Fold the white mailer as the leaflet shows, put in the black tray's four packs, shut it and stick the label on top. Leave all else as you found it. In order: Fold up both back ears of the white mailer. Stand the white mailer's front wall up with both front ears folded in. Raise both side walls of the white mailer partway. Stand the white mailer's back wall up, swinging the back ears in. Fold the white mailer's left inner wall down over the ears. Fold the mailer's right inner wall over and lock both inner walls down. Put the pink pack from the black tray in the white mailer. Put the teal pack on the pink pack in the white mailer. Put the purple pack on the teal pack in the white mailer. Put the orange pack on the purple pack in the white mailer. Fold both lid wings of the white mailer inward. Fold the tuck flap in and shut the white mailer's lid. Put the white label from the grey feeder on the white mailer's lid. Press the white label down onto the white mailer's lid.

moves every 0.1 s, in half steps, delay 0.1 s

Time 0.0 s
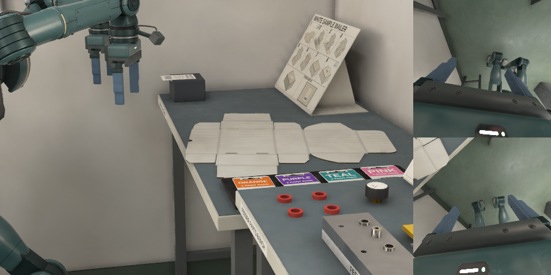C517 R455598636501600500481501402110e405554581 L428607728499600501481501402110e377558782

hold
R500496500 L500496500
R500486500e500486500 L500486500e500486500
R500470500e500470500 L500470500e500470500
R500458500e500460500 L500458500e500458500
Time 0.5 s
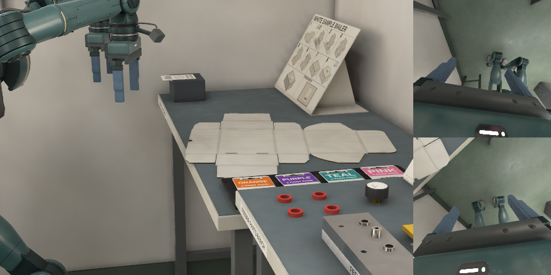C517 R455595636501600500481501402110e405553581 L428604728499600501481501402110e377557782

R500450500e499454501 L500450500e499454499
R500450500e499454501 L500450500e499454499
R500456500e500458500 L500456500e500456500
R500458500e500458500 L500458500e500458500
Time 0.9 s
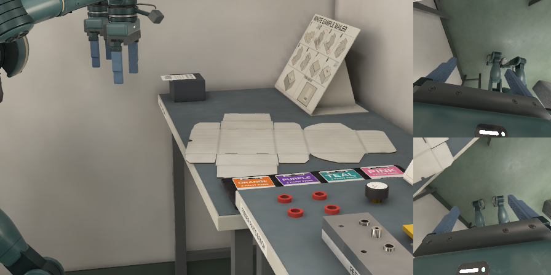C517 R455584636501600500481501402110e405543582 L428594728499600501481501402110e377547782

R500460500e500458500 L500460500e500460500
R500462500e500460500 L500460500e500460500
R500462500e500460500 L500460500e500460500
R500462500e500462500 L500462500e500460500
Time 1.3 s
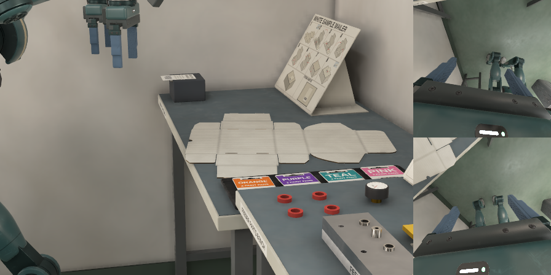C517 R455576636501600500481500402110e405534582 L428585728499600501481501402110e377538782

R500460500e500462500 L500462500e500460500
R500462500e500462500 L500464500e501462501
R500472500e503464497 L500472500e503466503
R500486500e501478496 L500486500e503480503
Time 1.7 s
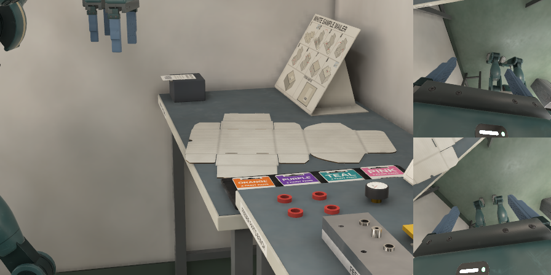C517 R455567636501600500481501402110e405526582 L428577728500600501481501402110e377530782

hold
hold
hold
hold
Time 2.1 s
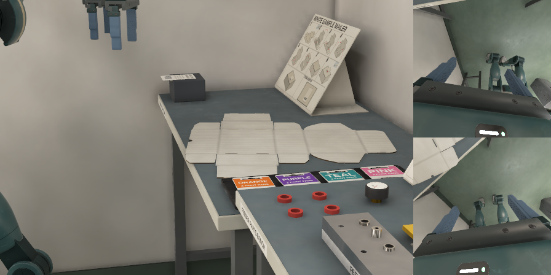C517 R455566636501600500481501402110e405523581 L428576728499600501481501402110e377527782

hold
hold
L504500498499500499500
L508502497494500497500
L514506497491500495500e494510506
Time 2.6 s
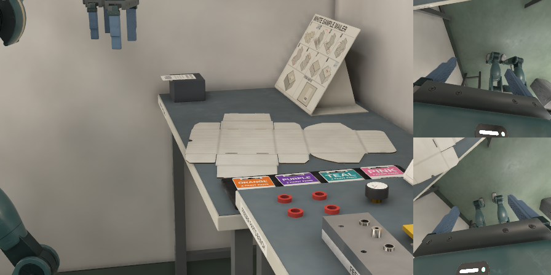C517 R455566636501600500481501402110e405523581 L429576728500600500481500402110e377527782

L520508497488500492500e493514507
L525508494486502489500e493520510
L532510492483502486500e495526511
L539512490480502484500e495530511
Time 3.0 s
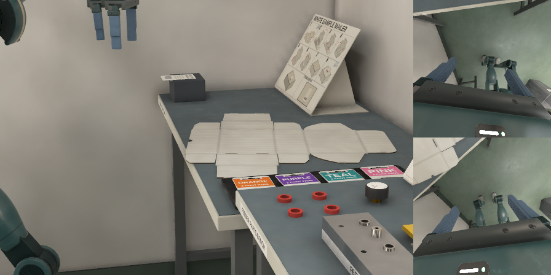C517 R455566636501600500481501402110e405523581 L434578727507599490480492402110e376530784

L545512488477502481500e495532511
L549512486477504478500e496540513
L553510484474504475500e499548513
L559508479474504472500e499548513
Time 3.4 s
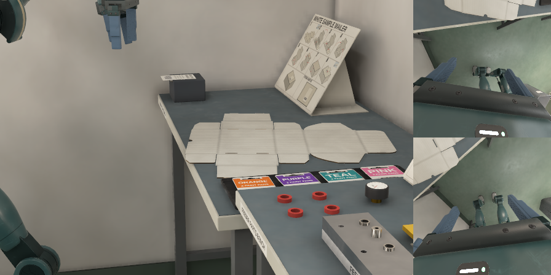C517 R455566636501600500481501402110e405523581 L444580724521594473475478406110e375538786

L563506474474506470500e506550508
L566506471474508467500e511556505
L570502467474508464500e516560504
L571498460474508461500
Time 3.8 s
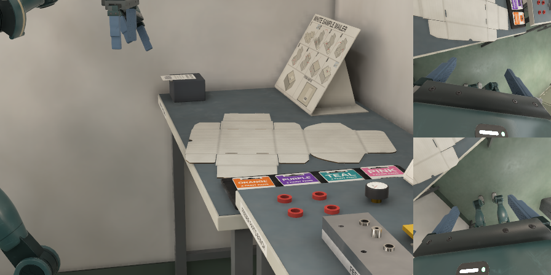C517 R455566636501600500481501402110e405523581 L458582718539579453464466413110e376549788

L571494451473510458500e525558497
L569488444473510455500e530556492
L569484436476512453500e539552485
L565480429482512447500e545554479
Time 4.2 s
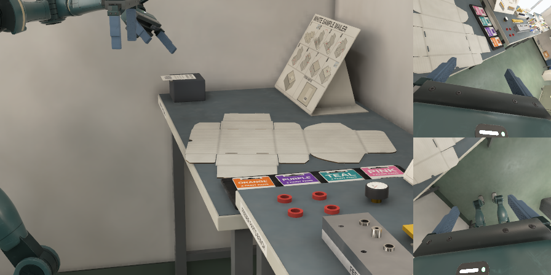C517 R455566636501600500481500402110e405523581 L473581707556552436446464424110e382562787

L566478428490510438500e550550473
L565486435502508431500e552546469
L555494448515506426500e544542468
L543500458525504427500e536534471
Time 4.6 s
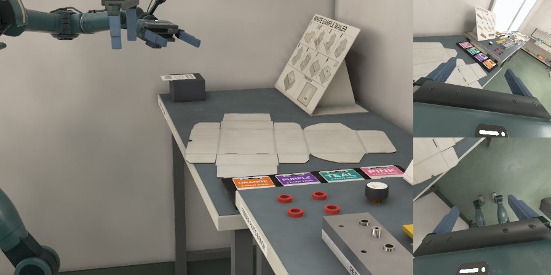C517 R455566636501600500481501402110e405523581 L487577692567520429429493430110e393574781

L530502462529504429500
L520500458533506427500
L510502454536508427500
L499500449538510425500
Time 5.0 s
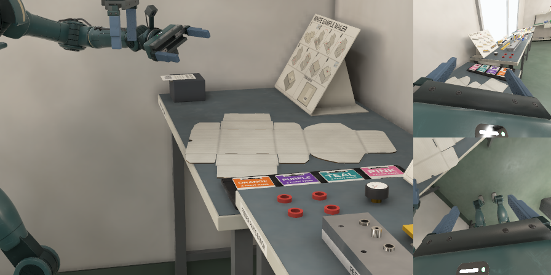C517 R455566636501600500481500402110e405523581 L493577683569498427437547439110e400581775

L487504441539512424500e526520472
L474512434540516423500e523526470
L463520429540518423500e523524470
L453528425539522421500e525518468
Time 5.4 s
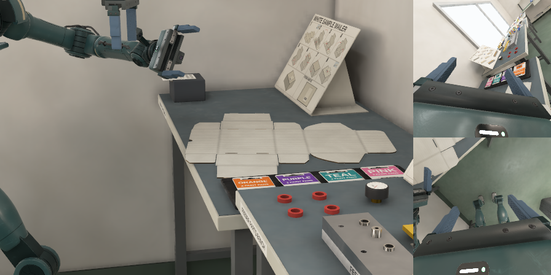C517 R455566636501600500481501402110e405523581 L489579669554484418473590465110e406586769

R500500500 L444530422540524417500e526514467
L436530422542528410500e529506467
L430528425540532400500
L427526431540536391500
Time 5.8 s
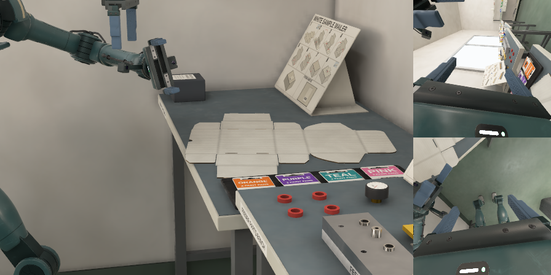C517 R455566636501600500481501402110e405523581 L476585652525484404533594493110e412589762

L429530438537540386500
L434536451534546383500e541472462
L442546465532550385500
L456552480531552389500
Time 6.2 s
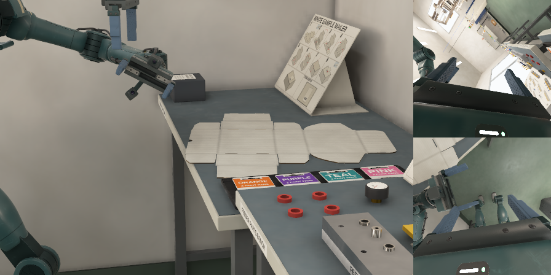C517 R455566636501600500481500402110e405523581 L461592640486506401592537490110e420586753

L467560494531554395500
L482562508531556403500e532456467
L498560520532558411500
L512554531532558420500
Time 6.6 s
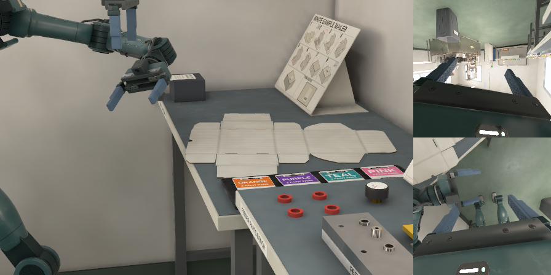C517 R455566636501600500481500402110e405523581 L455605640467547418582471451110e427579746

L521548539532558428500
L529538545532554437500
L538528547533550445500
L541518547534548452500
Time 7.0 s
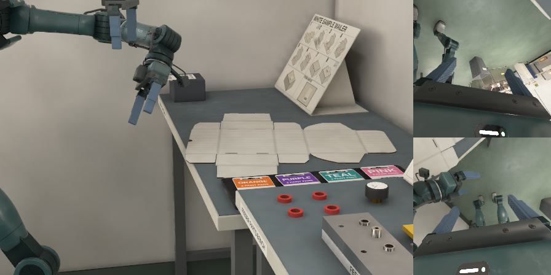C517 R455566636501600500481500402110e405523581 L460615649472580447532456416110e432570739

L542508548534544458500
L541500547532538464500e509476479
L541496544530532471500
L536492540528528477500
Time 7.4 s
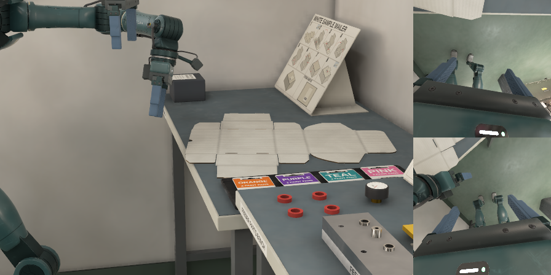C517 R455566636501600500481501402110e405523581 L470616659486596476492475403110e434563734

L532488533524524481500
L526488528519520485500
L520490522517516488500
L516490518511510491500
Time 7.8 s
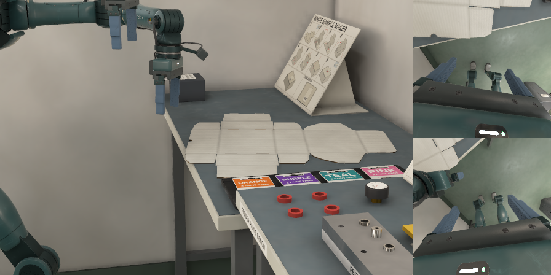C517 R455566636501600500481501402110e405523581 L476614666497600495473494404110e435558731

L509494511508506494500
L504498504e501506499
Le500508497
L500500500
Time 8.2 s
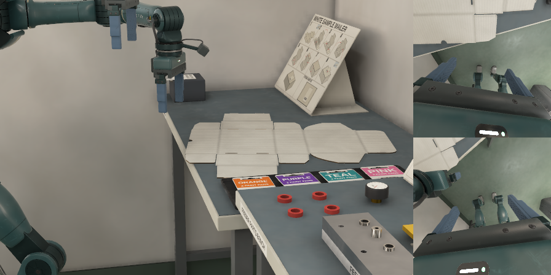C517 R455566636501600500481501402110e405523581 L478613668500600500469500405110e435557730

hold
hold
B502501501
B508505504
B518511509
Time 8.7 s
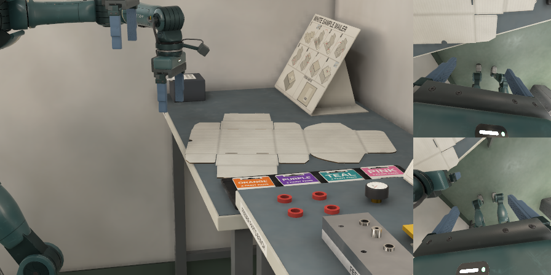C517 R456566637501600500481501402110e405523581 L479612669500600500469500405110e436557730

B528516513
B536521517
B542526521
B548530524
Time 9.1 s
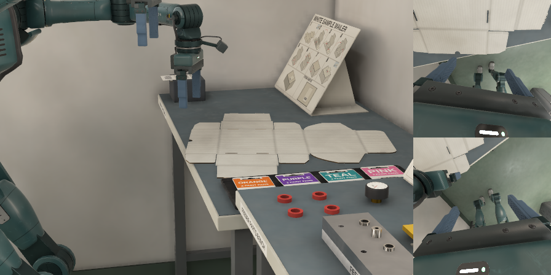C517 R471566647501600501485501401110e420523588 L492613680500600500473500404110e445557738

B552532526
L501502501 B555533527
B556534527
B556535527
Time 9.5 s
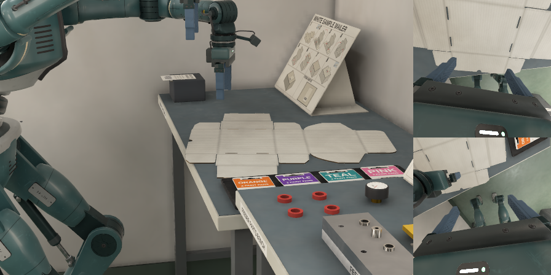C517 R497566668501600501493501400110e450523605 L516613703500600500481500402110e463557756

B554534527
B550531525
B545527522
B539524519
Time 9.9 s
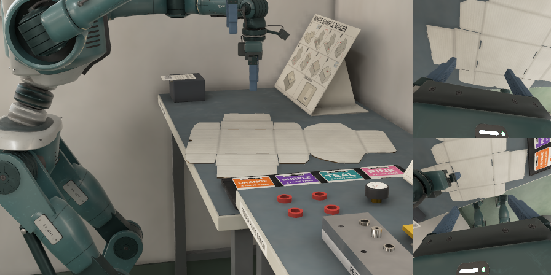C517 R521566691500600500501500400110e480523625 L537613727500600500489500401110e480557777

B532520516
B524514512
B515508508
hold
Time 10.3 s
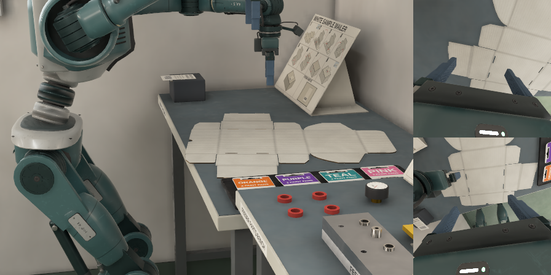C517 R533566705500600500506500400110e497523638 L548613742500600500494500400110e490557790

hold
hold
hold
hold
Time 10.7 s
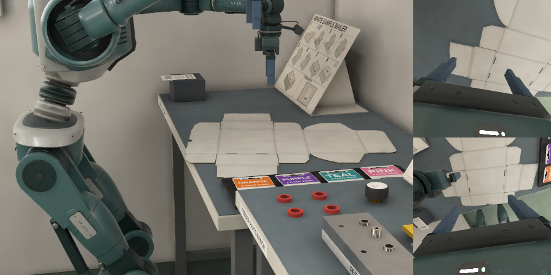C517 R533566705501600501506501400110e499523639 L548613742500600500494500400110e491557791

hold
hold
R513534471500502500493 L507506498500500500493
R527566443503504500485 L516514498497500500485
R532580431504506501500 L520518494
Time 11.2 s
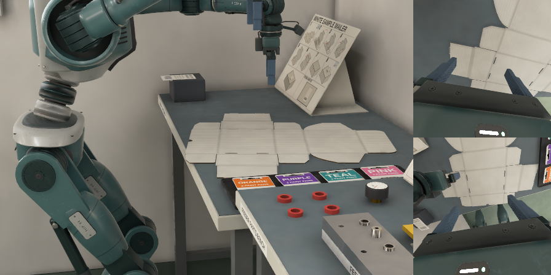C517 R535569703501600500505500400105e500524637 L549613742500600500494500400105e491558790

R531578433503506500492 L520514494497500500492
R529578434503504500500 L517514497497500500500
R531578433503504500492 L517516497497500500492
R531578433503506500500 L518516495497500500500
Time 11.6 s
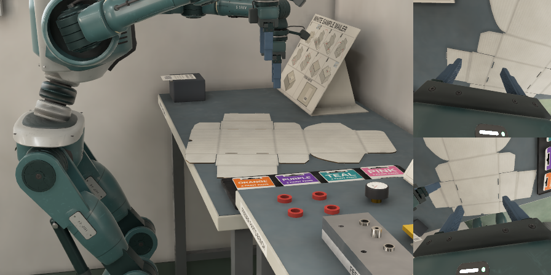C517 R542586688501600503501503400088e501534623 L553617741500600498494498400088e493560787

R531578433503506500492e495534456 L518514495496500499492
R529576434503504500500 L518514495496500499500
R531576436503506500493 L518516498497500500493
R532578434503506500500 L518516495497500500500
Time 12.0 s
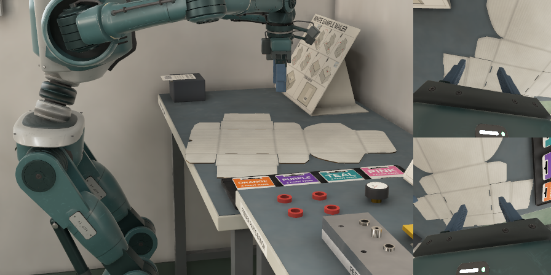C517 R548603673501600505498505400072e500542613 L557620740500600495494495400072e494562784

R531578436503504500495 L518518495497500500495
R525580444503504500500 L515528495497500500500
R520586456503504500500 L513544498
R512588473 L507564501
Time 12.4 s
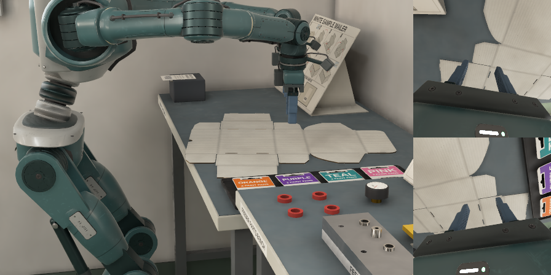C517 R555621660500600508494508400060e499552607 L560625739499600493494493400060e496564780

R504582490 L503574500
R500550500 L500550500
L500516500
hold
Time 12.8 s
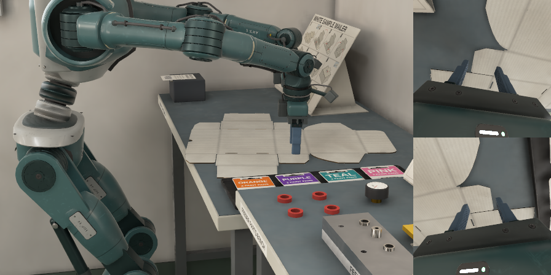C517 R556637656500600508493508401060e499560607 L561638739499600493494492400060e496571777

hold
R501520501 L499524499
R501538501 L497546494
R500538503e505510513 L497544494500502500500
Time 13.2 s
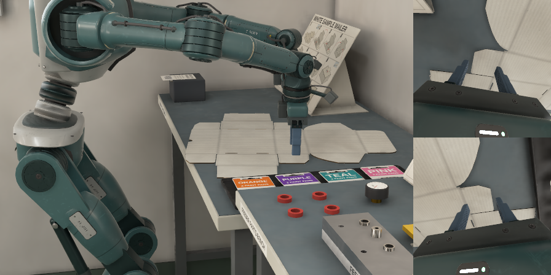C517 R557639656501600508493508401060e500561608 L561639739500600493494493400060e496571777

R500524503e504504510 L498524496500502500500
R500512508 L498512493
R502504510 L500506489
R502502510 L500502489
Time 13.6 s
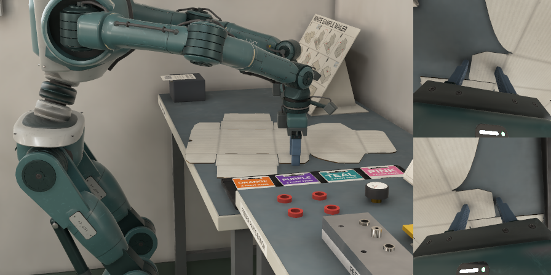C517 R556644657501600508493508401061e500563610 L561646738499600493493493401061e495575774

L500502492
hold
hold
R500496503 L501496496
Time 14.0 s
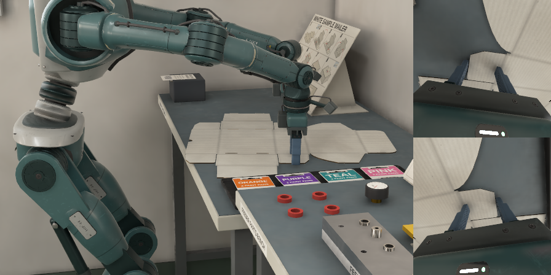C517 R557644658501600508493508401061e501563611 L561646737499600493493493400061e496575774

R500492503 L501490496
R503488503 L500486500
R506486508 L500488506500498500500
R518492522500494500500 L501494520500492500500
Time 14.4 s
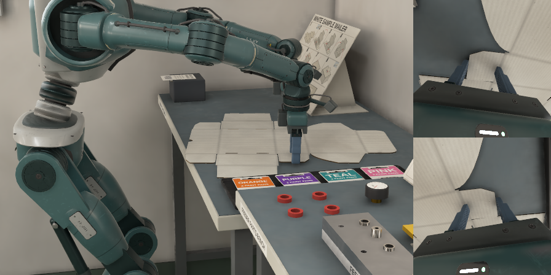C517 R557643658501600508493508401061e501562611 L561644737499600493493493401061e496574774

R529498536500490500500 L501498534500488500500
R535500542500488500500 L501500540497488500500
R534498540501488499500 L502498538497490500500
R528494537503490500500 L501494531497490500500
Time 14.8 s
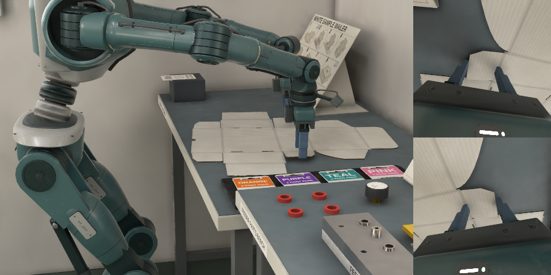C517 R562642664500600508499508400061e504564619 L561643743500600493500493400061e495573779

R522488532503492500500 L501486523497492500500
R511476524507494498500 L499474507494496500500
R503466517511498500500 L500466492490498499500
R500460517514500500500 L501460482487500499500
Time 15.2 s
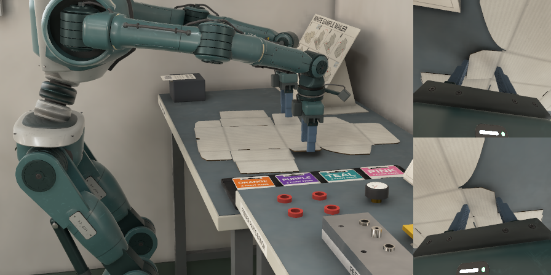C517 R567639671500599510505510401061e506565627 L561641749500600490506490401061e493572783

R499462518514500500500 L502462480484500499500
R498466523517500502500 L502466474483500500500
R498468531520500502491 L503468467482500499491
R497476544521500501500 L503476453479500499500
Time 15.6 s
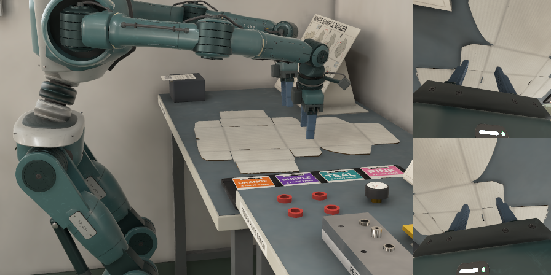C517 R567631676499598521506521402060e505562624 L561632744501598479506479402060e493570785

R496488557524500501486 L501488443474500498486
R496500562526500502500 L504500438473500499500
R497510561526500502493 L505510439473500499493
R497524552524500501500 L504522446477500498500
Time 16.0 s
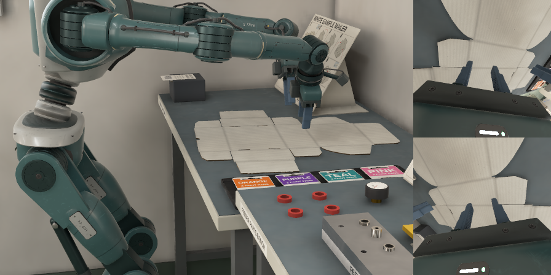C517 R566628687498592538505538408043e505565625 L562629732502593462506462408043e493572784

R497532541518500501500 L502532460483500498500
R498526526510500501500 L501528476490500499500
R499516516506500500500 L501518487
R500512506 L501512493497500500500
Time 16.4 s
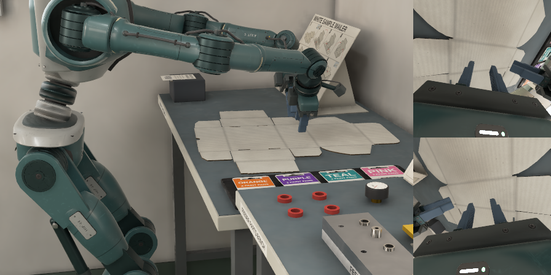C517 R565633696497586550505550414036e505572629 L563635723503587450505450413036e493578780

R500508503500500500504 L500506497499500499504
R503486489496500499500 L500484511506500500500
R502464472490500499511 L497464530513500501510
R502460452482500499500 L496460545517500502500
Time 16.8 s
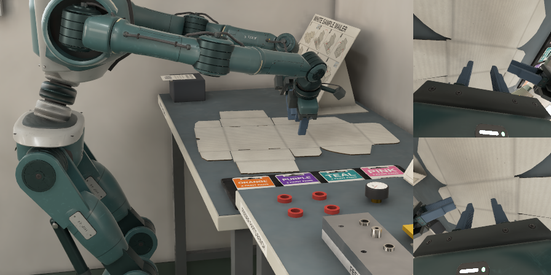C517 R566634696497586550505550414040e505572629 L563635723503587451505451413040e493578780

R503472442476500499508 L496472557521500501508
R504486438473500499500 L496488562527500501500
R504498438473500499500 L496498562528500502500
R502502460482500499500 L498500540517500502500
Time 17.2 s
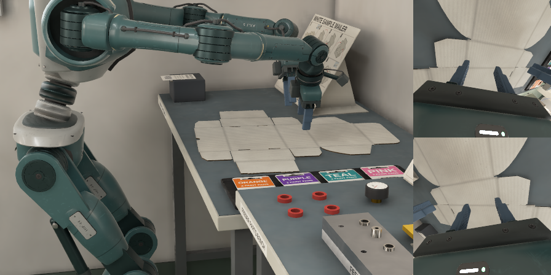C517 R566627684498593535505536407056e505564624 L562629735502594465506465406056e493572785

L500500514507500501500
R500500500
R500500500
R500504497497500500500 L500504503
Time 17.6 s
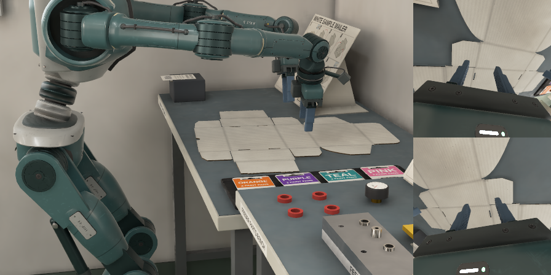C517 R566628679499596528505528404056e505563624 L562629740501596473506473404056e493570785

R501522482489500500500e500498506 L499522518510500501500
R502542463482500499503e502500507 L498542537520500502503
R503550453477500498500 L497550544524500501500
R503550456477500498500 L498550542523502499500
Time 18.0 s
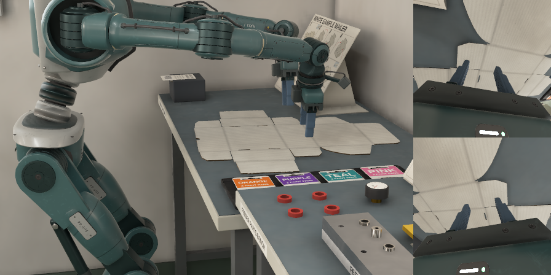C517 R567632675499598520505520402059e505563625 L561634744500598480506480402058e493571785

R501546473484500499500 L498548528516502501500
R501540487492500500500 L499540513508500500500
R500530494 L500530503
R499520501 L500520500
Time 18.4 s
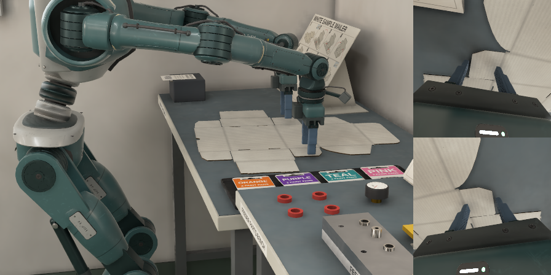C517 R567642669500600508505508401059e505566627 L561644750500600492505492400059e493574783

R500508508 L501508493
R500504511 L503504489
R500504511 L501504487499500501500
hold
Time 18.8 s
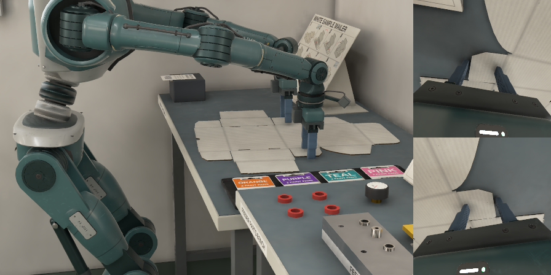C517 R567644669500600507505507400060e506567629 L561646750501600494506494400060e493575782

hold
R499504507503500500500
hold
hold
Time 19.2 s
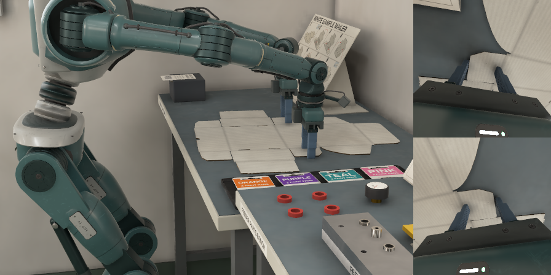C517 R567644669500600507505507400060e506567629 L561646749500600494506494400060e493575781

R499498507 L500500494
R499494507 L500494494
R500490506 L501490496
R500486506 L501486496
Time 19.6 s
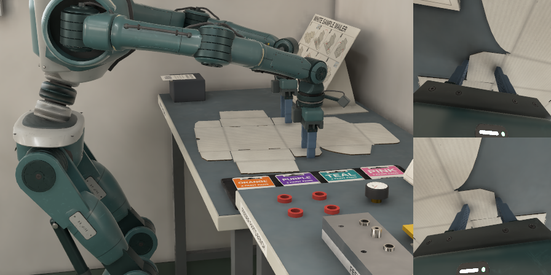C517 R567644670500600507505507400060e506567629 L561646749500600493506493400060e493574781

R500486506 L500486494
R499484507 L501484493
R499480507503500500500 L500480492497500500500
R499476510506500500500 L500474489494500500500
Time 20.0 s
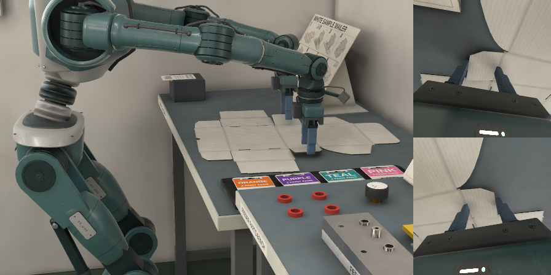C517 R567641670500600507505507400060e506566628 L561643749500600493506493400060e494573782

R500474511510500501500 L501472487490500499500
R499474513510500501500 L501474487489500497500
R499482510507500501500 L501484490
L500494494
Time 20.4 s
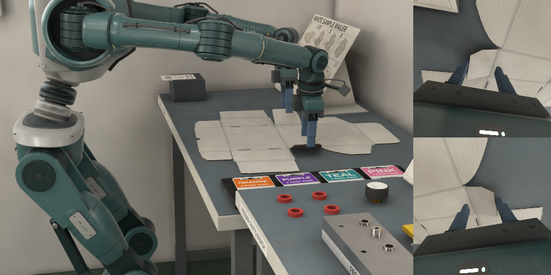C517 R567636672500599512505512401060e506563626 L561637747501599488506488401060e493571784

hold
L500500497499502501500
hold
hold
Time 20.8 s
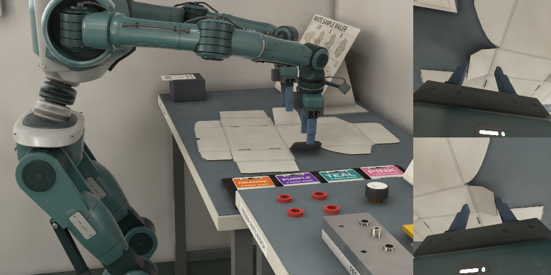C517 R567635672499599513505513401060e506563626 L561637747501599487505487401060e493571784

R499486510508500500500 L500486489492500500500
R498472520516500501497 L501470479484500499497
R498466531520500499500 L501464467480500498500
R498470540521500501492 L502470460479500499492
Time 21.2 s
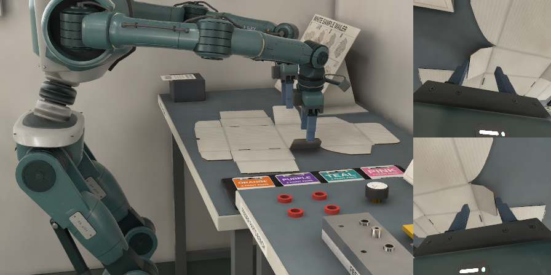C517 R567632674499598519505519402058e505563624 L561634745501598482505482402058e493570785

R498480548523500502500 L503480453476500499500
R496492557526500502492 L504492443474500498492
R496504560527500501500 L503504439474500498500
R497512558526500502494 L504512440476500499494
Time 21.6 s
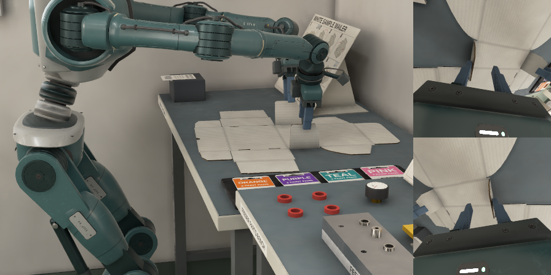C517 R566628684498594535505535406042e505564624 L562629735502594466505465406042e493572785

R497524550521500501500 L504526452479500499500
R497532538514500500500 L503532465484500499500
R498526523508500500500 L501526479492500500500
R500518511 L500516489494500500500
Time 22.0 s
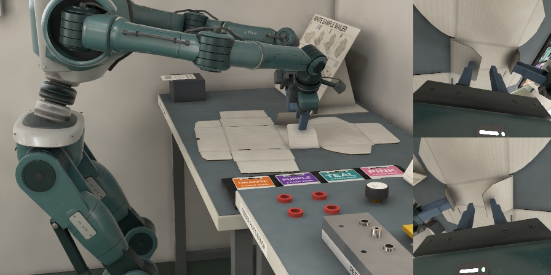C517 R565632695498587549505549413036e505570628 L563634724503587451505451413036e493577780

R500512506503500500500 L501512493
R500508503501500501504 L500508497500500500504
R501486487497500500500 L500486511506500500500
R502464469490500499509 L498464531511500500513
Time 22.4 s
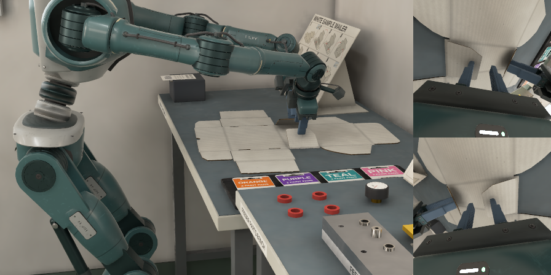C517 R565635697497586551504551414040e505573629 L563636722502586449505449414036e493579779

R503460453482500499500 L497460547518500501500
R503472445476500499508 L496472557523500502507
R505488436472500498500 L497486561526500502500
R504498438472500498500e503466494 L496498562527500501500
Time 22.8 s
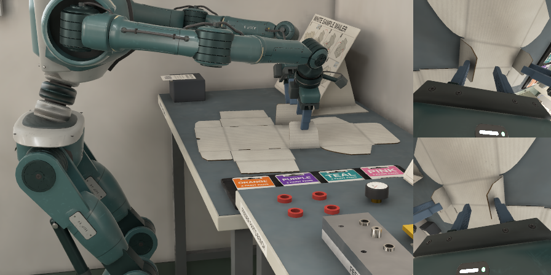C517 R566628688498592540505540409056e505566625 L562629731502592461505460408056e493573784

R502500460483500500500e501478499 L497502538518500501500
R501500487494500500500e500496500 L499500513
hold
R500500500 L500500500
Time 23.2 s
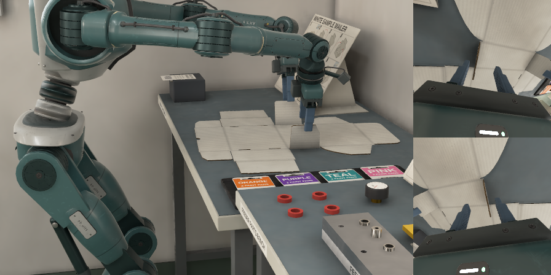C517 R566628679499596528505528404057e505562624 L562629740501596473505473404056e493570785

hold
R493500499 L493502502
R460504490494500500500 L459504505504500501500
R422506478490500499500 L420508512510500501503
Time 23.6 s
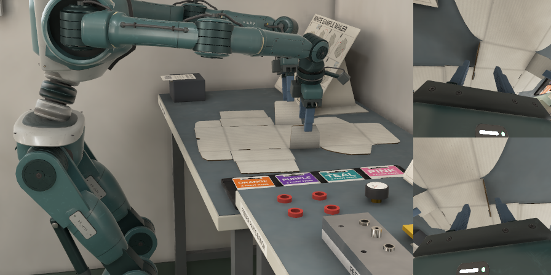C517 R566628679499596528505528404057e505562623 L561629740501596473505473404056e492570786

R402506473490500499500 L400508515511500500500
R399508473489500500503 L397508515510500501500
R402510473489500500500 L400510515510500501500
R402508473490500502500e470478450 L400510515511500503500e459490552
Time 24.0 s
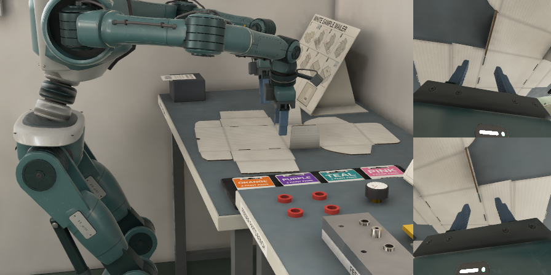C517 R547629674500598520505520402057e500558608 L541631743501598480505480402059e483570801

R402506473490500502500e473478455 L399508514511500503500e462488546
R402508473489500500500e475484462 L399508514511500503500
R402512476489500500500 L400512512510500501500
R402516478492500500500 L401518511509500503500
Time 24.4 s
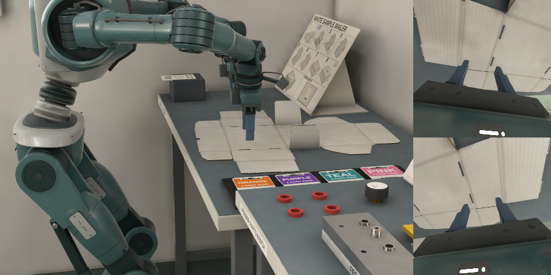C517 R525631668500599512505512401060e493554597 L519633746501599489505488401059e475568812

R403528483 L404528505506500503500
R413534490 L415534499
R446522496499500501500 L446524499
hold
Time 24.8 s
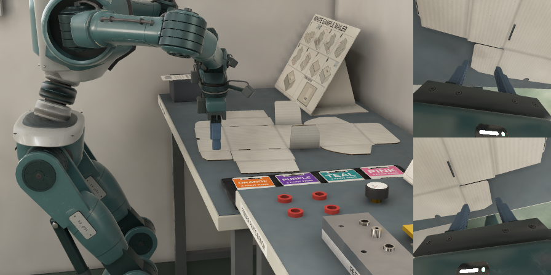C517 R505637664501600509505509400060e489555591 L499638747501600493506493400059e467570818

hold
L501500499
R500504500 L501504499
R500522503 L501520499
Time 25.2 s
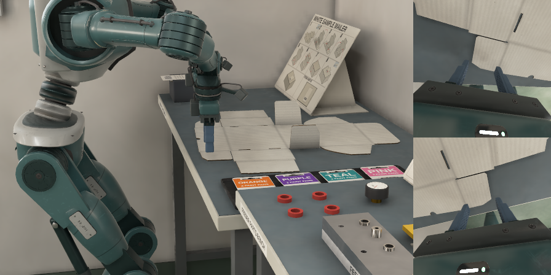C517 R503637664500600508505508400060e489556591 L496639747500600493506493400059e466570818

R502540507e515514517 L501536499
R503536506 L501534499
R502522504 L501524499
R499510507 L501510493
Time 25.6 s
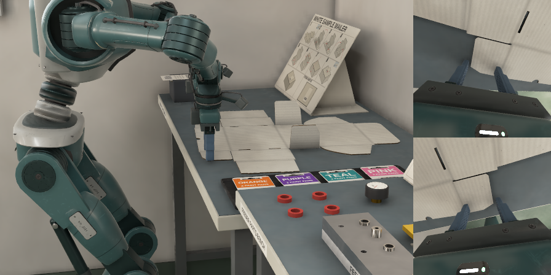C517 R503644665500600508505508400060e491558593 L497645747500600493506493400059e466573817

R500504511 L500506489
R500502511 L501506487
R499502507
L500504492
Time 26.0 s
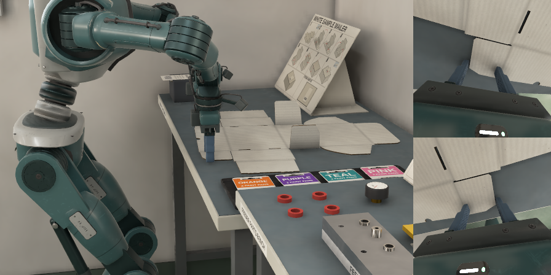C517 R503645667500600507505507400060e492559595 L497646746500600494506494400060e468574816

hold
hold
R500498503 L500500494
R499494504501500501500 L498494493
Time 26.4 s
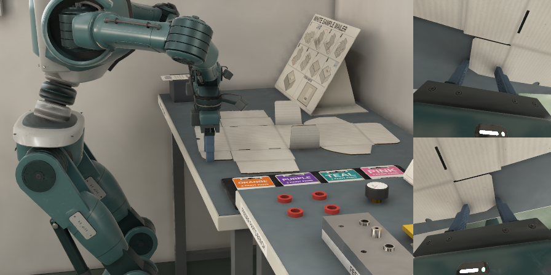C517 R503645667500600507505507400060e492559595 L497646745500600494506494400059e468574816

R499488504 L500488494496500499500
R500484506 L501484493
R502480507 L500480492
R499476510504498501500 L500476489496502499500
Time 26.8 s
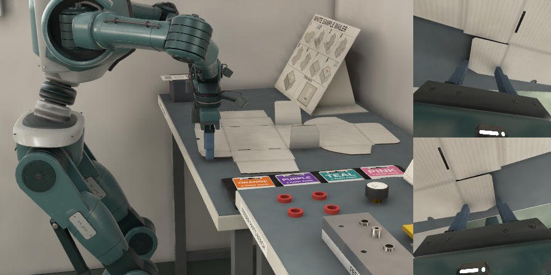C517 R503642667500600507505507400061e492558595 L497643745500600493506493400060e468573816

R499470513508498500500 L501470487490502499500
R499466516514500500500 L501466484487500499500
R499466518516500501500 L501466482484500499500
R499468521516500501500 L501468479483500500500
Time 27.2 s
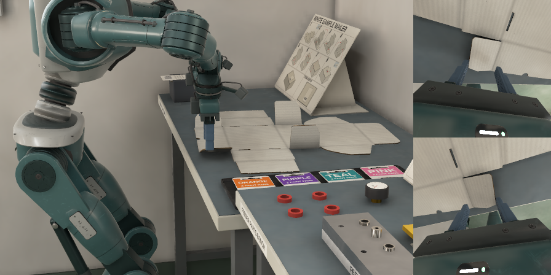C517 R503636669500599512505512401061e490556593 L497637743501599488505488401060e467571818

R499470524518500501500 L501468476482500499500
R498472523520500499495 L501472476480500498496
R500482503526500502500 L500482497474502498500
R499494480531498502489 L498494520469502498491
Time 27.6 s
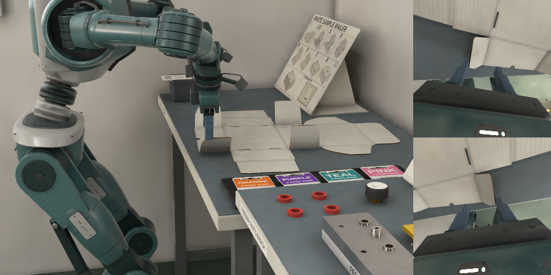C517 R502630672499597524505524403057e487555590 L497630740502597475505475403056e464570820

R502506469533500501500 L499506533469500498500
R501514467530500501492 L498516534472500498492
R503524470524500501500 L498524531476500499500
R504530473521500501491 L499528527479500499491
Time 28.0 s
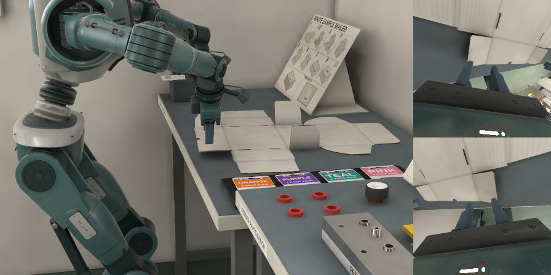C517 R503632666498589546505546411041e474559577 L497633746502589455504455411041e450569827

R501534482518500501500 L501534520482500499500
R501534493516500501489 L500536508484500499489
R500520508510500501500 L501520493490500499500
R498500520503500500492e514496508 L502500480497500500491e515498495
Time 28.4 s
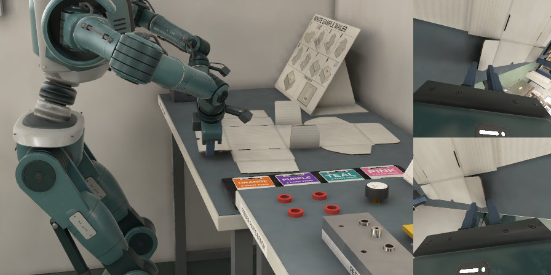C517 R503639663497582557504557418022e467564573 L496640749503582443504443418022e443571829

R499486524500500500500 L501486473
R499482524 L501482476500500500500
R498490528 L501490473
R498498528 L501498470
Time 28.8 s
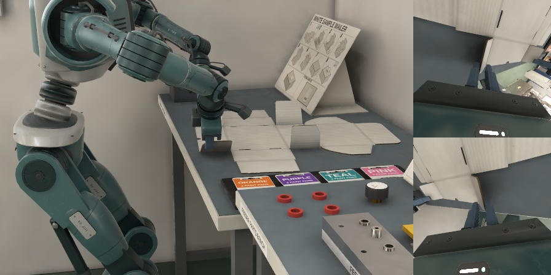C517 R503636668497582557504557418016e470563575 L497637744503582443504443418015e446570828

R498502520 L502502480
hold
hold
R500500500500500500485 L500500500500500500485
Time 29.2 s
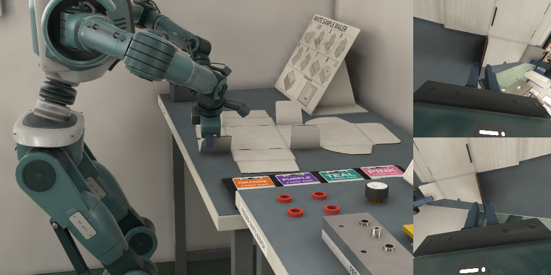C517 R502636671497582557504557418016e473563577 L497637741503582443504443418015e449572827

hold
hold
hold
hold
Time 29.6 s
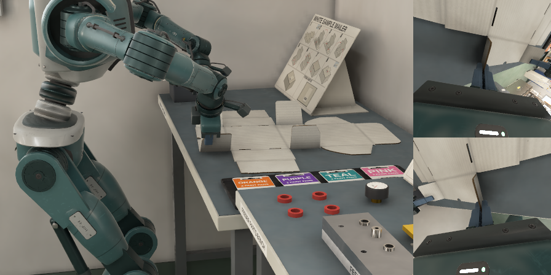C517 R502636671497582557504557418003e473563577 L497637741503582443504443418002e449572827

hold
R508492497505500524500 L507492504492498523500
R515484495511502546500 L514482505483498544500
R521480495514504555500 L521478507479496551500
R521482495516508553500 L521480507479494551500
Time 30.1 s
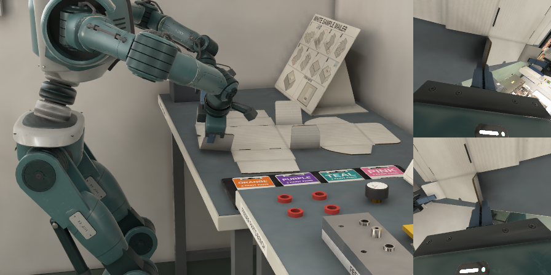C517 R504634671484578561494561421002e475564579 L499635741491577437514439422002e452573826

R524484495515516551500 L523482508479486549500
R525488494515522548500 L523486508479476546500
R527494495512532545500 L524490509481468543500
R525498494508540544500 L524496509486462541500
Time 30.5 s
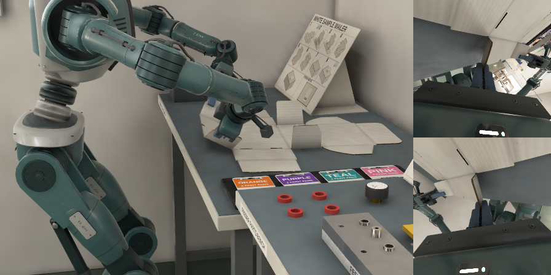C517 R509630670464558573464563432003e478570582 L503631743472558424544437436003e457577822

R522500494504544540500e486502489 L521498509491456538500
R518504492500548535500 L517502508495450534500
R513506495495550534500 L514504508499450533500
R510506496491548533500 L510504507505450532500
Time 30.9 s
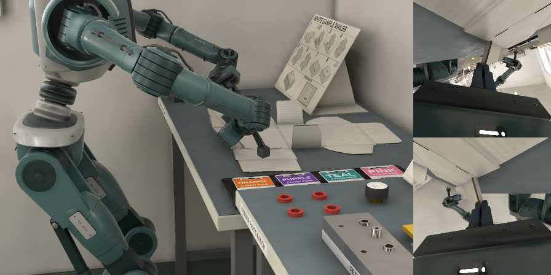C517 R514630668473543586429552452003e475572580 L508631745482543411576449460003e454579823

R508506494485548530500 L509504505512450534500e469472521
R507506496480546530500 L507504504516452532500
R506504497477542533500 L507504504519456535500
R507504498474538536500 L507504504522462538500
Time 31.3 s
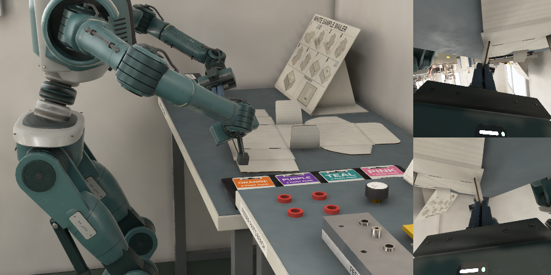C517 R516631667495545589407530479003e469570575 L510632746504546411595471489003e447575827

R508504500471532539500 L510504501521468542500
R513504501471526545500e536454517 L513502501522472546500
R516504501472520547500e552452530 L514502500522480549500
R516506501473514549500e558456541 L516504498521486550500e530490492
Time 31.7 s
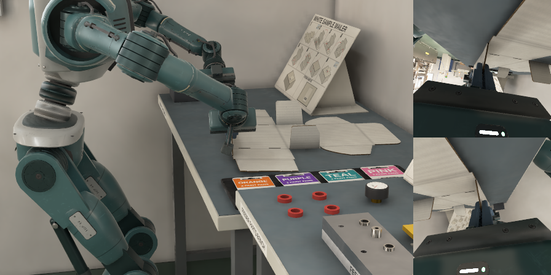C517 R517631667500560580400499501003e471562576 L512632747509560421599501512003e448570828

R517506502472512550500 L516506498521488553500e566486471
R517504502472510550500e559478551 L516506498521492556500e575480464
R517504502473506552500e557492554 L516504498521494553500e575486458
R514506502473506552500 L514506497521494553500e572492453
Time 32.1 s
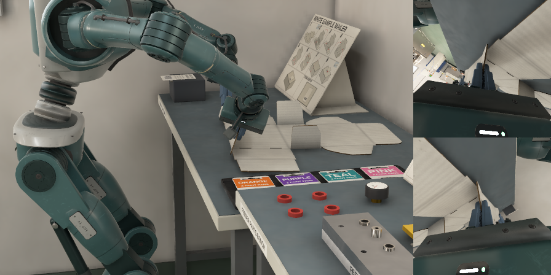C517 R521631667484571569408465515003e482555584 L515632747491571430590536525003e460567823

R513506504472506550500 L514504497521494553500
R511504505470506549500e554504571 L511504497523494552500
R510504507469506547500e546518565 L510502496524494550500
R509502508470506543500 L508502494524496547500
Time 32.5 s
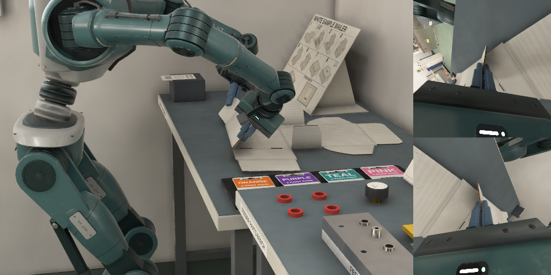C517 R524632667461572557428437530003e493555597 L518633747468572439568563539003e474566813

R506502506478502532500 L506502494519498535500
R503504506486498520500 L501502496512502522500
R502502504491496516500 L500500494508502518500
R502500504489496514500 L500500494508504518500
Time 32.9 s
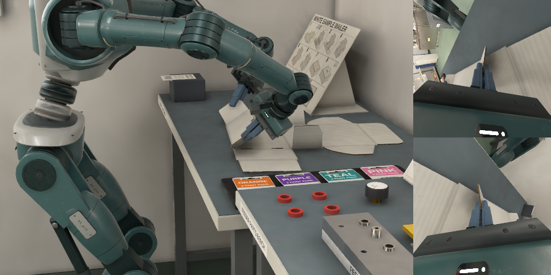C517 R526633668446569548447428544003e499558607 L520634747452570447548572551002e483566803

R502502504489496514500 L501502496508504518500
R499502504492494512500e509516525 L500502494505506513500
R490500499504478484500 L490500499497522483500
R481498493514460456500 L480496503490540455500
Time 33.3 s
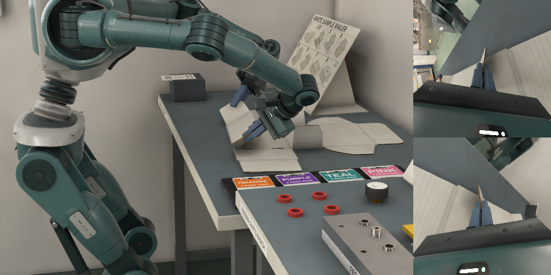C517 R526633668440567544454426549003e502561613 L521634747445567451540574554002e486568798

R477494492514448442500 L475492503494552442500
R476494494503444439500 L476494502505556439500e473454537
R480496495489444439500 L479498502518556440500e479452527
R482498496479446441500e490450493 L480498501527554443500e485452513
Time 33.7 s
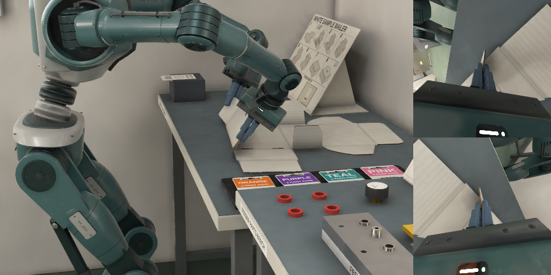C517 R522633665457585532417449524003e497552603 L516634749461585465579551534003e480560807

R489498497473444444500e497462509 L487500499534556447500e501454499
R497498500469442448500e508472524 L497500497538558451500e514460483
R509496505469438454500e515480536 L508498494538562457500
R514496511471434461500 L517496491536566462500
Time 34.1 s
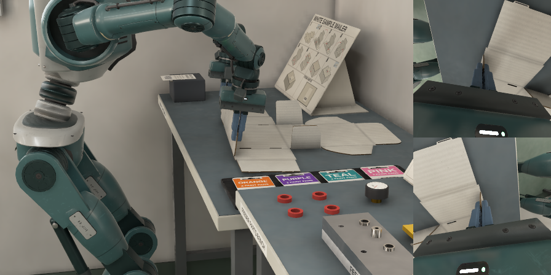C517 R520633663490599503401491492003e495543603 L513634750490599496599510504003e478551809

R522494518475428471500 L525492485528572471500
R526492525480422478500e515500531 L531490479522578480500e522478471
R528492532484420485500e513508521 L530492474518580484500e518480473
R526492533487420488500e511498524 L530492468517580488500e515482476
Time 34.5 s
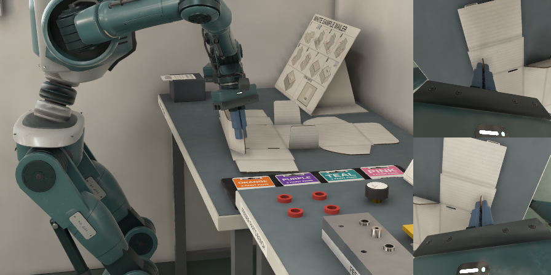C517 R524632665518598488418508443003e498540609 L518633749515598514588493453003e483547803

R522494538486420489500 L527492465517580491500e515484476
R517494541484420491500 L523494464517578491500e512488481
R514494541484422491500 L519494460517578491500e511486483
R508494541484422491500e507508510 L514494459517580491500e508484483
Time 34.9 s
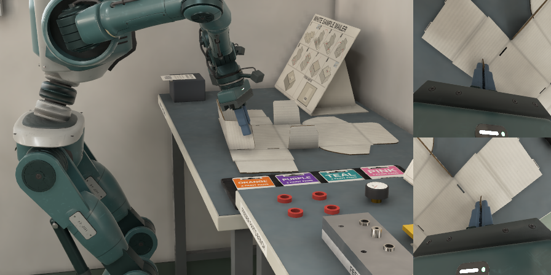C517 R529631672532595495466507406003e499539613 L523632742530595509545495411002e485544799

R501496540486420492500e506514503 L507494460515580493500e505484486
R495500540487418493500 L502496460515580493500e504486490
R490502537487418493500 L495500462513582493500e499504504
R484502534489418495500e500508494 L489502462511582494500e496510510
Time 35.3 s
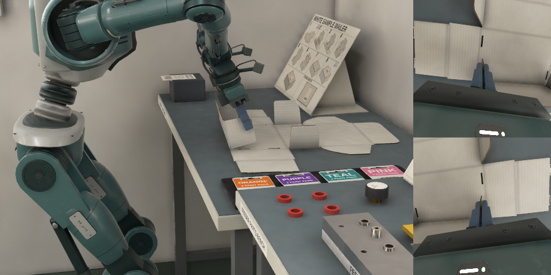C517 R529630681538592506524497403002e500540615 L524631733537593499488504401002e487541795

R480502530490420496500e497512486 L485500466510582496500e495498511
R477504525493422496500e497500489 L482502472507580496500e489500517
R479504516496434499500 L484502482504566496500e488512524
R485504507497450500500 L484504491501550499500
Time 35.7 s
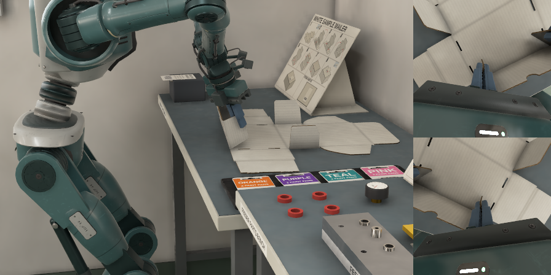C517 R524631689534592518572486432003e501540616 L521632725535593487436514424003e487541795

R487504502499458499500 L486504495503542500500
R490504499499466499500 L489502500503532500500
R505500489501506499500 L502500513499494499500
R522496477506548497500 L516496526494452497500
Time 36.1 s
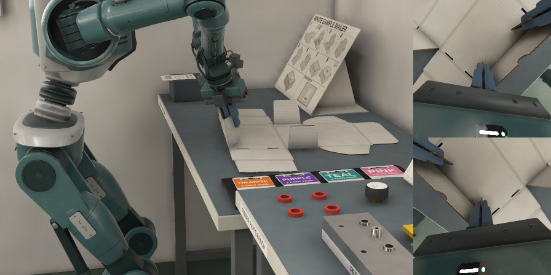C517 R521631692528593525589484457003e500538616 L518632722531593479417516447003e486542796

R526496470508570497500 L522496535491432497500
R526494464508574497500 L521494539491428497500
R520494464510574498500 L515494539491426497500
R516494463511572497510e500512494 L510494539487428496510
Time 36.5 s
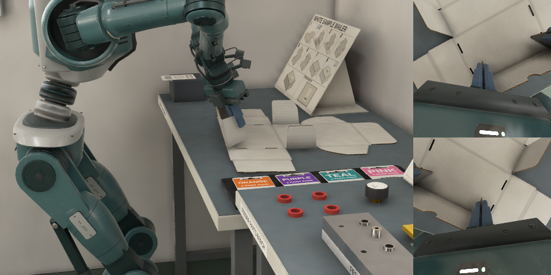C517 R525630687538591517562489422003e500542613 L521631727540591488448512416002e486546799

R509494464510566496505 L504496537486434498505
R505494469511558497514 L499496533487444496513
R501496476511544497500 L496496524490456496500
R498498482508532497522 L495498517491468497524
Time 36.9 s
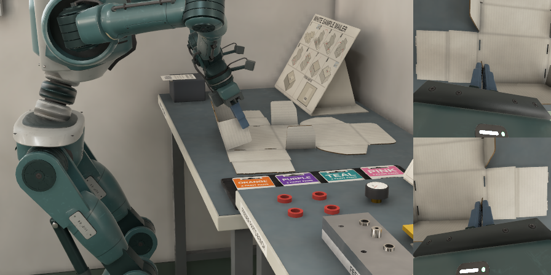C517 R527629680545589505517497401008e500545611 L522630734546589500494503400006e484550802

R495498487508528497500 L496498513491474497500
R497498489507524498500 L496500513493476499500
R500500492506514500500 L497500509496486499500
R500500497
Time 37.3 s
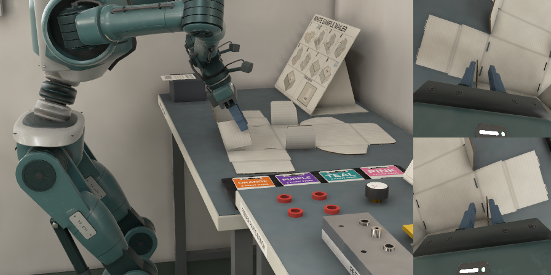C517 R526628677547588501494504400030e499547609 L521629738547588504516496401030e483552804

R500500500500500500500 L500500500500500500500
hold
R497494500 L497494497
R483466500 L483466498
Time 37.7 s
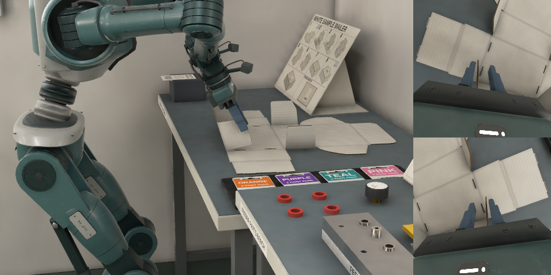C517 R526628676547588501492505400030e499548608 L521629738547588505518495402030e483552804

R473442494499498504529 L472442504499500504529e483460512
R495456470498494523500 L489454529498506523500e467460529
R528484447501488542540 L520484555495514543540
R551508435503484552540 L543508571493516551540
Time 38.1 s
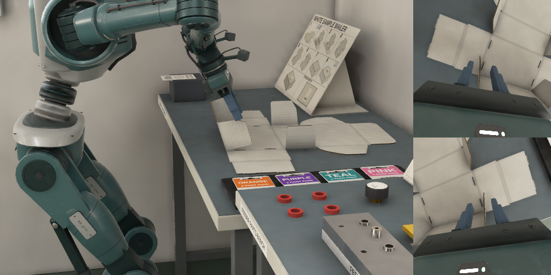C517 R523620673541591501494503400045e496542604 L518621740541591503517496402043e479546807

R555524431503484552540 L549522577491516550540
R548540429502486541537 L539540578493514540539
R539556427502490527500 L527556579495510526500
R526568426 L516568576499504513500
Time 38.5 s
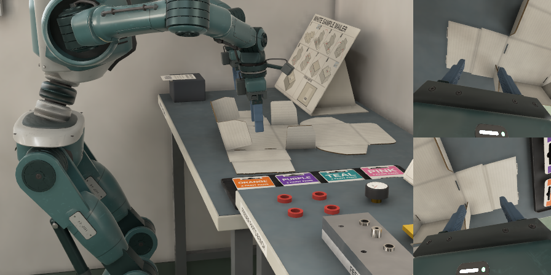C517 R534624659506600505503505400081e492546596 L527625757506600495507495400079e475548812

R518570434500498503500 L510570568
R509546459 L505546541
L502514516
hold
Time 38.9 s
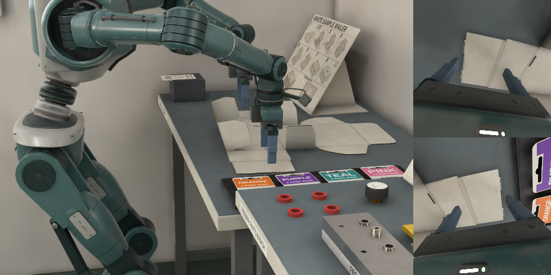C517 R539638645499600506505506400100e490554593 L530639770500600494506494400100e473555814

L500500500500500500500
L501500499
hold
hold
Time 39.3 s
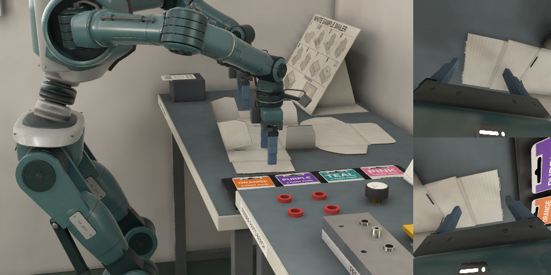C517 R539638645500600506505506400100e490554593 L530639770500600494506494400100e473555814

hold
R489520500 L489522497
R480540501e501508501 L480540495
R484538499 L484538496
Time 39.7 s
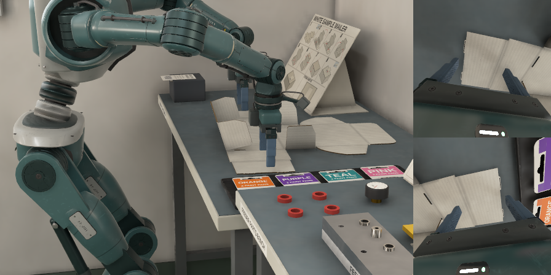C517 R537641645500600506505506400100e490554593 L528642770500600495506495400100e473556814

R496522502 L494524497
R500512506 L498512493e510498493
R500504511 L500504489
R500504511 L501502490
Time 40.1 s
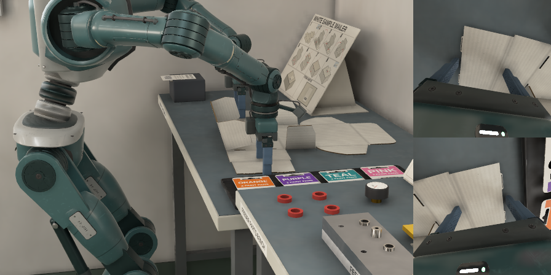C517 R536644645500600505505505400101e491555593 L527646769501600495506495400101e473558814

L501502493
hold
L500502497
hold
R499498507499500501500 L500498497503500500500
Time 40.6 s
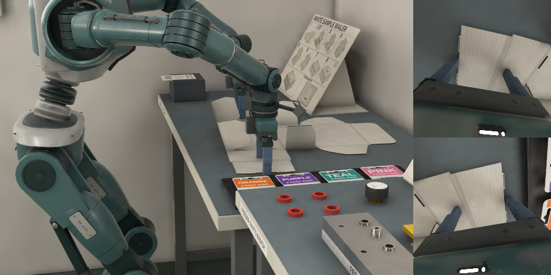C517 R536645646500600504505504400101e491555594 L527646768500600495506495400101e474557813

R499494507494500500500 L500494497507500501500
R502488504493498499500 L501488496510500501500
R500482506493498499500 L500484494508500500500
R500476508500500500500 L501476493500500500500
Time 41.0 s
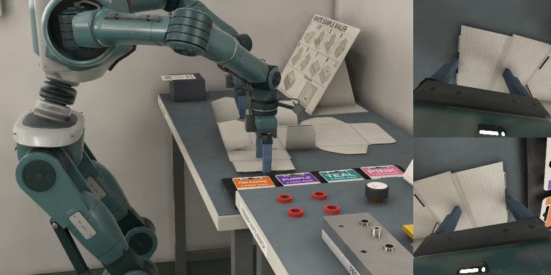C517 R536644647500600500505500400101e493554596 L527645768500600501506501400101e476556812

R500470511507500501500 L501470490493502499500
R500466514508500500500 L502466486490502499500
R498466517508500500500 L502466483492500500500
R498468520508500500500 L501468482492500500500
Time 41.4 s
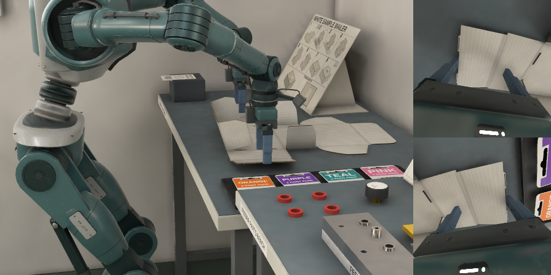C517 R536638648500600501505501400102e492552595 L527639767500600499506499400102e475554813

R499470521508500500500 L501470479492500500500
R499470524510498501500 L501470476490500499500
R499474521510498501497 L501474479490500499496
R500494497 L500494503
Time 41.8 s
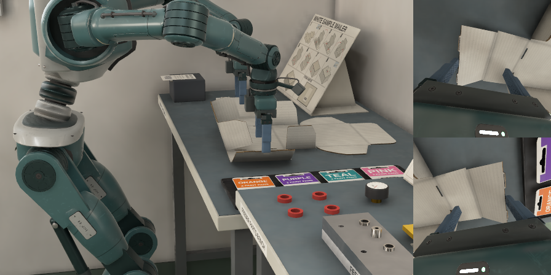C517 R536631651500600505505505400101e491550594 L527632764500600495506495400101e474552813

R502518469503500500489 L499516533499500501490
R502534460500500500500 L497534541501500501500
R502542466499500501488 L497544535503500500489
R502548474 L499550527
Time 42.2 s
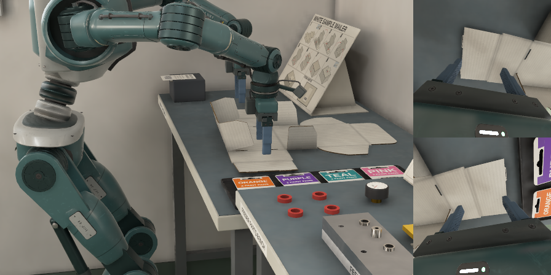C517 R536634647500600508506508400088e489552591 L527635768500600493506493400088e471554815

R501548482 L501548520
R500532492 L500530508
R500510497499502499500 L500510503
hold
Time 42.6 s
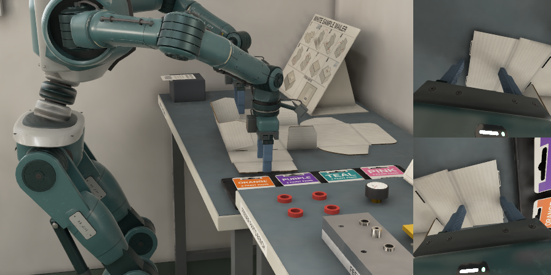C517 R536643643499600507506507400078e488556591 L527644772500600493506493400078e471558816

hold
R503500503500498500510 L500500494500500500510e504494498
R504498504500498500520 L501498490501500499520e506492494
R504498504500498500500 L500498489
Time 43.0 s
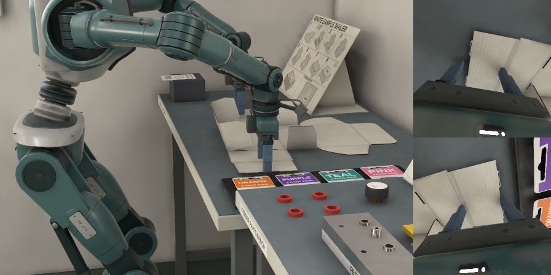C517 R536643643500600507506507400078e489556591 L526644772500600493506493400084e471558816

R504498504500498500513 L500500489500498500507
R504502504e507492510 L501504493
R501508501e507494510 L501508496
R500510500e503504503 L500510497e506502497
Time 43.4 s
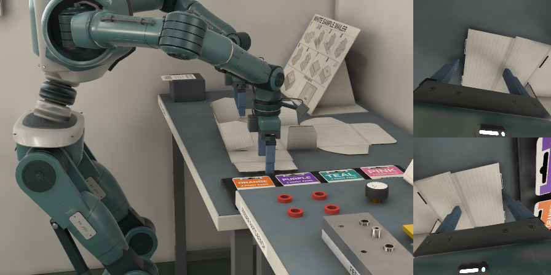C517 R537643644500600507507507400100e490555592 L527644769500600494506494400100e472557815

R499510501 L500508497
R499508504 L500506497
R499506507 L500506494
R497506511 L500504492
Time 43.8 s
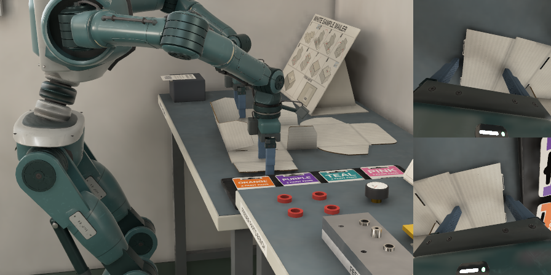C517 R537644644500600506507506400101e490556593 L527645769501600494507494400100e473558814

R496504516 L498504490
R495504517503500500500 L498504490
R495504517 L500504489
hold
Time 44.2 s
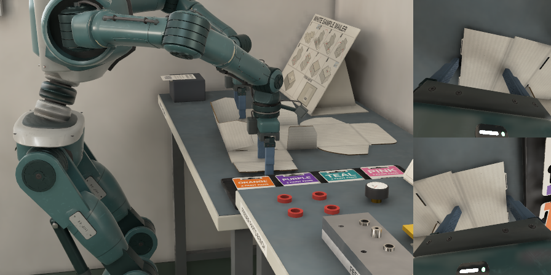C517 R537644646501600505506505400101e491556594 L527646768501600495507495400101e474558813

hold
hold
R499500507500500503500 L498500493500500500500
R502496507496500502500 L500496492504500501500
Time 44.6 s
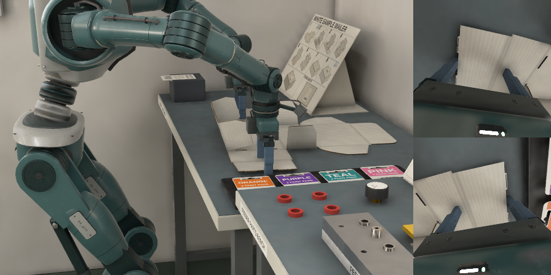C517 R537644646501600505506505400101e491556594 L527646768500600495507495400101e474558813

R500490508494500500500 L501490490506500500500
R499486510496500499500 L501486490506500500500
R499480513 L500480489500500500500
R499476513506500500500 L500476489494502500500
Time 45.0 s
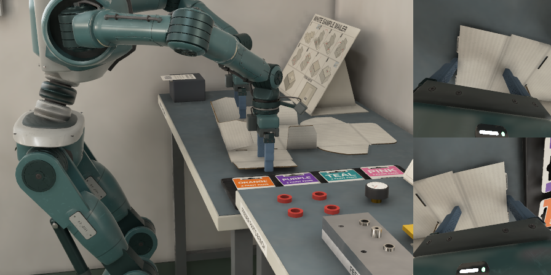C517 R537643647500600500506500400102e493554596 L527644767500600501507501400101e476556811

R498472514510500501500 L500474486492502500500
R498472514510500501500 L500472486490500499500
R499472516508500500500 L501472484490500499500
R499476516508498500500 L500474486492500500500
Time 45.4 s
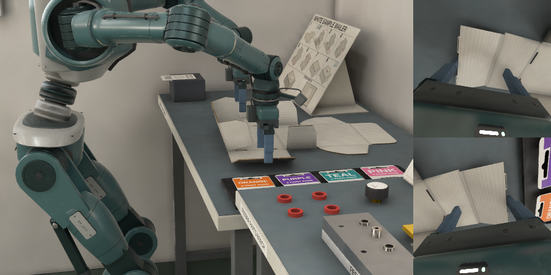C517 R537637648500600503506503400101e492552595 L527639766500600497507497400101e474554813

R499484510 L500484489
hold
hold
hold
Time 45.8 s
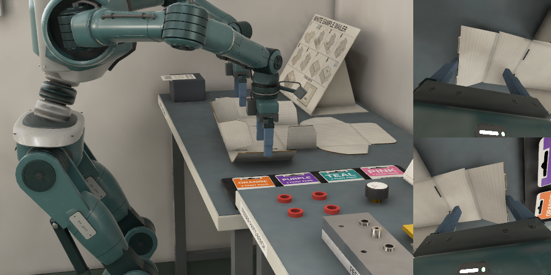C517 R537634650500600506507506400101e491551594 L527635764500600495507495400101e474554813

R499490510504500501500 L501490490496502499500
R499480516506500500500 L500480483493502499500
R501474520506500500500 L499474480493500499500
R499478516506500500497 L500480486494500500497
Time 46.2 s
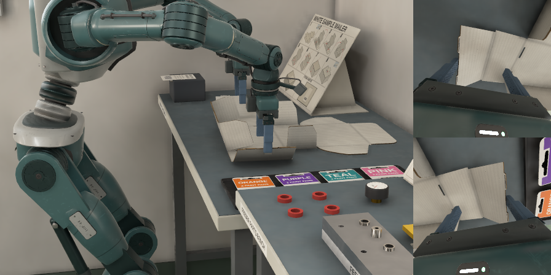C517 R537631651500600508506508401101e490551593 L527632762501600492506492401101e473553814

R500498494503500500500 L499498507497500500500
R502520469499500501489 L498518531503500500489
R502536460497500500500 L498536540
R503544465497500500488 L498544537503500500489e494514506
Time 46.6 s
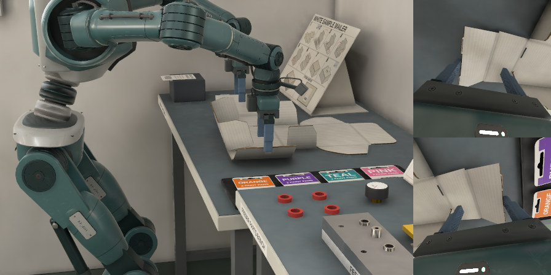C517 R537632648500600508506508401088e489551592 L527633766501600493506493400088e472553815

R504550473 L498550528e497514503
R501552482e501518501 L499550518e503518500
R500534489 L499534510e500512500
hold
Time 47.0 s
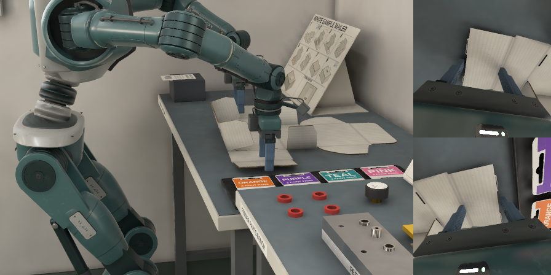C517 R537643642499600507506507400078e489555591 L526644771500600494507494400078e471557816

hold
hold
R502500510 L500500492
R499498518 L501498482
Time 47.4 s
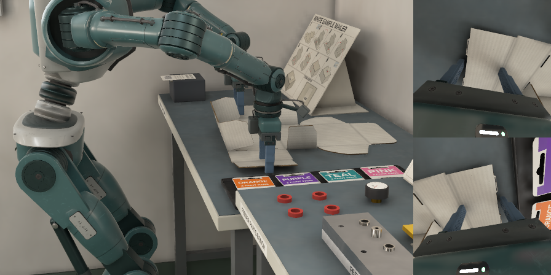C517 R537643642500600507506507400078e489556591 L526644771501600494507494400078e471557816

R499484518500498500500 L501484482
R499468518501498499496 L502470483499500501495
R499462521 L501462479497500500500
R496464524503500500487 L501464473497500500487
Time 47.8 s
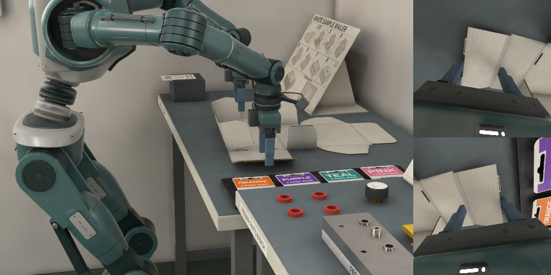C517 R537638645500600506507506400076e490554592 L526640769500600495507495400076e472556815

R498472526 L501472473
R497484530506498503484 L501482470494502500484
R498494523507500501500 L501494479492502500500
R499502518508500500483 L501502482490500499483
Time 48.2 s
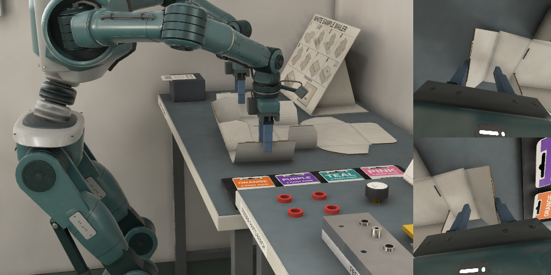C517 R537633649500600507507507401052e490551593 L527634764500600493507493400052e473553814

R499508516510500501500 L501508484490500499500
R499512516510500501483 L501510484492500500483
R498512514510500501500 L501510487492500500500
R498512514510500501484 L501512487490500499484
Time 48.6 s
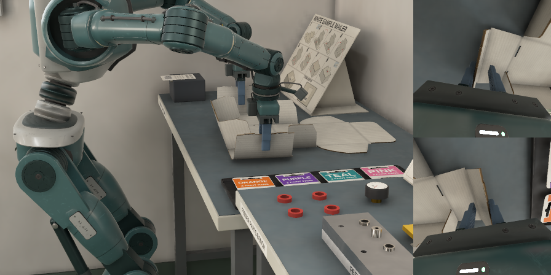C517 R537634652499599514507514401027e490553593 L527635761501599487507487401026e473555814

R498512517513500501500 L502512483486500498500
R499512521516500501500 L501512479484500499500
R499510516511500500500 L502508483489500500500
R499506507506500500500
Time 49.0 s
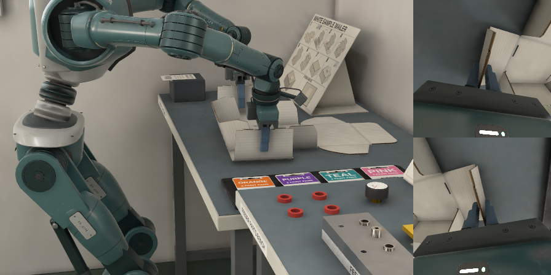C517 R536637656499597523507523403015e490556592 L527638758501597478507478403015e472557815

hold
L500500494499500499500
hold
R500500503
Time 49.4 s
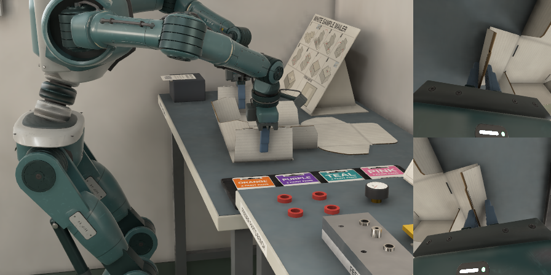C517 R536637656499597524507524403015e489556592 L527638758502597477507477403015e472558815

R499498504 L500498494
R500482508499500501500e504482507 L500482492500500500500
R499464513497500500500e506474508 L500462486503500500500e506478494
R498456520494500500497 L501454479506500500500e511468488
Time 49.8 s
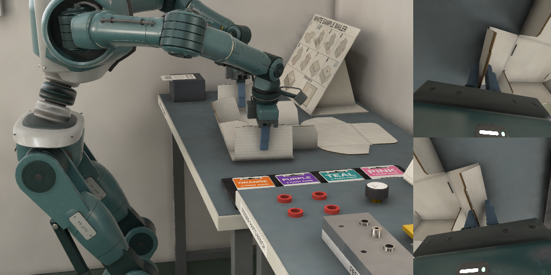C517 R536634656499597523506523403016e490555592 L527636757502597478507478403015e472557815

R498456526493498499500 L501456473507500501500e515470484
R499460530490498499500 L502462472510500501500e518476481
R498462534490500499500 L502464469510500501500
R497468535490500499500 L502468466511500503500
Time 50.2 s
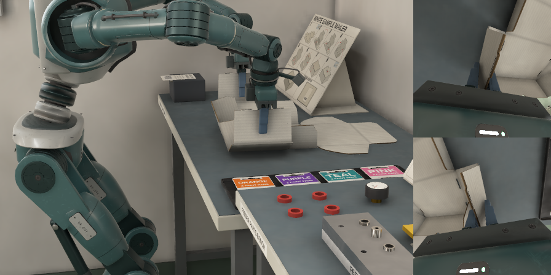C517 R536625661499599515507515401013e492550596 L528626752502599484507484401014e475551812

R497472538490500499500 L502472463511500503500
R497474541490500499500 L503476459511500500500
R497478541490500499500 L503480459508500500500
R498484542490500499500 L503484456508502500500
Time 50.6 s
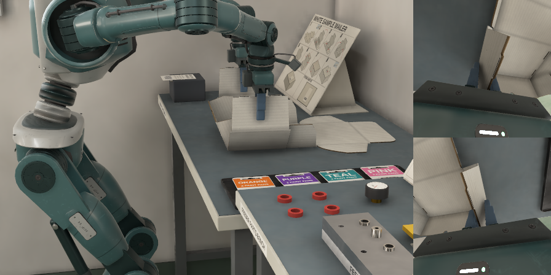C517 R535620670500600507507507401013e496545603 L528621744501600493507493401015e481547805

R498488545493500499500 L504488455508500500500
R497494547494500500500 L503492453507500501500
R497498544494500500500 L503494456506500500500
R498502528 L502498472503500500500
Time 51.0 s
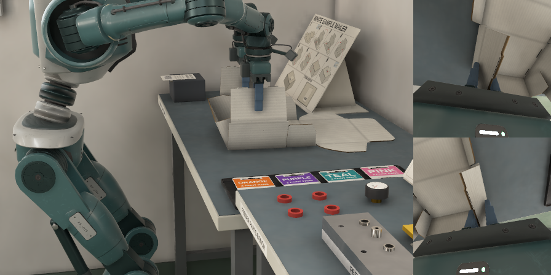C517 R535616679500600501507501400015e500542613 L529618735500600500507500400015e487544796

R499508507500500500505 L501502493500502500504
R502512472503500500500e492500473 L498504526497500500500
R504512443507500501518e482502447 L496506554493500499518
R505512436510500501500 L495512564490500499500
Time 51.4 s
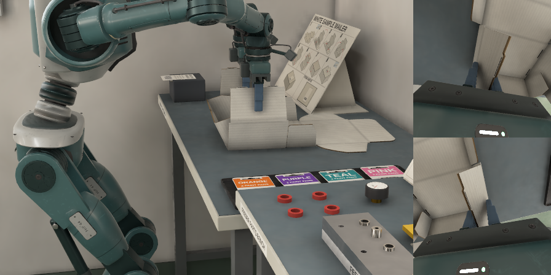C517 R535617677500600500507500400024e501542615 L529618736500600500507500400024e488544794

R504516440513500501520 L495516561487500499520
R504510446513500501500 L497510555486500500500
R503500450513500501512 L497500550487500499512
R503482453510500501500 L496482548490500499500
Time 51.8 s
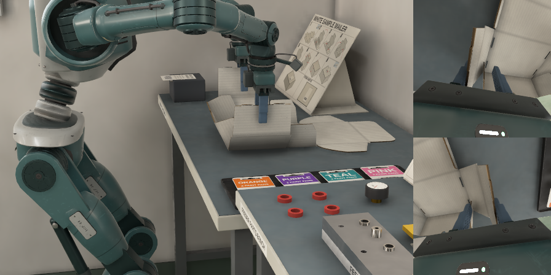C517 R536620665500600509507509401053e495545602 L528621749501600491507491401053e479547807

R504464455507500501500 L496464545494500500500
R503444467 L498446531497500500500
R501434487500502500500 L500436514499500501495
R499436507502510504500e494470503 L507436504499500501500e494472497
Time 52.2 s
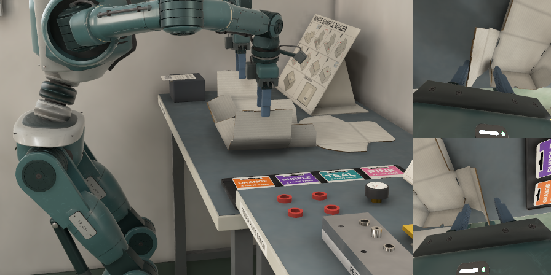C517 R536610656499599514507514401055e489544593 L527612757501599486507486401054e472546814

R496444524504522510506 L518446495497500500495
R492466558510548518500 L541474481493500499500
R488488591513570527508 L561500470490500499496
R489500605515580531500e532496547 L571512466489500500500
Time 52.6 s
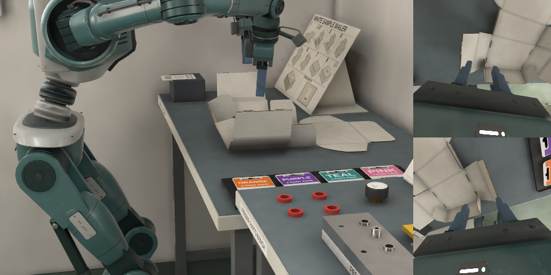C517 R535600666494598521479519404065e490539596 L534603754501598482507482402042e473542812

R489500608516582532508e527494545 L570512464487500499496
R487500606516582532500 L567510464487500499500
R488508602516580532506 L567516467489500497500
R492534589516572526500 L557528477491500497500
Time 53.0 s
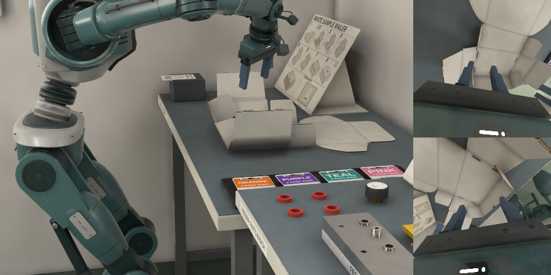C517 R532600689489592538424517437080e496538606 L549606747501596473507473404037e483546802

R493560574513560521503 L545540490496500499500
R494578558510546518500 L534548499
R496588548509538514503e519532532 L526552502499500499500
R498592542507534513500e518534533 L523552505
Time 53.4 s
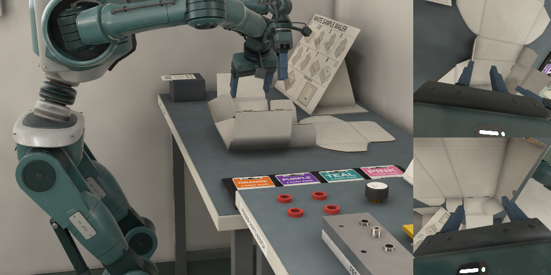C517 R531614704492586550403506475088e500543613 L558615745502596470506470405037e489552794

R497584538506530511500 L520548505
R498554523504520507500 L513530504
R499518507
R500500500
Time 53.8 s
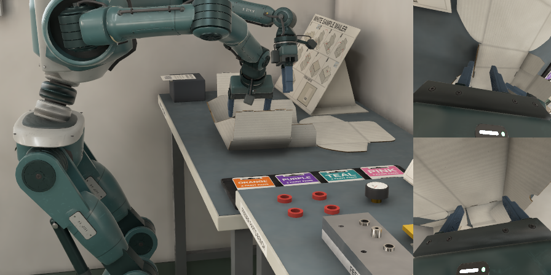C517 R531629711496584555400500493088e504550620 L562623746502595470506470405037e492558790

hold
R500504503 L500504503500500500496
R499524516 L500518511500498500500
R498546528 L501534520499498499491
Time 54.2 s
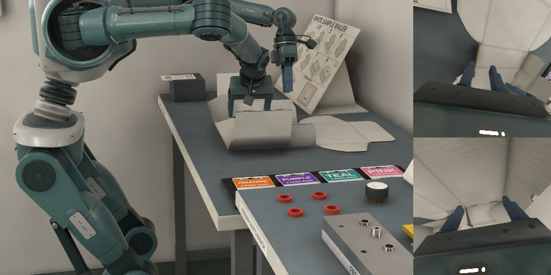C517 R531629712496584555400500493088e504551620 L561623746502595470506470405033e492558790

R501558523 L503542511
R500558508 L504540496500500500489
R499544499 L500538486
R500526497 L500536489
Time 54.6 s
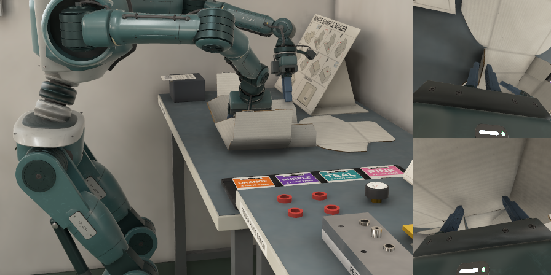C517 R530641715496584554400500493088e506558625 L562632747502595470507469405014e492562790

R500518500 L501524493
R500518500 L501512496
R500520500
hold
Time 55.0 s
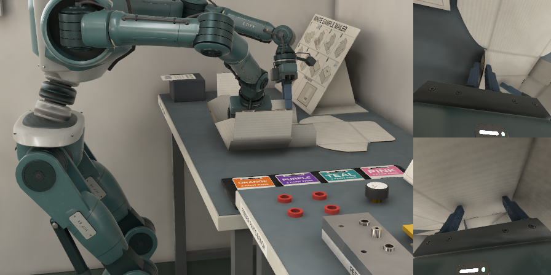C517 R531643715497583555400501493088e506560626 L561636746503595470507470405014e492565788

L503502500499500501486
hold
hold
hold
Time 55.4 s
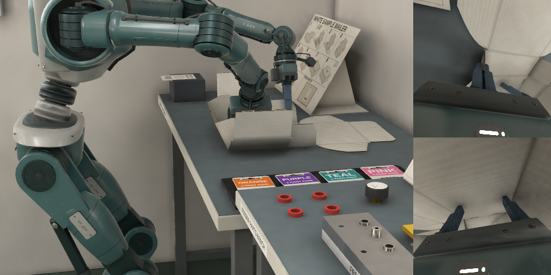C517 R531643715497583555400501493088e506561625 L562637746502595469507469405003e492566788

hold
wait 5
L497492492521502501500e508468483
L488484483541502498500
L478476482541500489500
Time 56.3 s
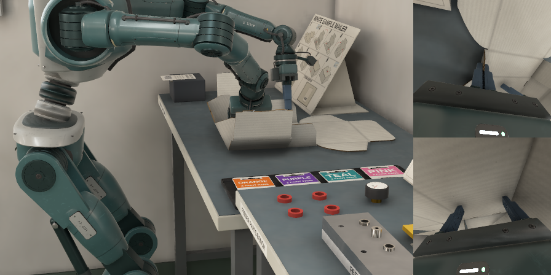C517 R531643715497583555400501493088e506561625 L561636745503598481507480402002e493563786

L471474487529498478500
L470478494518498467500
L469480495509500459500
L467482497504500455500
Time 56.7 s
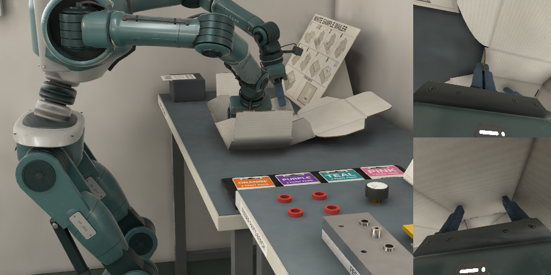C517 R530643715496583555400500492088e506561625 L556632743526596502507500400002e492551788

L465486497502502455500
L460492495502504466500
L455498493501504479500
R503520497497502500500 L450504489500504494500
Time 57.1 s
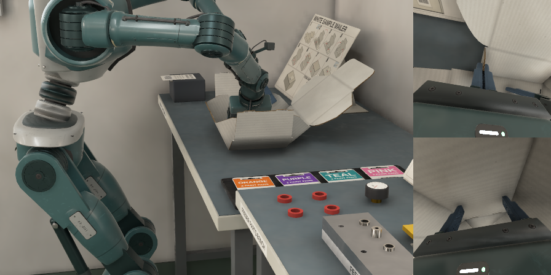C517 R530643716496583555400500492088e506561625 L549629743556583504508500400003e487546796

L446512487499504510500
R504520496 L446522487501506523500
L447532489499506530500
L454538490498506528500
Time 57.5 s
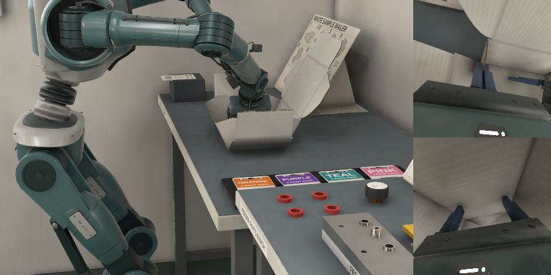C517 R530643716496583555400500492088e506561626 L540631742553585504508500400003e486546799

R504514493 L464540491499506524500
R505484480 L477532492499504518500
R506450464
R507420460497500500500e489440462
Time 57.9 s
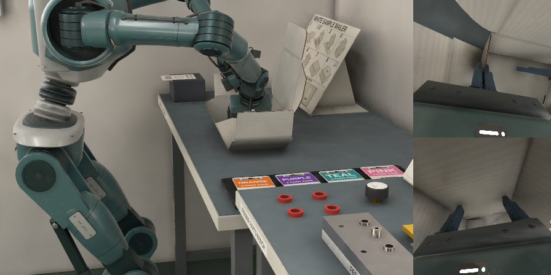C517 R530640713496584555400500492088e505560624 L535635741543590503507500400003e486546798

R506418456493500502509 L497516497500504506500
R506426442480498503500
R508434425465496505518
R513446411455494507500
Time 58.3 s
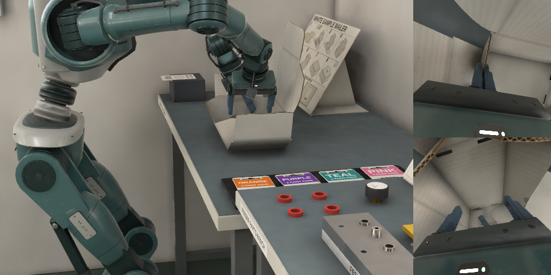C517 R531623701495589546400498492101e502547616 L535635741542591503506501400002e486546798

R513462405455494507500
R510490413470496505500
R508512430486498503500e489494476
R506516459e494498486
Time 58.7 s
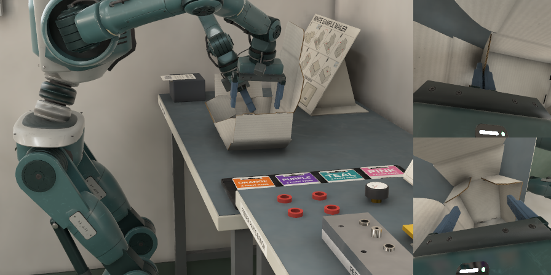C517 R533617682490597521401492490107e499536614 L535635741542591503506501400002e486546798

hold
R500502500
hold
R503504500
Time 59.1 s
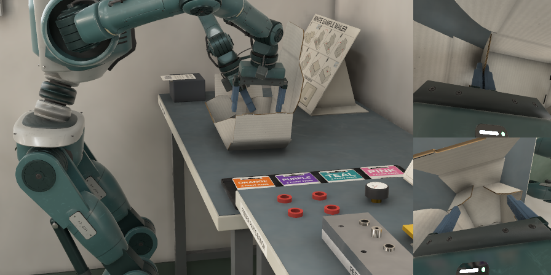C517 R534618679490597520401492490107e498536612 L535635741542591503506500400002e486546798

R506512500500498503500
R506520500500496506500
R501518501499496507500
R497512503499496510500 L497514500499502504510
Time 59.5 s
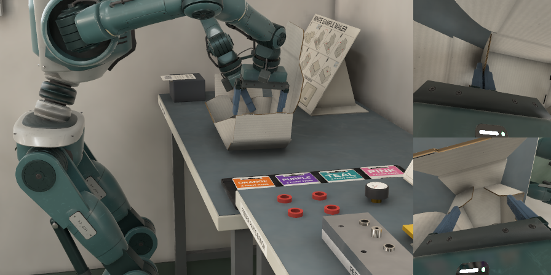C517 R534621679487597520401489488107e499538613 L535635741542591503506501400002e486546798

R493508502499494510500
R489510500499492507500 L500512500500500503519
R484512502499492507500
R483514503497490509503 L497496500501500501504
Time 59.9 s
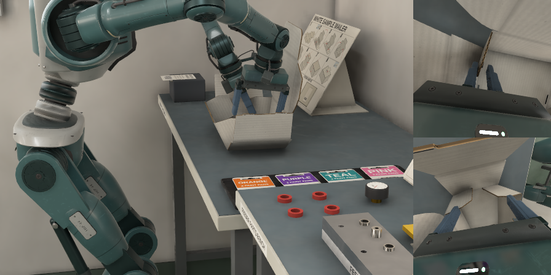C517 R533621679482597519402485484106e500540615 L535637740541591503506500400024e486547798

R485514505497490509500 L486470500
R484516502499492510500 L476442499
L470428502497502503500
L471430511494502506505
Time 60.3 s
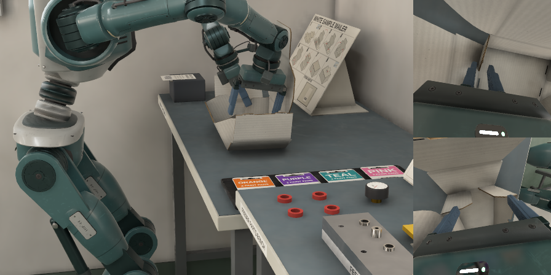C517 R531622680478596517404482479109e501540616 L531628740541591503506501400025e484543800

L477436533488500516500
L486444553479500527503
L495452569474502536500
L499458576471504536503
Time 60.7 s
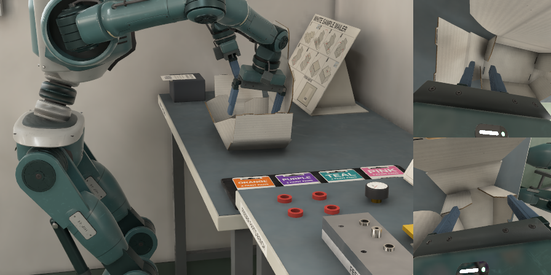C517 R531622680478596517404482479109e501541616 L526614749527596492506490401033e473538811

L496466579468500533500
L494476582468496531500e451520537
L492494584468486522500
R496514499 L489510578471480513500
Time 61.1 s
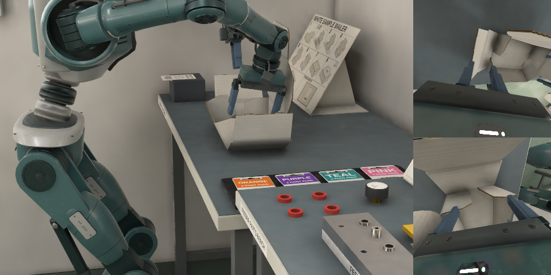C517 R531622680478596517404482479109e501541615 L525607767505595469513469406036e461542821

L491512550482484508500
hold
hold
hold
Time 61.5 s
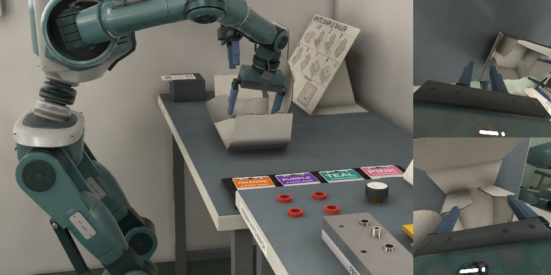C517 R531622680478596517404482478109e501541616 L523609775504591459523459412036e453547826

hold
hold
L502530510499496501490
L500560517497492503500
L502570507497496503500
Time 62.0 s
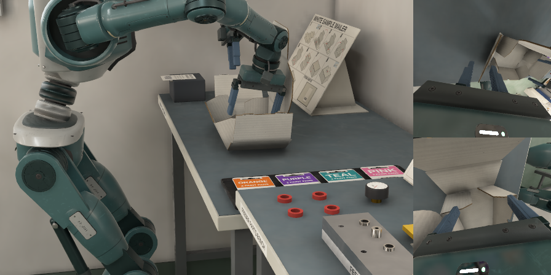C517 R531622680478596517404482478109e501541616 L523611776504591459524459412034e453548826

R497514497497498503500 L505564486497504497507
L506554470496510493500
R497514500499500504496 L508542463494516492519
R499516501500506500500 L510526457493518490500e525508488
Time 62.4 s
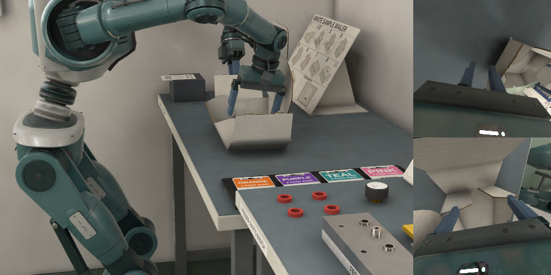C517 R531622680479596517404483478109e501540615 L524625774504590456522457413033e455552825

R499518504500510497488 L511512450491518489515e522502488
R503516506500514497500 L510506449488512492500
R503514506499514499489 L507502446487504496508
R507514504499512499500 L507498446484500499500
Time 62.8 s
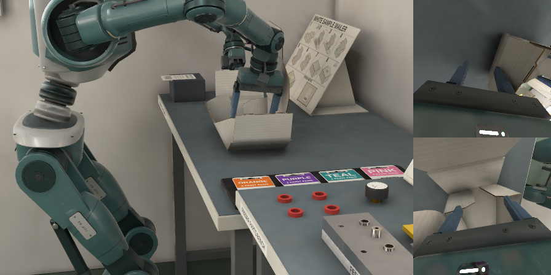C517 R531623681484597519402487484093e500540615 L526629764505586450508449414057e460554823

R506514503500510500489 L506496448486500500500
R507516501500508497500 L506496453492500500500
R507516501498506493489 L505494457
R507518501498504487500 L503494462
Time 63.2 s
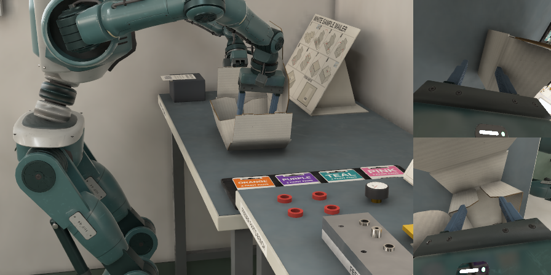C517 R533624682488597521401490491074e500540615 L527628753505581442508442419062e464556821

R506518500501502484489 L503494467
R507518501501502487500 L504494473501500499500
R506516500501500493500 L504492473504500498503e519484485
R506514500500500497500 L503490465510500501500e528470477
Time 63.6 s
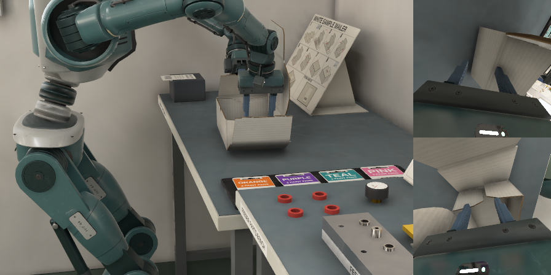C517 R536625683499598521400500493053e500538615 L527626746506581442508442419061e467555819

L506492453518500504508e540462464
L504502452531502505500
L506512459541502503500
L502512477531500502500
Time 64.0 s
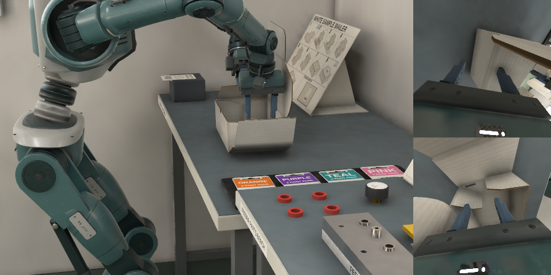C517 R537625683501598521400503494054e500538615 L528625738504589454508454412071e475548811

hold
hold
hold
hold
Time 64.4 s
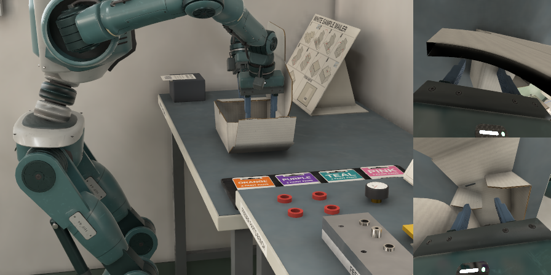C517 R537625682502598521400503494054e500538615 L528626735503594466508466406072e481543805

L494510489506496500497
L491516478511494500488
L495522470520496499500
L502528474525498497487
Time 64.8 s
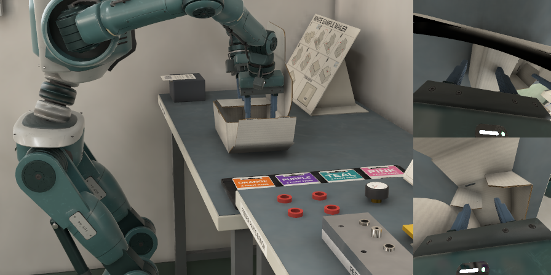C517 R537625683502598521400503494054e500538615 L528627732505595469510469406060e482542802

L505528489531498491500e532488443
L509526505536498485490e526492453
L512534508531498477500e520508467
L517542508522496471495e515528484
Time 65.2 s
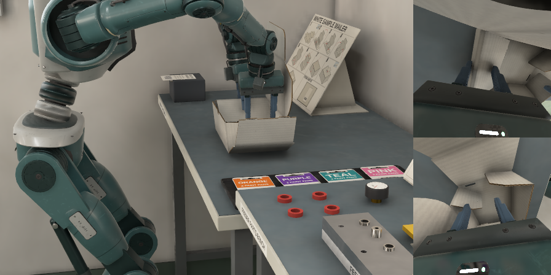C517 R537625683502598521400503494054e500537615 L528631730511599491511490401042e489539790

L520544511515496470492e511544497
L521542509509498473487e510548498
L517530508505500480500e503530506
L513520507501500487490
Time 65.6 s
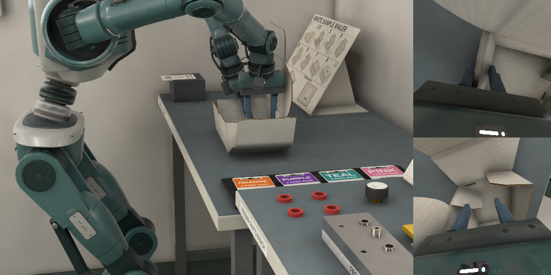C517 R537625683502598521400503494054e500537615 L532639732532595505512501401027e491546788

L507512510500500494487
L503506508499500499482
L502504507
hold
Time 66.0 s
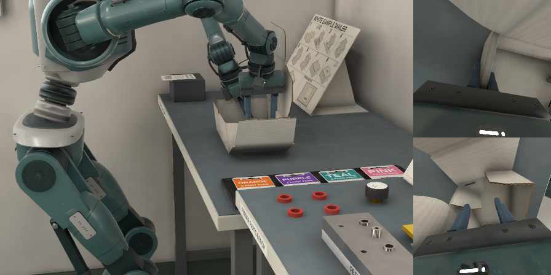C517 R537625683502598521400503494054e500538615 L533641734537593504511500401009e491548790

hold
L502504504
L502508504
L502514504
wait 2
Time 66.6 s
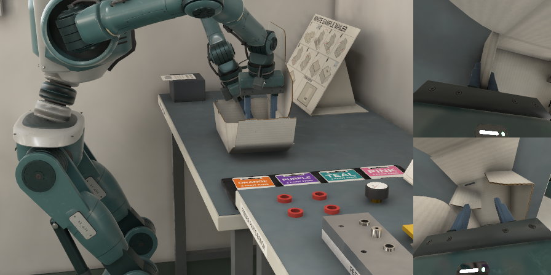C517 R537625682502598521400503494055e500538615 L533641734537593504511500401009e491548790

hold
L504524504503498500507
L504532504506498500500
L504538504507498501500
L504542504509496503500e512534481
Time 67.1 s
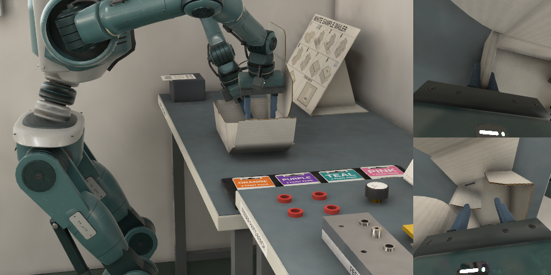C517 R537625682502598521400503494055e500538615 L533642734537593505511501401009e491548790

L507542504e510538487
L507542504e508538488
Re502500504 L507544504
hold
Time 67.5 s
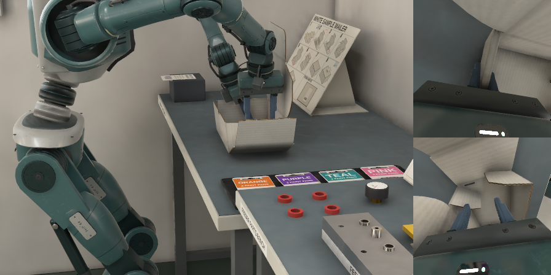C517 R537625682502598521400504494055e500538615 L533642734536593505511501401009e491551791

L507534504506496497500
L509524503503498497500
L507512501500500497500
L508504500498500496500
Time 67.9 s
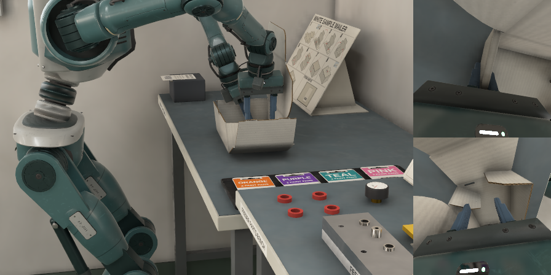C517 R537625683502598521400503494054e500537615 L533643734536593505511501401009e491551791

L508502500
L508502500498502496507
hold
L506504500500500497500
hold
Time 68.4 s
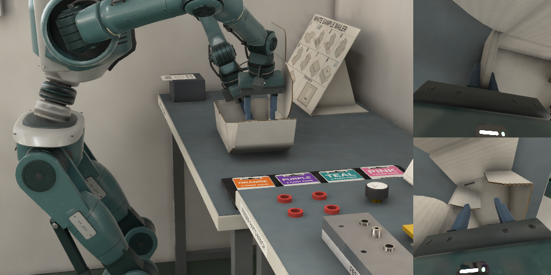C517 R537625683501598521400503494054e500537615 L533642734536593504511500401009e491551791

hold
R497480500
R497450497500494500497
R501440479503474494500
R502450455505452489497
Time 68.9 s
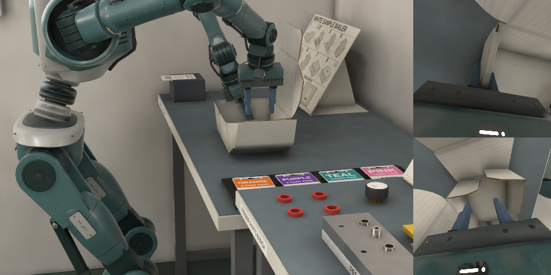C517 R536618682501598521401504489051e499534614 L533642734536593504510500401009e491551791

R504470438508436483500
R504484429508424480496
R502492428508420480500e461528430
R502494428509418479496e462528439
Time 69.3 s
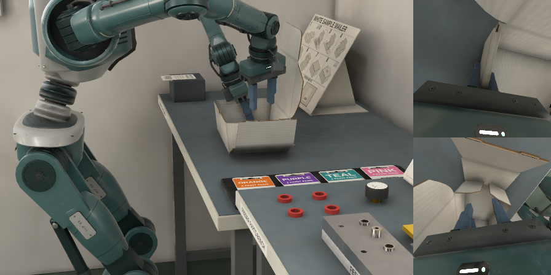C517 R537612668502596527419518444044e491537599 L533642734536593504510500401009e491551791

R501494426509418479500e460530443
R501492426509420479496e461524452
R502494425509422479500
R504498424509430481500
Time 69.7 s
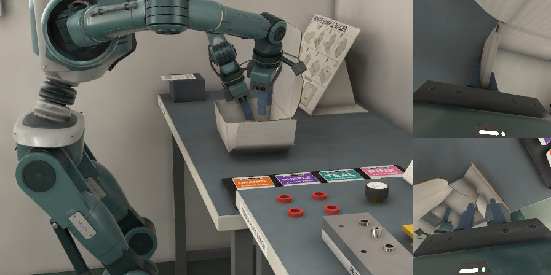C517 R537610652499594534469532411036e482542587 L533642734536593504511500401009e491551791

R501510426510464493500
R501518438510496501500
R500514465
R500506489501502501500
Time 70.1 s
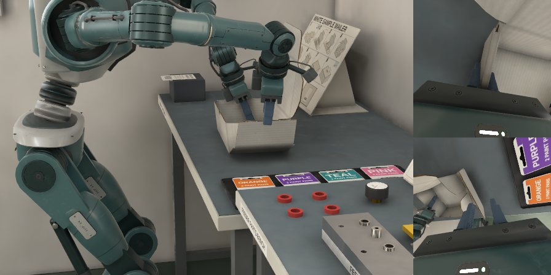C517 R537612637496591541490540409036e475548579 L533642734536593504510500401009e491551791

hold
hold
R504530501501500501490
R506558506503500500492
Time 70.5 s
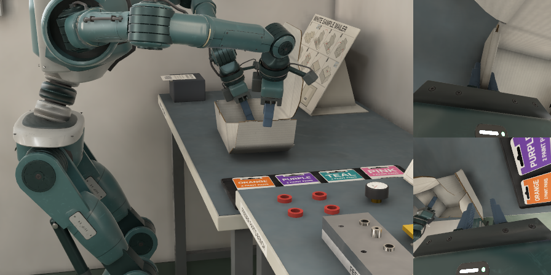C517 R537613636496591541490540409036e475549579 L533642734536593504510500401009e491551791

R503564517506496497500
R502554530506490494512
R501536542508484491500e517508514
R498518551511480491516e519504515
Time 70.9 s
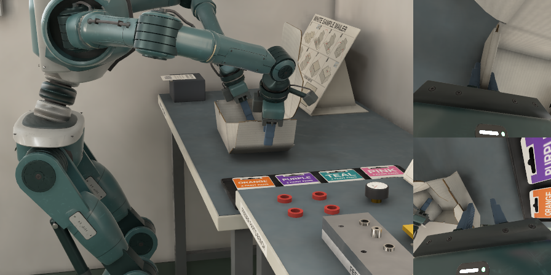C517 R538626641496590544496544410040e478554580 L533642734536593504511500401009e491551791

R497510558513482493500e517512514
R497508558511488494512e519516515
R496504557514494497500e512510511
R495496561518498501500
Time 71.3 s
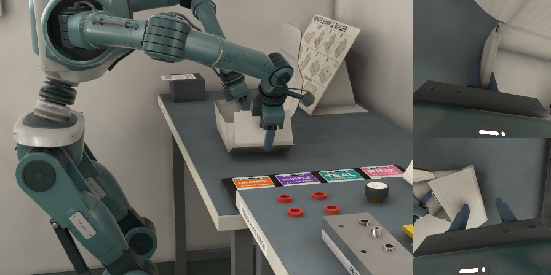C517 R537628653495586551508552415060e482556584 L533642734536593504510500401009e491551791

R495492561514500502500
R495490561
R494488558
R496488554496500499505
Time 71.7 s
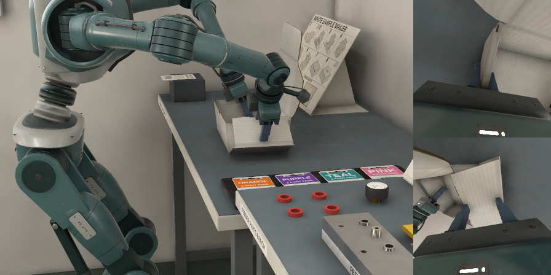C517 R536626666494581558508558419060e485557587 L533642734536593504511500401009e491551791

R494486552490500499500
R493494551483500498507
R493510548470498499500
R493522543463498498500e547454578
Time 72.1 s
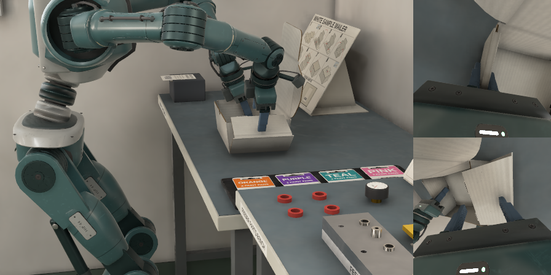C517 R535622675496588547508547412074e490552593 L533642734536593505511501401009e491551791

R495524531477500498500e530472553
hold
R496520510506498503500
R496520510
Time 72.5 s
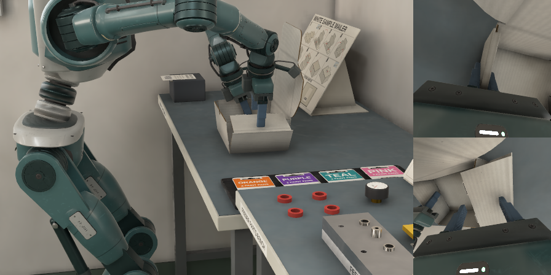C517 R535622679498595531509531405074e496544604 L533642734536593505511501401009e491551791

hold
R497518509
R497508503
R500494494510498504497
R501480487511498503500
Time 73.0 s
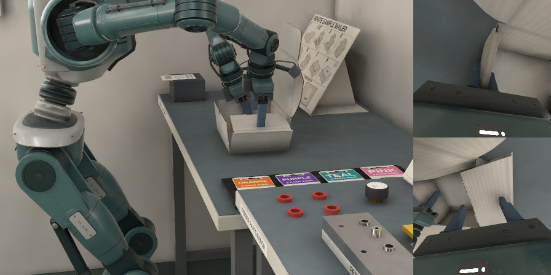C517 R535622679498595531509531405073e496544604 L533642734536593505511501401009e491551791

R504468479510500501495
R506458467510500501500
R506456456511500503495
R507458449510500501500
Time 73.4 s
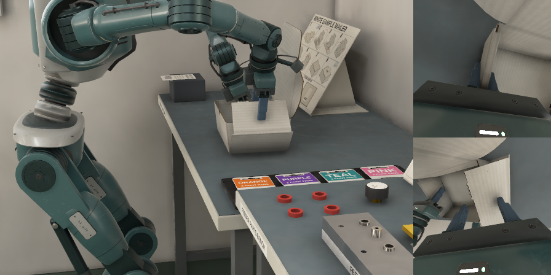C517 R535616674496593537510538408067e492544597 L533642734536593504511500401009e491551791

R507462446508500500494
R508470442506500500500e469498465
R508480439504500501495e472498471
R508492436501500501500
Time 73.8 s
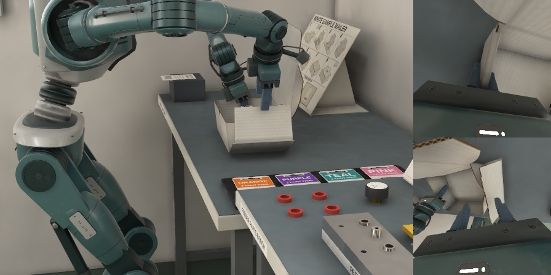C517 R537607662496590543510544410056e485544588 L533642734536593504511500401009e491551791

R507504435499500501496
R507514435499508504500
R504518440499516507500
R502514463499512507500
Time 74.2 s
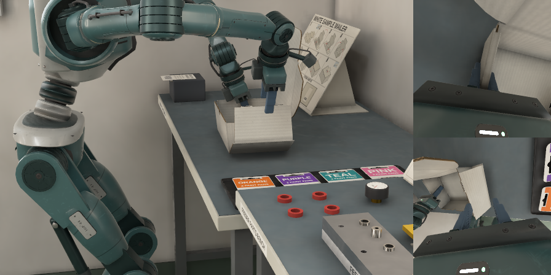C517 R538607648496590544507544411047e479546583 L533642734536593504511500401009e491551791

hold
R500502500
hold
R501506501503504500506
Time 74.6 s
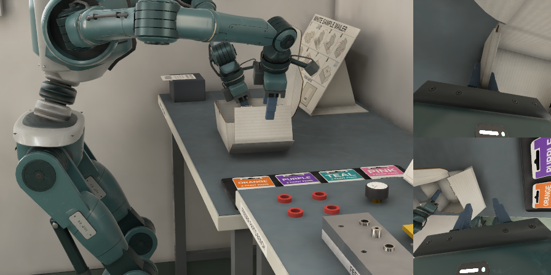C517 R538609643495590544501544410047e477547581 L533642734536593504511500401009e491551791

R503534508520516497500
R505564515538526492504
R505574524541528492500
R504564534537524493500e485542486
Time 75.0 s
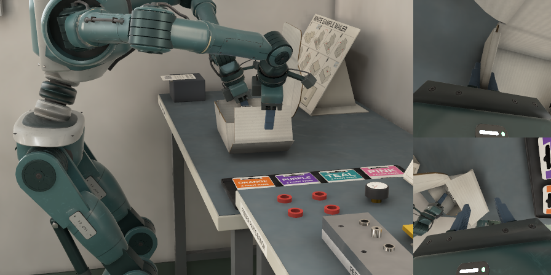C517 R539616645503583556493556418056e474553578 L533642734536593504511500401009e491551791

R501548542527518495500
R498532545517510500500
R496516551511504500500
R494506550
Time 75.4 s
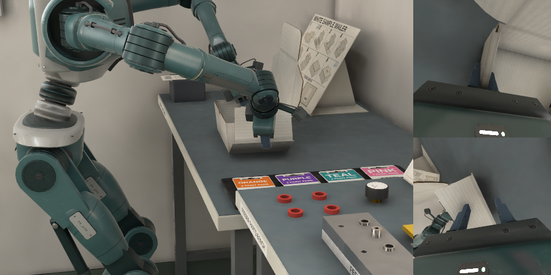C517 R539627653513569571485572433056e473560577 L533642734536593504511500401009e491551791

R494500547501496499500
R493494545498492496500
R493490543493488496500
R494486541489484495503e532474525
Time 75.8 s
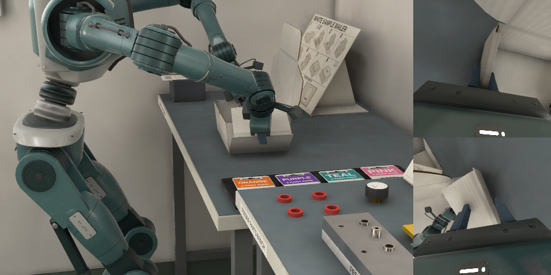C517 R537627664513567573488574434056e477561580 L533642734536593504511500401009e491551791

R493486543484478496500
R491488541477476498506
R493494540472478501500
R494498538468480502508
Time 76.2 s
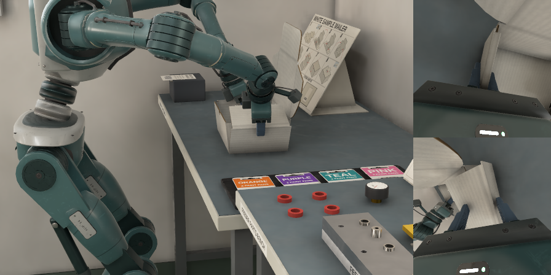C517 R536624673505576565500565424062e485555587 L533642734536593504511500401009e491551791

R494506536456484503500
R498512528449490501500e551436595
R499508516466496501500
R502502504
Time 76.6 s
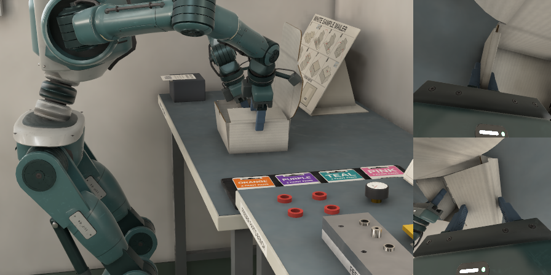C517 R534625681497592539509539408070e496543604 L533642734536593504511500401009e491551791

hold
hold
hold
R503518497483500492489
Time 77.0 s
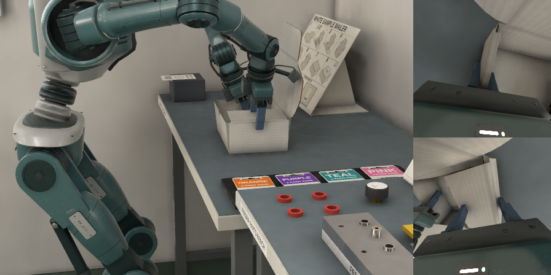C517 R534625681496594534509534407070e497542607 L533642734536593504511500401009e491551791

R504532493467500485477e517488543
R507530493464502480500e517500538
R511526491470504477482e513508529
R515532493478504471500e512514522
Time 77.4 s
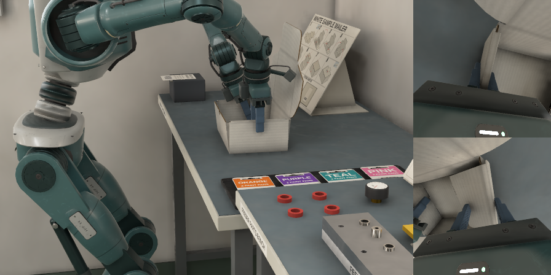C517 R535629680506599516511515402050e500540613 L533642734536593504511500401009e491551791

R518540495486502468490e510522515
R520542494492502468495e507532501
R518540498499502472490e506540497
R515528495499502480500e503530494
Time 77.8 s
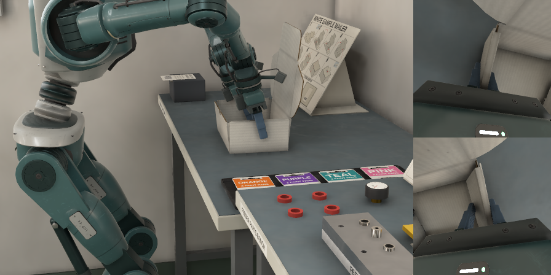C517 R538636679528596504510501401035e502544616 L533642734536593504511500401009e491551791

R511514491500500489475
R508506488
R504502487500500500463
R504500490
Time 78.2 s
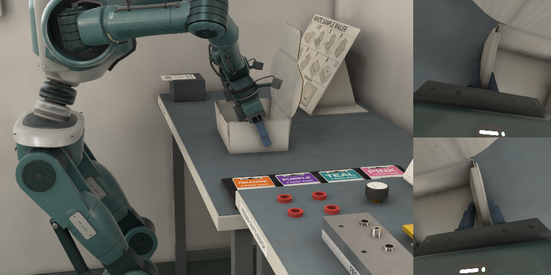C517 R541640678538592504510500401028e502549615 L533642734536593504511500401009e491551791

R503502491
hold
hold
R500508500
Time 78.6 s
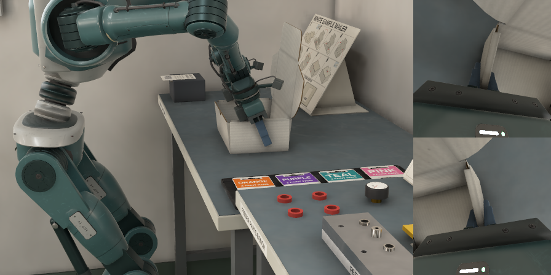C517 R541640676538593504510500401009e501548613 L533642733536593504511500401009e491551791

R500512500
R500514500
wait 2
R500522500497502500507 L502516504501500499500
R500530500494504500500 L504524504504498498500
R501538499492504500500 L506532506507498498500
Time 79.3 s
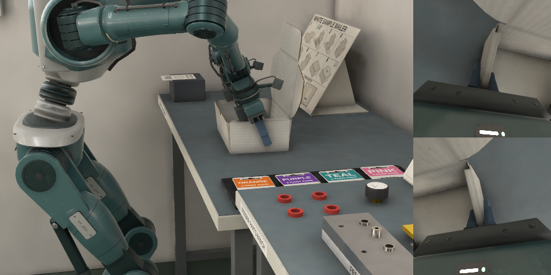C517 R541640676538592504510500401009e502548614 L533642733537593504511500401009e491551791

R500540497490504499507e509532517 L506540506508498500500
R499542499e507538513 L506542506
R499544499492506500500e507534515 L506544506
Re508528518 L506544506
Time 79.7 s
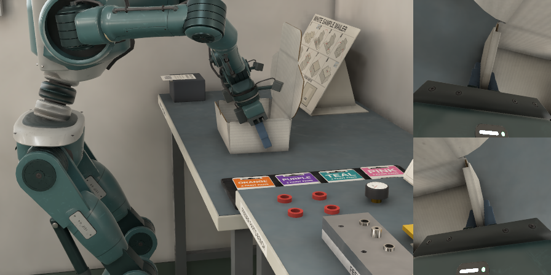C517 R541641676538592503510499401010e502551614 L533642733537593505511501401010e491552790

R501542499
R501542499
hold
hold
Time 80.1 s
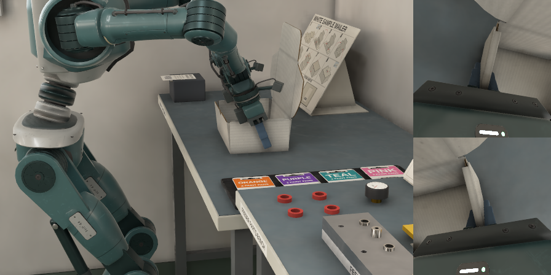C517 R541641676537593503510499401010e502553613 L533643733536593505511502401010e491552790

R501546499 L509546505
R501550499 L509550505
R501552499 L509554505
R501556499 L509556505
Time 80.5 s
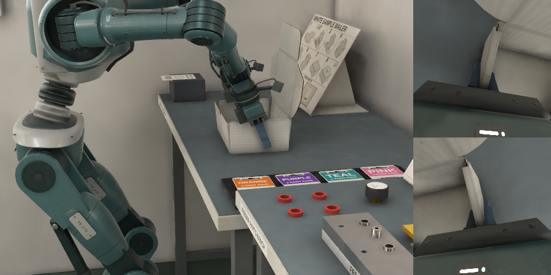C517 R541641676537593503510499401010e502553613 L533643733536593505511502401010e491552790

L509556505
L509556505
hold
R510510501500500503500 L510508501500500503500
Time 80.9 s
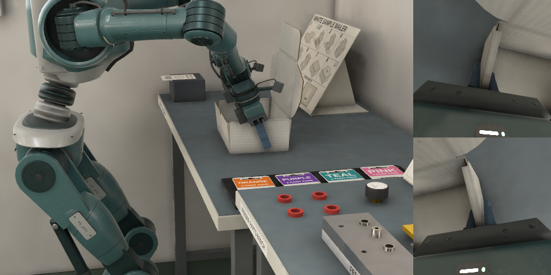C517 R541642676536593503510499401010e502553614 L533643733535593505511502401010e492553790

hold
L510508501501500496500
R500512500
hold
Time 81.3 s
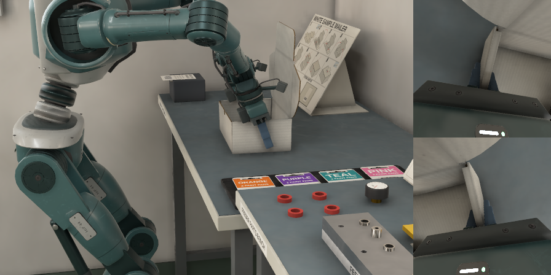C517 R542641676534594503511500401010e502552613 L535643733534594505511501401010e491552790

hold
R500512500500502497516 L499512501501500499517
hold
hold
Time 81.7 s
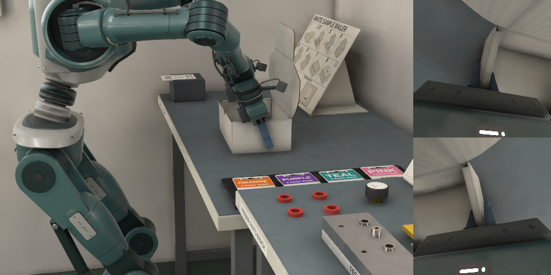C517 R542641676535594503510500401010e502552613 L535643733534594505511501401010e491552790

R499512501499500499500
hold
R499512501
R492494500 L493496502
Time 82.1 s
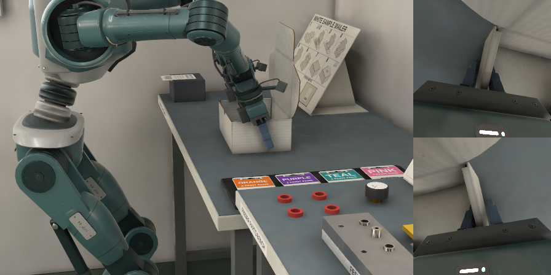C517 R542641676535594503510499401026e502552613 L535643733533594505511501401026e491552790

R480462501 L482466499
R473434499500500497503 L476436496
R470422499 L473424496
R474426489500506500506 L470428499501500499503
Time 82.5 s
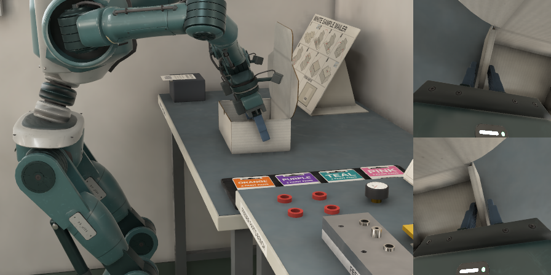C517 R539634676535594503510499401026e500547610 L531635733534594505511501401026e490547792

R478432477501516501500 L469432504500502500500
R490450452506536506511 L457444514499506507508
R509478421512560511500e469490451 L436462536499512516500e456472549
R522498402513576515513 L422476550501518520506e445480564
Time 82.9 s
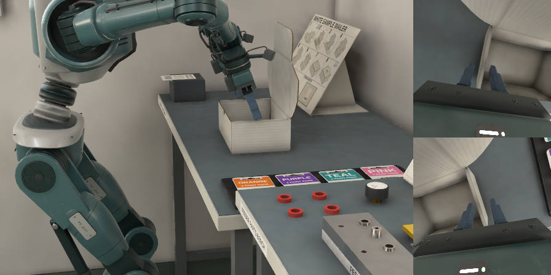C517 R534619670534594500496502400041e495540603 L523620734533594504509501400034e484539798

R523502398513580515500 L419482556499520521500e437490567
R523502398512580514513 L436490544499516518500e449500551
R524502399513578512500 L469496521
R531504400512572511511
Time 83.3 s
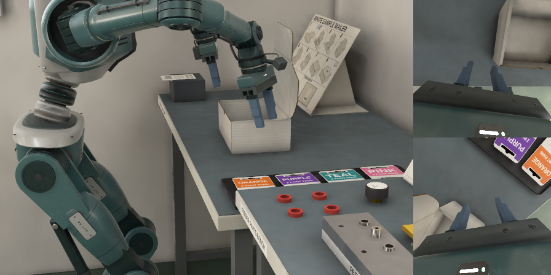C517 R539618648522597494441508420063e487541592 L507616744520598500496501400040e472536811

R537508403509564511500 L500502500
R543510408507554510507
R547514412509546508500
R552516414507540507507
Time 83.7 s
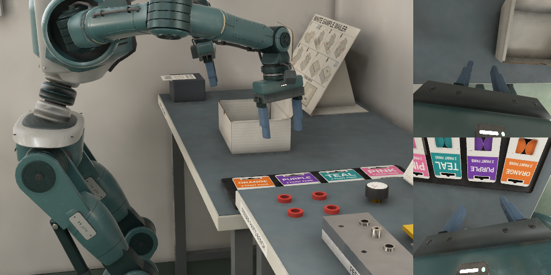C517 R547619627510599494409507459080e483545587 L507615745519598500495501400040e471536811

R556516415506536506500
R557516416504536504507
R557516416504536504500
R545512435504528504500
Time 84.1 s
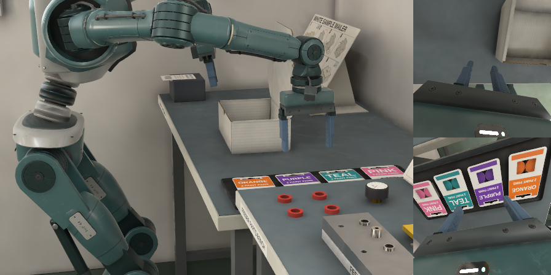C517 R558623608503600498401503487094e486550589 L507615745519598500495501400040e471536811

R520506470
hold
hold
R501500499
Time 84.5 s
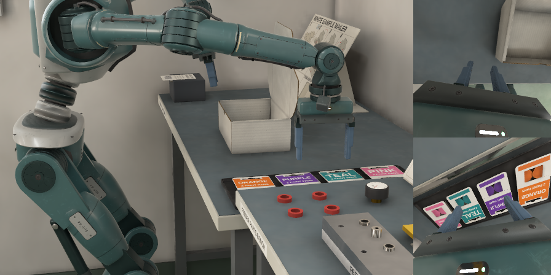C517 R564624599501600500400501500094e490554593 L507615745519598500495501400040e471536811

hold
hold
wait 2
L500500503
hold
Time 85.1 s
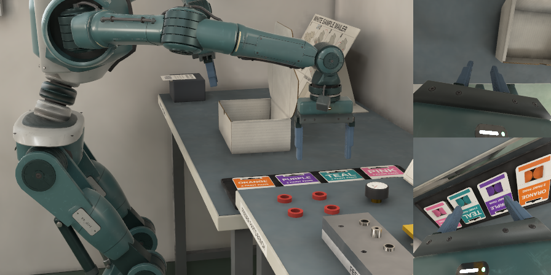C517 R564624599501600500400501500094e490554593 L507616745519598500495501400040e471536811

hold
hold
B504499504
B516496515
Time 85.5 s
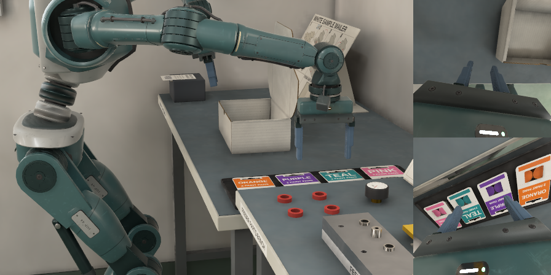C517 R564624599501600500400501500094e490554593 L507616745519598500495501400040e471537812

B532494530
B544492541
B547491543
B541492538
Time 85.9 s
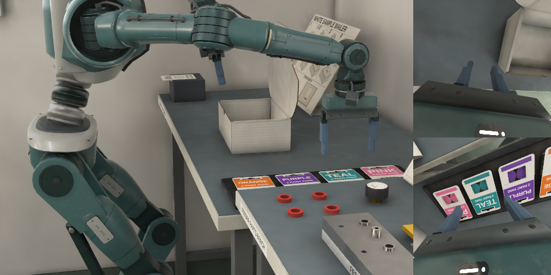C517 R583624610502600500400502492094e510554598 L515615751519598502503501400040e474536814

B528495526
hold
L496498499
hold
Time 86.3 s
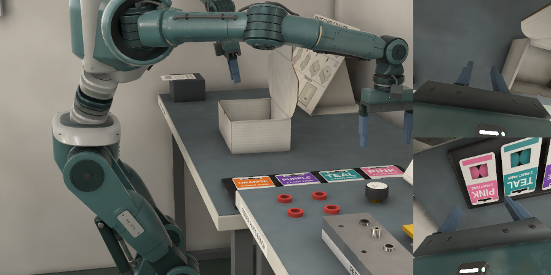C517 R604625623501600500401501484094e531554605 L524616758518598503511501401040e477537818

hold
hold
hold
hold
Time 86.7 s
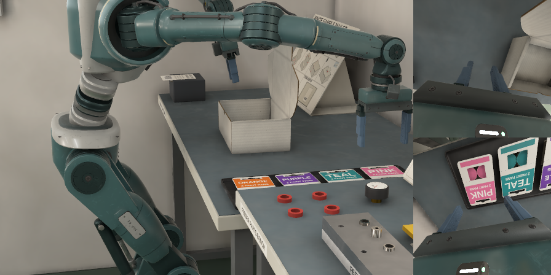C517 R602625622501600500401501484094e530554604 L522616757518598503511501401040e477536817

hold
R501502496
R505506474
R511512450501500501500
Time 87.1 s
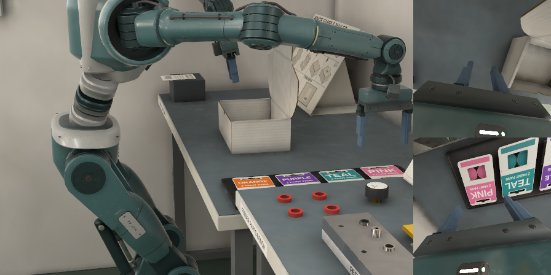C517 R602625622501600500401501484094e530554604 L522616757518598503511501401040e477536817

R514516439
R514514444
R509508467499500501500
R503502489
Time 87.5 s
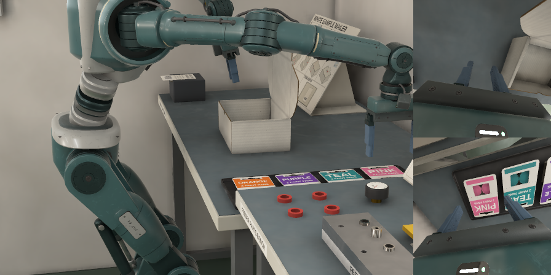C517 R605627610501600500401501484094e531557605 L522615757518598503511501401040e477536817

hold
hold
R497528497500504500500
R496552496500506500500
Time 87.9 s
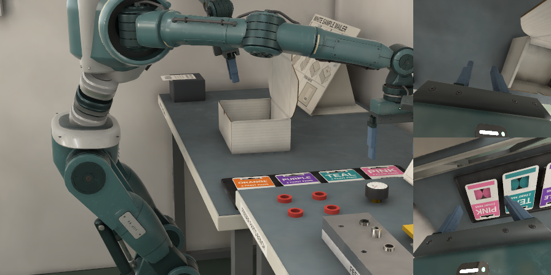C517 R605628609500600500401500484094e531558606 L522615757518598503511501401040e477536817

R497556497500504500500
R500544497500504500500
R499534499
R500528500
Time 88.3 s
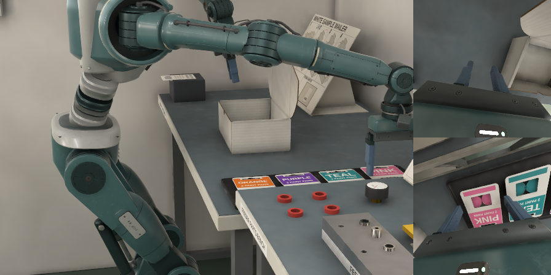C517 R604638608500600500401500488094e532564608 L522615757518598503511501401040e477536817

R500518500
hold
hold
R500498500500500500488
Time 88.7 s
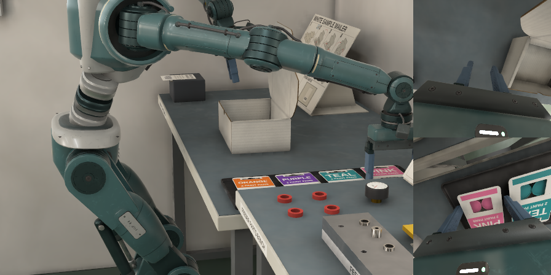C517 R604642608500600500401500488094e532566609 L522616757518598503511501401040e477536817

hold
R500500500
R500502500500500500495
hold
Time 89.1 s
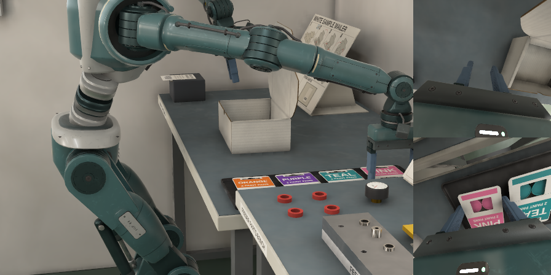C517 R604642608500600500401500488084e532566609 L522615757518598503511501401040e477536817

hold
R500472500500500500507
R496444502
R473438508
R448450520
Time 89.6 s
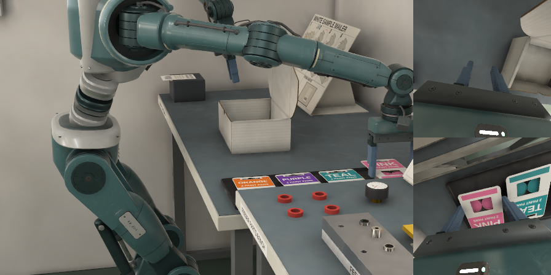C517 R604636608500600500401500488084e531562607 L522616757518598503511501401040e477536817

R424462527
R407472534e437462427
R401476538
R398476538
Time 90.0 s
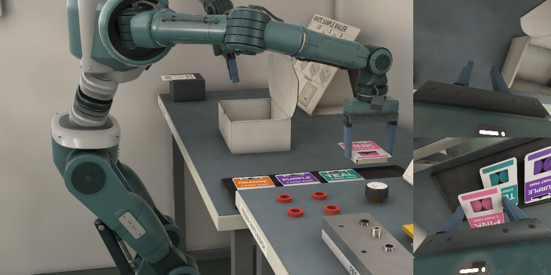C517 R589628614501600500401501488084e520553591 L522616757518598503511501401040e477537817

R399476537
R399478537500502500500
R398478538
R399476539
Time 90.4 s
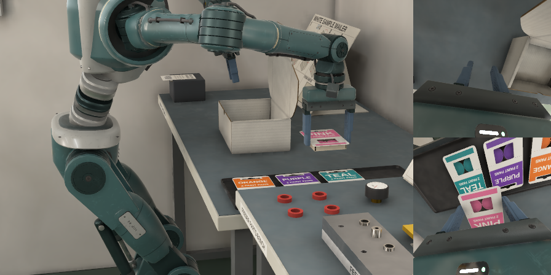C517 R567623622501600500401501488084e507552579 L522615757518598503511501401040e477537817

R406478549
R415482560
R431486578e522482515
R454490595
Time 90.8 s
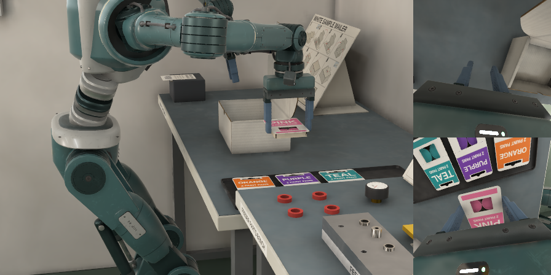C517 R547618633501600500401501489084e500553575 L522615757518598503511501401040e477537817

R473496604
R480500608
R484500609
R486498608e574474587
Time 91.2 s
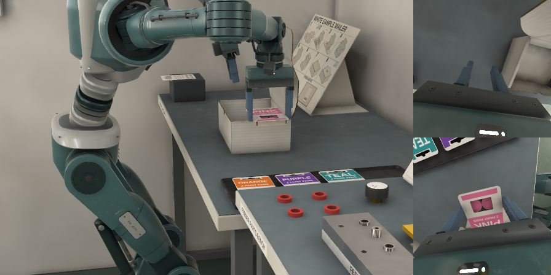C517 R539617655501600499401500489084e514547586 L522616757518598503511501401040e477537817

R489498608e568474594
R489498608e561482602
R486502608e552490605
R486504608e544498608
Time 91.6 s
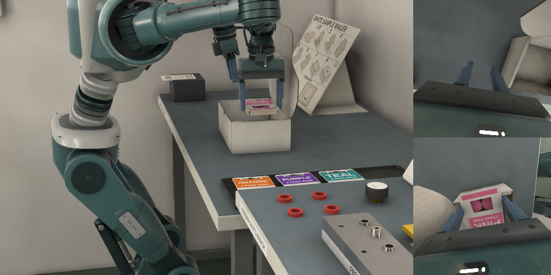C517 R536616679500600500401500489084e530542607 L522615757518598503511501401040e477536817

R490510601e534502601
R490516589
R493514557
R496506521
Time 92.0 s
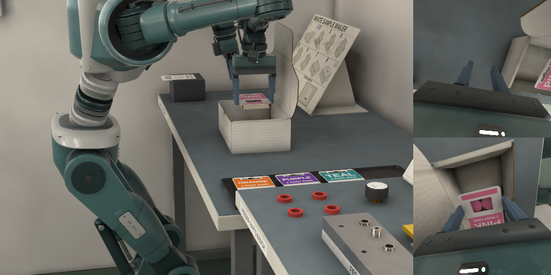C517 R533618701500600500401500489084e538542629 L522615757518598503511501401040e477536817

R501500501
hold
hold
hold
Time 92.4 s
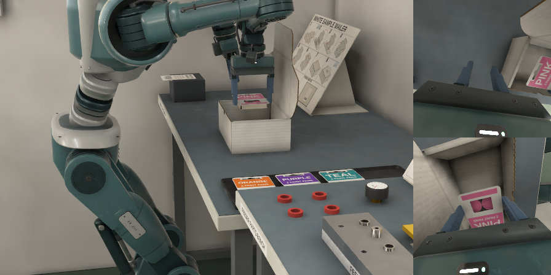C517 R533619704500600500401500489084e538543632 L522615757518598503511501401040e477536817

R500528500
R500556500
R499568499
R500566500
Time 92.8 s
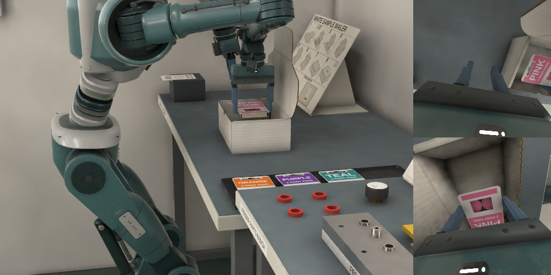C517 R533627704500600500401500489084e539546633 L522616757518598503511501401040e477536817

R500564500
R500558500
R499542499
R499526499500500500510
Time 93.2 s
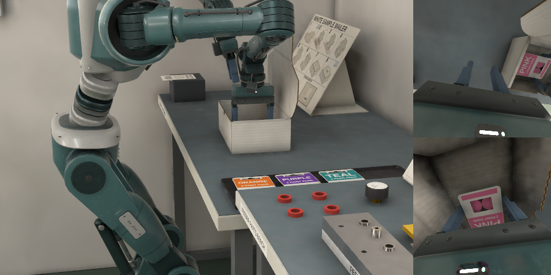C517 R533641704500600500401500489084e540554635 L522616757518598503511501401040e477536817

R500512500e500500508
hold
hold
hold
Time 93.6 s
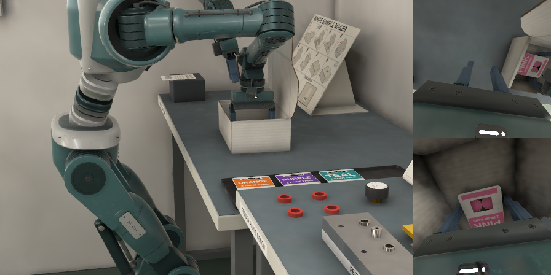C517 R533643704500600500401500489094e540555636 L522615757518598503511501401040e477537817

hold
R500464500
R500428500
R500412500
R501416496
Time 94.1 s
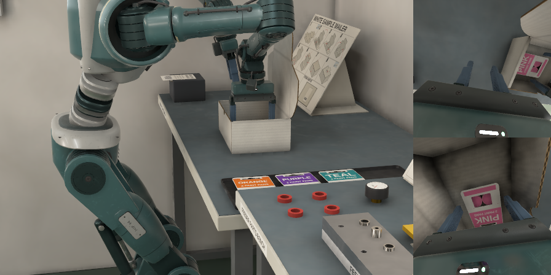C517 R533635704500600500401500489094e540551635 L522615757518598503511501401040e477537817

R504426479
R506442456
R508468428
R512492406e471494409
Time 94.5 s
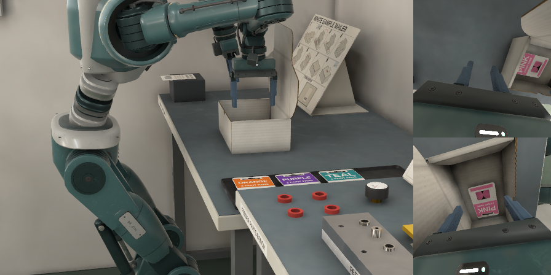C517 R534619699500600500401500489094e537543627 L522616758518598503511501401040e477537818

R513504399e464500402
R513506399e455508399
R512506398e448514407
R513504396e440512410
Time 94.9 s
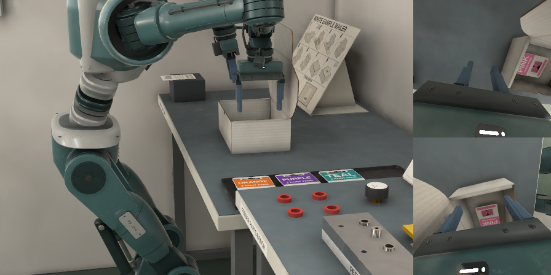C517 R536618677500600501401501489094e529543605 L522616757518598503511501401040e477536817

R514504398
R513504399
R513504399
R516506399
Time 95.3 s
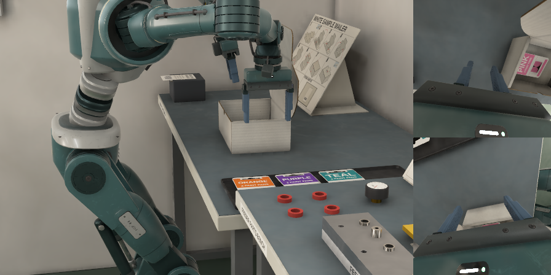C517 R539619655500600500401500489094e514547586 L522616757518598503511501401040e477537818

R527508402
R539510407
R554514414500498500500
R566518422500496500500
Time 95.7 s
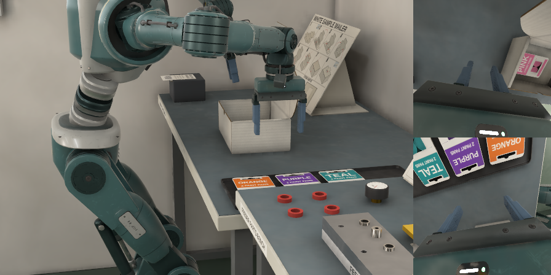C517 R545621633500600500401500489094e499553574 L522615757518598503511501401040e477537817

R573518432
R580518439499496499500e529492516
R582520440499496499500e537490522
R582520440499496499500e542492526
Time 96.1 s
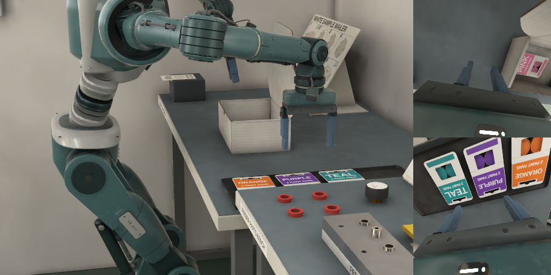C517 R560625617500600501401500486094e500554575 L522615757518598503511501401040e477536817

R582520440500496500500
R576518443500496500500
R547510465
R515504490
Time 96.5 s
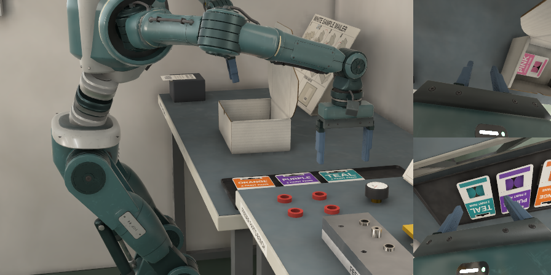C517 R578629604499600501401499483094e510553581 L522616757518598503511501401040e477536817

R501500501
hold
hold
hold
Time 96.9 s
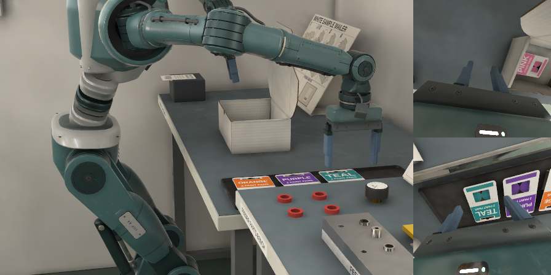C517 R580630602500600500401500483094e511553582 L522615757518598503511501401040e477536817

R500526500
R499552499
R499552499
R500536500
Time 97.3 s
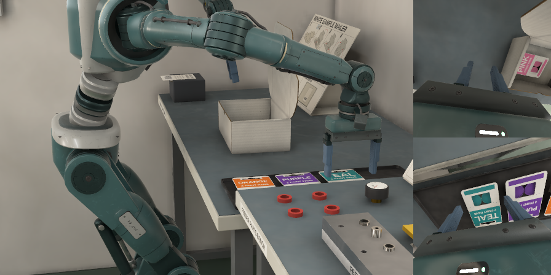C517 R580637602500600500401500483094e512555583 L522616757518598503511501401040e477536817

R501530501
R500528500
R500516500
hold
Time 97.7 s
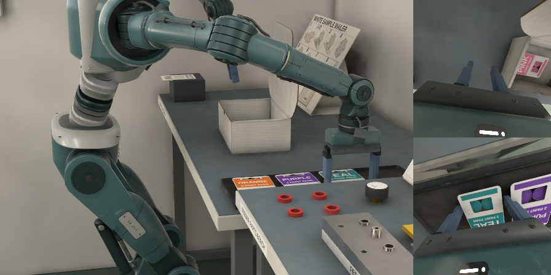C517 R580643602500600500401500483094e514557584 L522616757518598503511501401040e477536817

hold
R500500500500500500488
hold
R501502499
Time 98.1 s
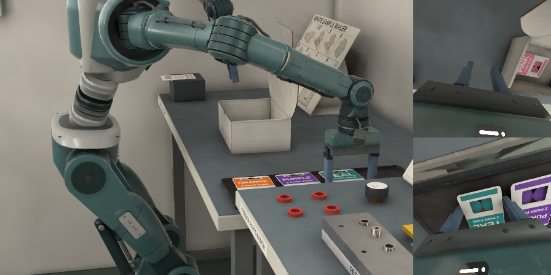C517 R580643602500600500401500483085e514558584 L522616757518598503511501401040e477536817

hold
hold
R500502500500500500497
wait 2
R500474500
R497446503
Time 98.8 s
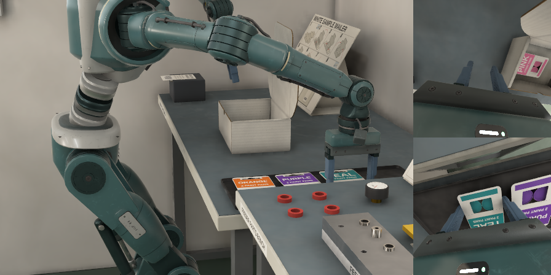C517 R580643602500600500401500483084e514558584 L522616757518598503511501401040e477536817

R481434515
R461440529500502500500e465476475
R443452545
R426462557500504500500
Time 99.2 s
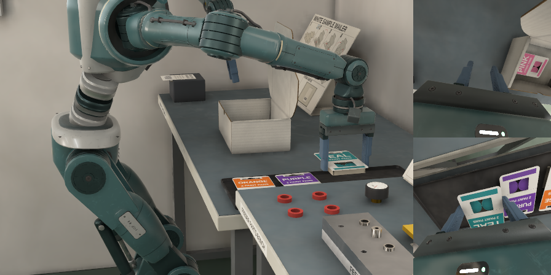C517 R576631606500600500401500484084e509554580 L522615757518598503511501401040e477536817

R420468561500504500500
R420470561500504500500
R421470563
R423470567501504501500
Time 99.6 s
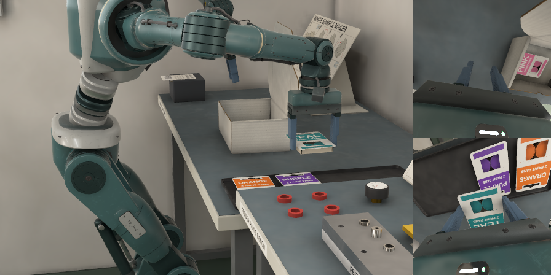C517 R559623618501600500401501486084e500553575 L522616757518598503511501401040e477536817

R431474575500504503500
R441480585e527482515
R457488594501502501500e549474530
R469492600e566468549
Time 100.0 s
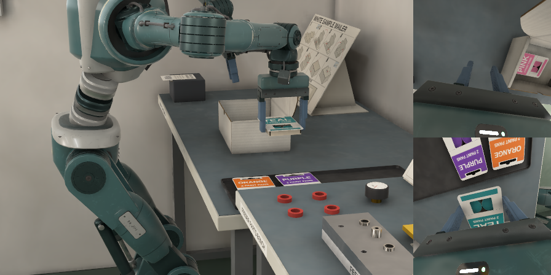C517 R544618635501600500401500488084e500552575 L522615757518598503511501401040e477536817

R479496604
R484498607500500500500
R487500606
R487500604
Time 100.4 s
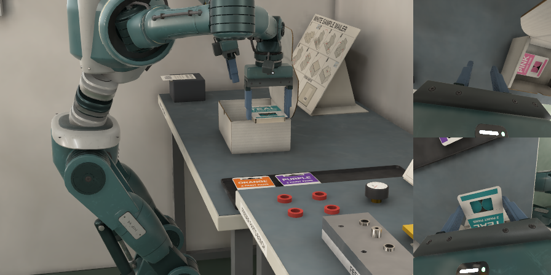C517 R539616658501600500401501489084e516545588 L522615757518598503511501401040e477537817

R487500604e563480596
R487500606e556480600
R487500606e548488603
R486504602e538498602
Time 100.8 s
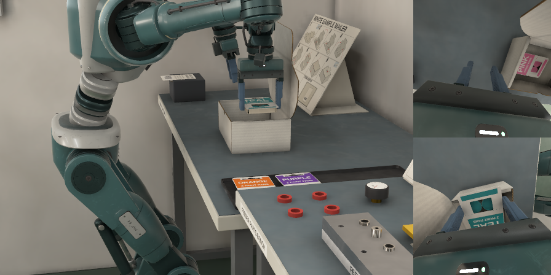C517 R536616681500600500401500489084e531541609 L522615757518598503511501401040e477536817

R490510595e529504597
R491518582
R494512550
R499504516
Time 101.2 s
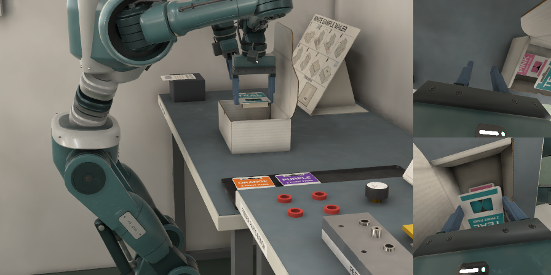C517 R533619702500600500401500489084e538541630 L522615757518598503511501401040e477536817

hold
hold
hold
hold
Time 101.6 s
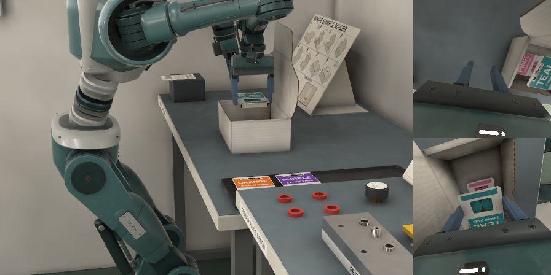C517 R533619704500600500401500489084e538542632 L522615757518598503511501401040e477537817

R500534500
R500568500
R500582500
R499578499
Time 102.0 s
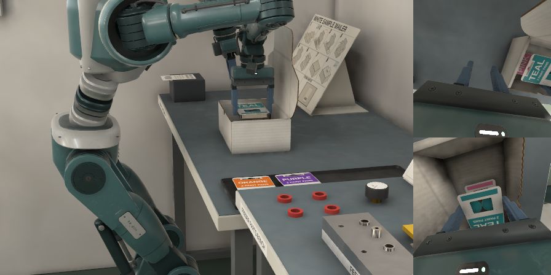C517 R533629704500600500401500489084e539546633 L522616757518598503511501401040e477537817

R499558499
R500534500500500500510
R500516500
hold
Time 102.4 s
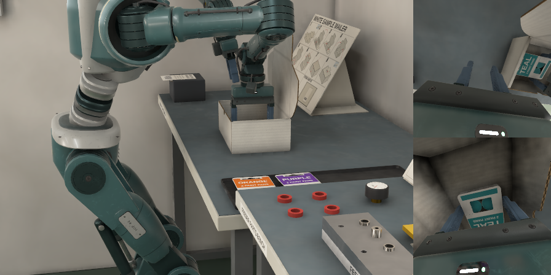C517 R533640703500600500401500489091e540553636 L522615757518598503511501401040e477537817

hold
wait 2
R500468500e498474493
R500436500
R500424500
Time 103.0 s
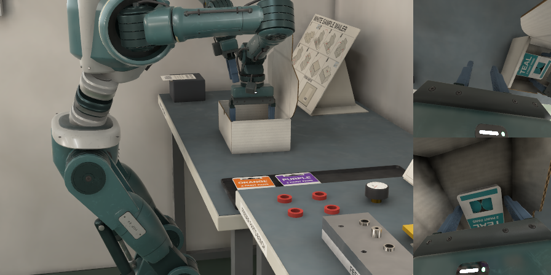C517 R533638703500600500401500489094e540552635 L522615757518598503511501401040e477536817

R499428499
R493432499
R484438499
R487462499
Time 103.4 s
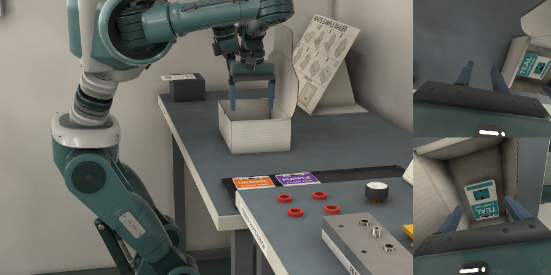C517 R532622703500600500401500489094e538543632 L522616757518598503511501401040e477536817

hold
hold
hold
B499500500
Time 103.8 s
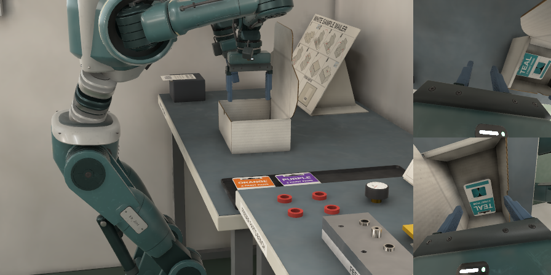C517 R531617703500600500401500489094e538541632 L522616757518598503511501401040e477536817

B491499499
B478496498
B464493497
B452491496
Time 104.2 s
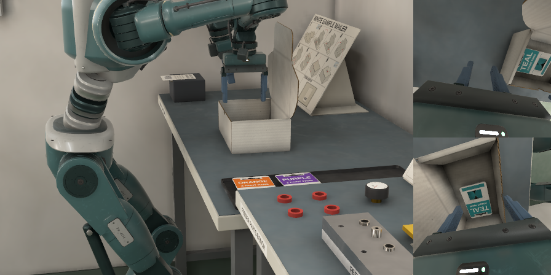C517 R525617701500600500401500489094e534541630 L517616755518598503511501401040e474536816

B445490495
B444490495
B448491496
B457493496
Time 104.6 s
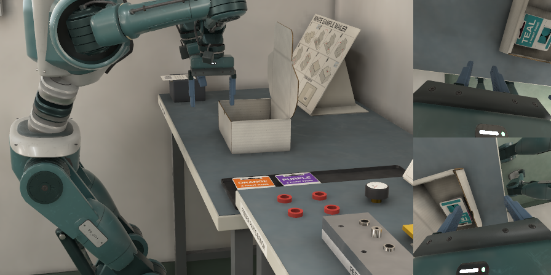C517 R503617690500600500400500491094e512541619 L495615744518598503509501400040e454536806

B470495497
B485497499
hold
hold
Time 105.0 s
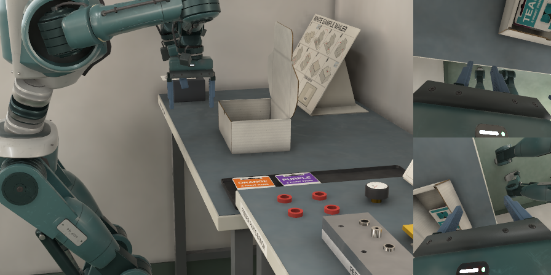C517 R492617685500600500400500491094e498541613 L485615739519598503508501400040e442536801

hold
hold
hold
hold
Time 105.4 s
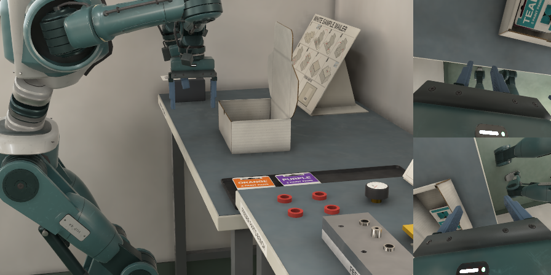C517 R493617685500600500400500491094e498541613 L486615740518598502509501400040e442536801

R529502470 L529498513
R556504438 L557496527
R569506425 L569496529499498501500
R567506426500498500500 L567498531
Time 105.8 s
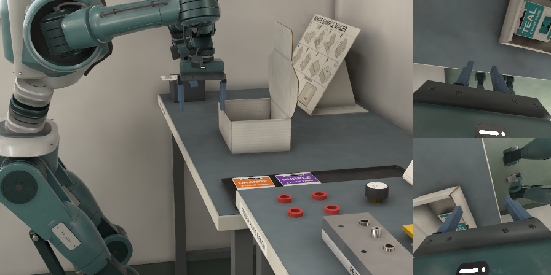C517 R501617677500600500400500492094e497542606 L494615743518598502509501400040e442537801

R566504428 L566498532500498500500
R567504429 L566496532e518500487
R569504427 L567496531500498500500
R566504428500498500500 L567496531
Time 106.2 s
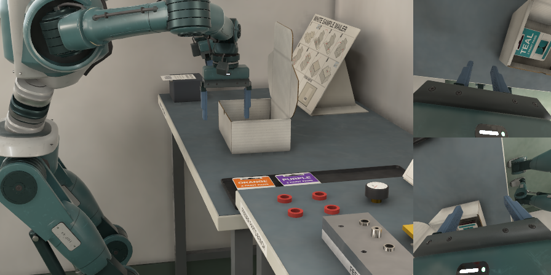C517 R515618661500600500400500491094e492545593 L508614750517598502510500401040e446538799

R566506428e484504471 L566498532
R567506429 L562496528
R567504429 L539498517500498500500
R565506423 L513500507
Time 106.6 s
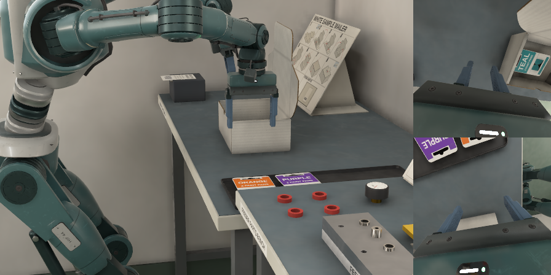C517 R530619645500600500401500490094e488546585 L522614757517599502511500401040e451540795

R560510422499498499500
R555514419500496500500
R549518417500494500500
R543520414499494499500
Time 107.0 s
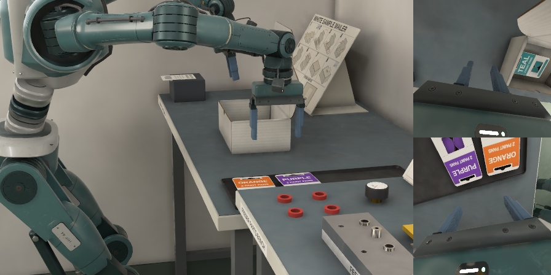C517 R543622627499600500401499488094e486549582 L522614757517599502511500401040e452541794

R537522414499494499500
R534524411500494500500e493510490
R533526410501494499500
R530524416499494499500
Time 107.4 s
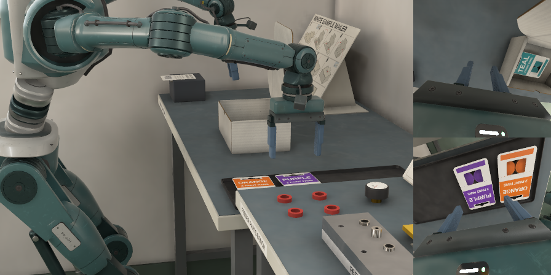C517 R551627607500600500401500483094e484553579 L522614757517599502511500401040e452540795

R518516449
hold
hold
hold
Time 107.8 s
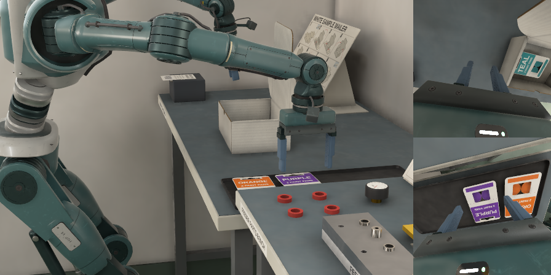C517 R554630598500600500402500481094e484555579 L522614757517599502511500401040e452540795

hold
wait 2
R503500500
hold
hold
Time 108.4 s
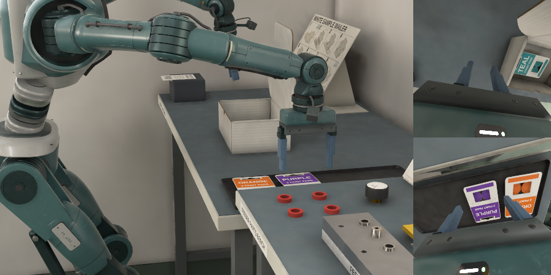C517 R554630598500600499402500481094e485555579 L522614757517599502511500401040e452540795

hold
R499526499
R499550499
R499550499
R500536500
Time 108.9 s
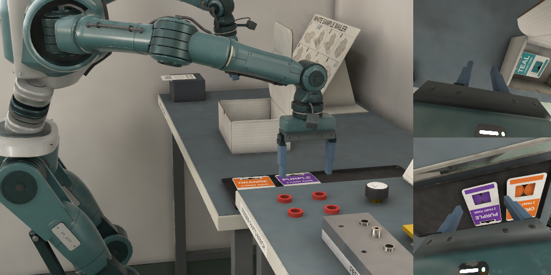C517 R554635598500600499402500481094e485558579 L522614757517599502511500401040e452540795

R500530500
R500528500
R500516500
hold
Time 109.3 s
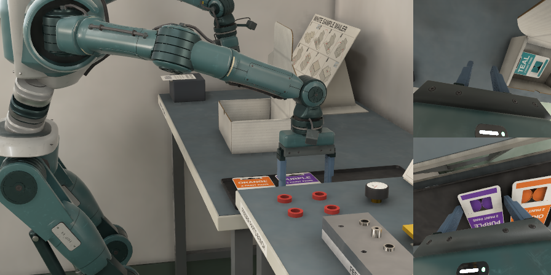C517 R554642598500600499402500481094e486561581 L522614757517599502511500401040e452540795

hold
R500500500500500500488
hold
R500502500
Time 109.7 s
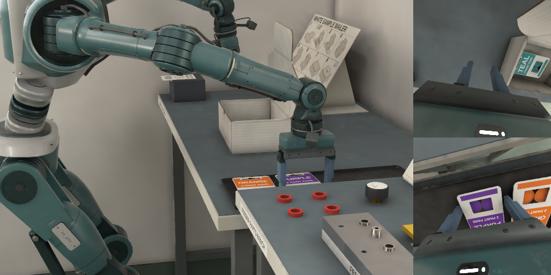C517 R554643598500600499402500481089e486561581 L522614757517599502511500401040e452540795

hold
hold
R500502500500500500497
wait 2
R500474500
R499444504
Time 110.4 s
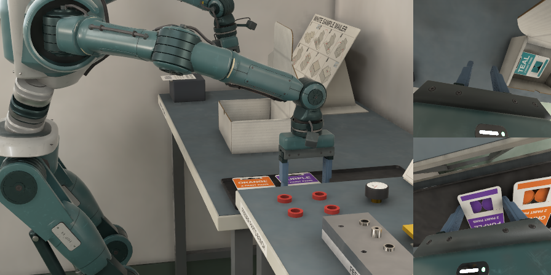C517 R554643598500600499402500481084e486561581 L522614757517599502511500401040e452540795

R493430521501502499500
R484436543500504500500
R475446567500504500500e499466499
R470456584501506501500e504470507
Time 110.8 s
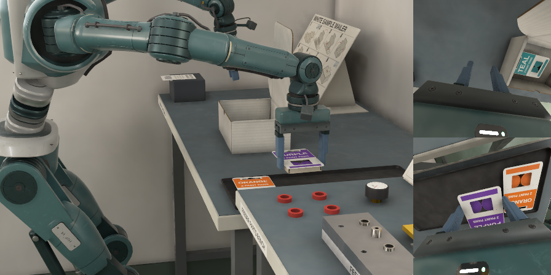C517 R552629605500600500401500483084e484555578 L522614757517599502511500401040e452540795

R467460593501506501500e507474513
R467460596500506500500
R469466597500506500500
R471474600
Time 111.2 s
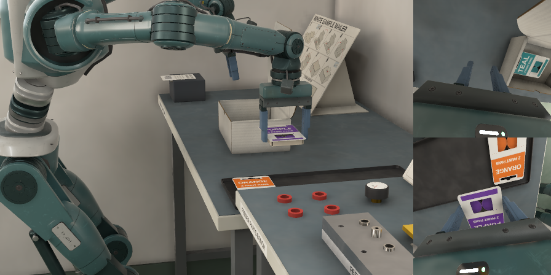C517 R545620625501600500401501487084e485549581 L522614757517599502511500401040e452540795

R476484604500502500500
R482490607
R484496607e533490567
R487498606e532490574
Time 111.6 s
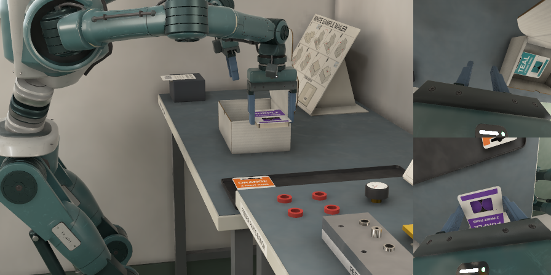C517 R540617648501600500401501489084e491547590 L522614757517599502511500401040e452540794

R487498606
R487500606
R487500606
R487498606
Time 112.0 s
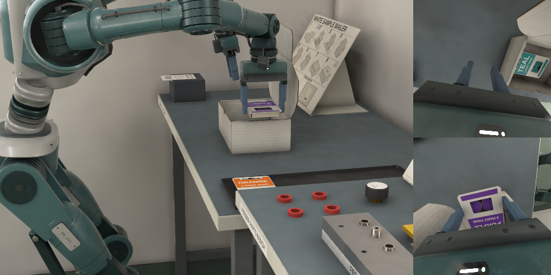C517 R537616672500600500401500489084e498546607 L522614757517599502511500401040e452541795

R486500605
R486504605
R487512598
R489518584500500500500
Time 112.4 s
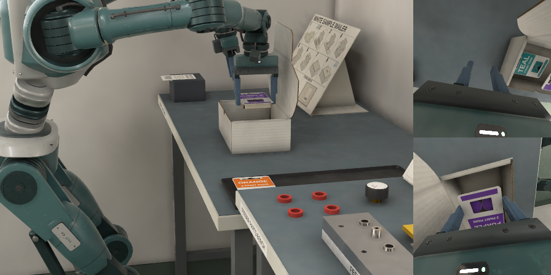C517 R534617695500600500401500489084e500548627 L522614757517599502511500401040e452541795

R496512548
R499504516
hold
R501500499
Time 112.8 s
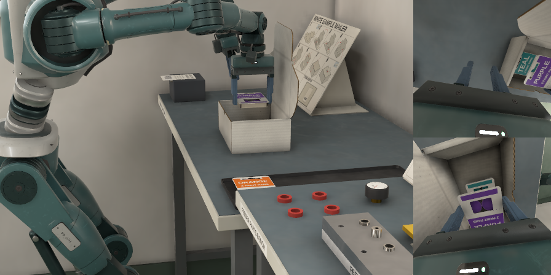C517 R533619704500600500401500489084e500550638 L522614757517599502511500401040e452541795

L500500500
hold
R500516500
R500544500e500516506
R500564500
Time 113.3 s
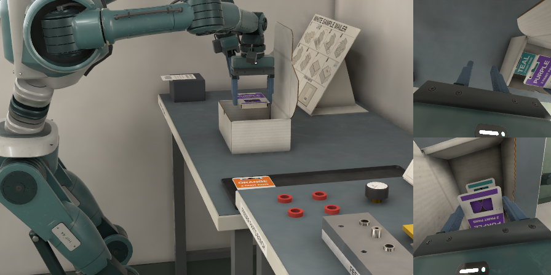C517 R533620704500600500401500489084e500551638 L522614757517599502511500401040e452541795

R499566499
R499554499
R500538500
R500522500500500500510
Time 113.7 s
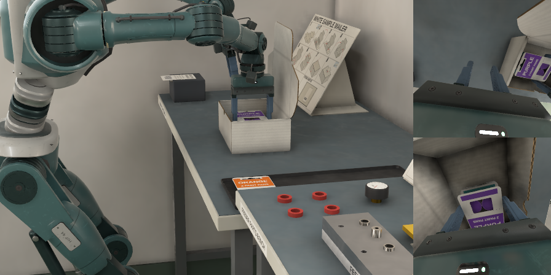C517 R533634703500600500401500489084e500557640 L522614757517599502511500401040e452540794

hold
hold
hold
hold
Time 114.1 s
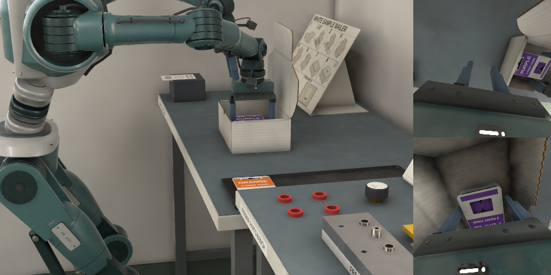C517 R533637703500600500401500489094e500559640 L522614757517599502511500401040e452540794

hold
R500460500
R501422499
R501410490
R498424473
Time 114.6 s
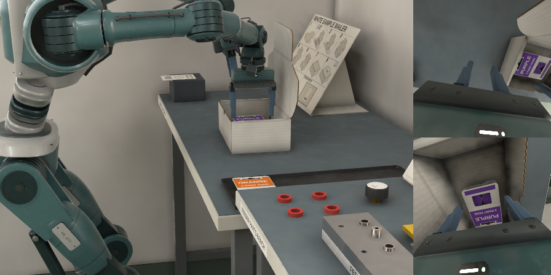C517 R533626703500600500401500489094e500554639 L522614757517599502511500401040e452540794

R498454438
R496484405
R496500391
R494502390e488486400
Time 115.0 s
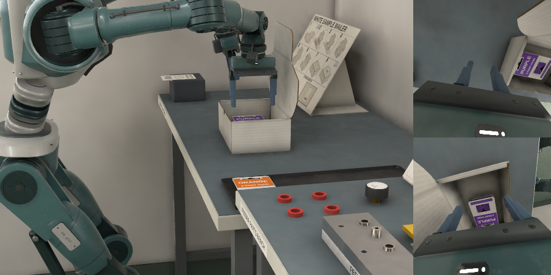C517 R532617688500600500401500489094e500547625 L522614757517599502511500401040e452540795

R496502391e479488400
R496500391e475496404
R496502391e468498406
R496502391e464498413
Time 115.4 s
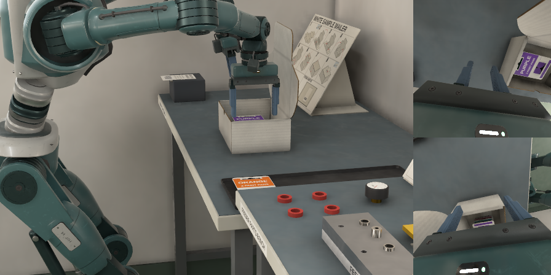C517 R531618664500600500401500489094e496545603 L522614757517599502511500401040e452540795

R494504393e458502416
R494506393e454506421
R496512391e453508428
R494516393
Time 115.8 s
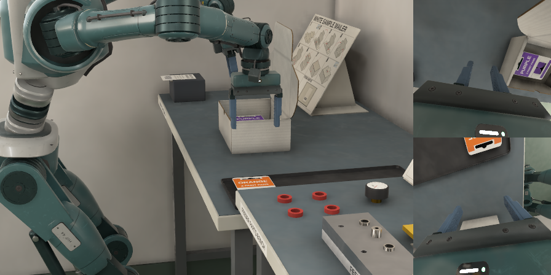C517 R530619640500600500401500489094e487546584 L522614757517599502511500401040e452541795

R496522394500498500500
R496526394
R496528394
R494528395
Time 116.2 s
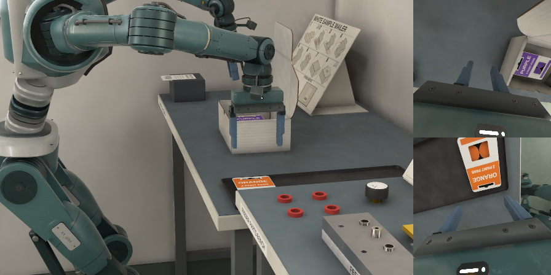C517 R529624616500600500401500488094e476550570 L522614757517599502511500401040e452540795

R496526397
R498524404
R497516439
R498506479
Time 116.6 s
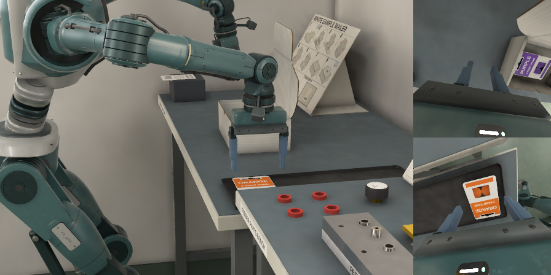C517 R528629595500600500401500488094e465554561 L522614757517599502511500401040e452540795

hold
hold
hold
hold
R500524500
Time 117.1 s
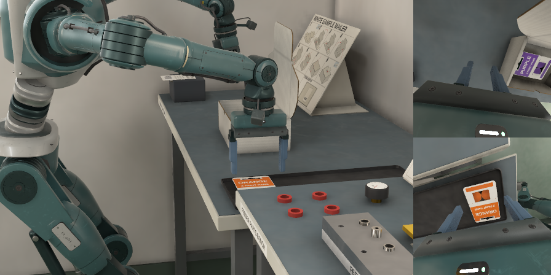C517 R528630594500600500401500488094e464554560 L522614757517599502511500401040e452540794

R501546499
R500548497e512504508
R500536500
R501528501
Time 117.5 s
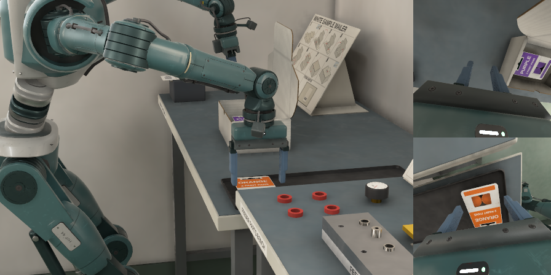C517 R528637593500600500401500488094e466555561 L522614757517599502511500401040e452540794

R500526500
R500516500
hold
hold
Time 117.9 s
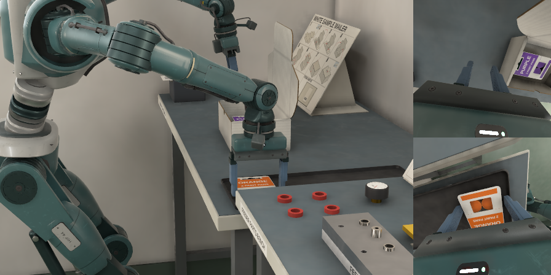C517 R528642594500600500401500488094e467556562 L522614757517599502511500401040e452540794

R499500501500500500488
hold
R500502500
hold
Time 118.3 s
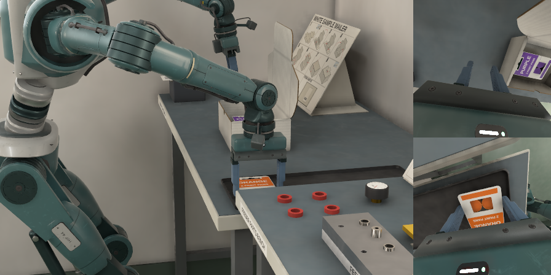C517 R528642594500600500401500488085e467556562 L522614757517599502511500401040e452540794

hold
R500502500501500501497
hold
R500502500500500500500
hold
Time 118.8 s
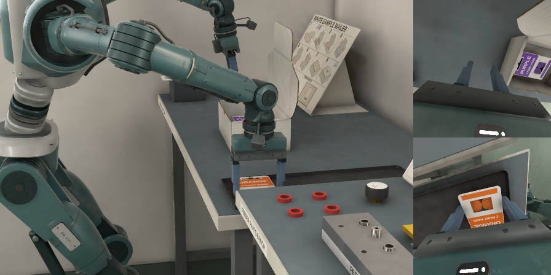C517 R528642594500600500401500488084e467557562 L522614757517599502511500401040e452541794

hold
R500472500
R500444506
R502432527
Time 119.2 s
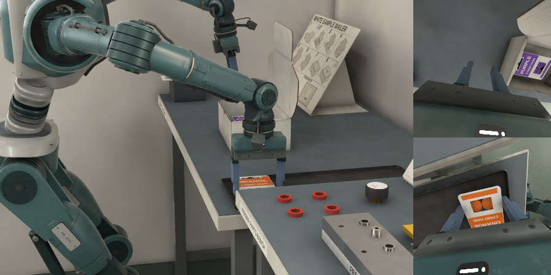C517 R528640594500600500401500488084e467556562 L522614757517599502511500401040e452541795

R503436552
R505444576
R504452592e539472532
R504458600
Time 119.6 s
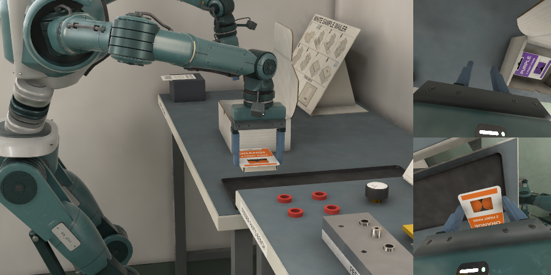C517 R529626604500600500401500488084e468553563 L522614757517599502511500401040e452541794

R505462602
R504470603
R506478605
R507486606
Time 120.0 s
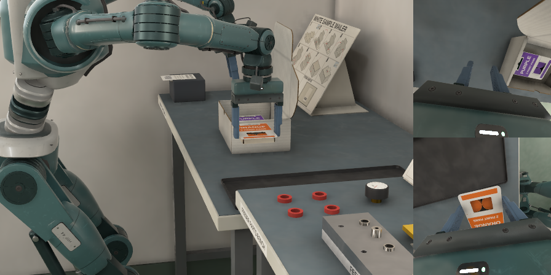C517 R530618627500600500401500488084e479547573 L522614757517599502511500401040e452541794

R507494609500502500500e551488574
R507498609e550488584
R507500609e545490587
R508500607
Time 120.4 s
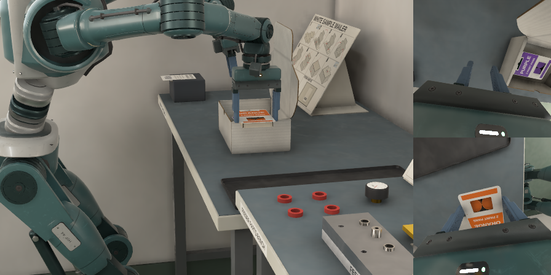C517 R531616650500600500401500489084e491545590 L522614757517599502511500401040e452540794

R508500607
R508500607
R507500609
R506500607
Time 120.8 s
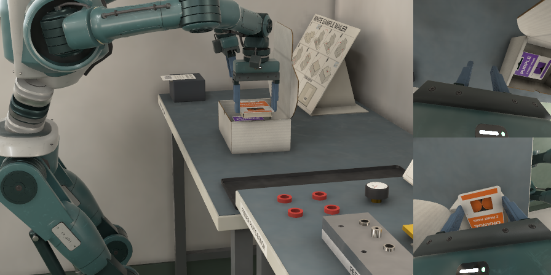C517 R533616674500600500401500489084e498545610 L522614757517599502511500401040e452540794

R504504606
R500512599
R494518585
R496514548
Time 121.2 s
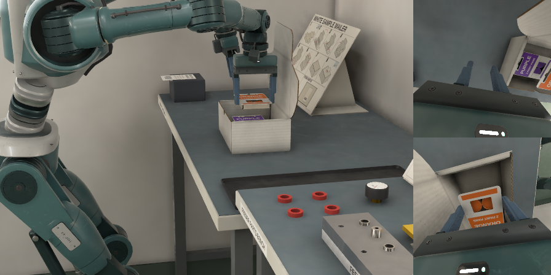C517 R534618697499600500401499489084e500548632 L522614757517599502511500401040e452540794

R499504516
hold
hold
R501524499
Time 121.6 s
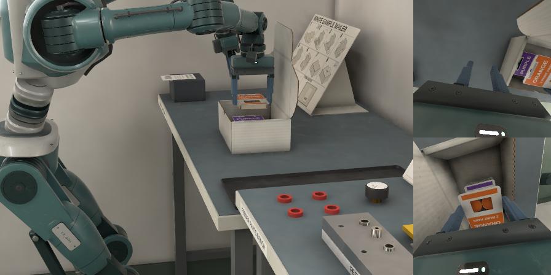C517 R533619704500600500401500489084e500550638 L522614757517599502511500401040e452540794

R501548499
R500552500
R500542500
R499532499
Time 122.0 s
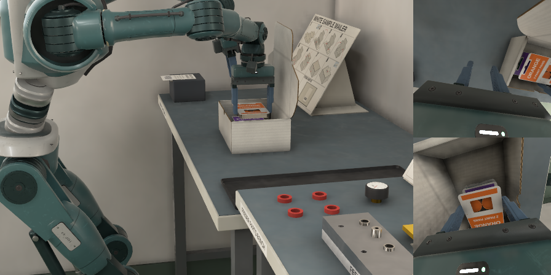C517 R533627704500600500401500489084e500554639 L522614757517599502511500401040e452540794

R500522500500500500510
R499510501
hold
R500500500
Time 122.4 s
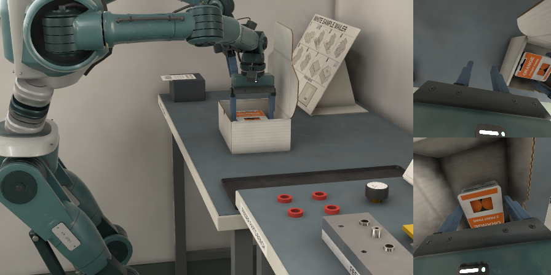C517 R533632704500600500401500489094e500557639 L522614757517599502511500401040e452540794

hold
hold
hold
R500462500
R501422496500500500491e500452489
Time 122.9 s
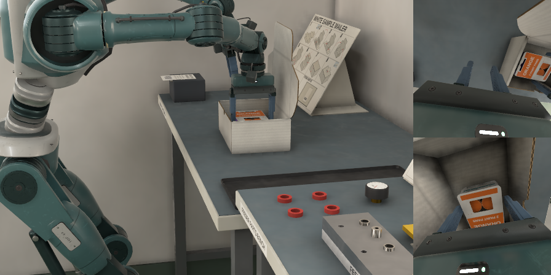C517 R533632703500600500401500489094e500557639 L522614757517599502511500401040e452540794

R504410479504500501500e500444465
R505418457509500503478 L500496500497496500500
R510426438511500503500 L506486500489474509500
R512432423514500502479 L513476501481450517497
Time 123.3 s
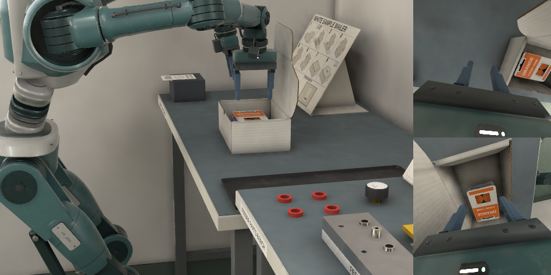C517 R534613697499600504401500489072e500547631 L522613757516599501515499401040e451540795

R512434418517500505500 L516470501475438520500
R513436416517500505480 L516468498474436522500e515498484
R516436419516500504500 L516468498474438522500e517498483
R522436422516500504488 L517468500475438520500
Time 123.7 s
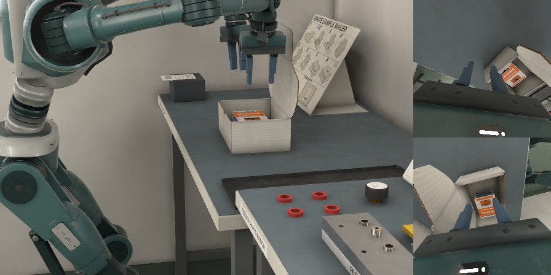C517 R537598679497599517401499489043e498542610 L526607757503599487559488420037e455541792

R545444432513500504500 L518468501477436522500
R569454447509500503500 L520468499477438522497
R587468467 L520470499475440520500
R593480481 L518470501476442519500
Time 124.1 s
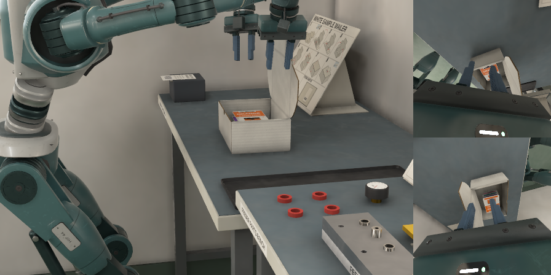C517 R548586665495596526401498489035e495541601 L530600757497595469590489459034e458542789

R563490491 L524470501476442519500
L534472499476440519500
R504502498 L544484495483456515500
L549500492492478509500
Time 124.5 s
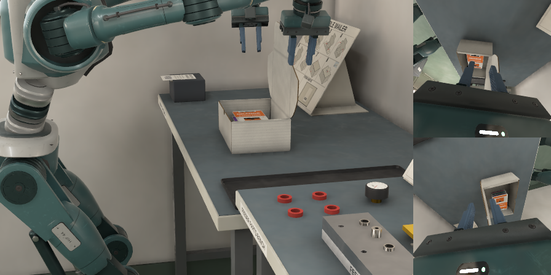C517 R559584664494597525401497489035e498541612 L536593757502588453600499503034e460543787

L552510492496490504500
L545510493496492502500
L525506497
hold
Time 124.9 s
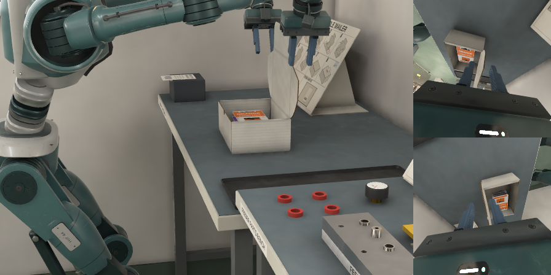C517 R559585663495597525401497489035e498541612 L546595755503586449599503511034e469548773

hold
hold
R499524507500502500497 L501522490503502500497
R496548513501502501490 L502542477501502501490
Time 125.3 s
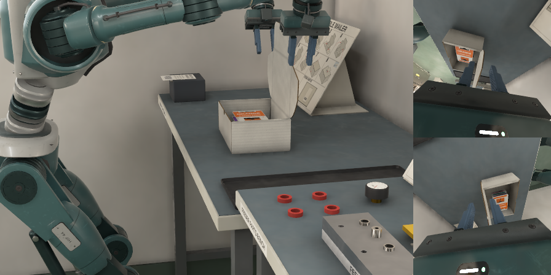C517 R559585664495597525401498489035e498541612 L547595755503586450599503511033e471549771

R495556514 L504550473500502500500
R496550513500502500487 L505544474500502500488
R496544510 L501540479
R497538509500500500500e503510503 L502534480
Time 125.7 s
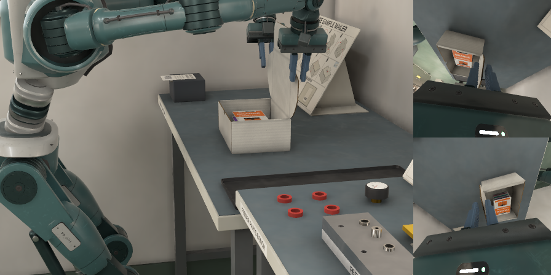C517 R558596667495597525401497490012e499546611 L547606749502587450599503509013e471553771

R499524507 L500520489
R499506504
L500498500
R501498499500500500488 L501500499500500500488
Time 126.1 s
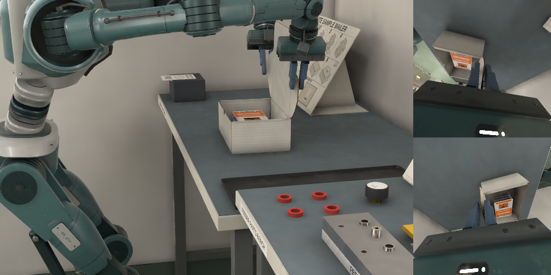C517 R558601668495597525401497490012e499548611 L547609747502587450599503509013e471555771

R501500499
L500500500
hold
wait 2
R492500500500512500500 L494500500501486499500e477476542
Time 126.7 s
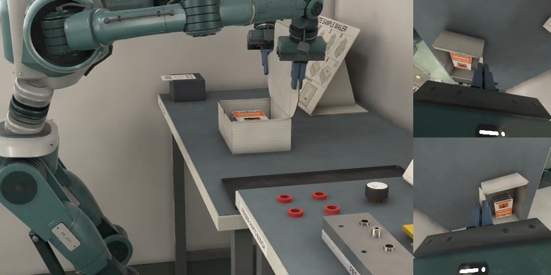C517 R558600668495597525401497490002e499548611 L547609747502587450599504509002e471555770

R486500500500524497500 L486500498501470496500
R483500500500530497500 L479500496501464496500
R480502501500538497500 L477500495501458496500
R477502503500550497500 L474500492501450496500
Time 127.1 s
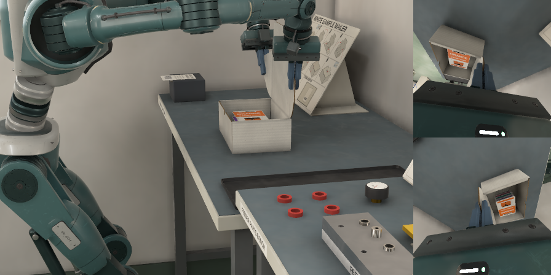C517 R556600668501597526400499505002e497545606 L544609747512587452596501527002e464550783

R473502505501556496500 L471500487500444494500e449452545
R472502506501558496500 L471502484500442494500e458440524
R473504508501558496500 L474502481498444496500e471448511
R478504509501556496500 L478502479498446496500e484446493
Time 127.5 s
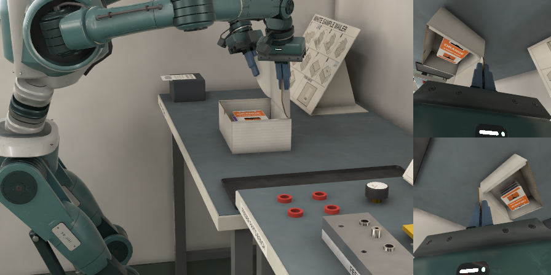C517 R550601669515596524410503543002e494542598 L539610744534586462578497563002e454540792

R481504512501552499500 L482502478498450496500
R485504510501546499500 L485502478498454496500
R485504510501542499500 L488502481497458497500e511434445
R486504512503542497500 L488504481497460497500e513460457
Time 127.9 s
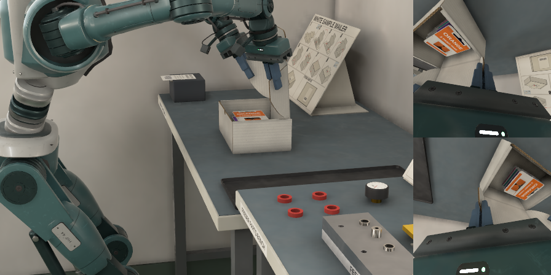C517 R546601671526595519432504574002e493538598 L534610740549584477549496587002e452526787

R488504513503542497500 L491504480497458497500e514492477
R489504514503542497500 L492506479497458497500e516520498
R486506517506546494500 L492508476496454493500e521546509
R483508517507552490500 L491510475494450489500e527562509
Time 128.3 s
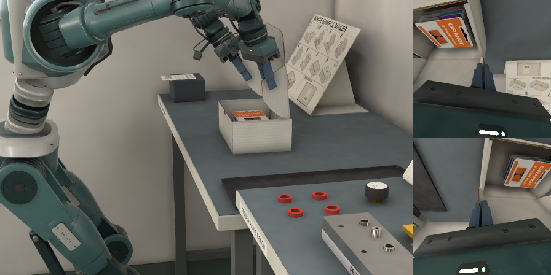C517 R543602674533593512459503591002e493535601 L532610735557581491520496598002e455523782

R478514515509544479500 L490518479495456479500e528572508
R475522509509532467500 L488526486498468468500e528566499
R473528502507514460500 L486530495500484462500e521556498
R474528495503500462500 L487530502505500463500
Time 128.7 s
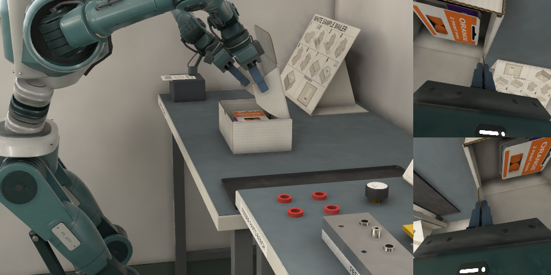C517 R538604677551586506489500599003e494533605 L530613731572569509489499599002e461537783

R483518495501498476500 L492520503504504476500
L496510502
R501502499500502500500 L499504501500498500500
hold
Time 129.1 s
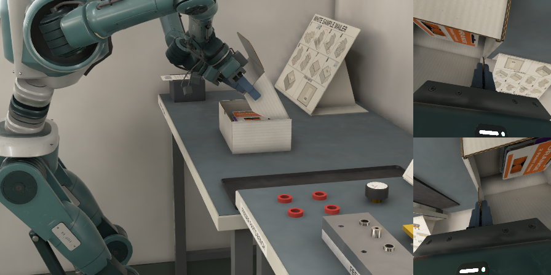C517 R534608677567574508488500599002e494535605 L528617730583554509489500599002e462544784

R501500499
R501500499500500500518
R500498500
R497496503501500501519
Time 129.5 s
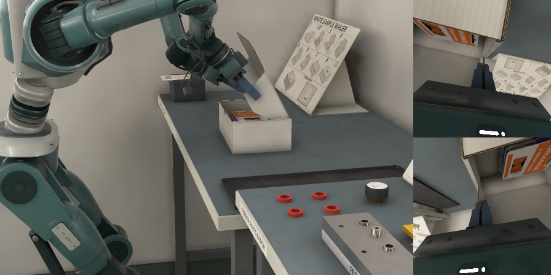C517 R535608677567574508488500599007e494535605 L528617730584554510489500599002e462545784

R484480502e493480499
R469462495499496501509
R477450475492482506500
R497450451483466512507
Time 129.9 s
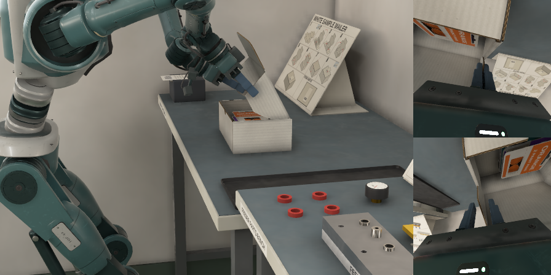C517 R531604676566574509487500599034e493531604 L528617731584554510489500599002e462545784

R514456439479454516500e444466419
R521460443479446519500e446474429
R527460457476442519509
R529462475474440519500e491508480
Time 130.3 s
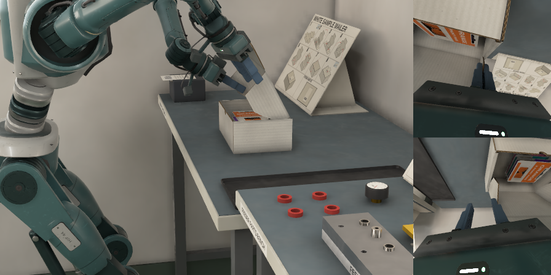C517 R533594665553583517456510589041e482525587 L528617731584554510488499599002e462545784

R530462492472436521510e514518505
R531462505469428523500
R533458518467422526509
R535454527465418528500
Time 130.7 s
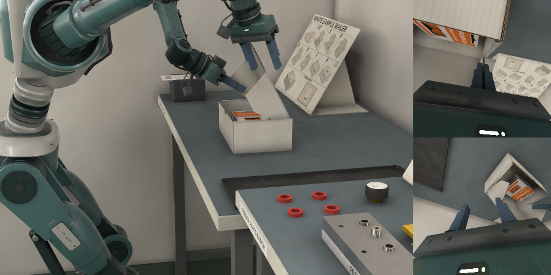C517 R539585662530593519418515556059e483527588 L528617731583554510488499599002e462544784

R534456537467420526505
R524464559472434521500
R512474580481452515500
R500486593490472507500
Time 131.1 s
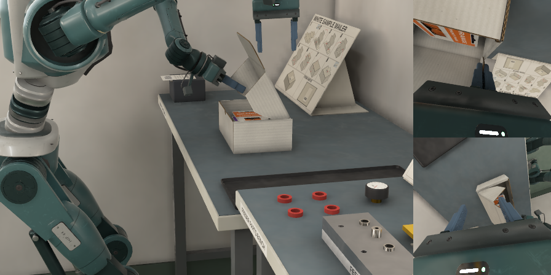C517 R546576671504600505400504500072e493526613 L528617731583554510488499599002e462544784

R491496599496490502500
R486502602
R483504599
R476508574
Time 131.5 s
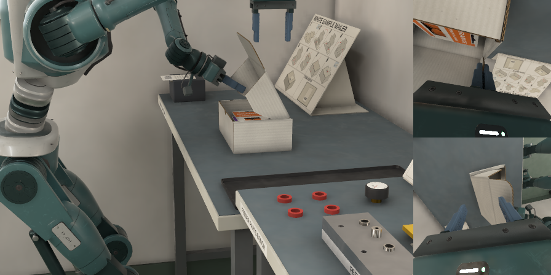C517 R544574692499600500401499487072e494528637 L528617731584554510488499599002e462544784

R469512542
R466522515e498490484
R466530501
R469538498
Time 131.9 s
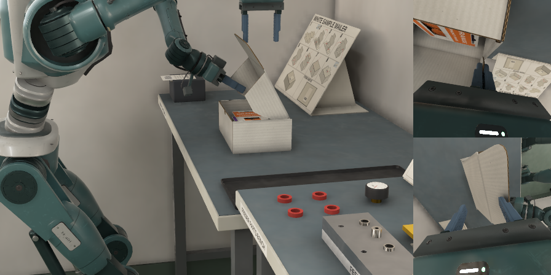C517 R538577703500600500401500487072e493528643 L528617731584554510488500599002e462545784

R476544496
R483550498
R489552497
R496554499
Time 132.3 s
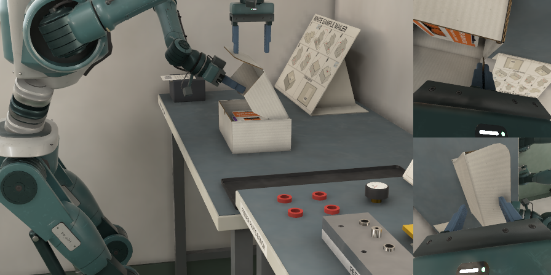C517 R532585702499600500401499487072e494529638 L528617731584554510489500599002e462545784

R503552500
R511552500500500503500
R518548501500500508490
R523540502499500507500
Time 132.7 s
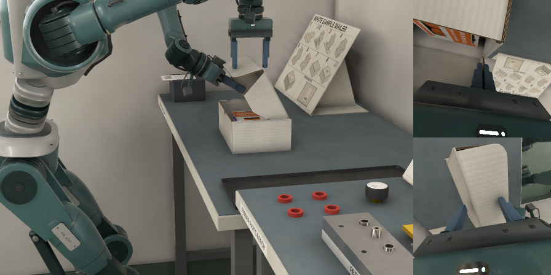C517 R531595702498600500401498487072e496533637 L528617731584554510489500599002e462545784

R523534502499500504500
R514520502
hold
hold
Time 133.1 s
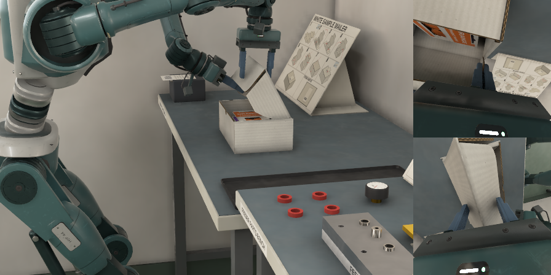C517 R535601703493600499401493487063e497539641 L528617731584554511488499599002e462545784

hold
hold
L499502499499498501518
L494498500499496501521
L474484498
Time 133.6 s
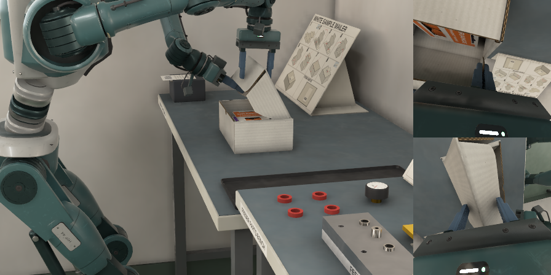C517 R535602703493600499401493487063e497539641 L528617731583554511487499599007e463545784

R506502500500500500497 L455470498501502501512e486474509
L454468508513514507500
R503502500500498500496 L464474521526528513500e458462535
L477484533536542520500e441484557
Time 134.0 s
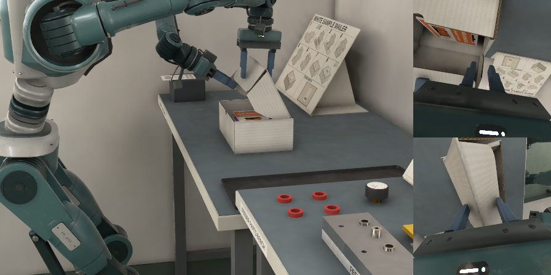C517 R535601703493600500401493487060e497539642 L520612731582556510491495599028e459540786

R499506501500500497497 L487492543543550524503e432502565
R489516500501500482500 L491494547547554526500e434508558
R477528498503500467497 L491492547547556526500e440510545
R474536495506500462500 L491494547547554526500e450502535
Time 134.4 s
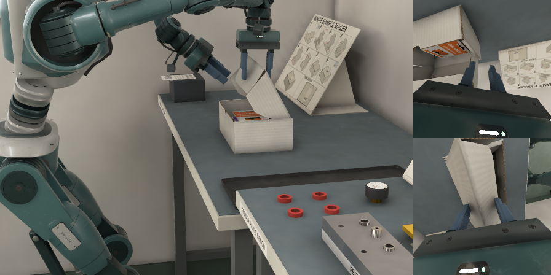C517 R535603703500600500401499487056e497538639 L516610739574568501528467590031e446538799

R474538495506500459500 L491494550547554526504e460500525
R477540495506500459500 L487494554549556524500e462494519
R480542495505500460500 L480496561547556526500e464496518
R483540495503500465500 L469500573546552524500e455508524
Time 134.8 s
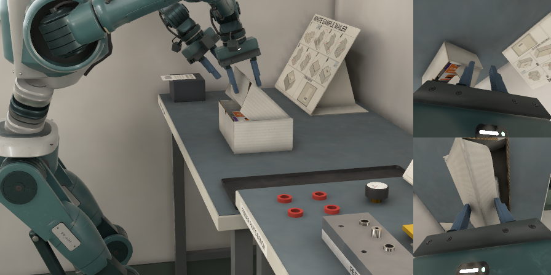C517 R529610703531595504406531487054e496530633 L513608750560580500567450555035e436538805

R484536496504500473512 L460502583542546520500e441518530
R482522496500500500500 L449506589529530513500e422534536
R479506496496500527519 L440510586516516507500e403548538
R482498496494500536500 L437512584507506501500
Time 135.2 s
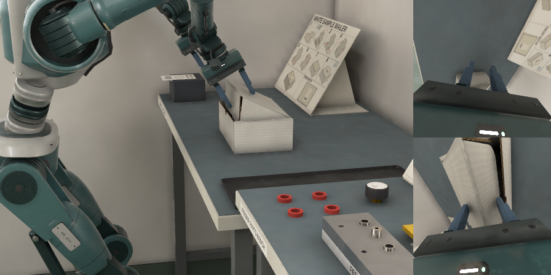C517 R525616702546589506412546488066e494528635 L505608768548587506586451516035e422542811

R480500498495500534512 L436512582503500497500
R477508498497500530500 L434514581
R480516498498498526500 L434514581501500499500
R483522498498498520500 L436514582500500497500
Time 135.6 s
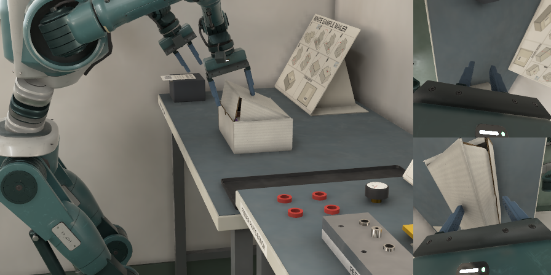C517 R521616701524597504404524487087e496531632 L491611786549587508586450513035e397554816

R487526496497500511500 L436512582500498497500e395562474
R490528499 L436512582503498497500
R496528499e502510510 L436514579
R496528499500500503500e502508510 L434514581501498499500
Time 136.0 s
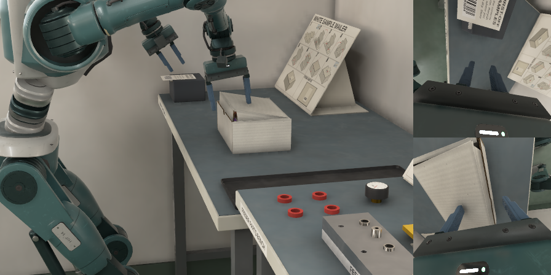C517 R518621701515599502402515486087e497535633 L476613804551585508584448513035e374567811

R499524499e503512506 L436512582500498497500
R499516499 L437512581501500496500
L440512575
L462508546
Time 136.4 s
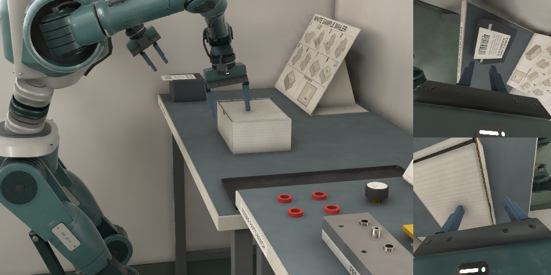C517 R518625701514599503402514486087e498537634 L462616821553584509583446513035e359575802

L488502516500498500500
Le501508499
hold
hold
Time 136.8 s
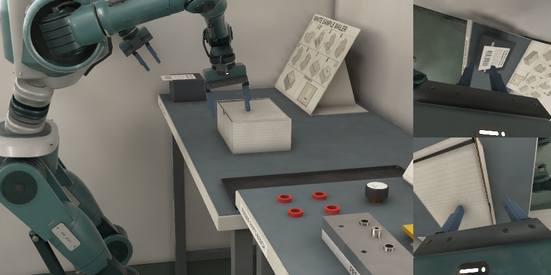C517 R518625701514599503402514486087e498537634 L457617827554584509583445514035e356576800

hold
hold
L501500499
hold
L501500499
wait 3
L514518502503502489500
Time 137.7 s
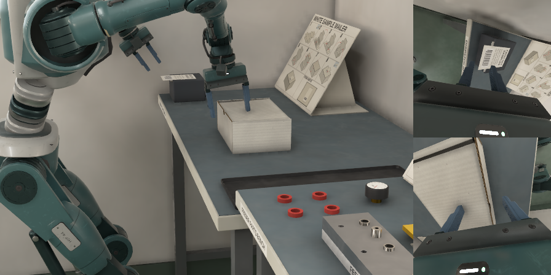C517 R518625701514599503402514486087e498537634 L457617827554584510583446514035e356577800

L527536506504502479500
L528540508504500479500
L527534506504500484500e507516498
L526532505503502491500
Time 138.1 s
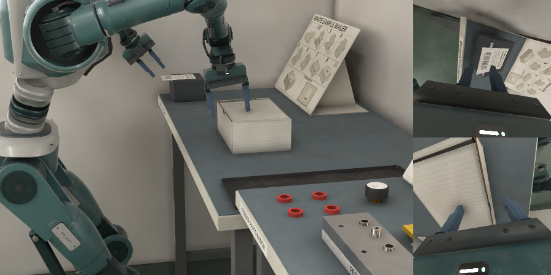C517 R518625701514599503402514486087e498537634 L462623828563577511576436512035e356579799

L524526504500500497487
L520508502
L516488501500500500481
L507482501
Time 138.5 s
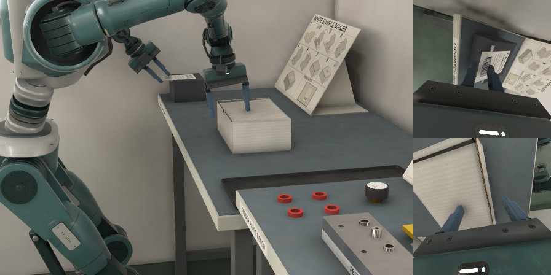C517 R518625701514599503402514486087e498537634 L467628829566574511574433511022e359579801

L509478503500500497486
L509484503
L507488501
L500496500
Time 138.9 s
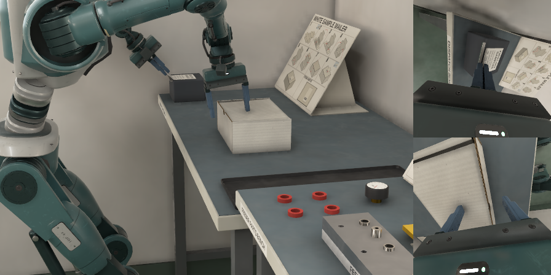C517 R518625701514599503402514486087e498537634 L469623829567574511573432511000e360578802

Le501506499
hold
hold
hold
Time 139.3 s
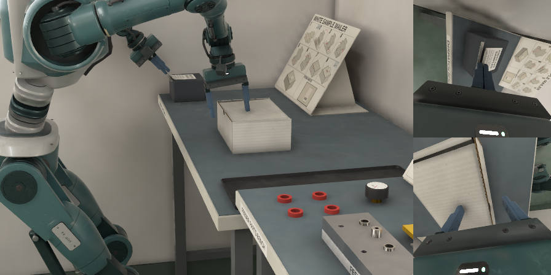C517 R518625701514599503402514486087e498537634 L469623829566574511573433511000e360579802

hold
hold
L499500501
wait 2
L500484500
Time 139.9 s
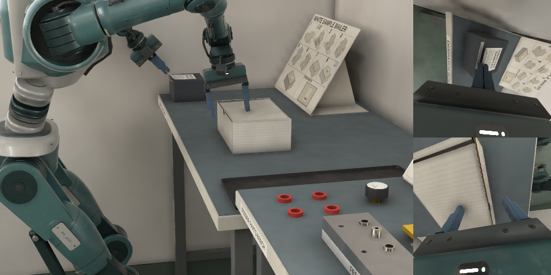C517 R518625701514599503402514486087e498537634 L469623829566574511573433511000e360579802

L501466501
L503456500500500503500
L506450500500502503500e512496508
L506442500499502504500e514494511
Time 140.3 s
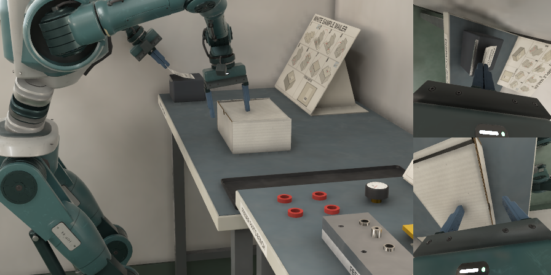C517 R518625701514599503402514486087e498537634 L469616829566575511574433511000e361577802

L506436500499500507500e519488515
L507436496499500507500
L511440488500500506500
L524458457500500503500
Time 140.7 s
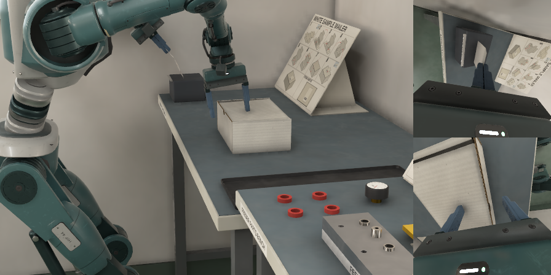C517 R518625701514599503402514486087e498537634 L470603829563577510577437511000e364575805

L541476425500500500500e526484516
L549490408500500497500e530484518
L551496405500500494500e536474520
L548500405e544466523
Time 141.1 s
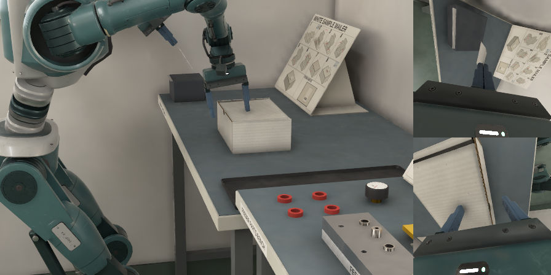C517 R518625701514599503402514486087e498537634 L477597815562578510577437511000e370571809

L548500405500500497500e557462524
L548500405501500496500
R500498500 L547500404500502494500
R499478499 L547500404498502496500
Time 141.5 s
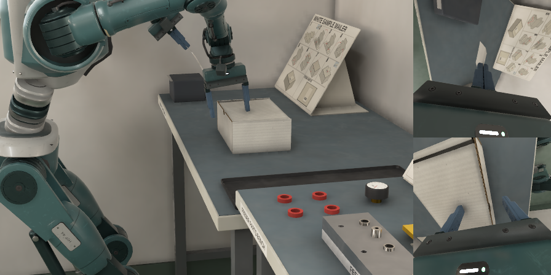C517 R518625701514599503402514486087e498537634 L488596794565575511575434511000e382562814

R501454493499500501490 L548498405498500496500
R516454468500500503500 L547498404501500496500e612438499
R532468443500500506483 L547498404501500496500e617438487
R546482425499500507500 L550498404500500494500e622448473
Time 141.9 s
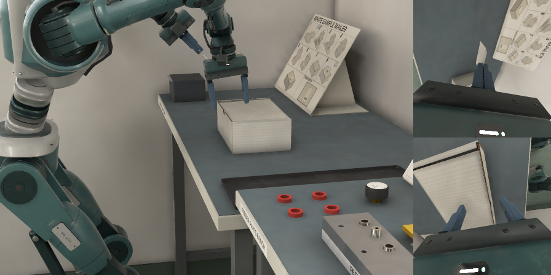C517 R519618698513599502402513486077e497533630 L498596773567573511573432510000e404550816

R552488419499500507485 L550500404e621456463
R552494419499500507500 L547500404498500496500e616466453
R552494419499500507484 L547498404e610472442
R552492419499500507500 L547498404501502496500e604476434
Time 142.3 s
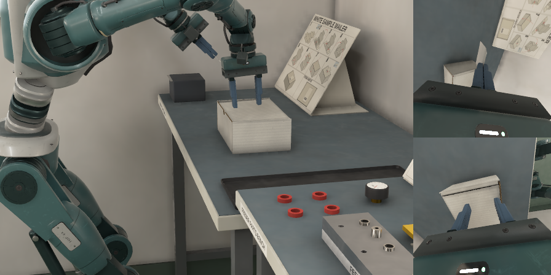C517 R530615681507600502401508486053e497534616 L509596752569571511570430510000e431540808

R553492418499500507484 L547498404501502496500e597484427
R553494418499500507500 L547500404500500494500e589492424
R549494425499500507500 L547500404e580496419
R530496454499500504500 L544500404500502494500e570500418
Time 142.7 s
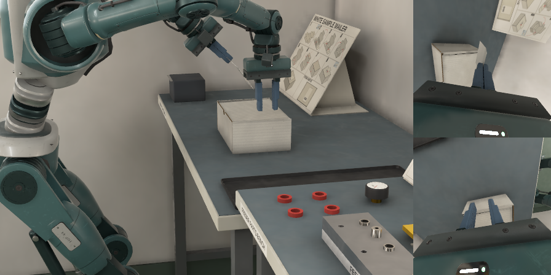C517 R541614663502600501401502486028e495537606 L520596731572569511568428509000e453536792

L540504408501502493500e561504415
L530508419501500493500
R499498501 L519512427501500493500
L512516432500502492500
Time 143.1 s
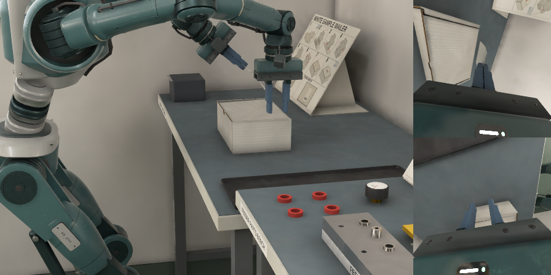C517 R545613657500600501401500486028e495538604 L528597712574566512565425509000e467537773

R500500500 L510518440500500492500
L506512462
hold
hold
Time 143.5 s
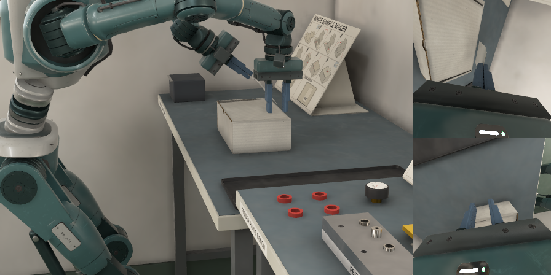C517 R545613657500600501401500486028e495538604 L531600699578562512561421509000e473540762

hold
L499518501
R499500507 L497534500
R495502540 L492540500
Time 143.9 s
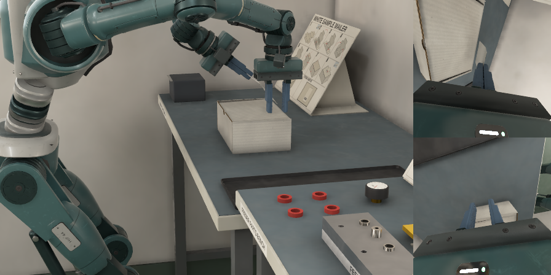C517 R545613657500600501401500486028e495538604 L530602699578562512561421509000e473541762

R492504572499500501500 L489538500
R488506588 L484538499
R487504589500500503500 L480536498
R488504588500500503500 L477532495
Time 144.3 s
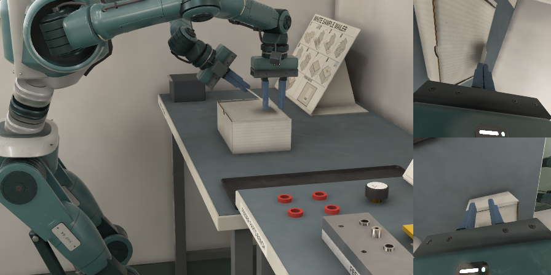C517 R543614670499600500401499486028e498539614 L528610699578562512561421509000e474546761

R488506588500500503500 L479534496
R488508588e502510576 L482536499e505516489
R488512582 L487534499
R488520565500500500500 L493522499
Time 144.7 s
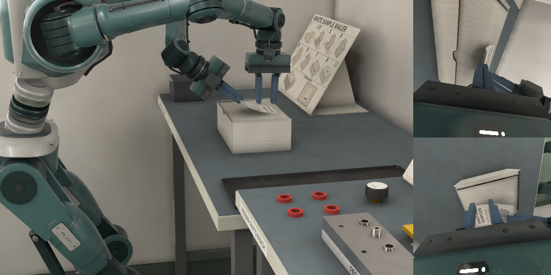C517 R540615689497600500401497486028e499542630 L523618698578562512561421509000e475550759

R488528547
R495518526
hold
R500500500
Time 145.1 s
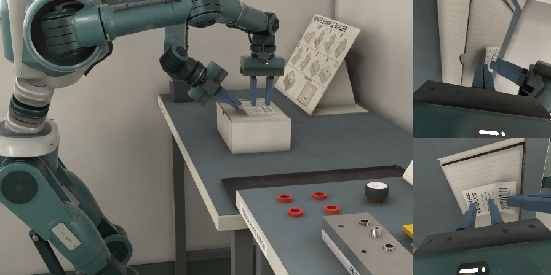C517 R538619700496600500401496486028e499546641 L523620698578562511561421509000e475552759

hold
L500500500500500500510
R501506499 L500500500501500499508
R501514499 L499500499501500499511
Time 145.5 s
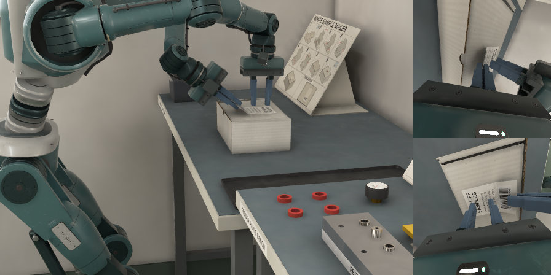C517 R538620700497600500401497486028e499546641 L523620698578562512561421508007e475552759

R500520500 L499498499
R500518500 L497496500499500501505
R500518500 L483486500
R500516500 L466472501500500500500
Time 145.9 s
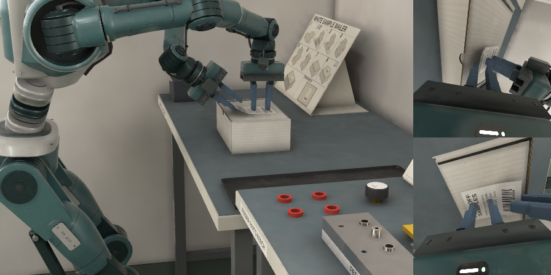C517 R538623700497600500401497486028e499548641 L522620698578562512561421509016e475551759

R499518499500500497500 L448462514
R499518499501500493500 L440458531
R499518499501500493500 L436456541
R499514499501500493500 L439458538
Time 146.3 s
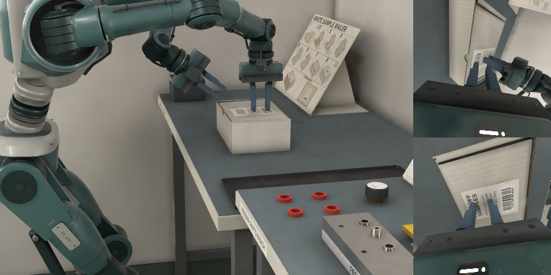C517 R538623700502600501401502486028e499547640 L510611702578561511561421508016e473546763

R497500500 L462474525
R493486499
R479478496500500500500
R463480492500500497500
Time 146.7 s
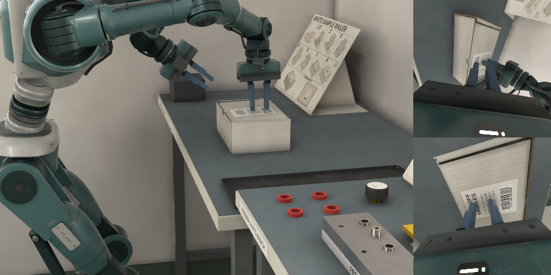C517 R537622700504600501401504486028e499545638 L503606707578562511561421508016e471543769

R459494494
R464506494500500497500e497480489
R479514496
R492520500
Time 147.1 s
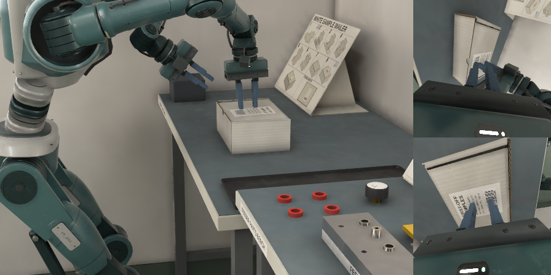C517 R529621699506600501401506486028e498540634 L503606707578562512561421508016e471543769

R500524500
R500522500
R500516500
L501502501
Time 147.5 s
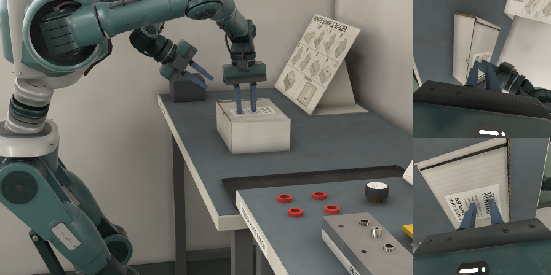C517 R529624699506600501401507486028e499541634 L503606707578561512561421508016e471543769

hold
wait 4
L504500501
hold
hold
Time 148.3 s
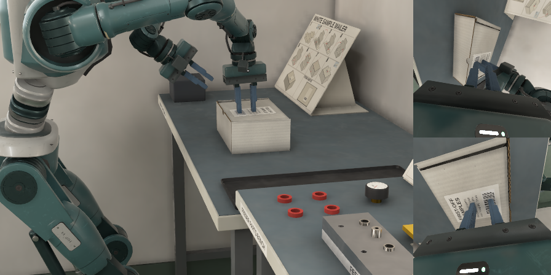C517 R529624699506600501401506486029e499541634 L503606707578562512561421508016e471543769

hold
R500498500 L507492537499500510507e474480545
R501480499500500500500 L510482573498500520513e446468583
R504460487 L511478585496500521500e432470595
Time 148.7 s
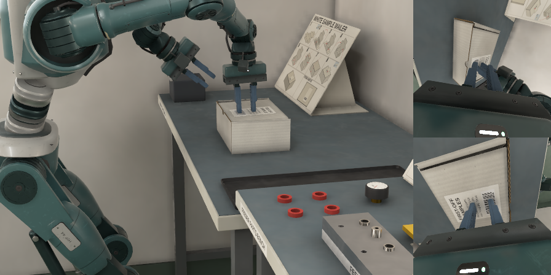C517 R529623699506600501401506486028e499541634 L504605712575565512565424509026e468541772

R503448467500500500505 L508480576496502518504
R508448442500500503500 L507482562498500517500
R512448423500500506506 L507486551498500514503
R512450415500500506500 L507490542499500513500
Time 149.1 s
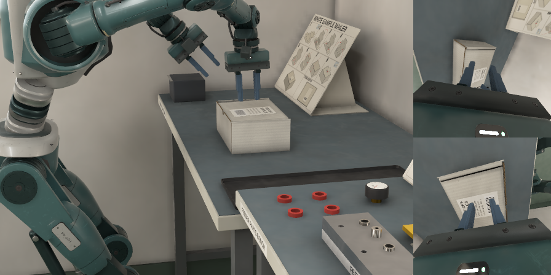C517 R530612689504600501401505486037e498535626 L506601728565575509575434510036e454536791

R512450415499500504503 L507490542499500510504
R512450415499500504500e480476434 L505490544499500510500
R512454420497500506500e479480441 L505490541499500510500
R506472450499500504500e486490465 L503494525499500507500
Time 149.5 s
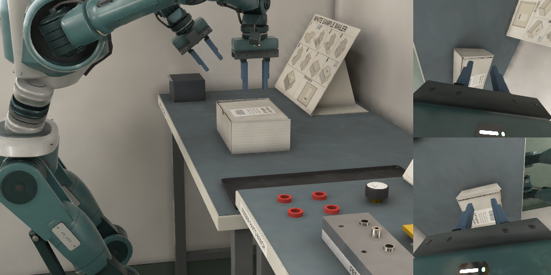C517 R533601671501600501401501486040e494530610 L507599737559581508580441511040e446536798

R502492483
hold
L500500500
hold
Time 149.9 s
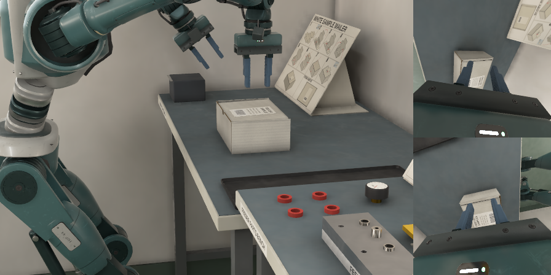C517 R533599666500600501401500486040e492529605 L507598739557582508581443511040e443536800

hold
L499500499
hold
hold
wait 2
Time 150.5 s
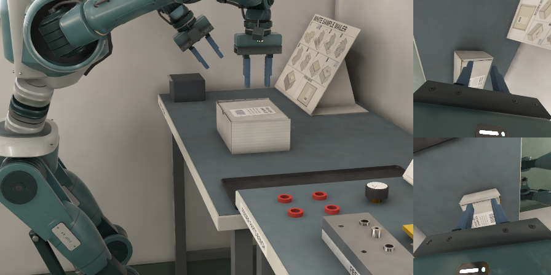C517 R533599667500600500401500486040e492529605 L507598739557582508581443511040e443536800

hold
hold
hold
hold
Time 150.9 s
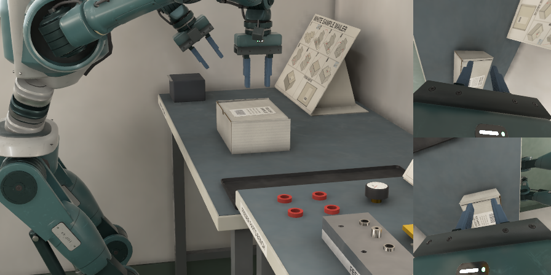C517 R533599667500600500401500486040e492529605 L507598739557582508581443511040e443536800

done
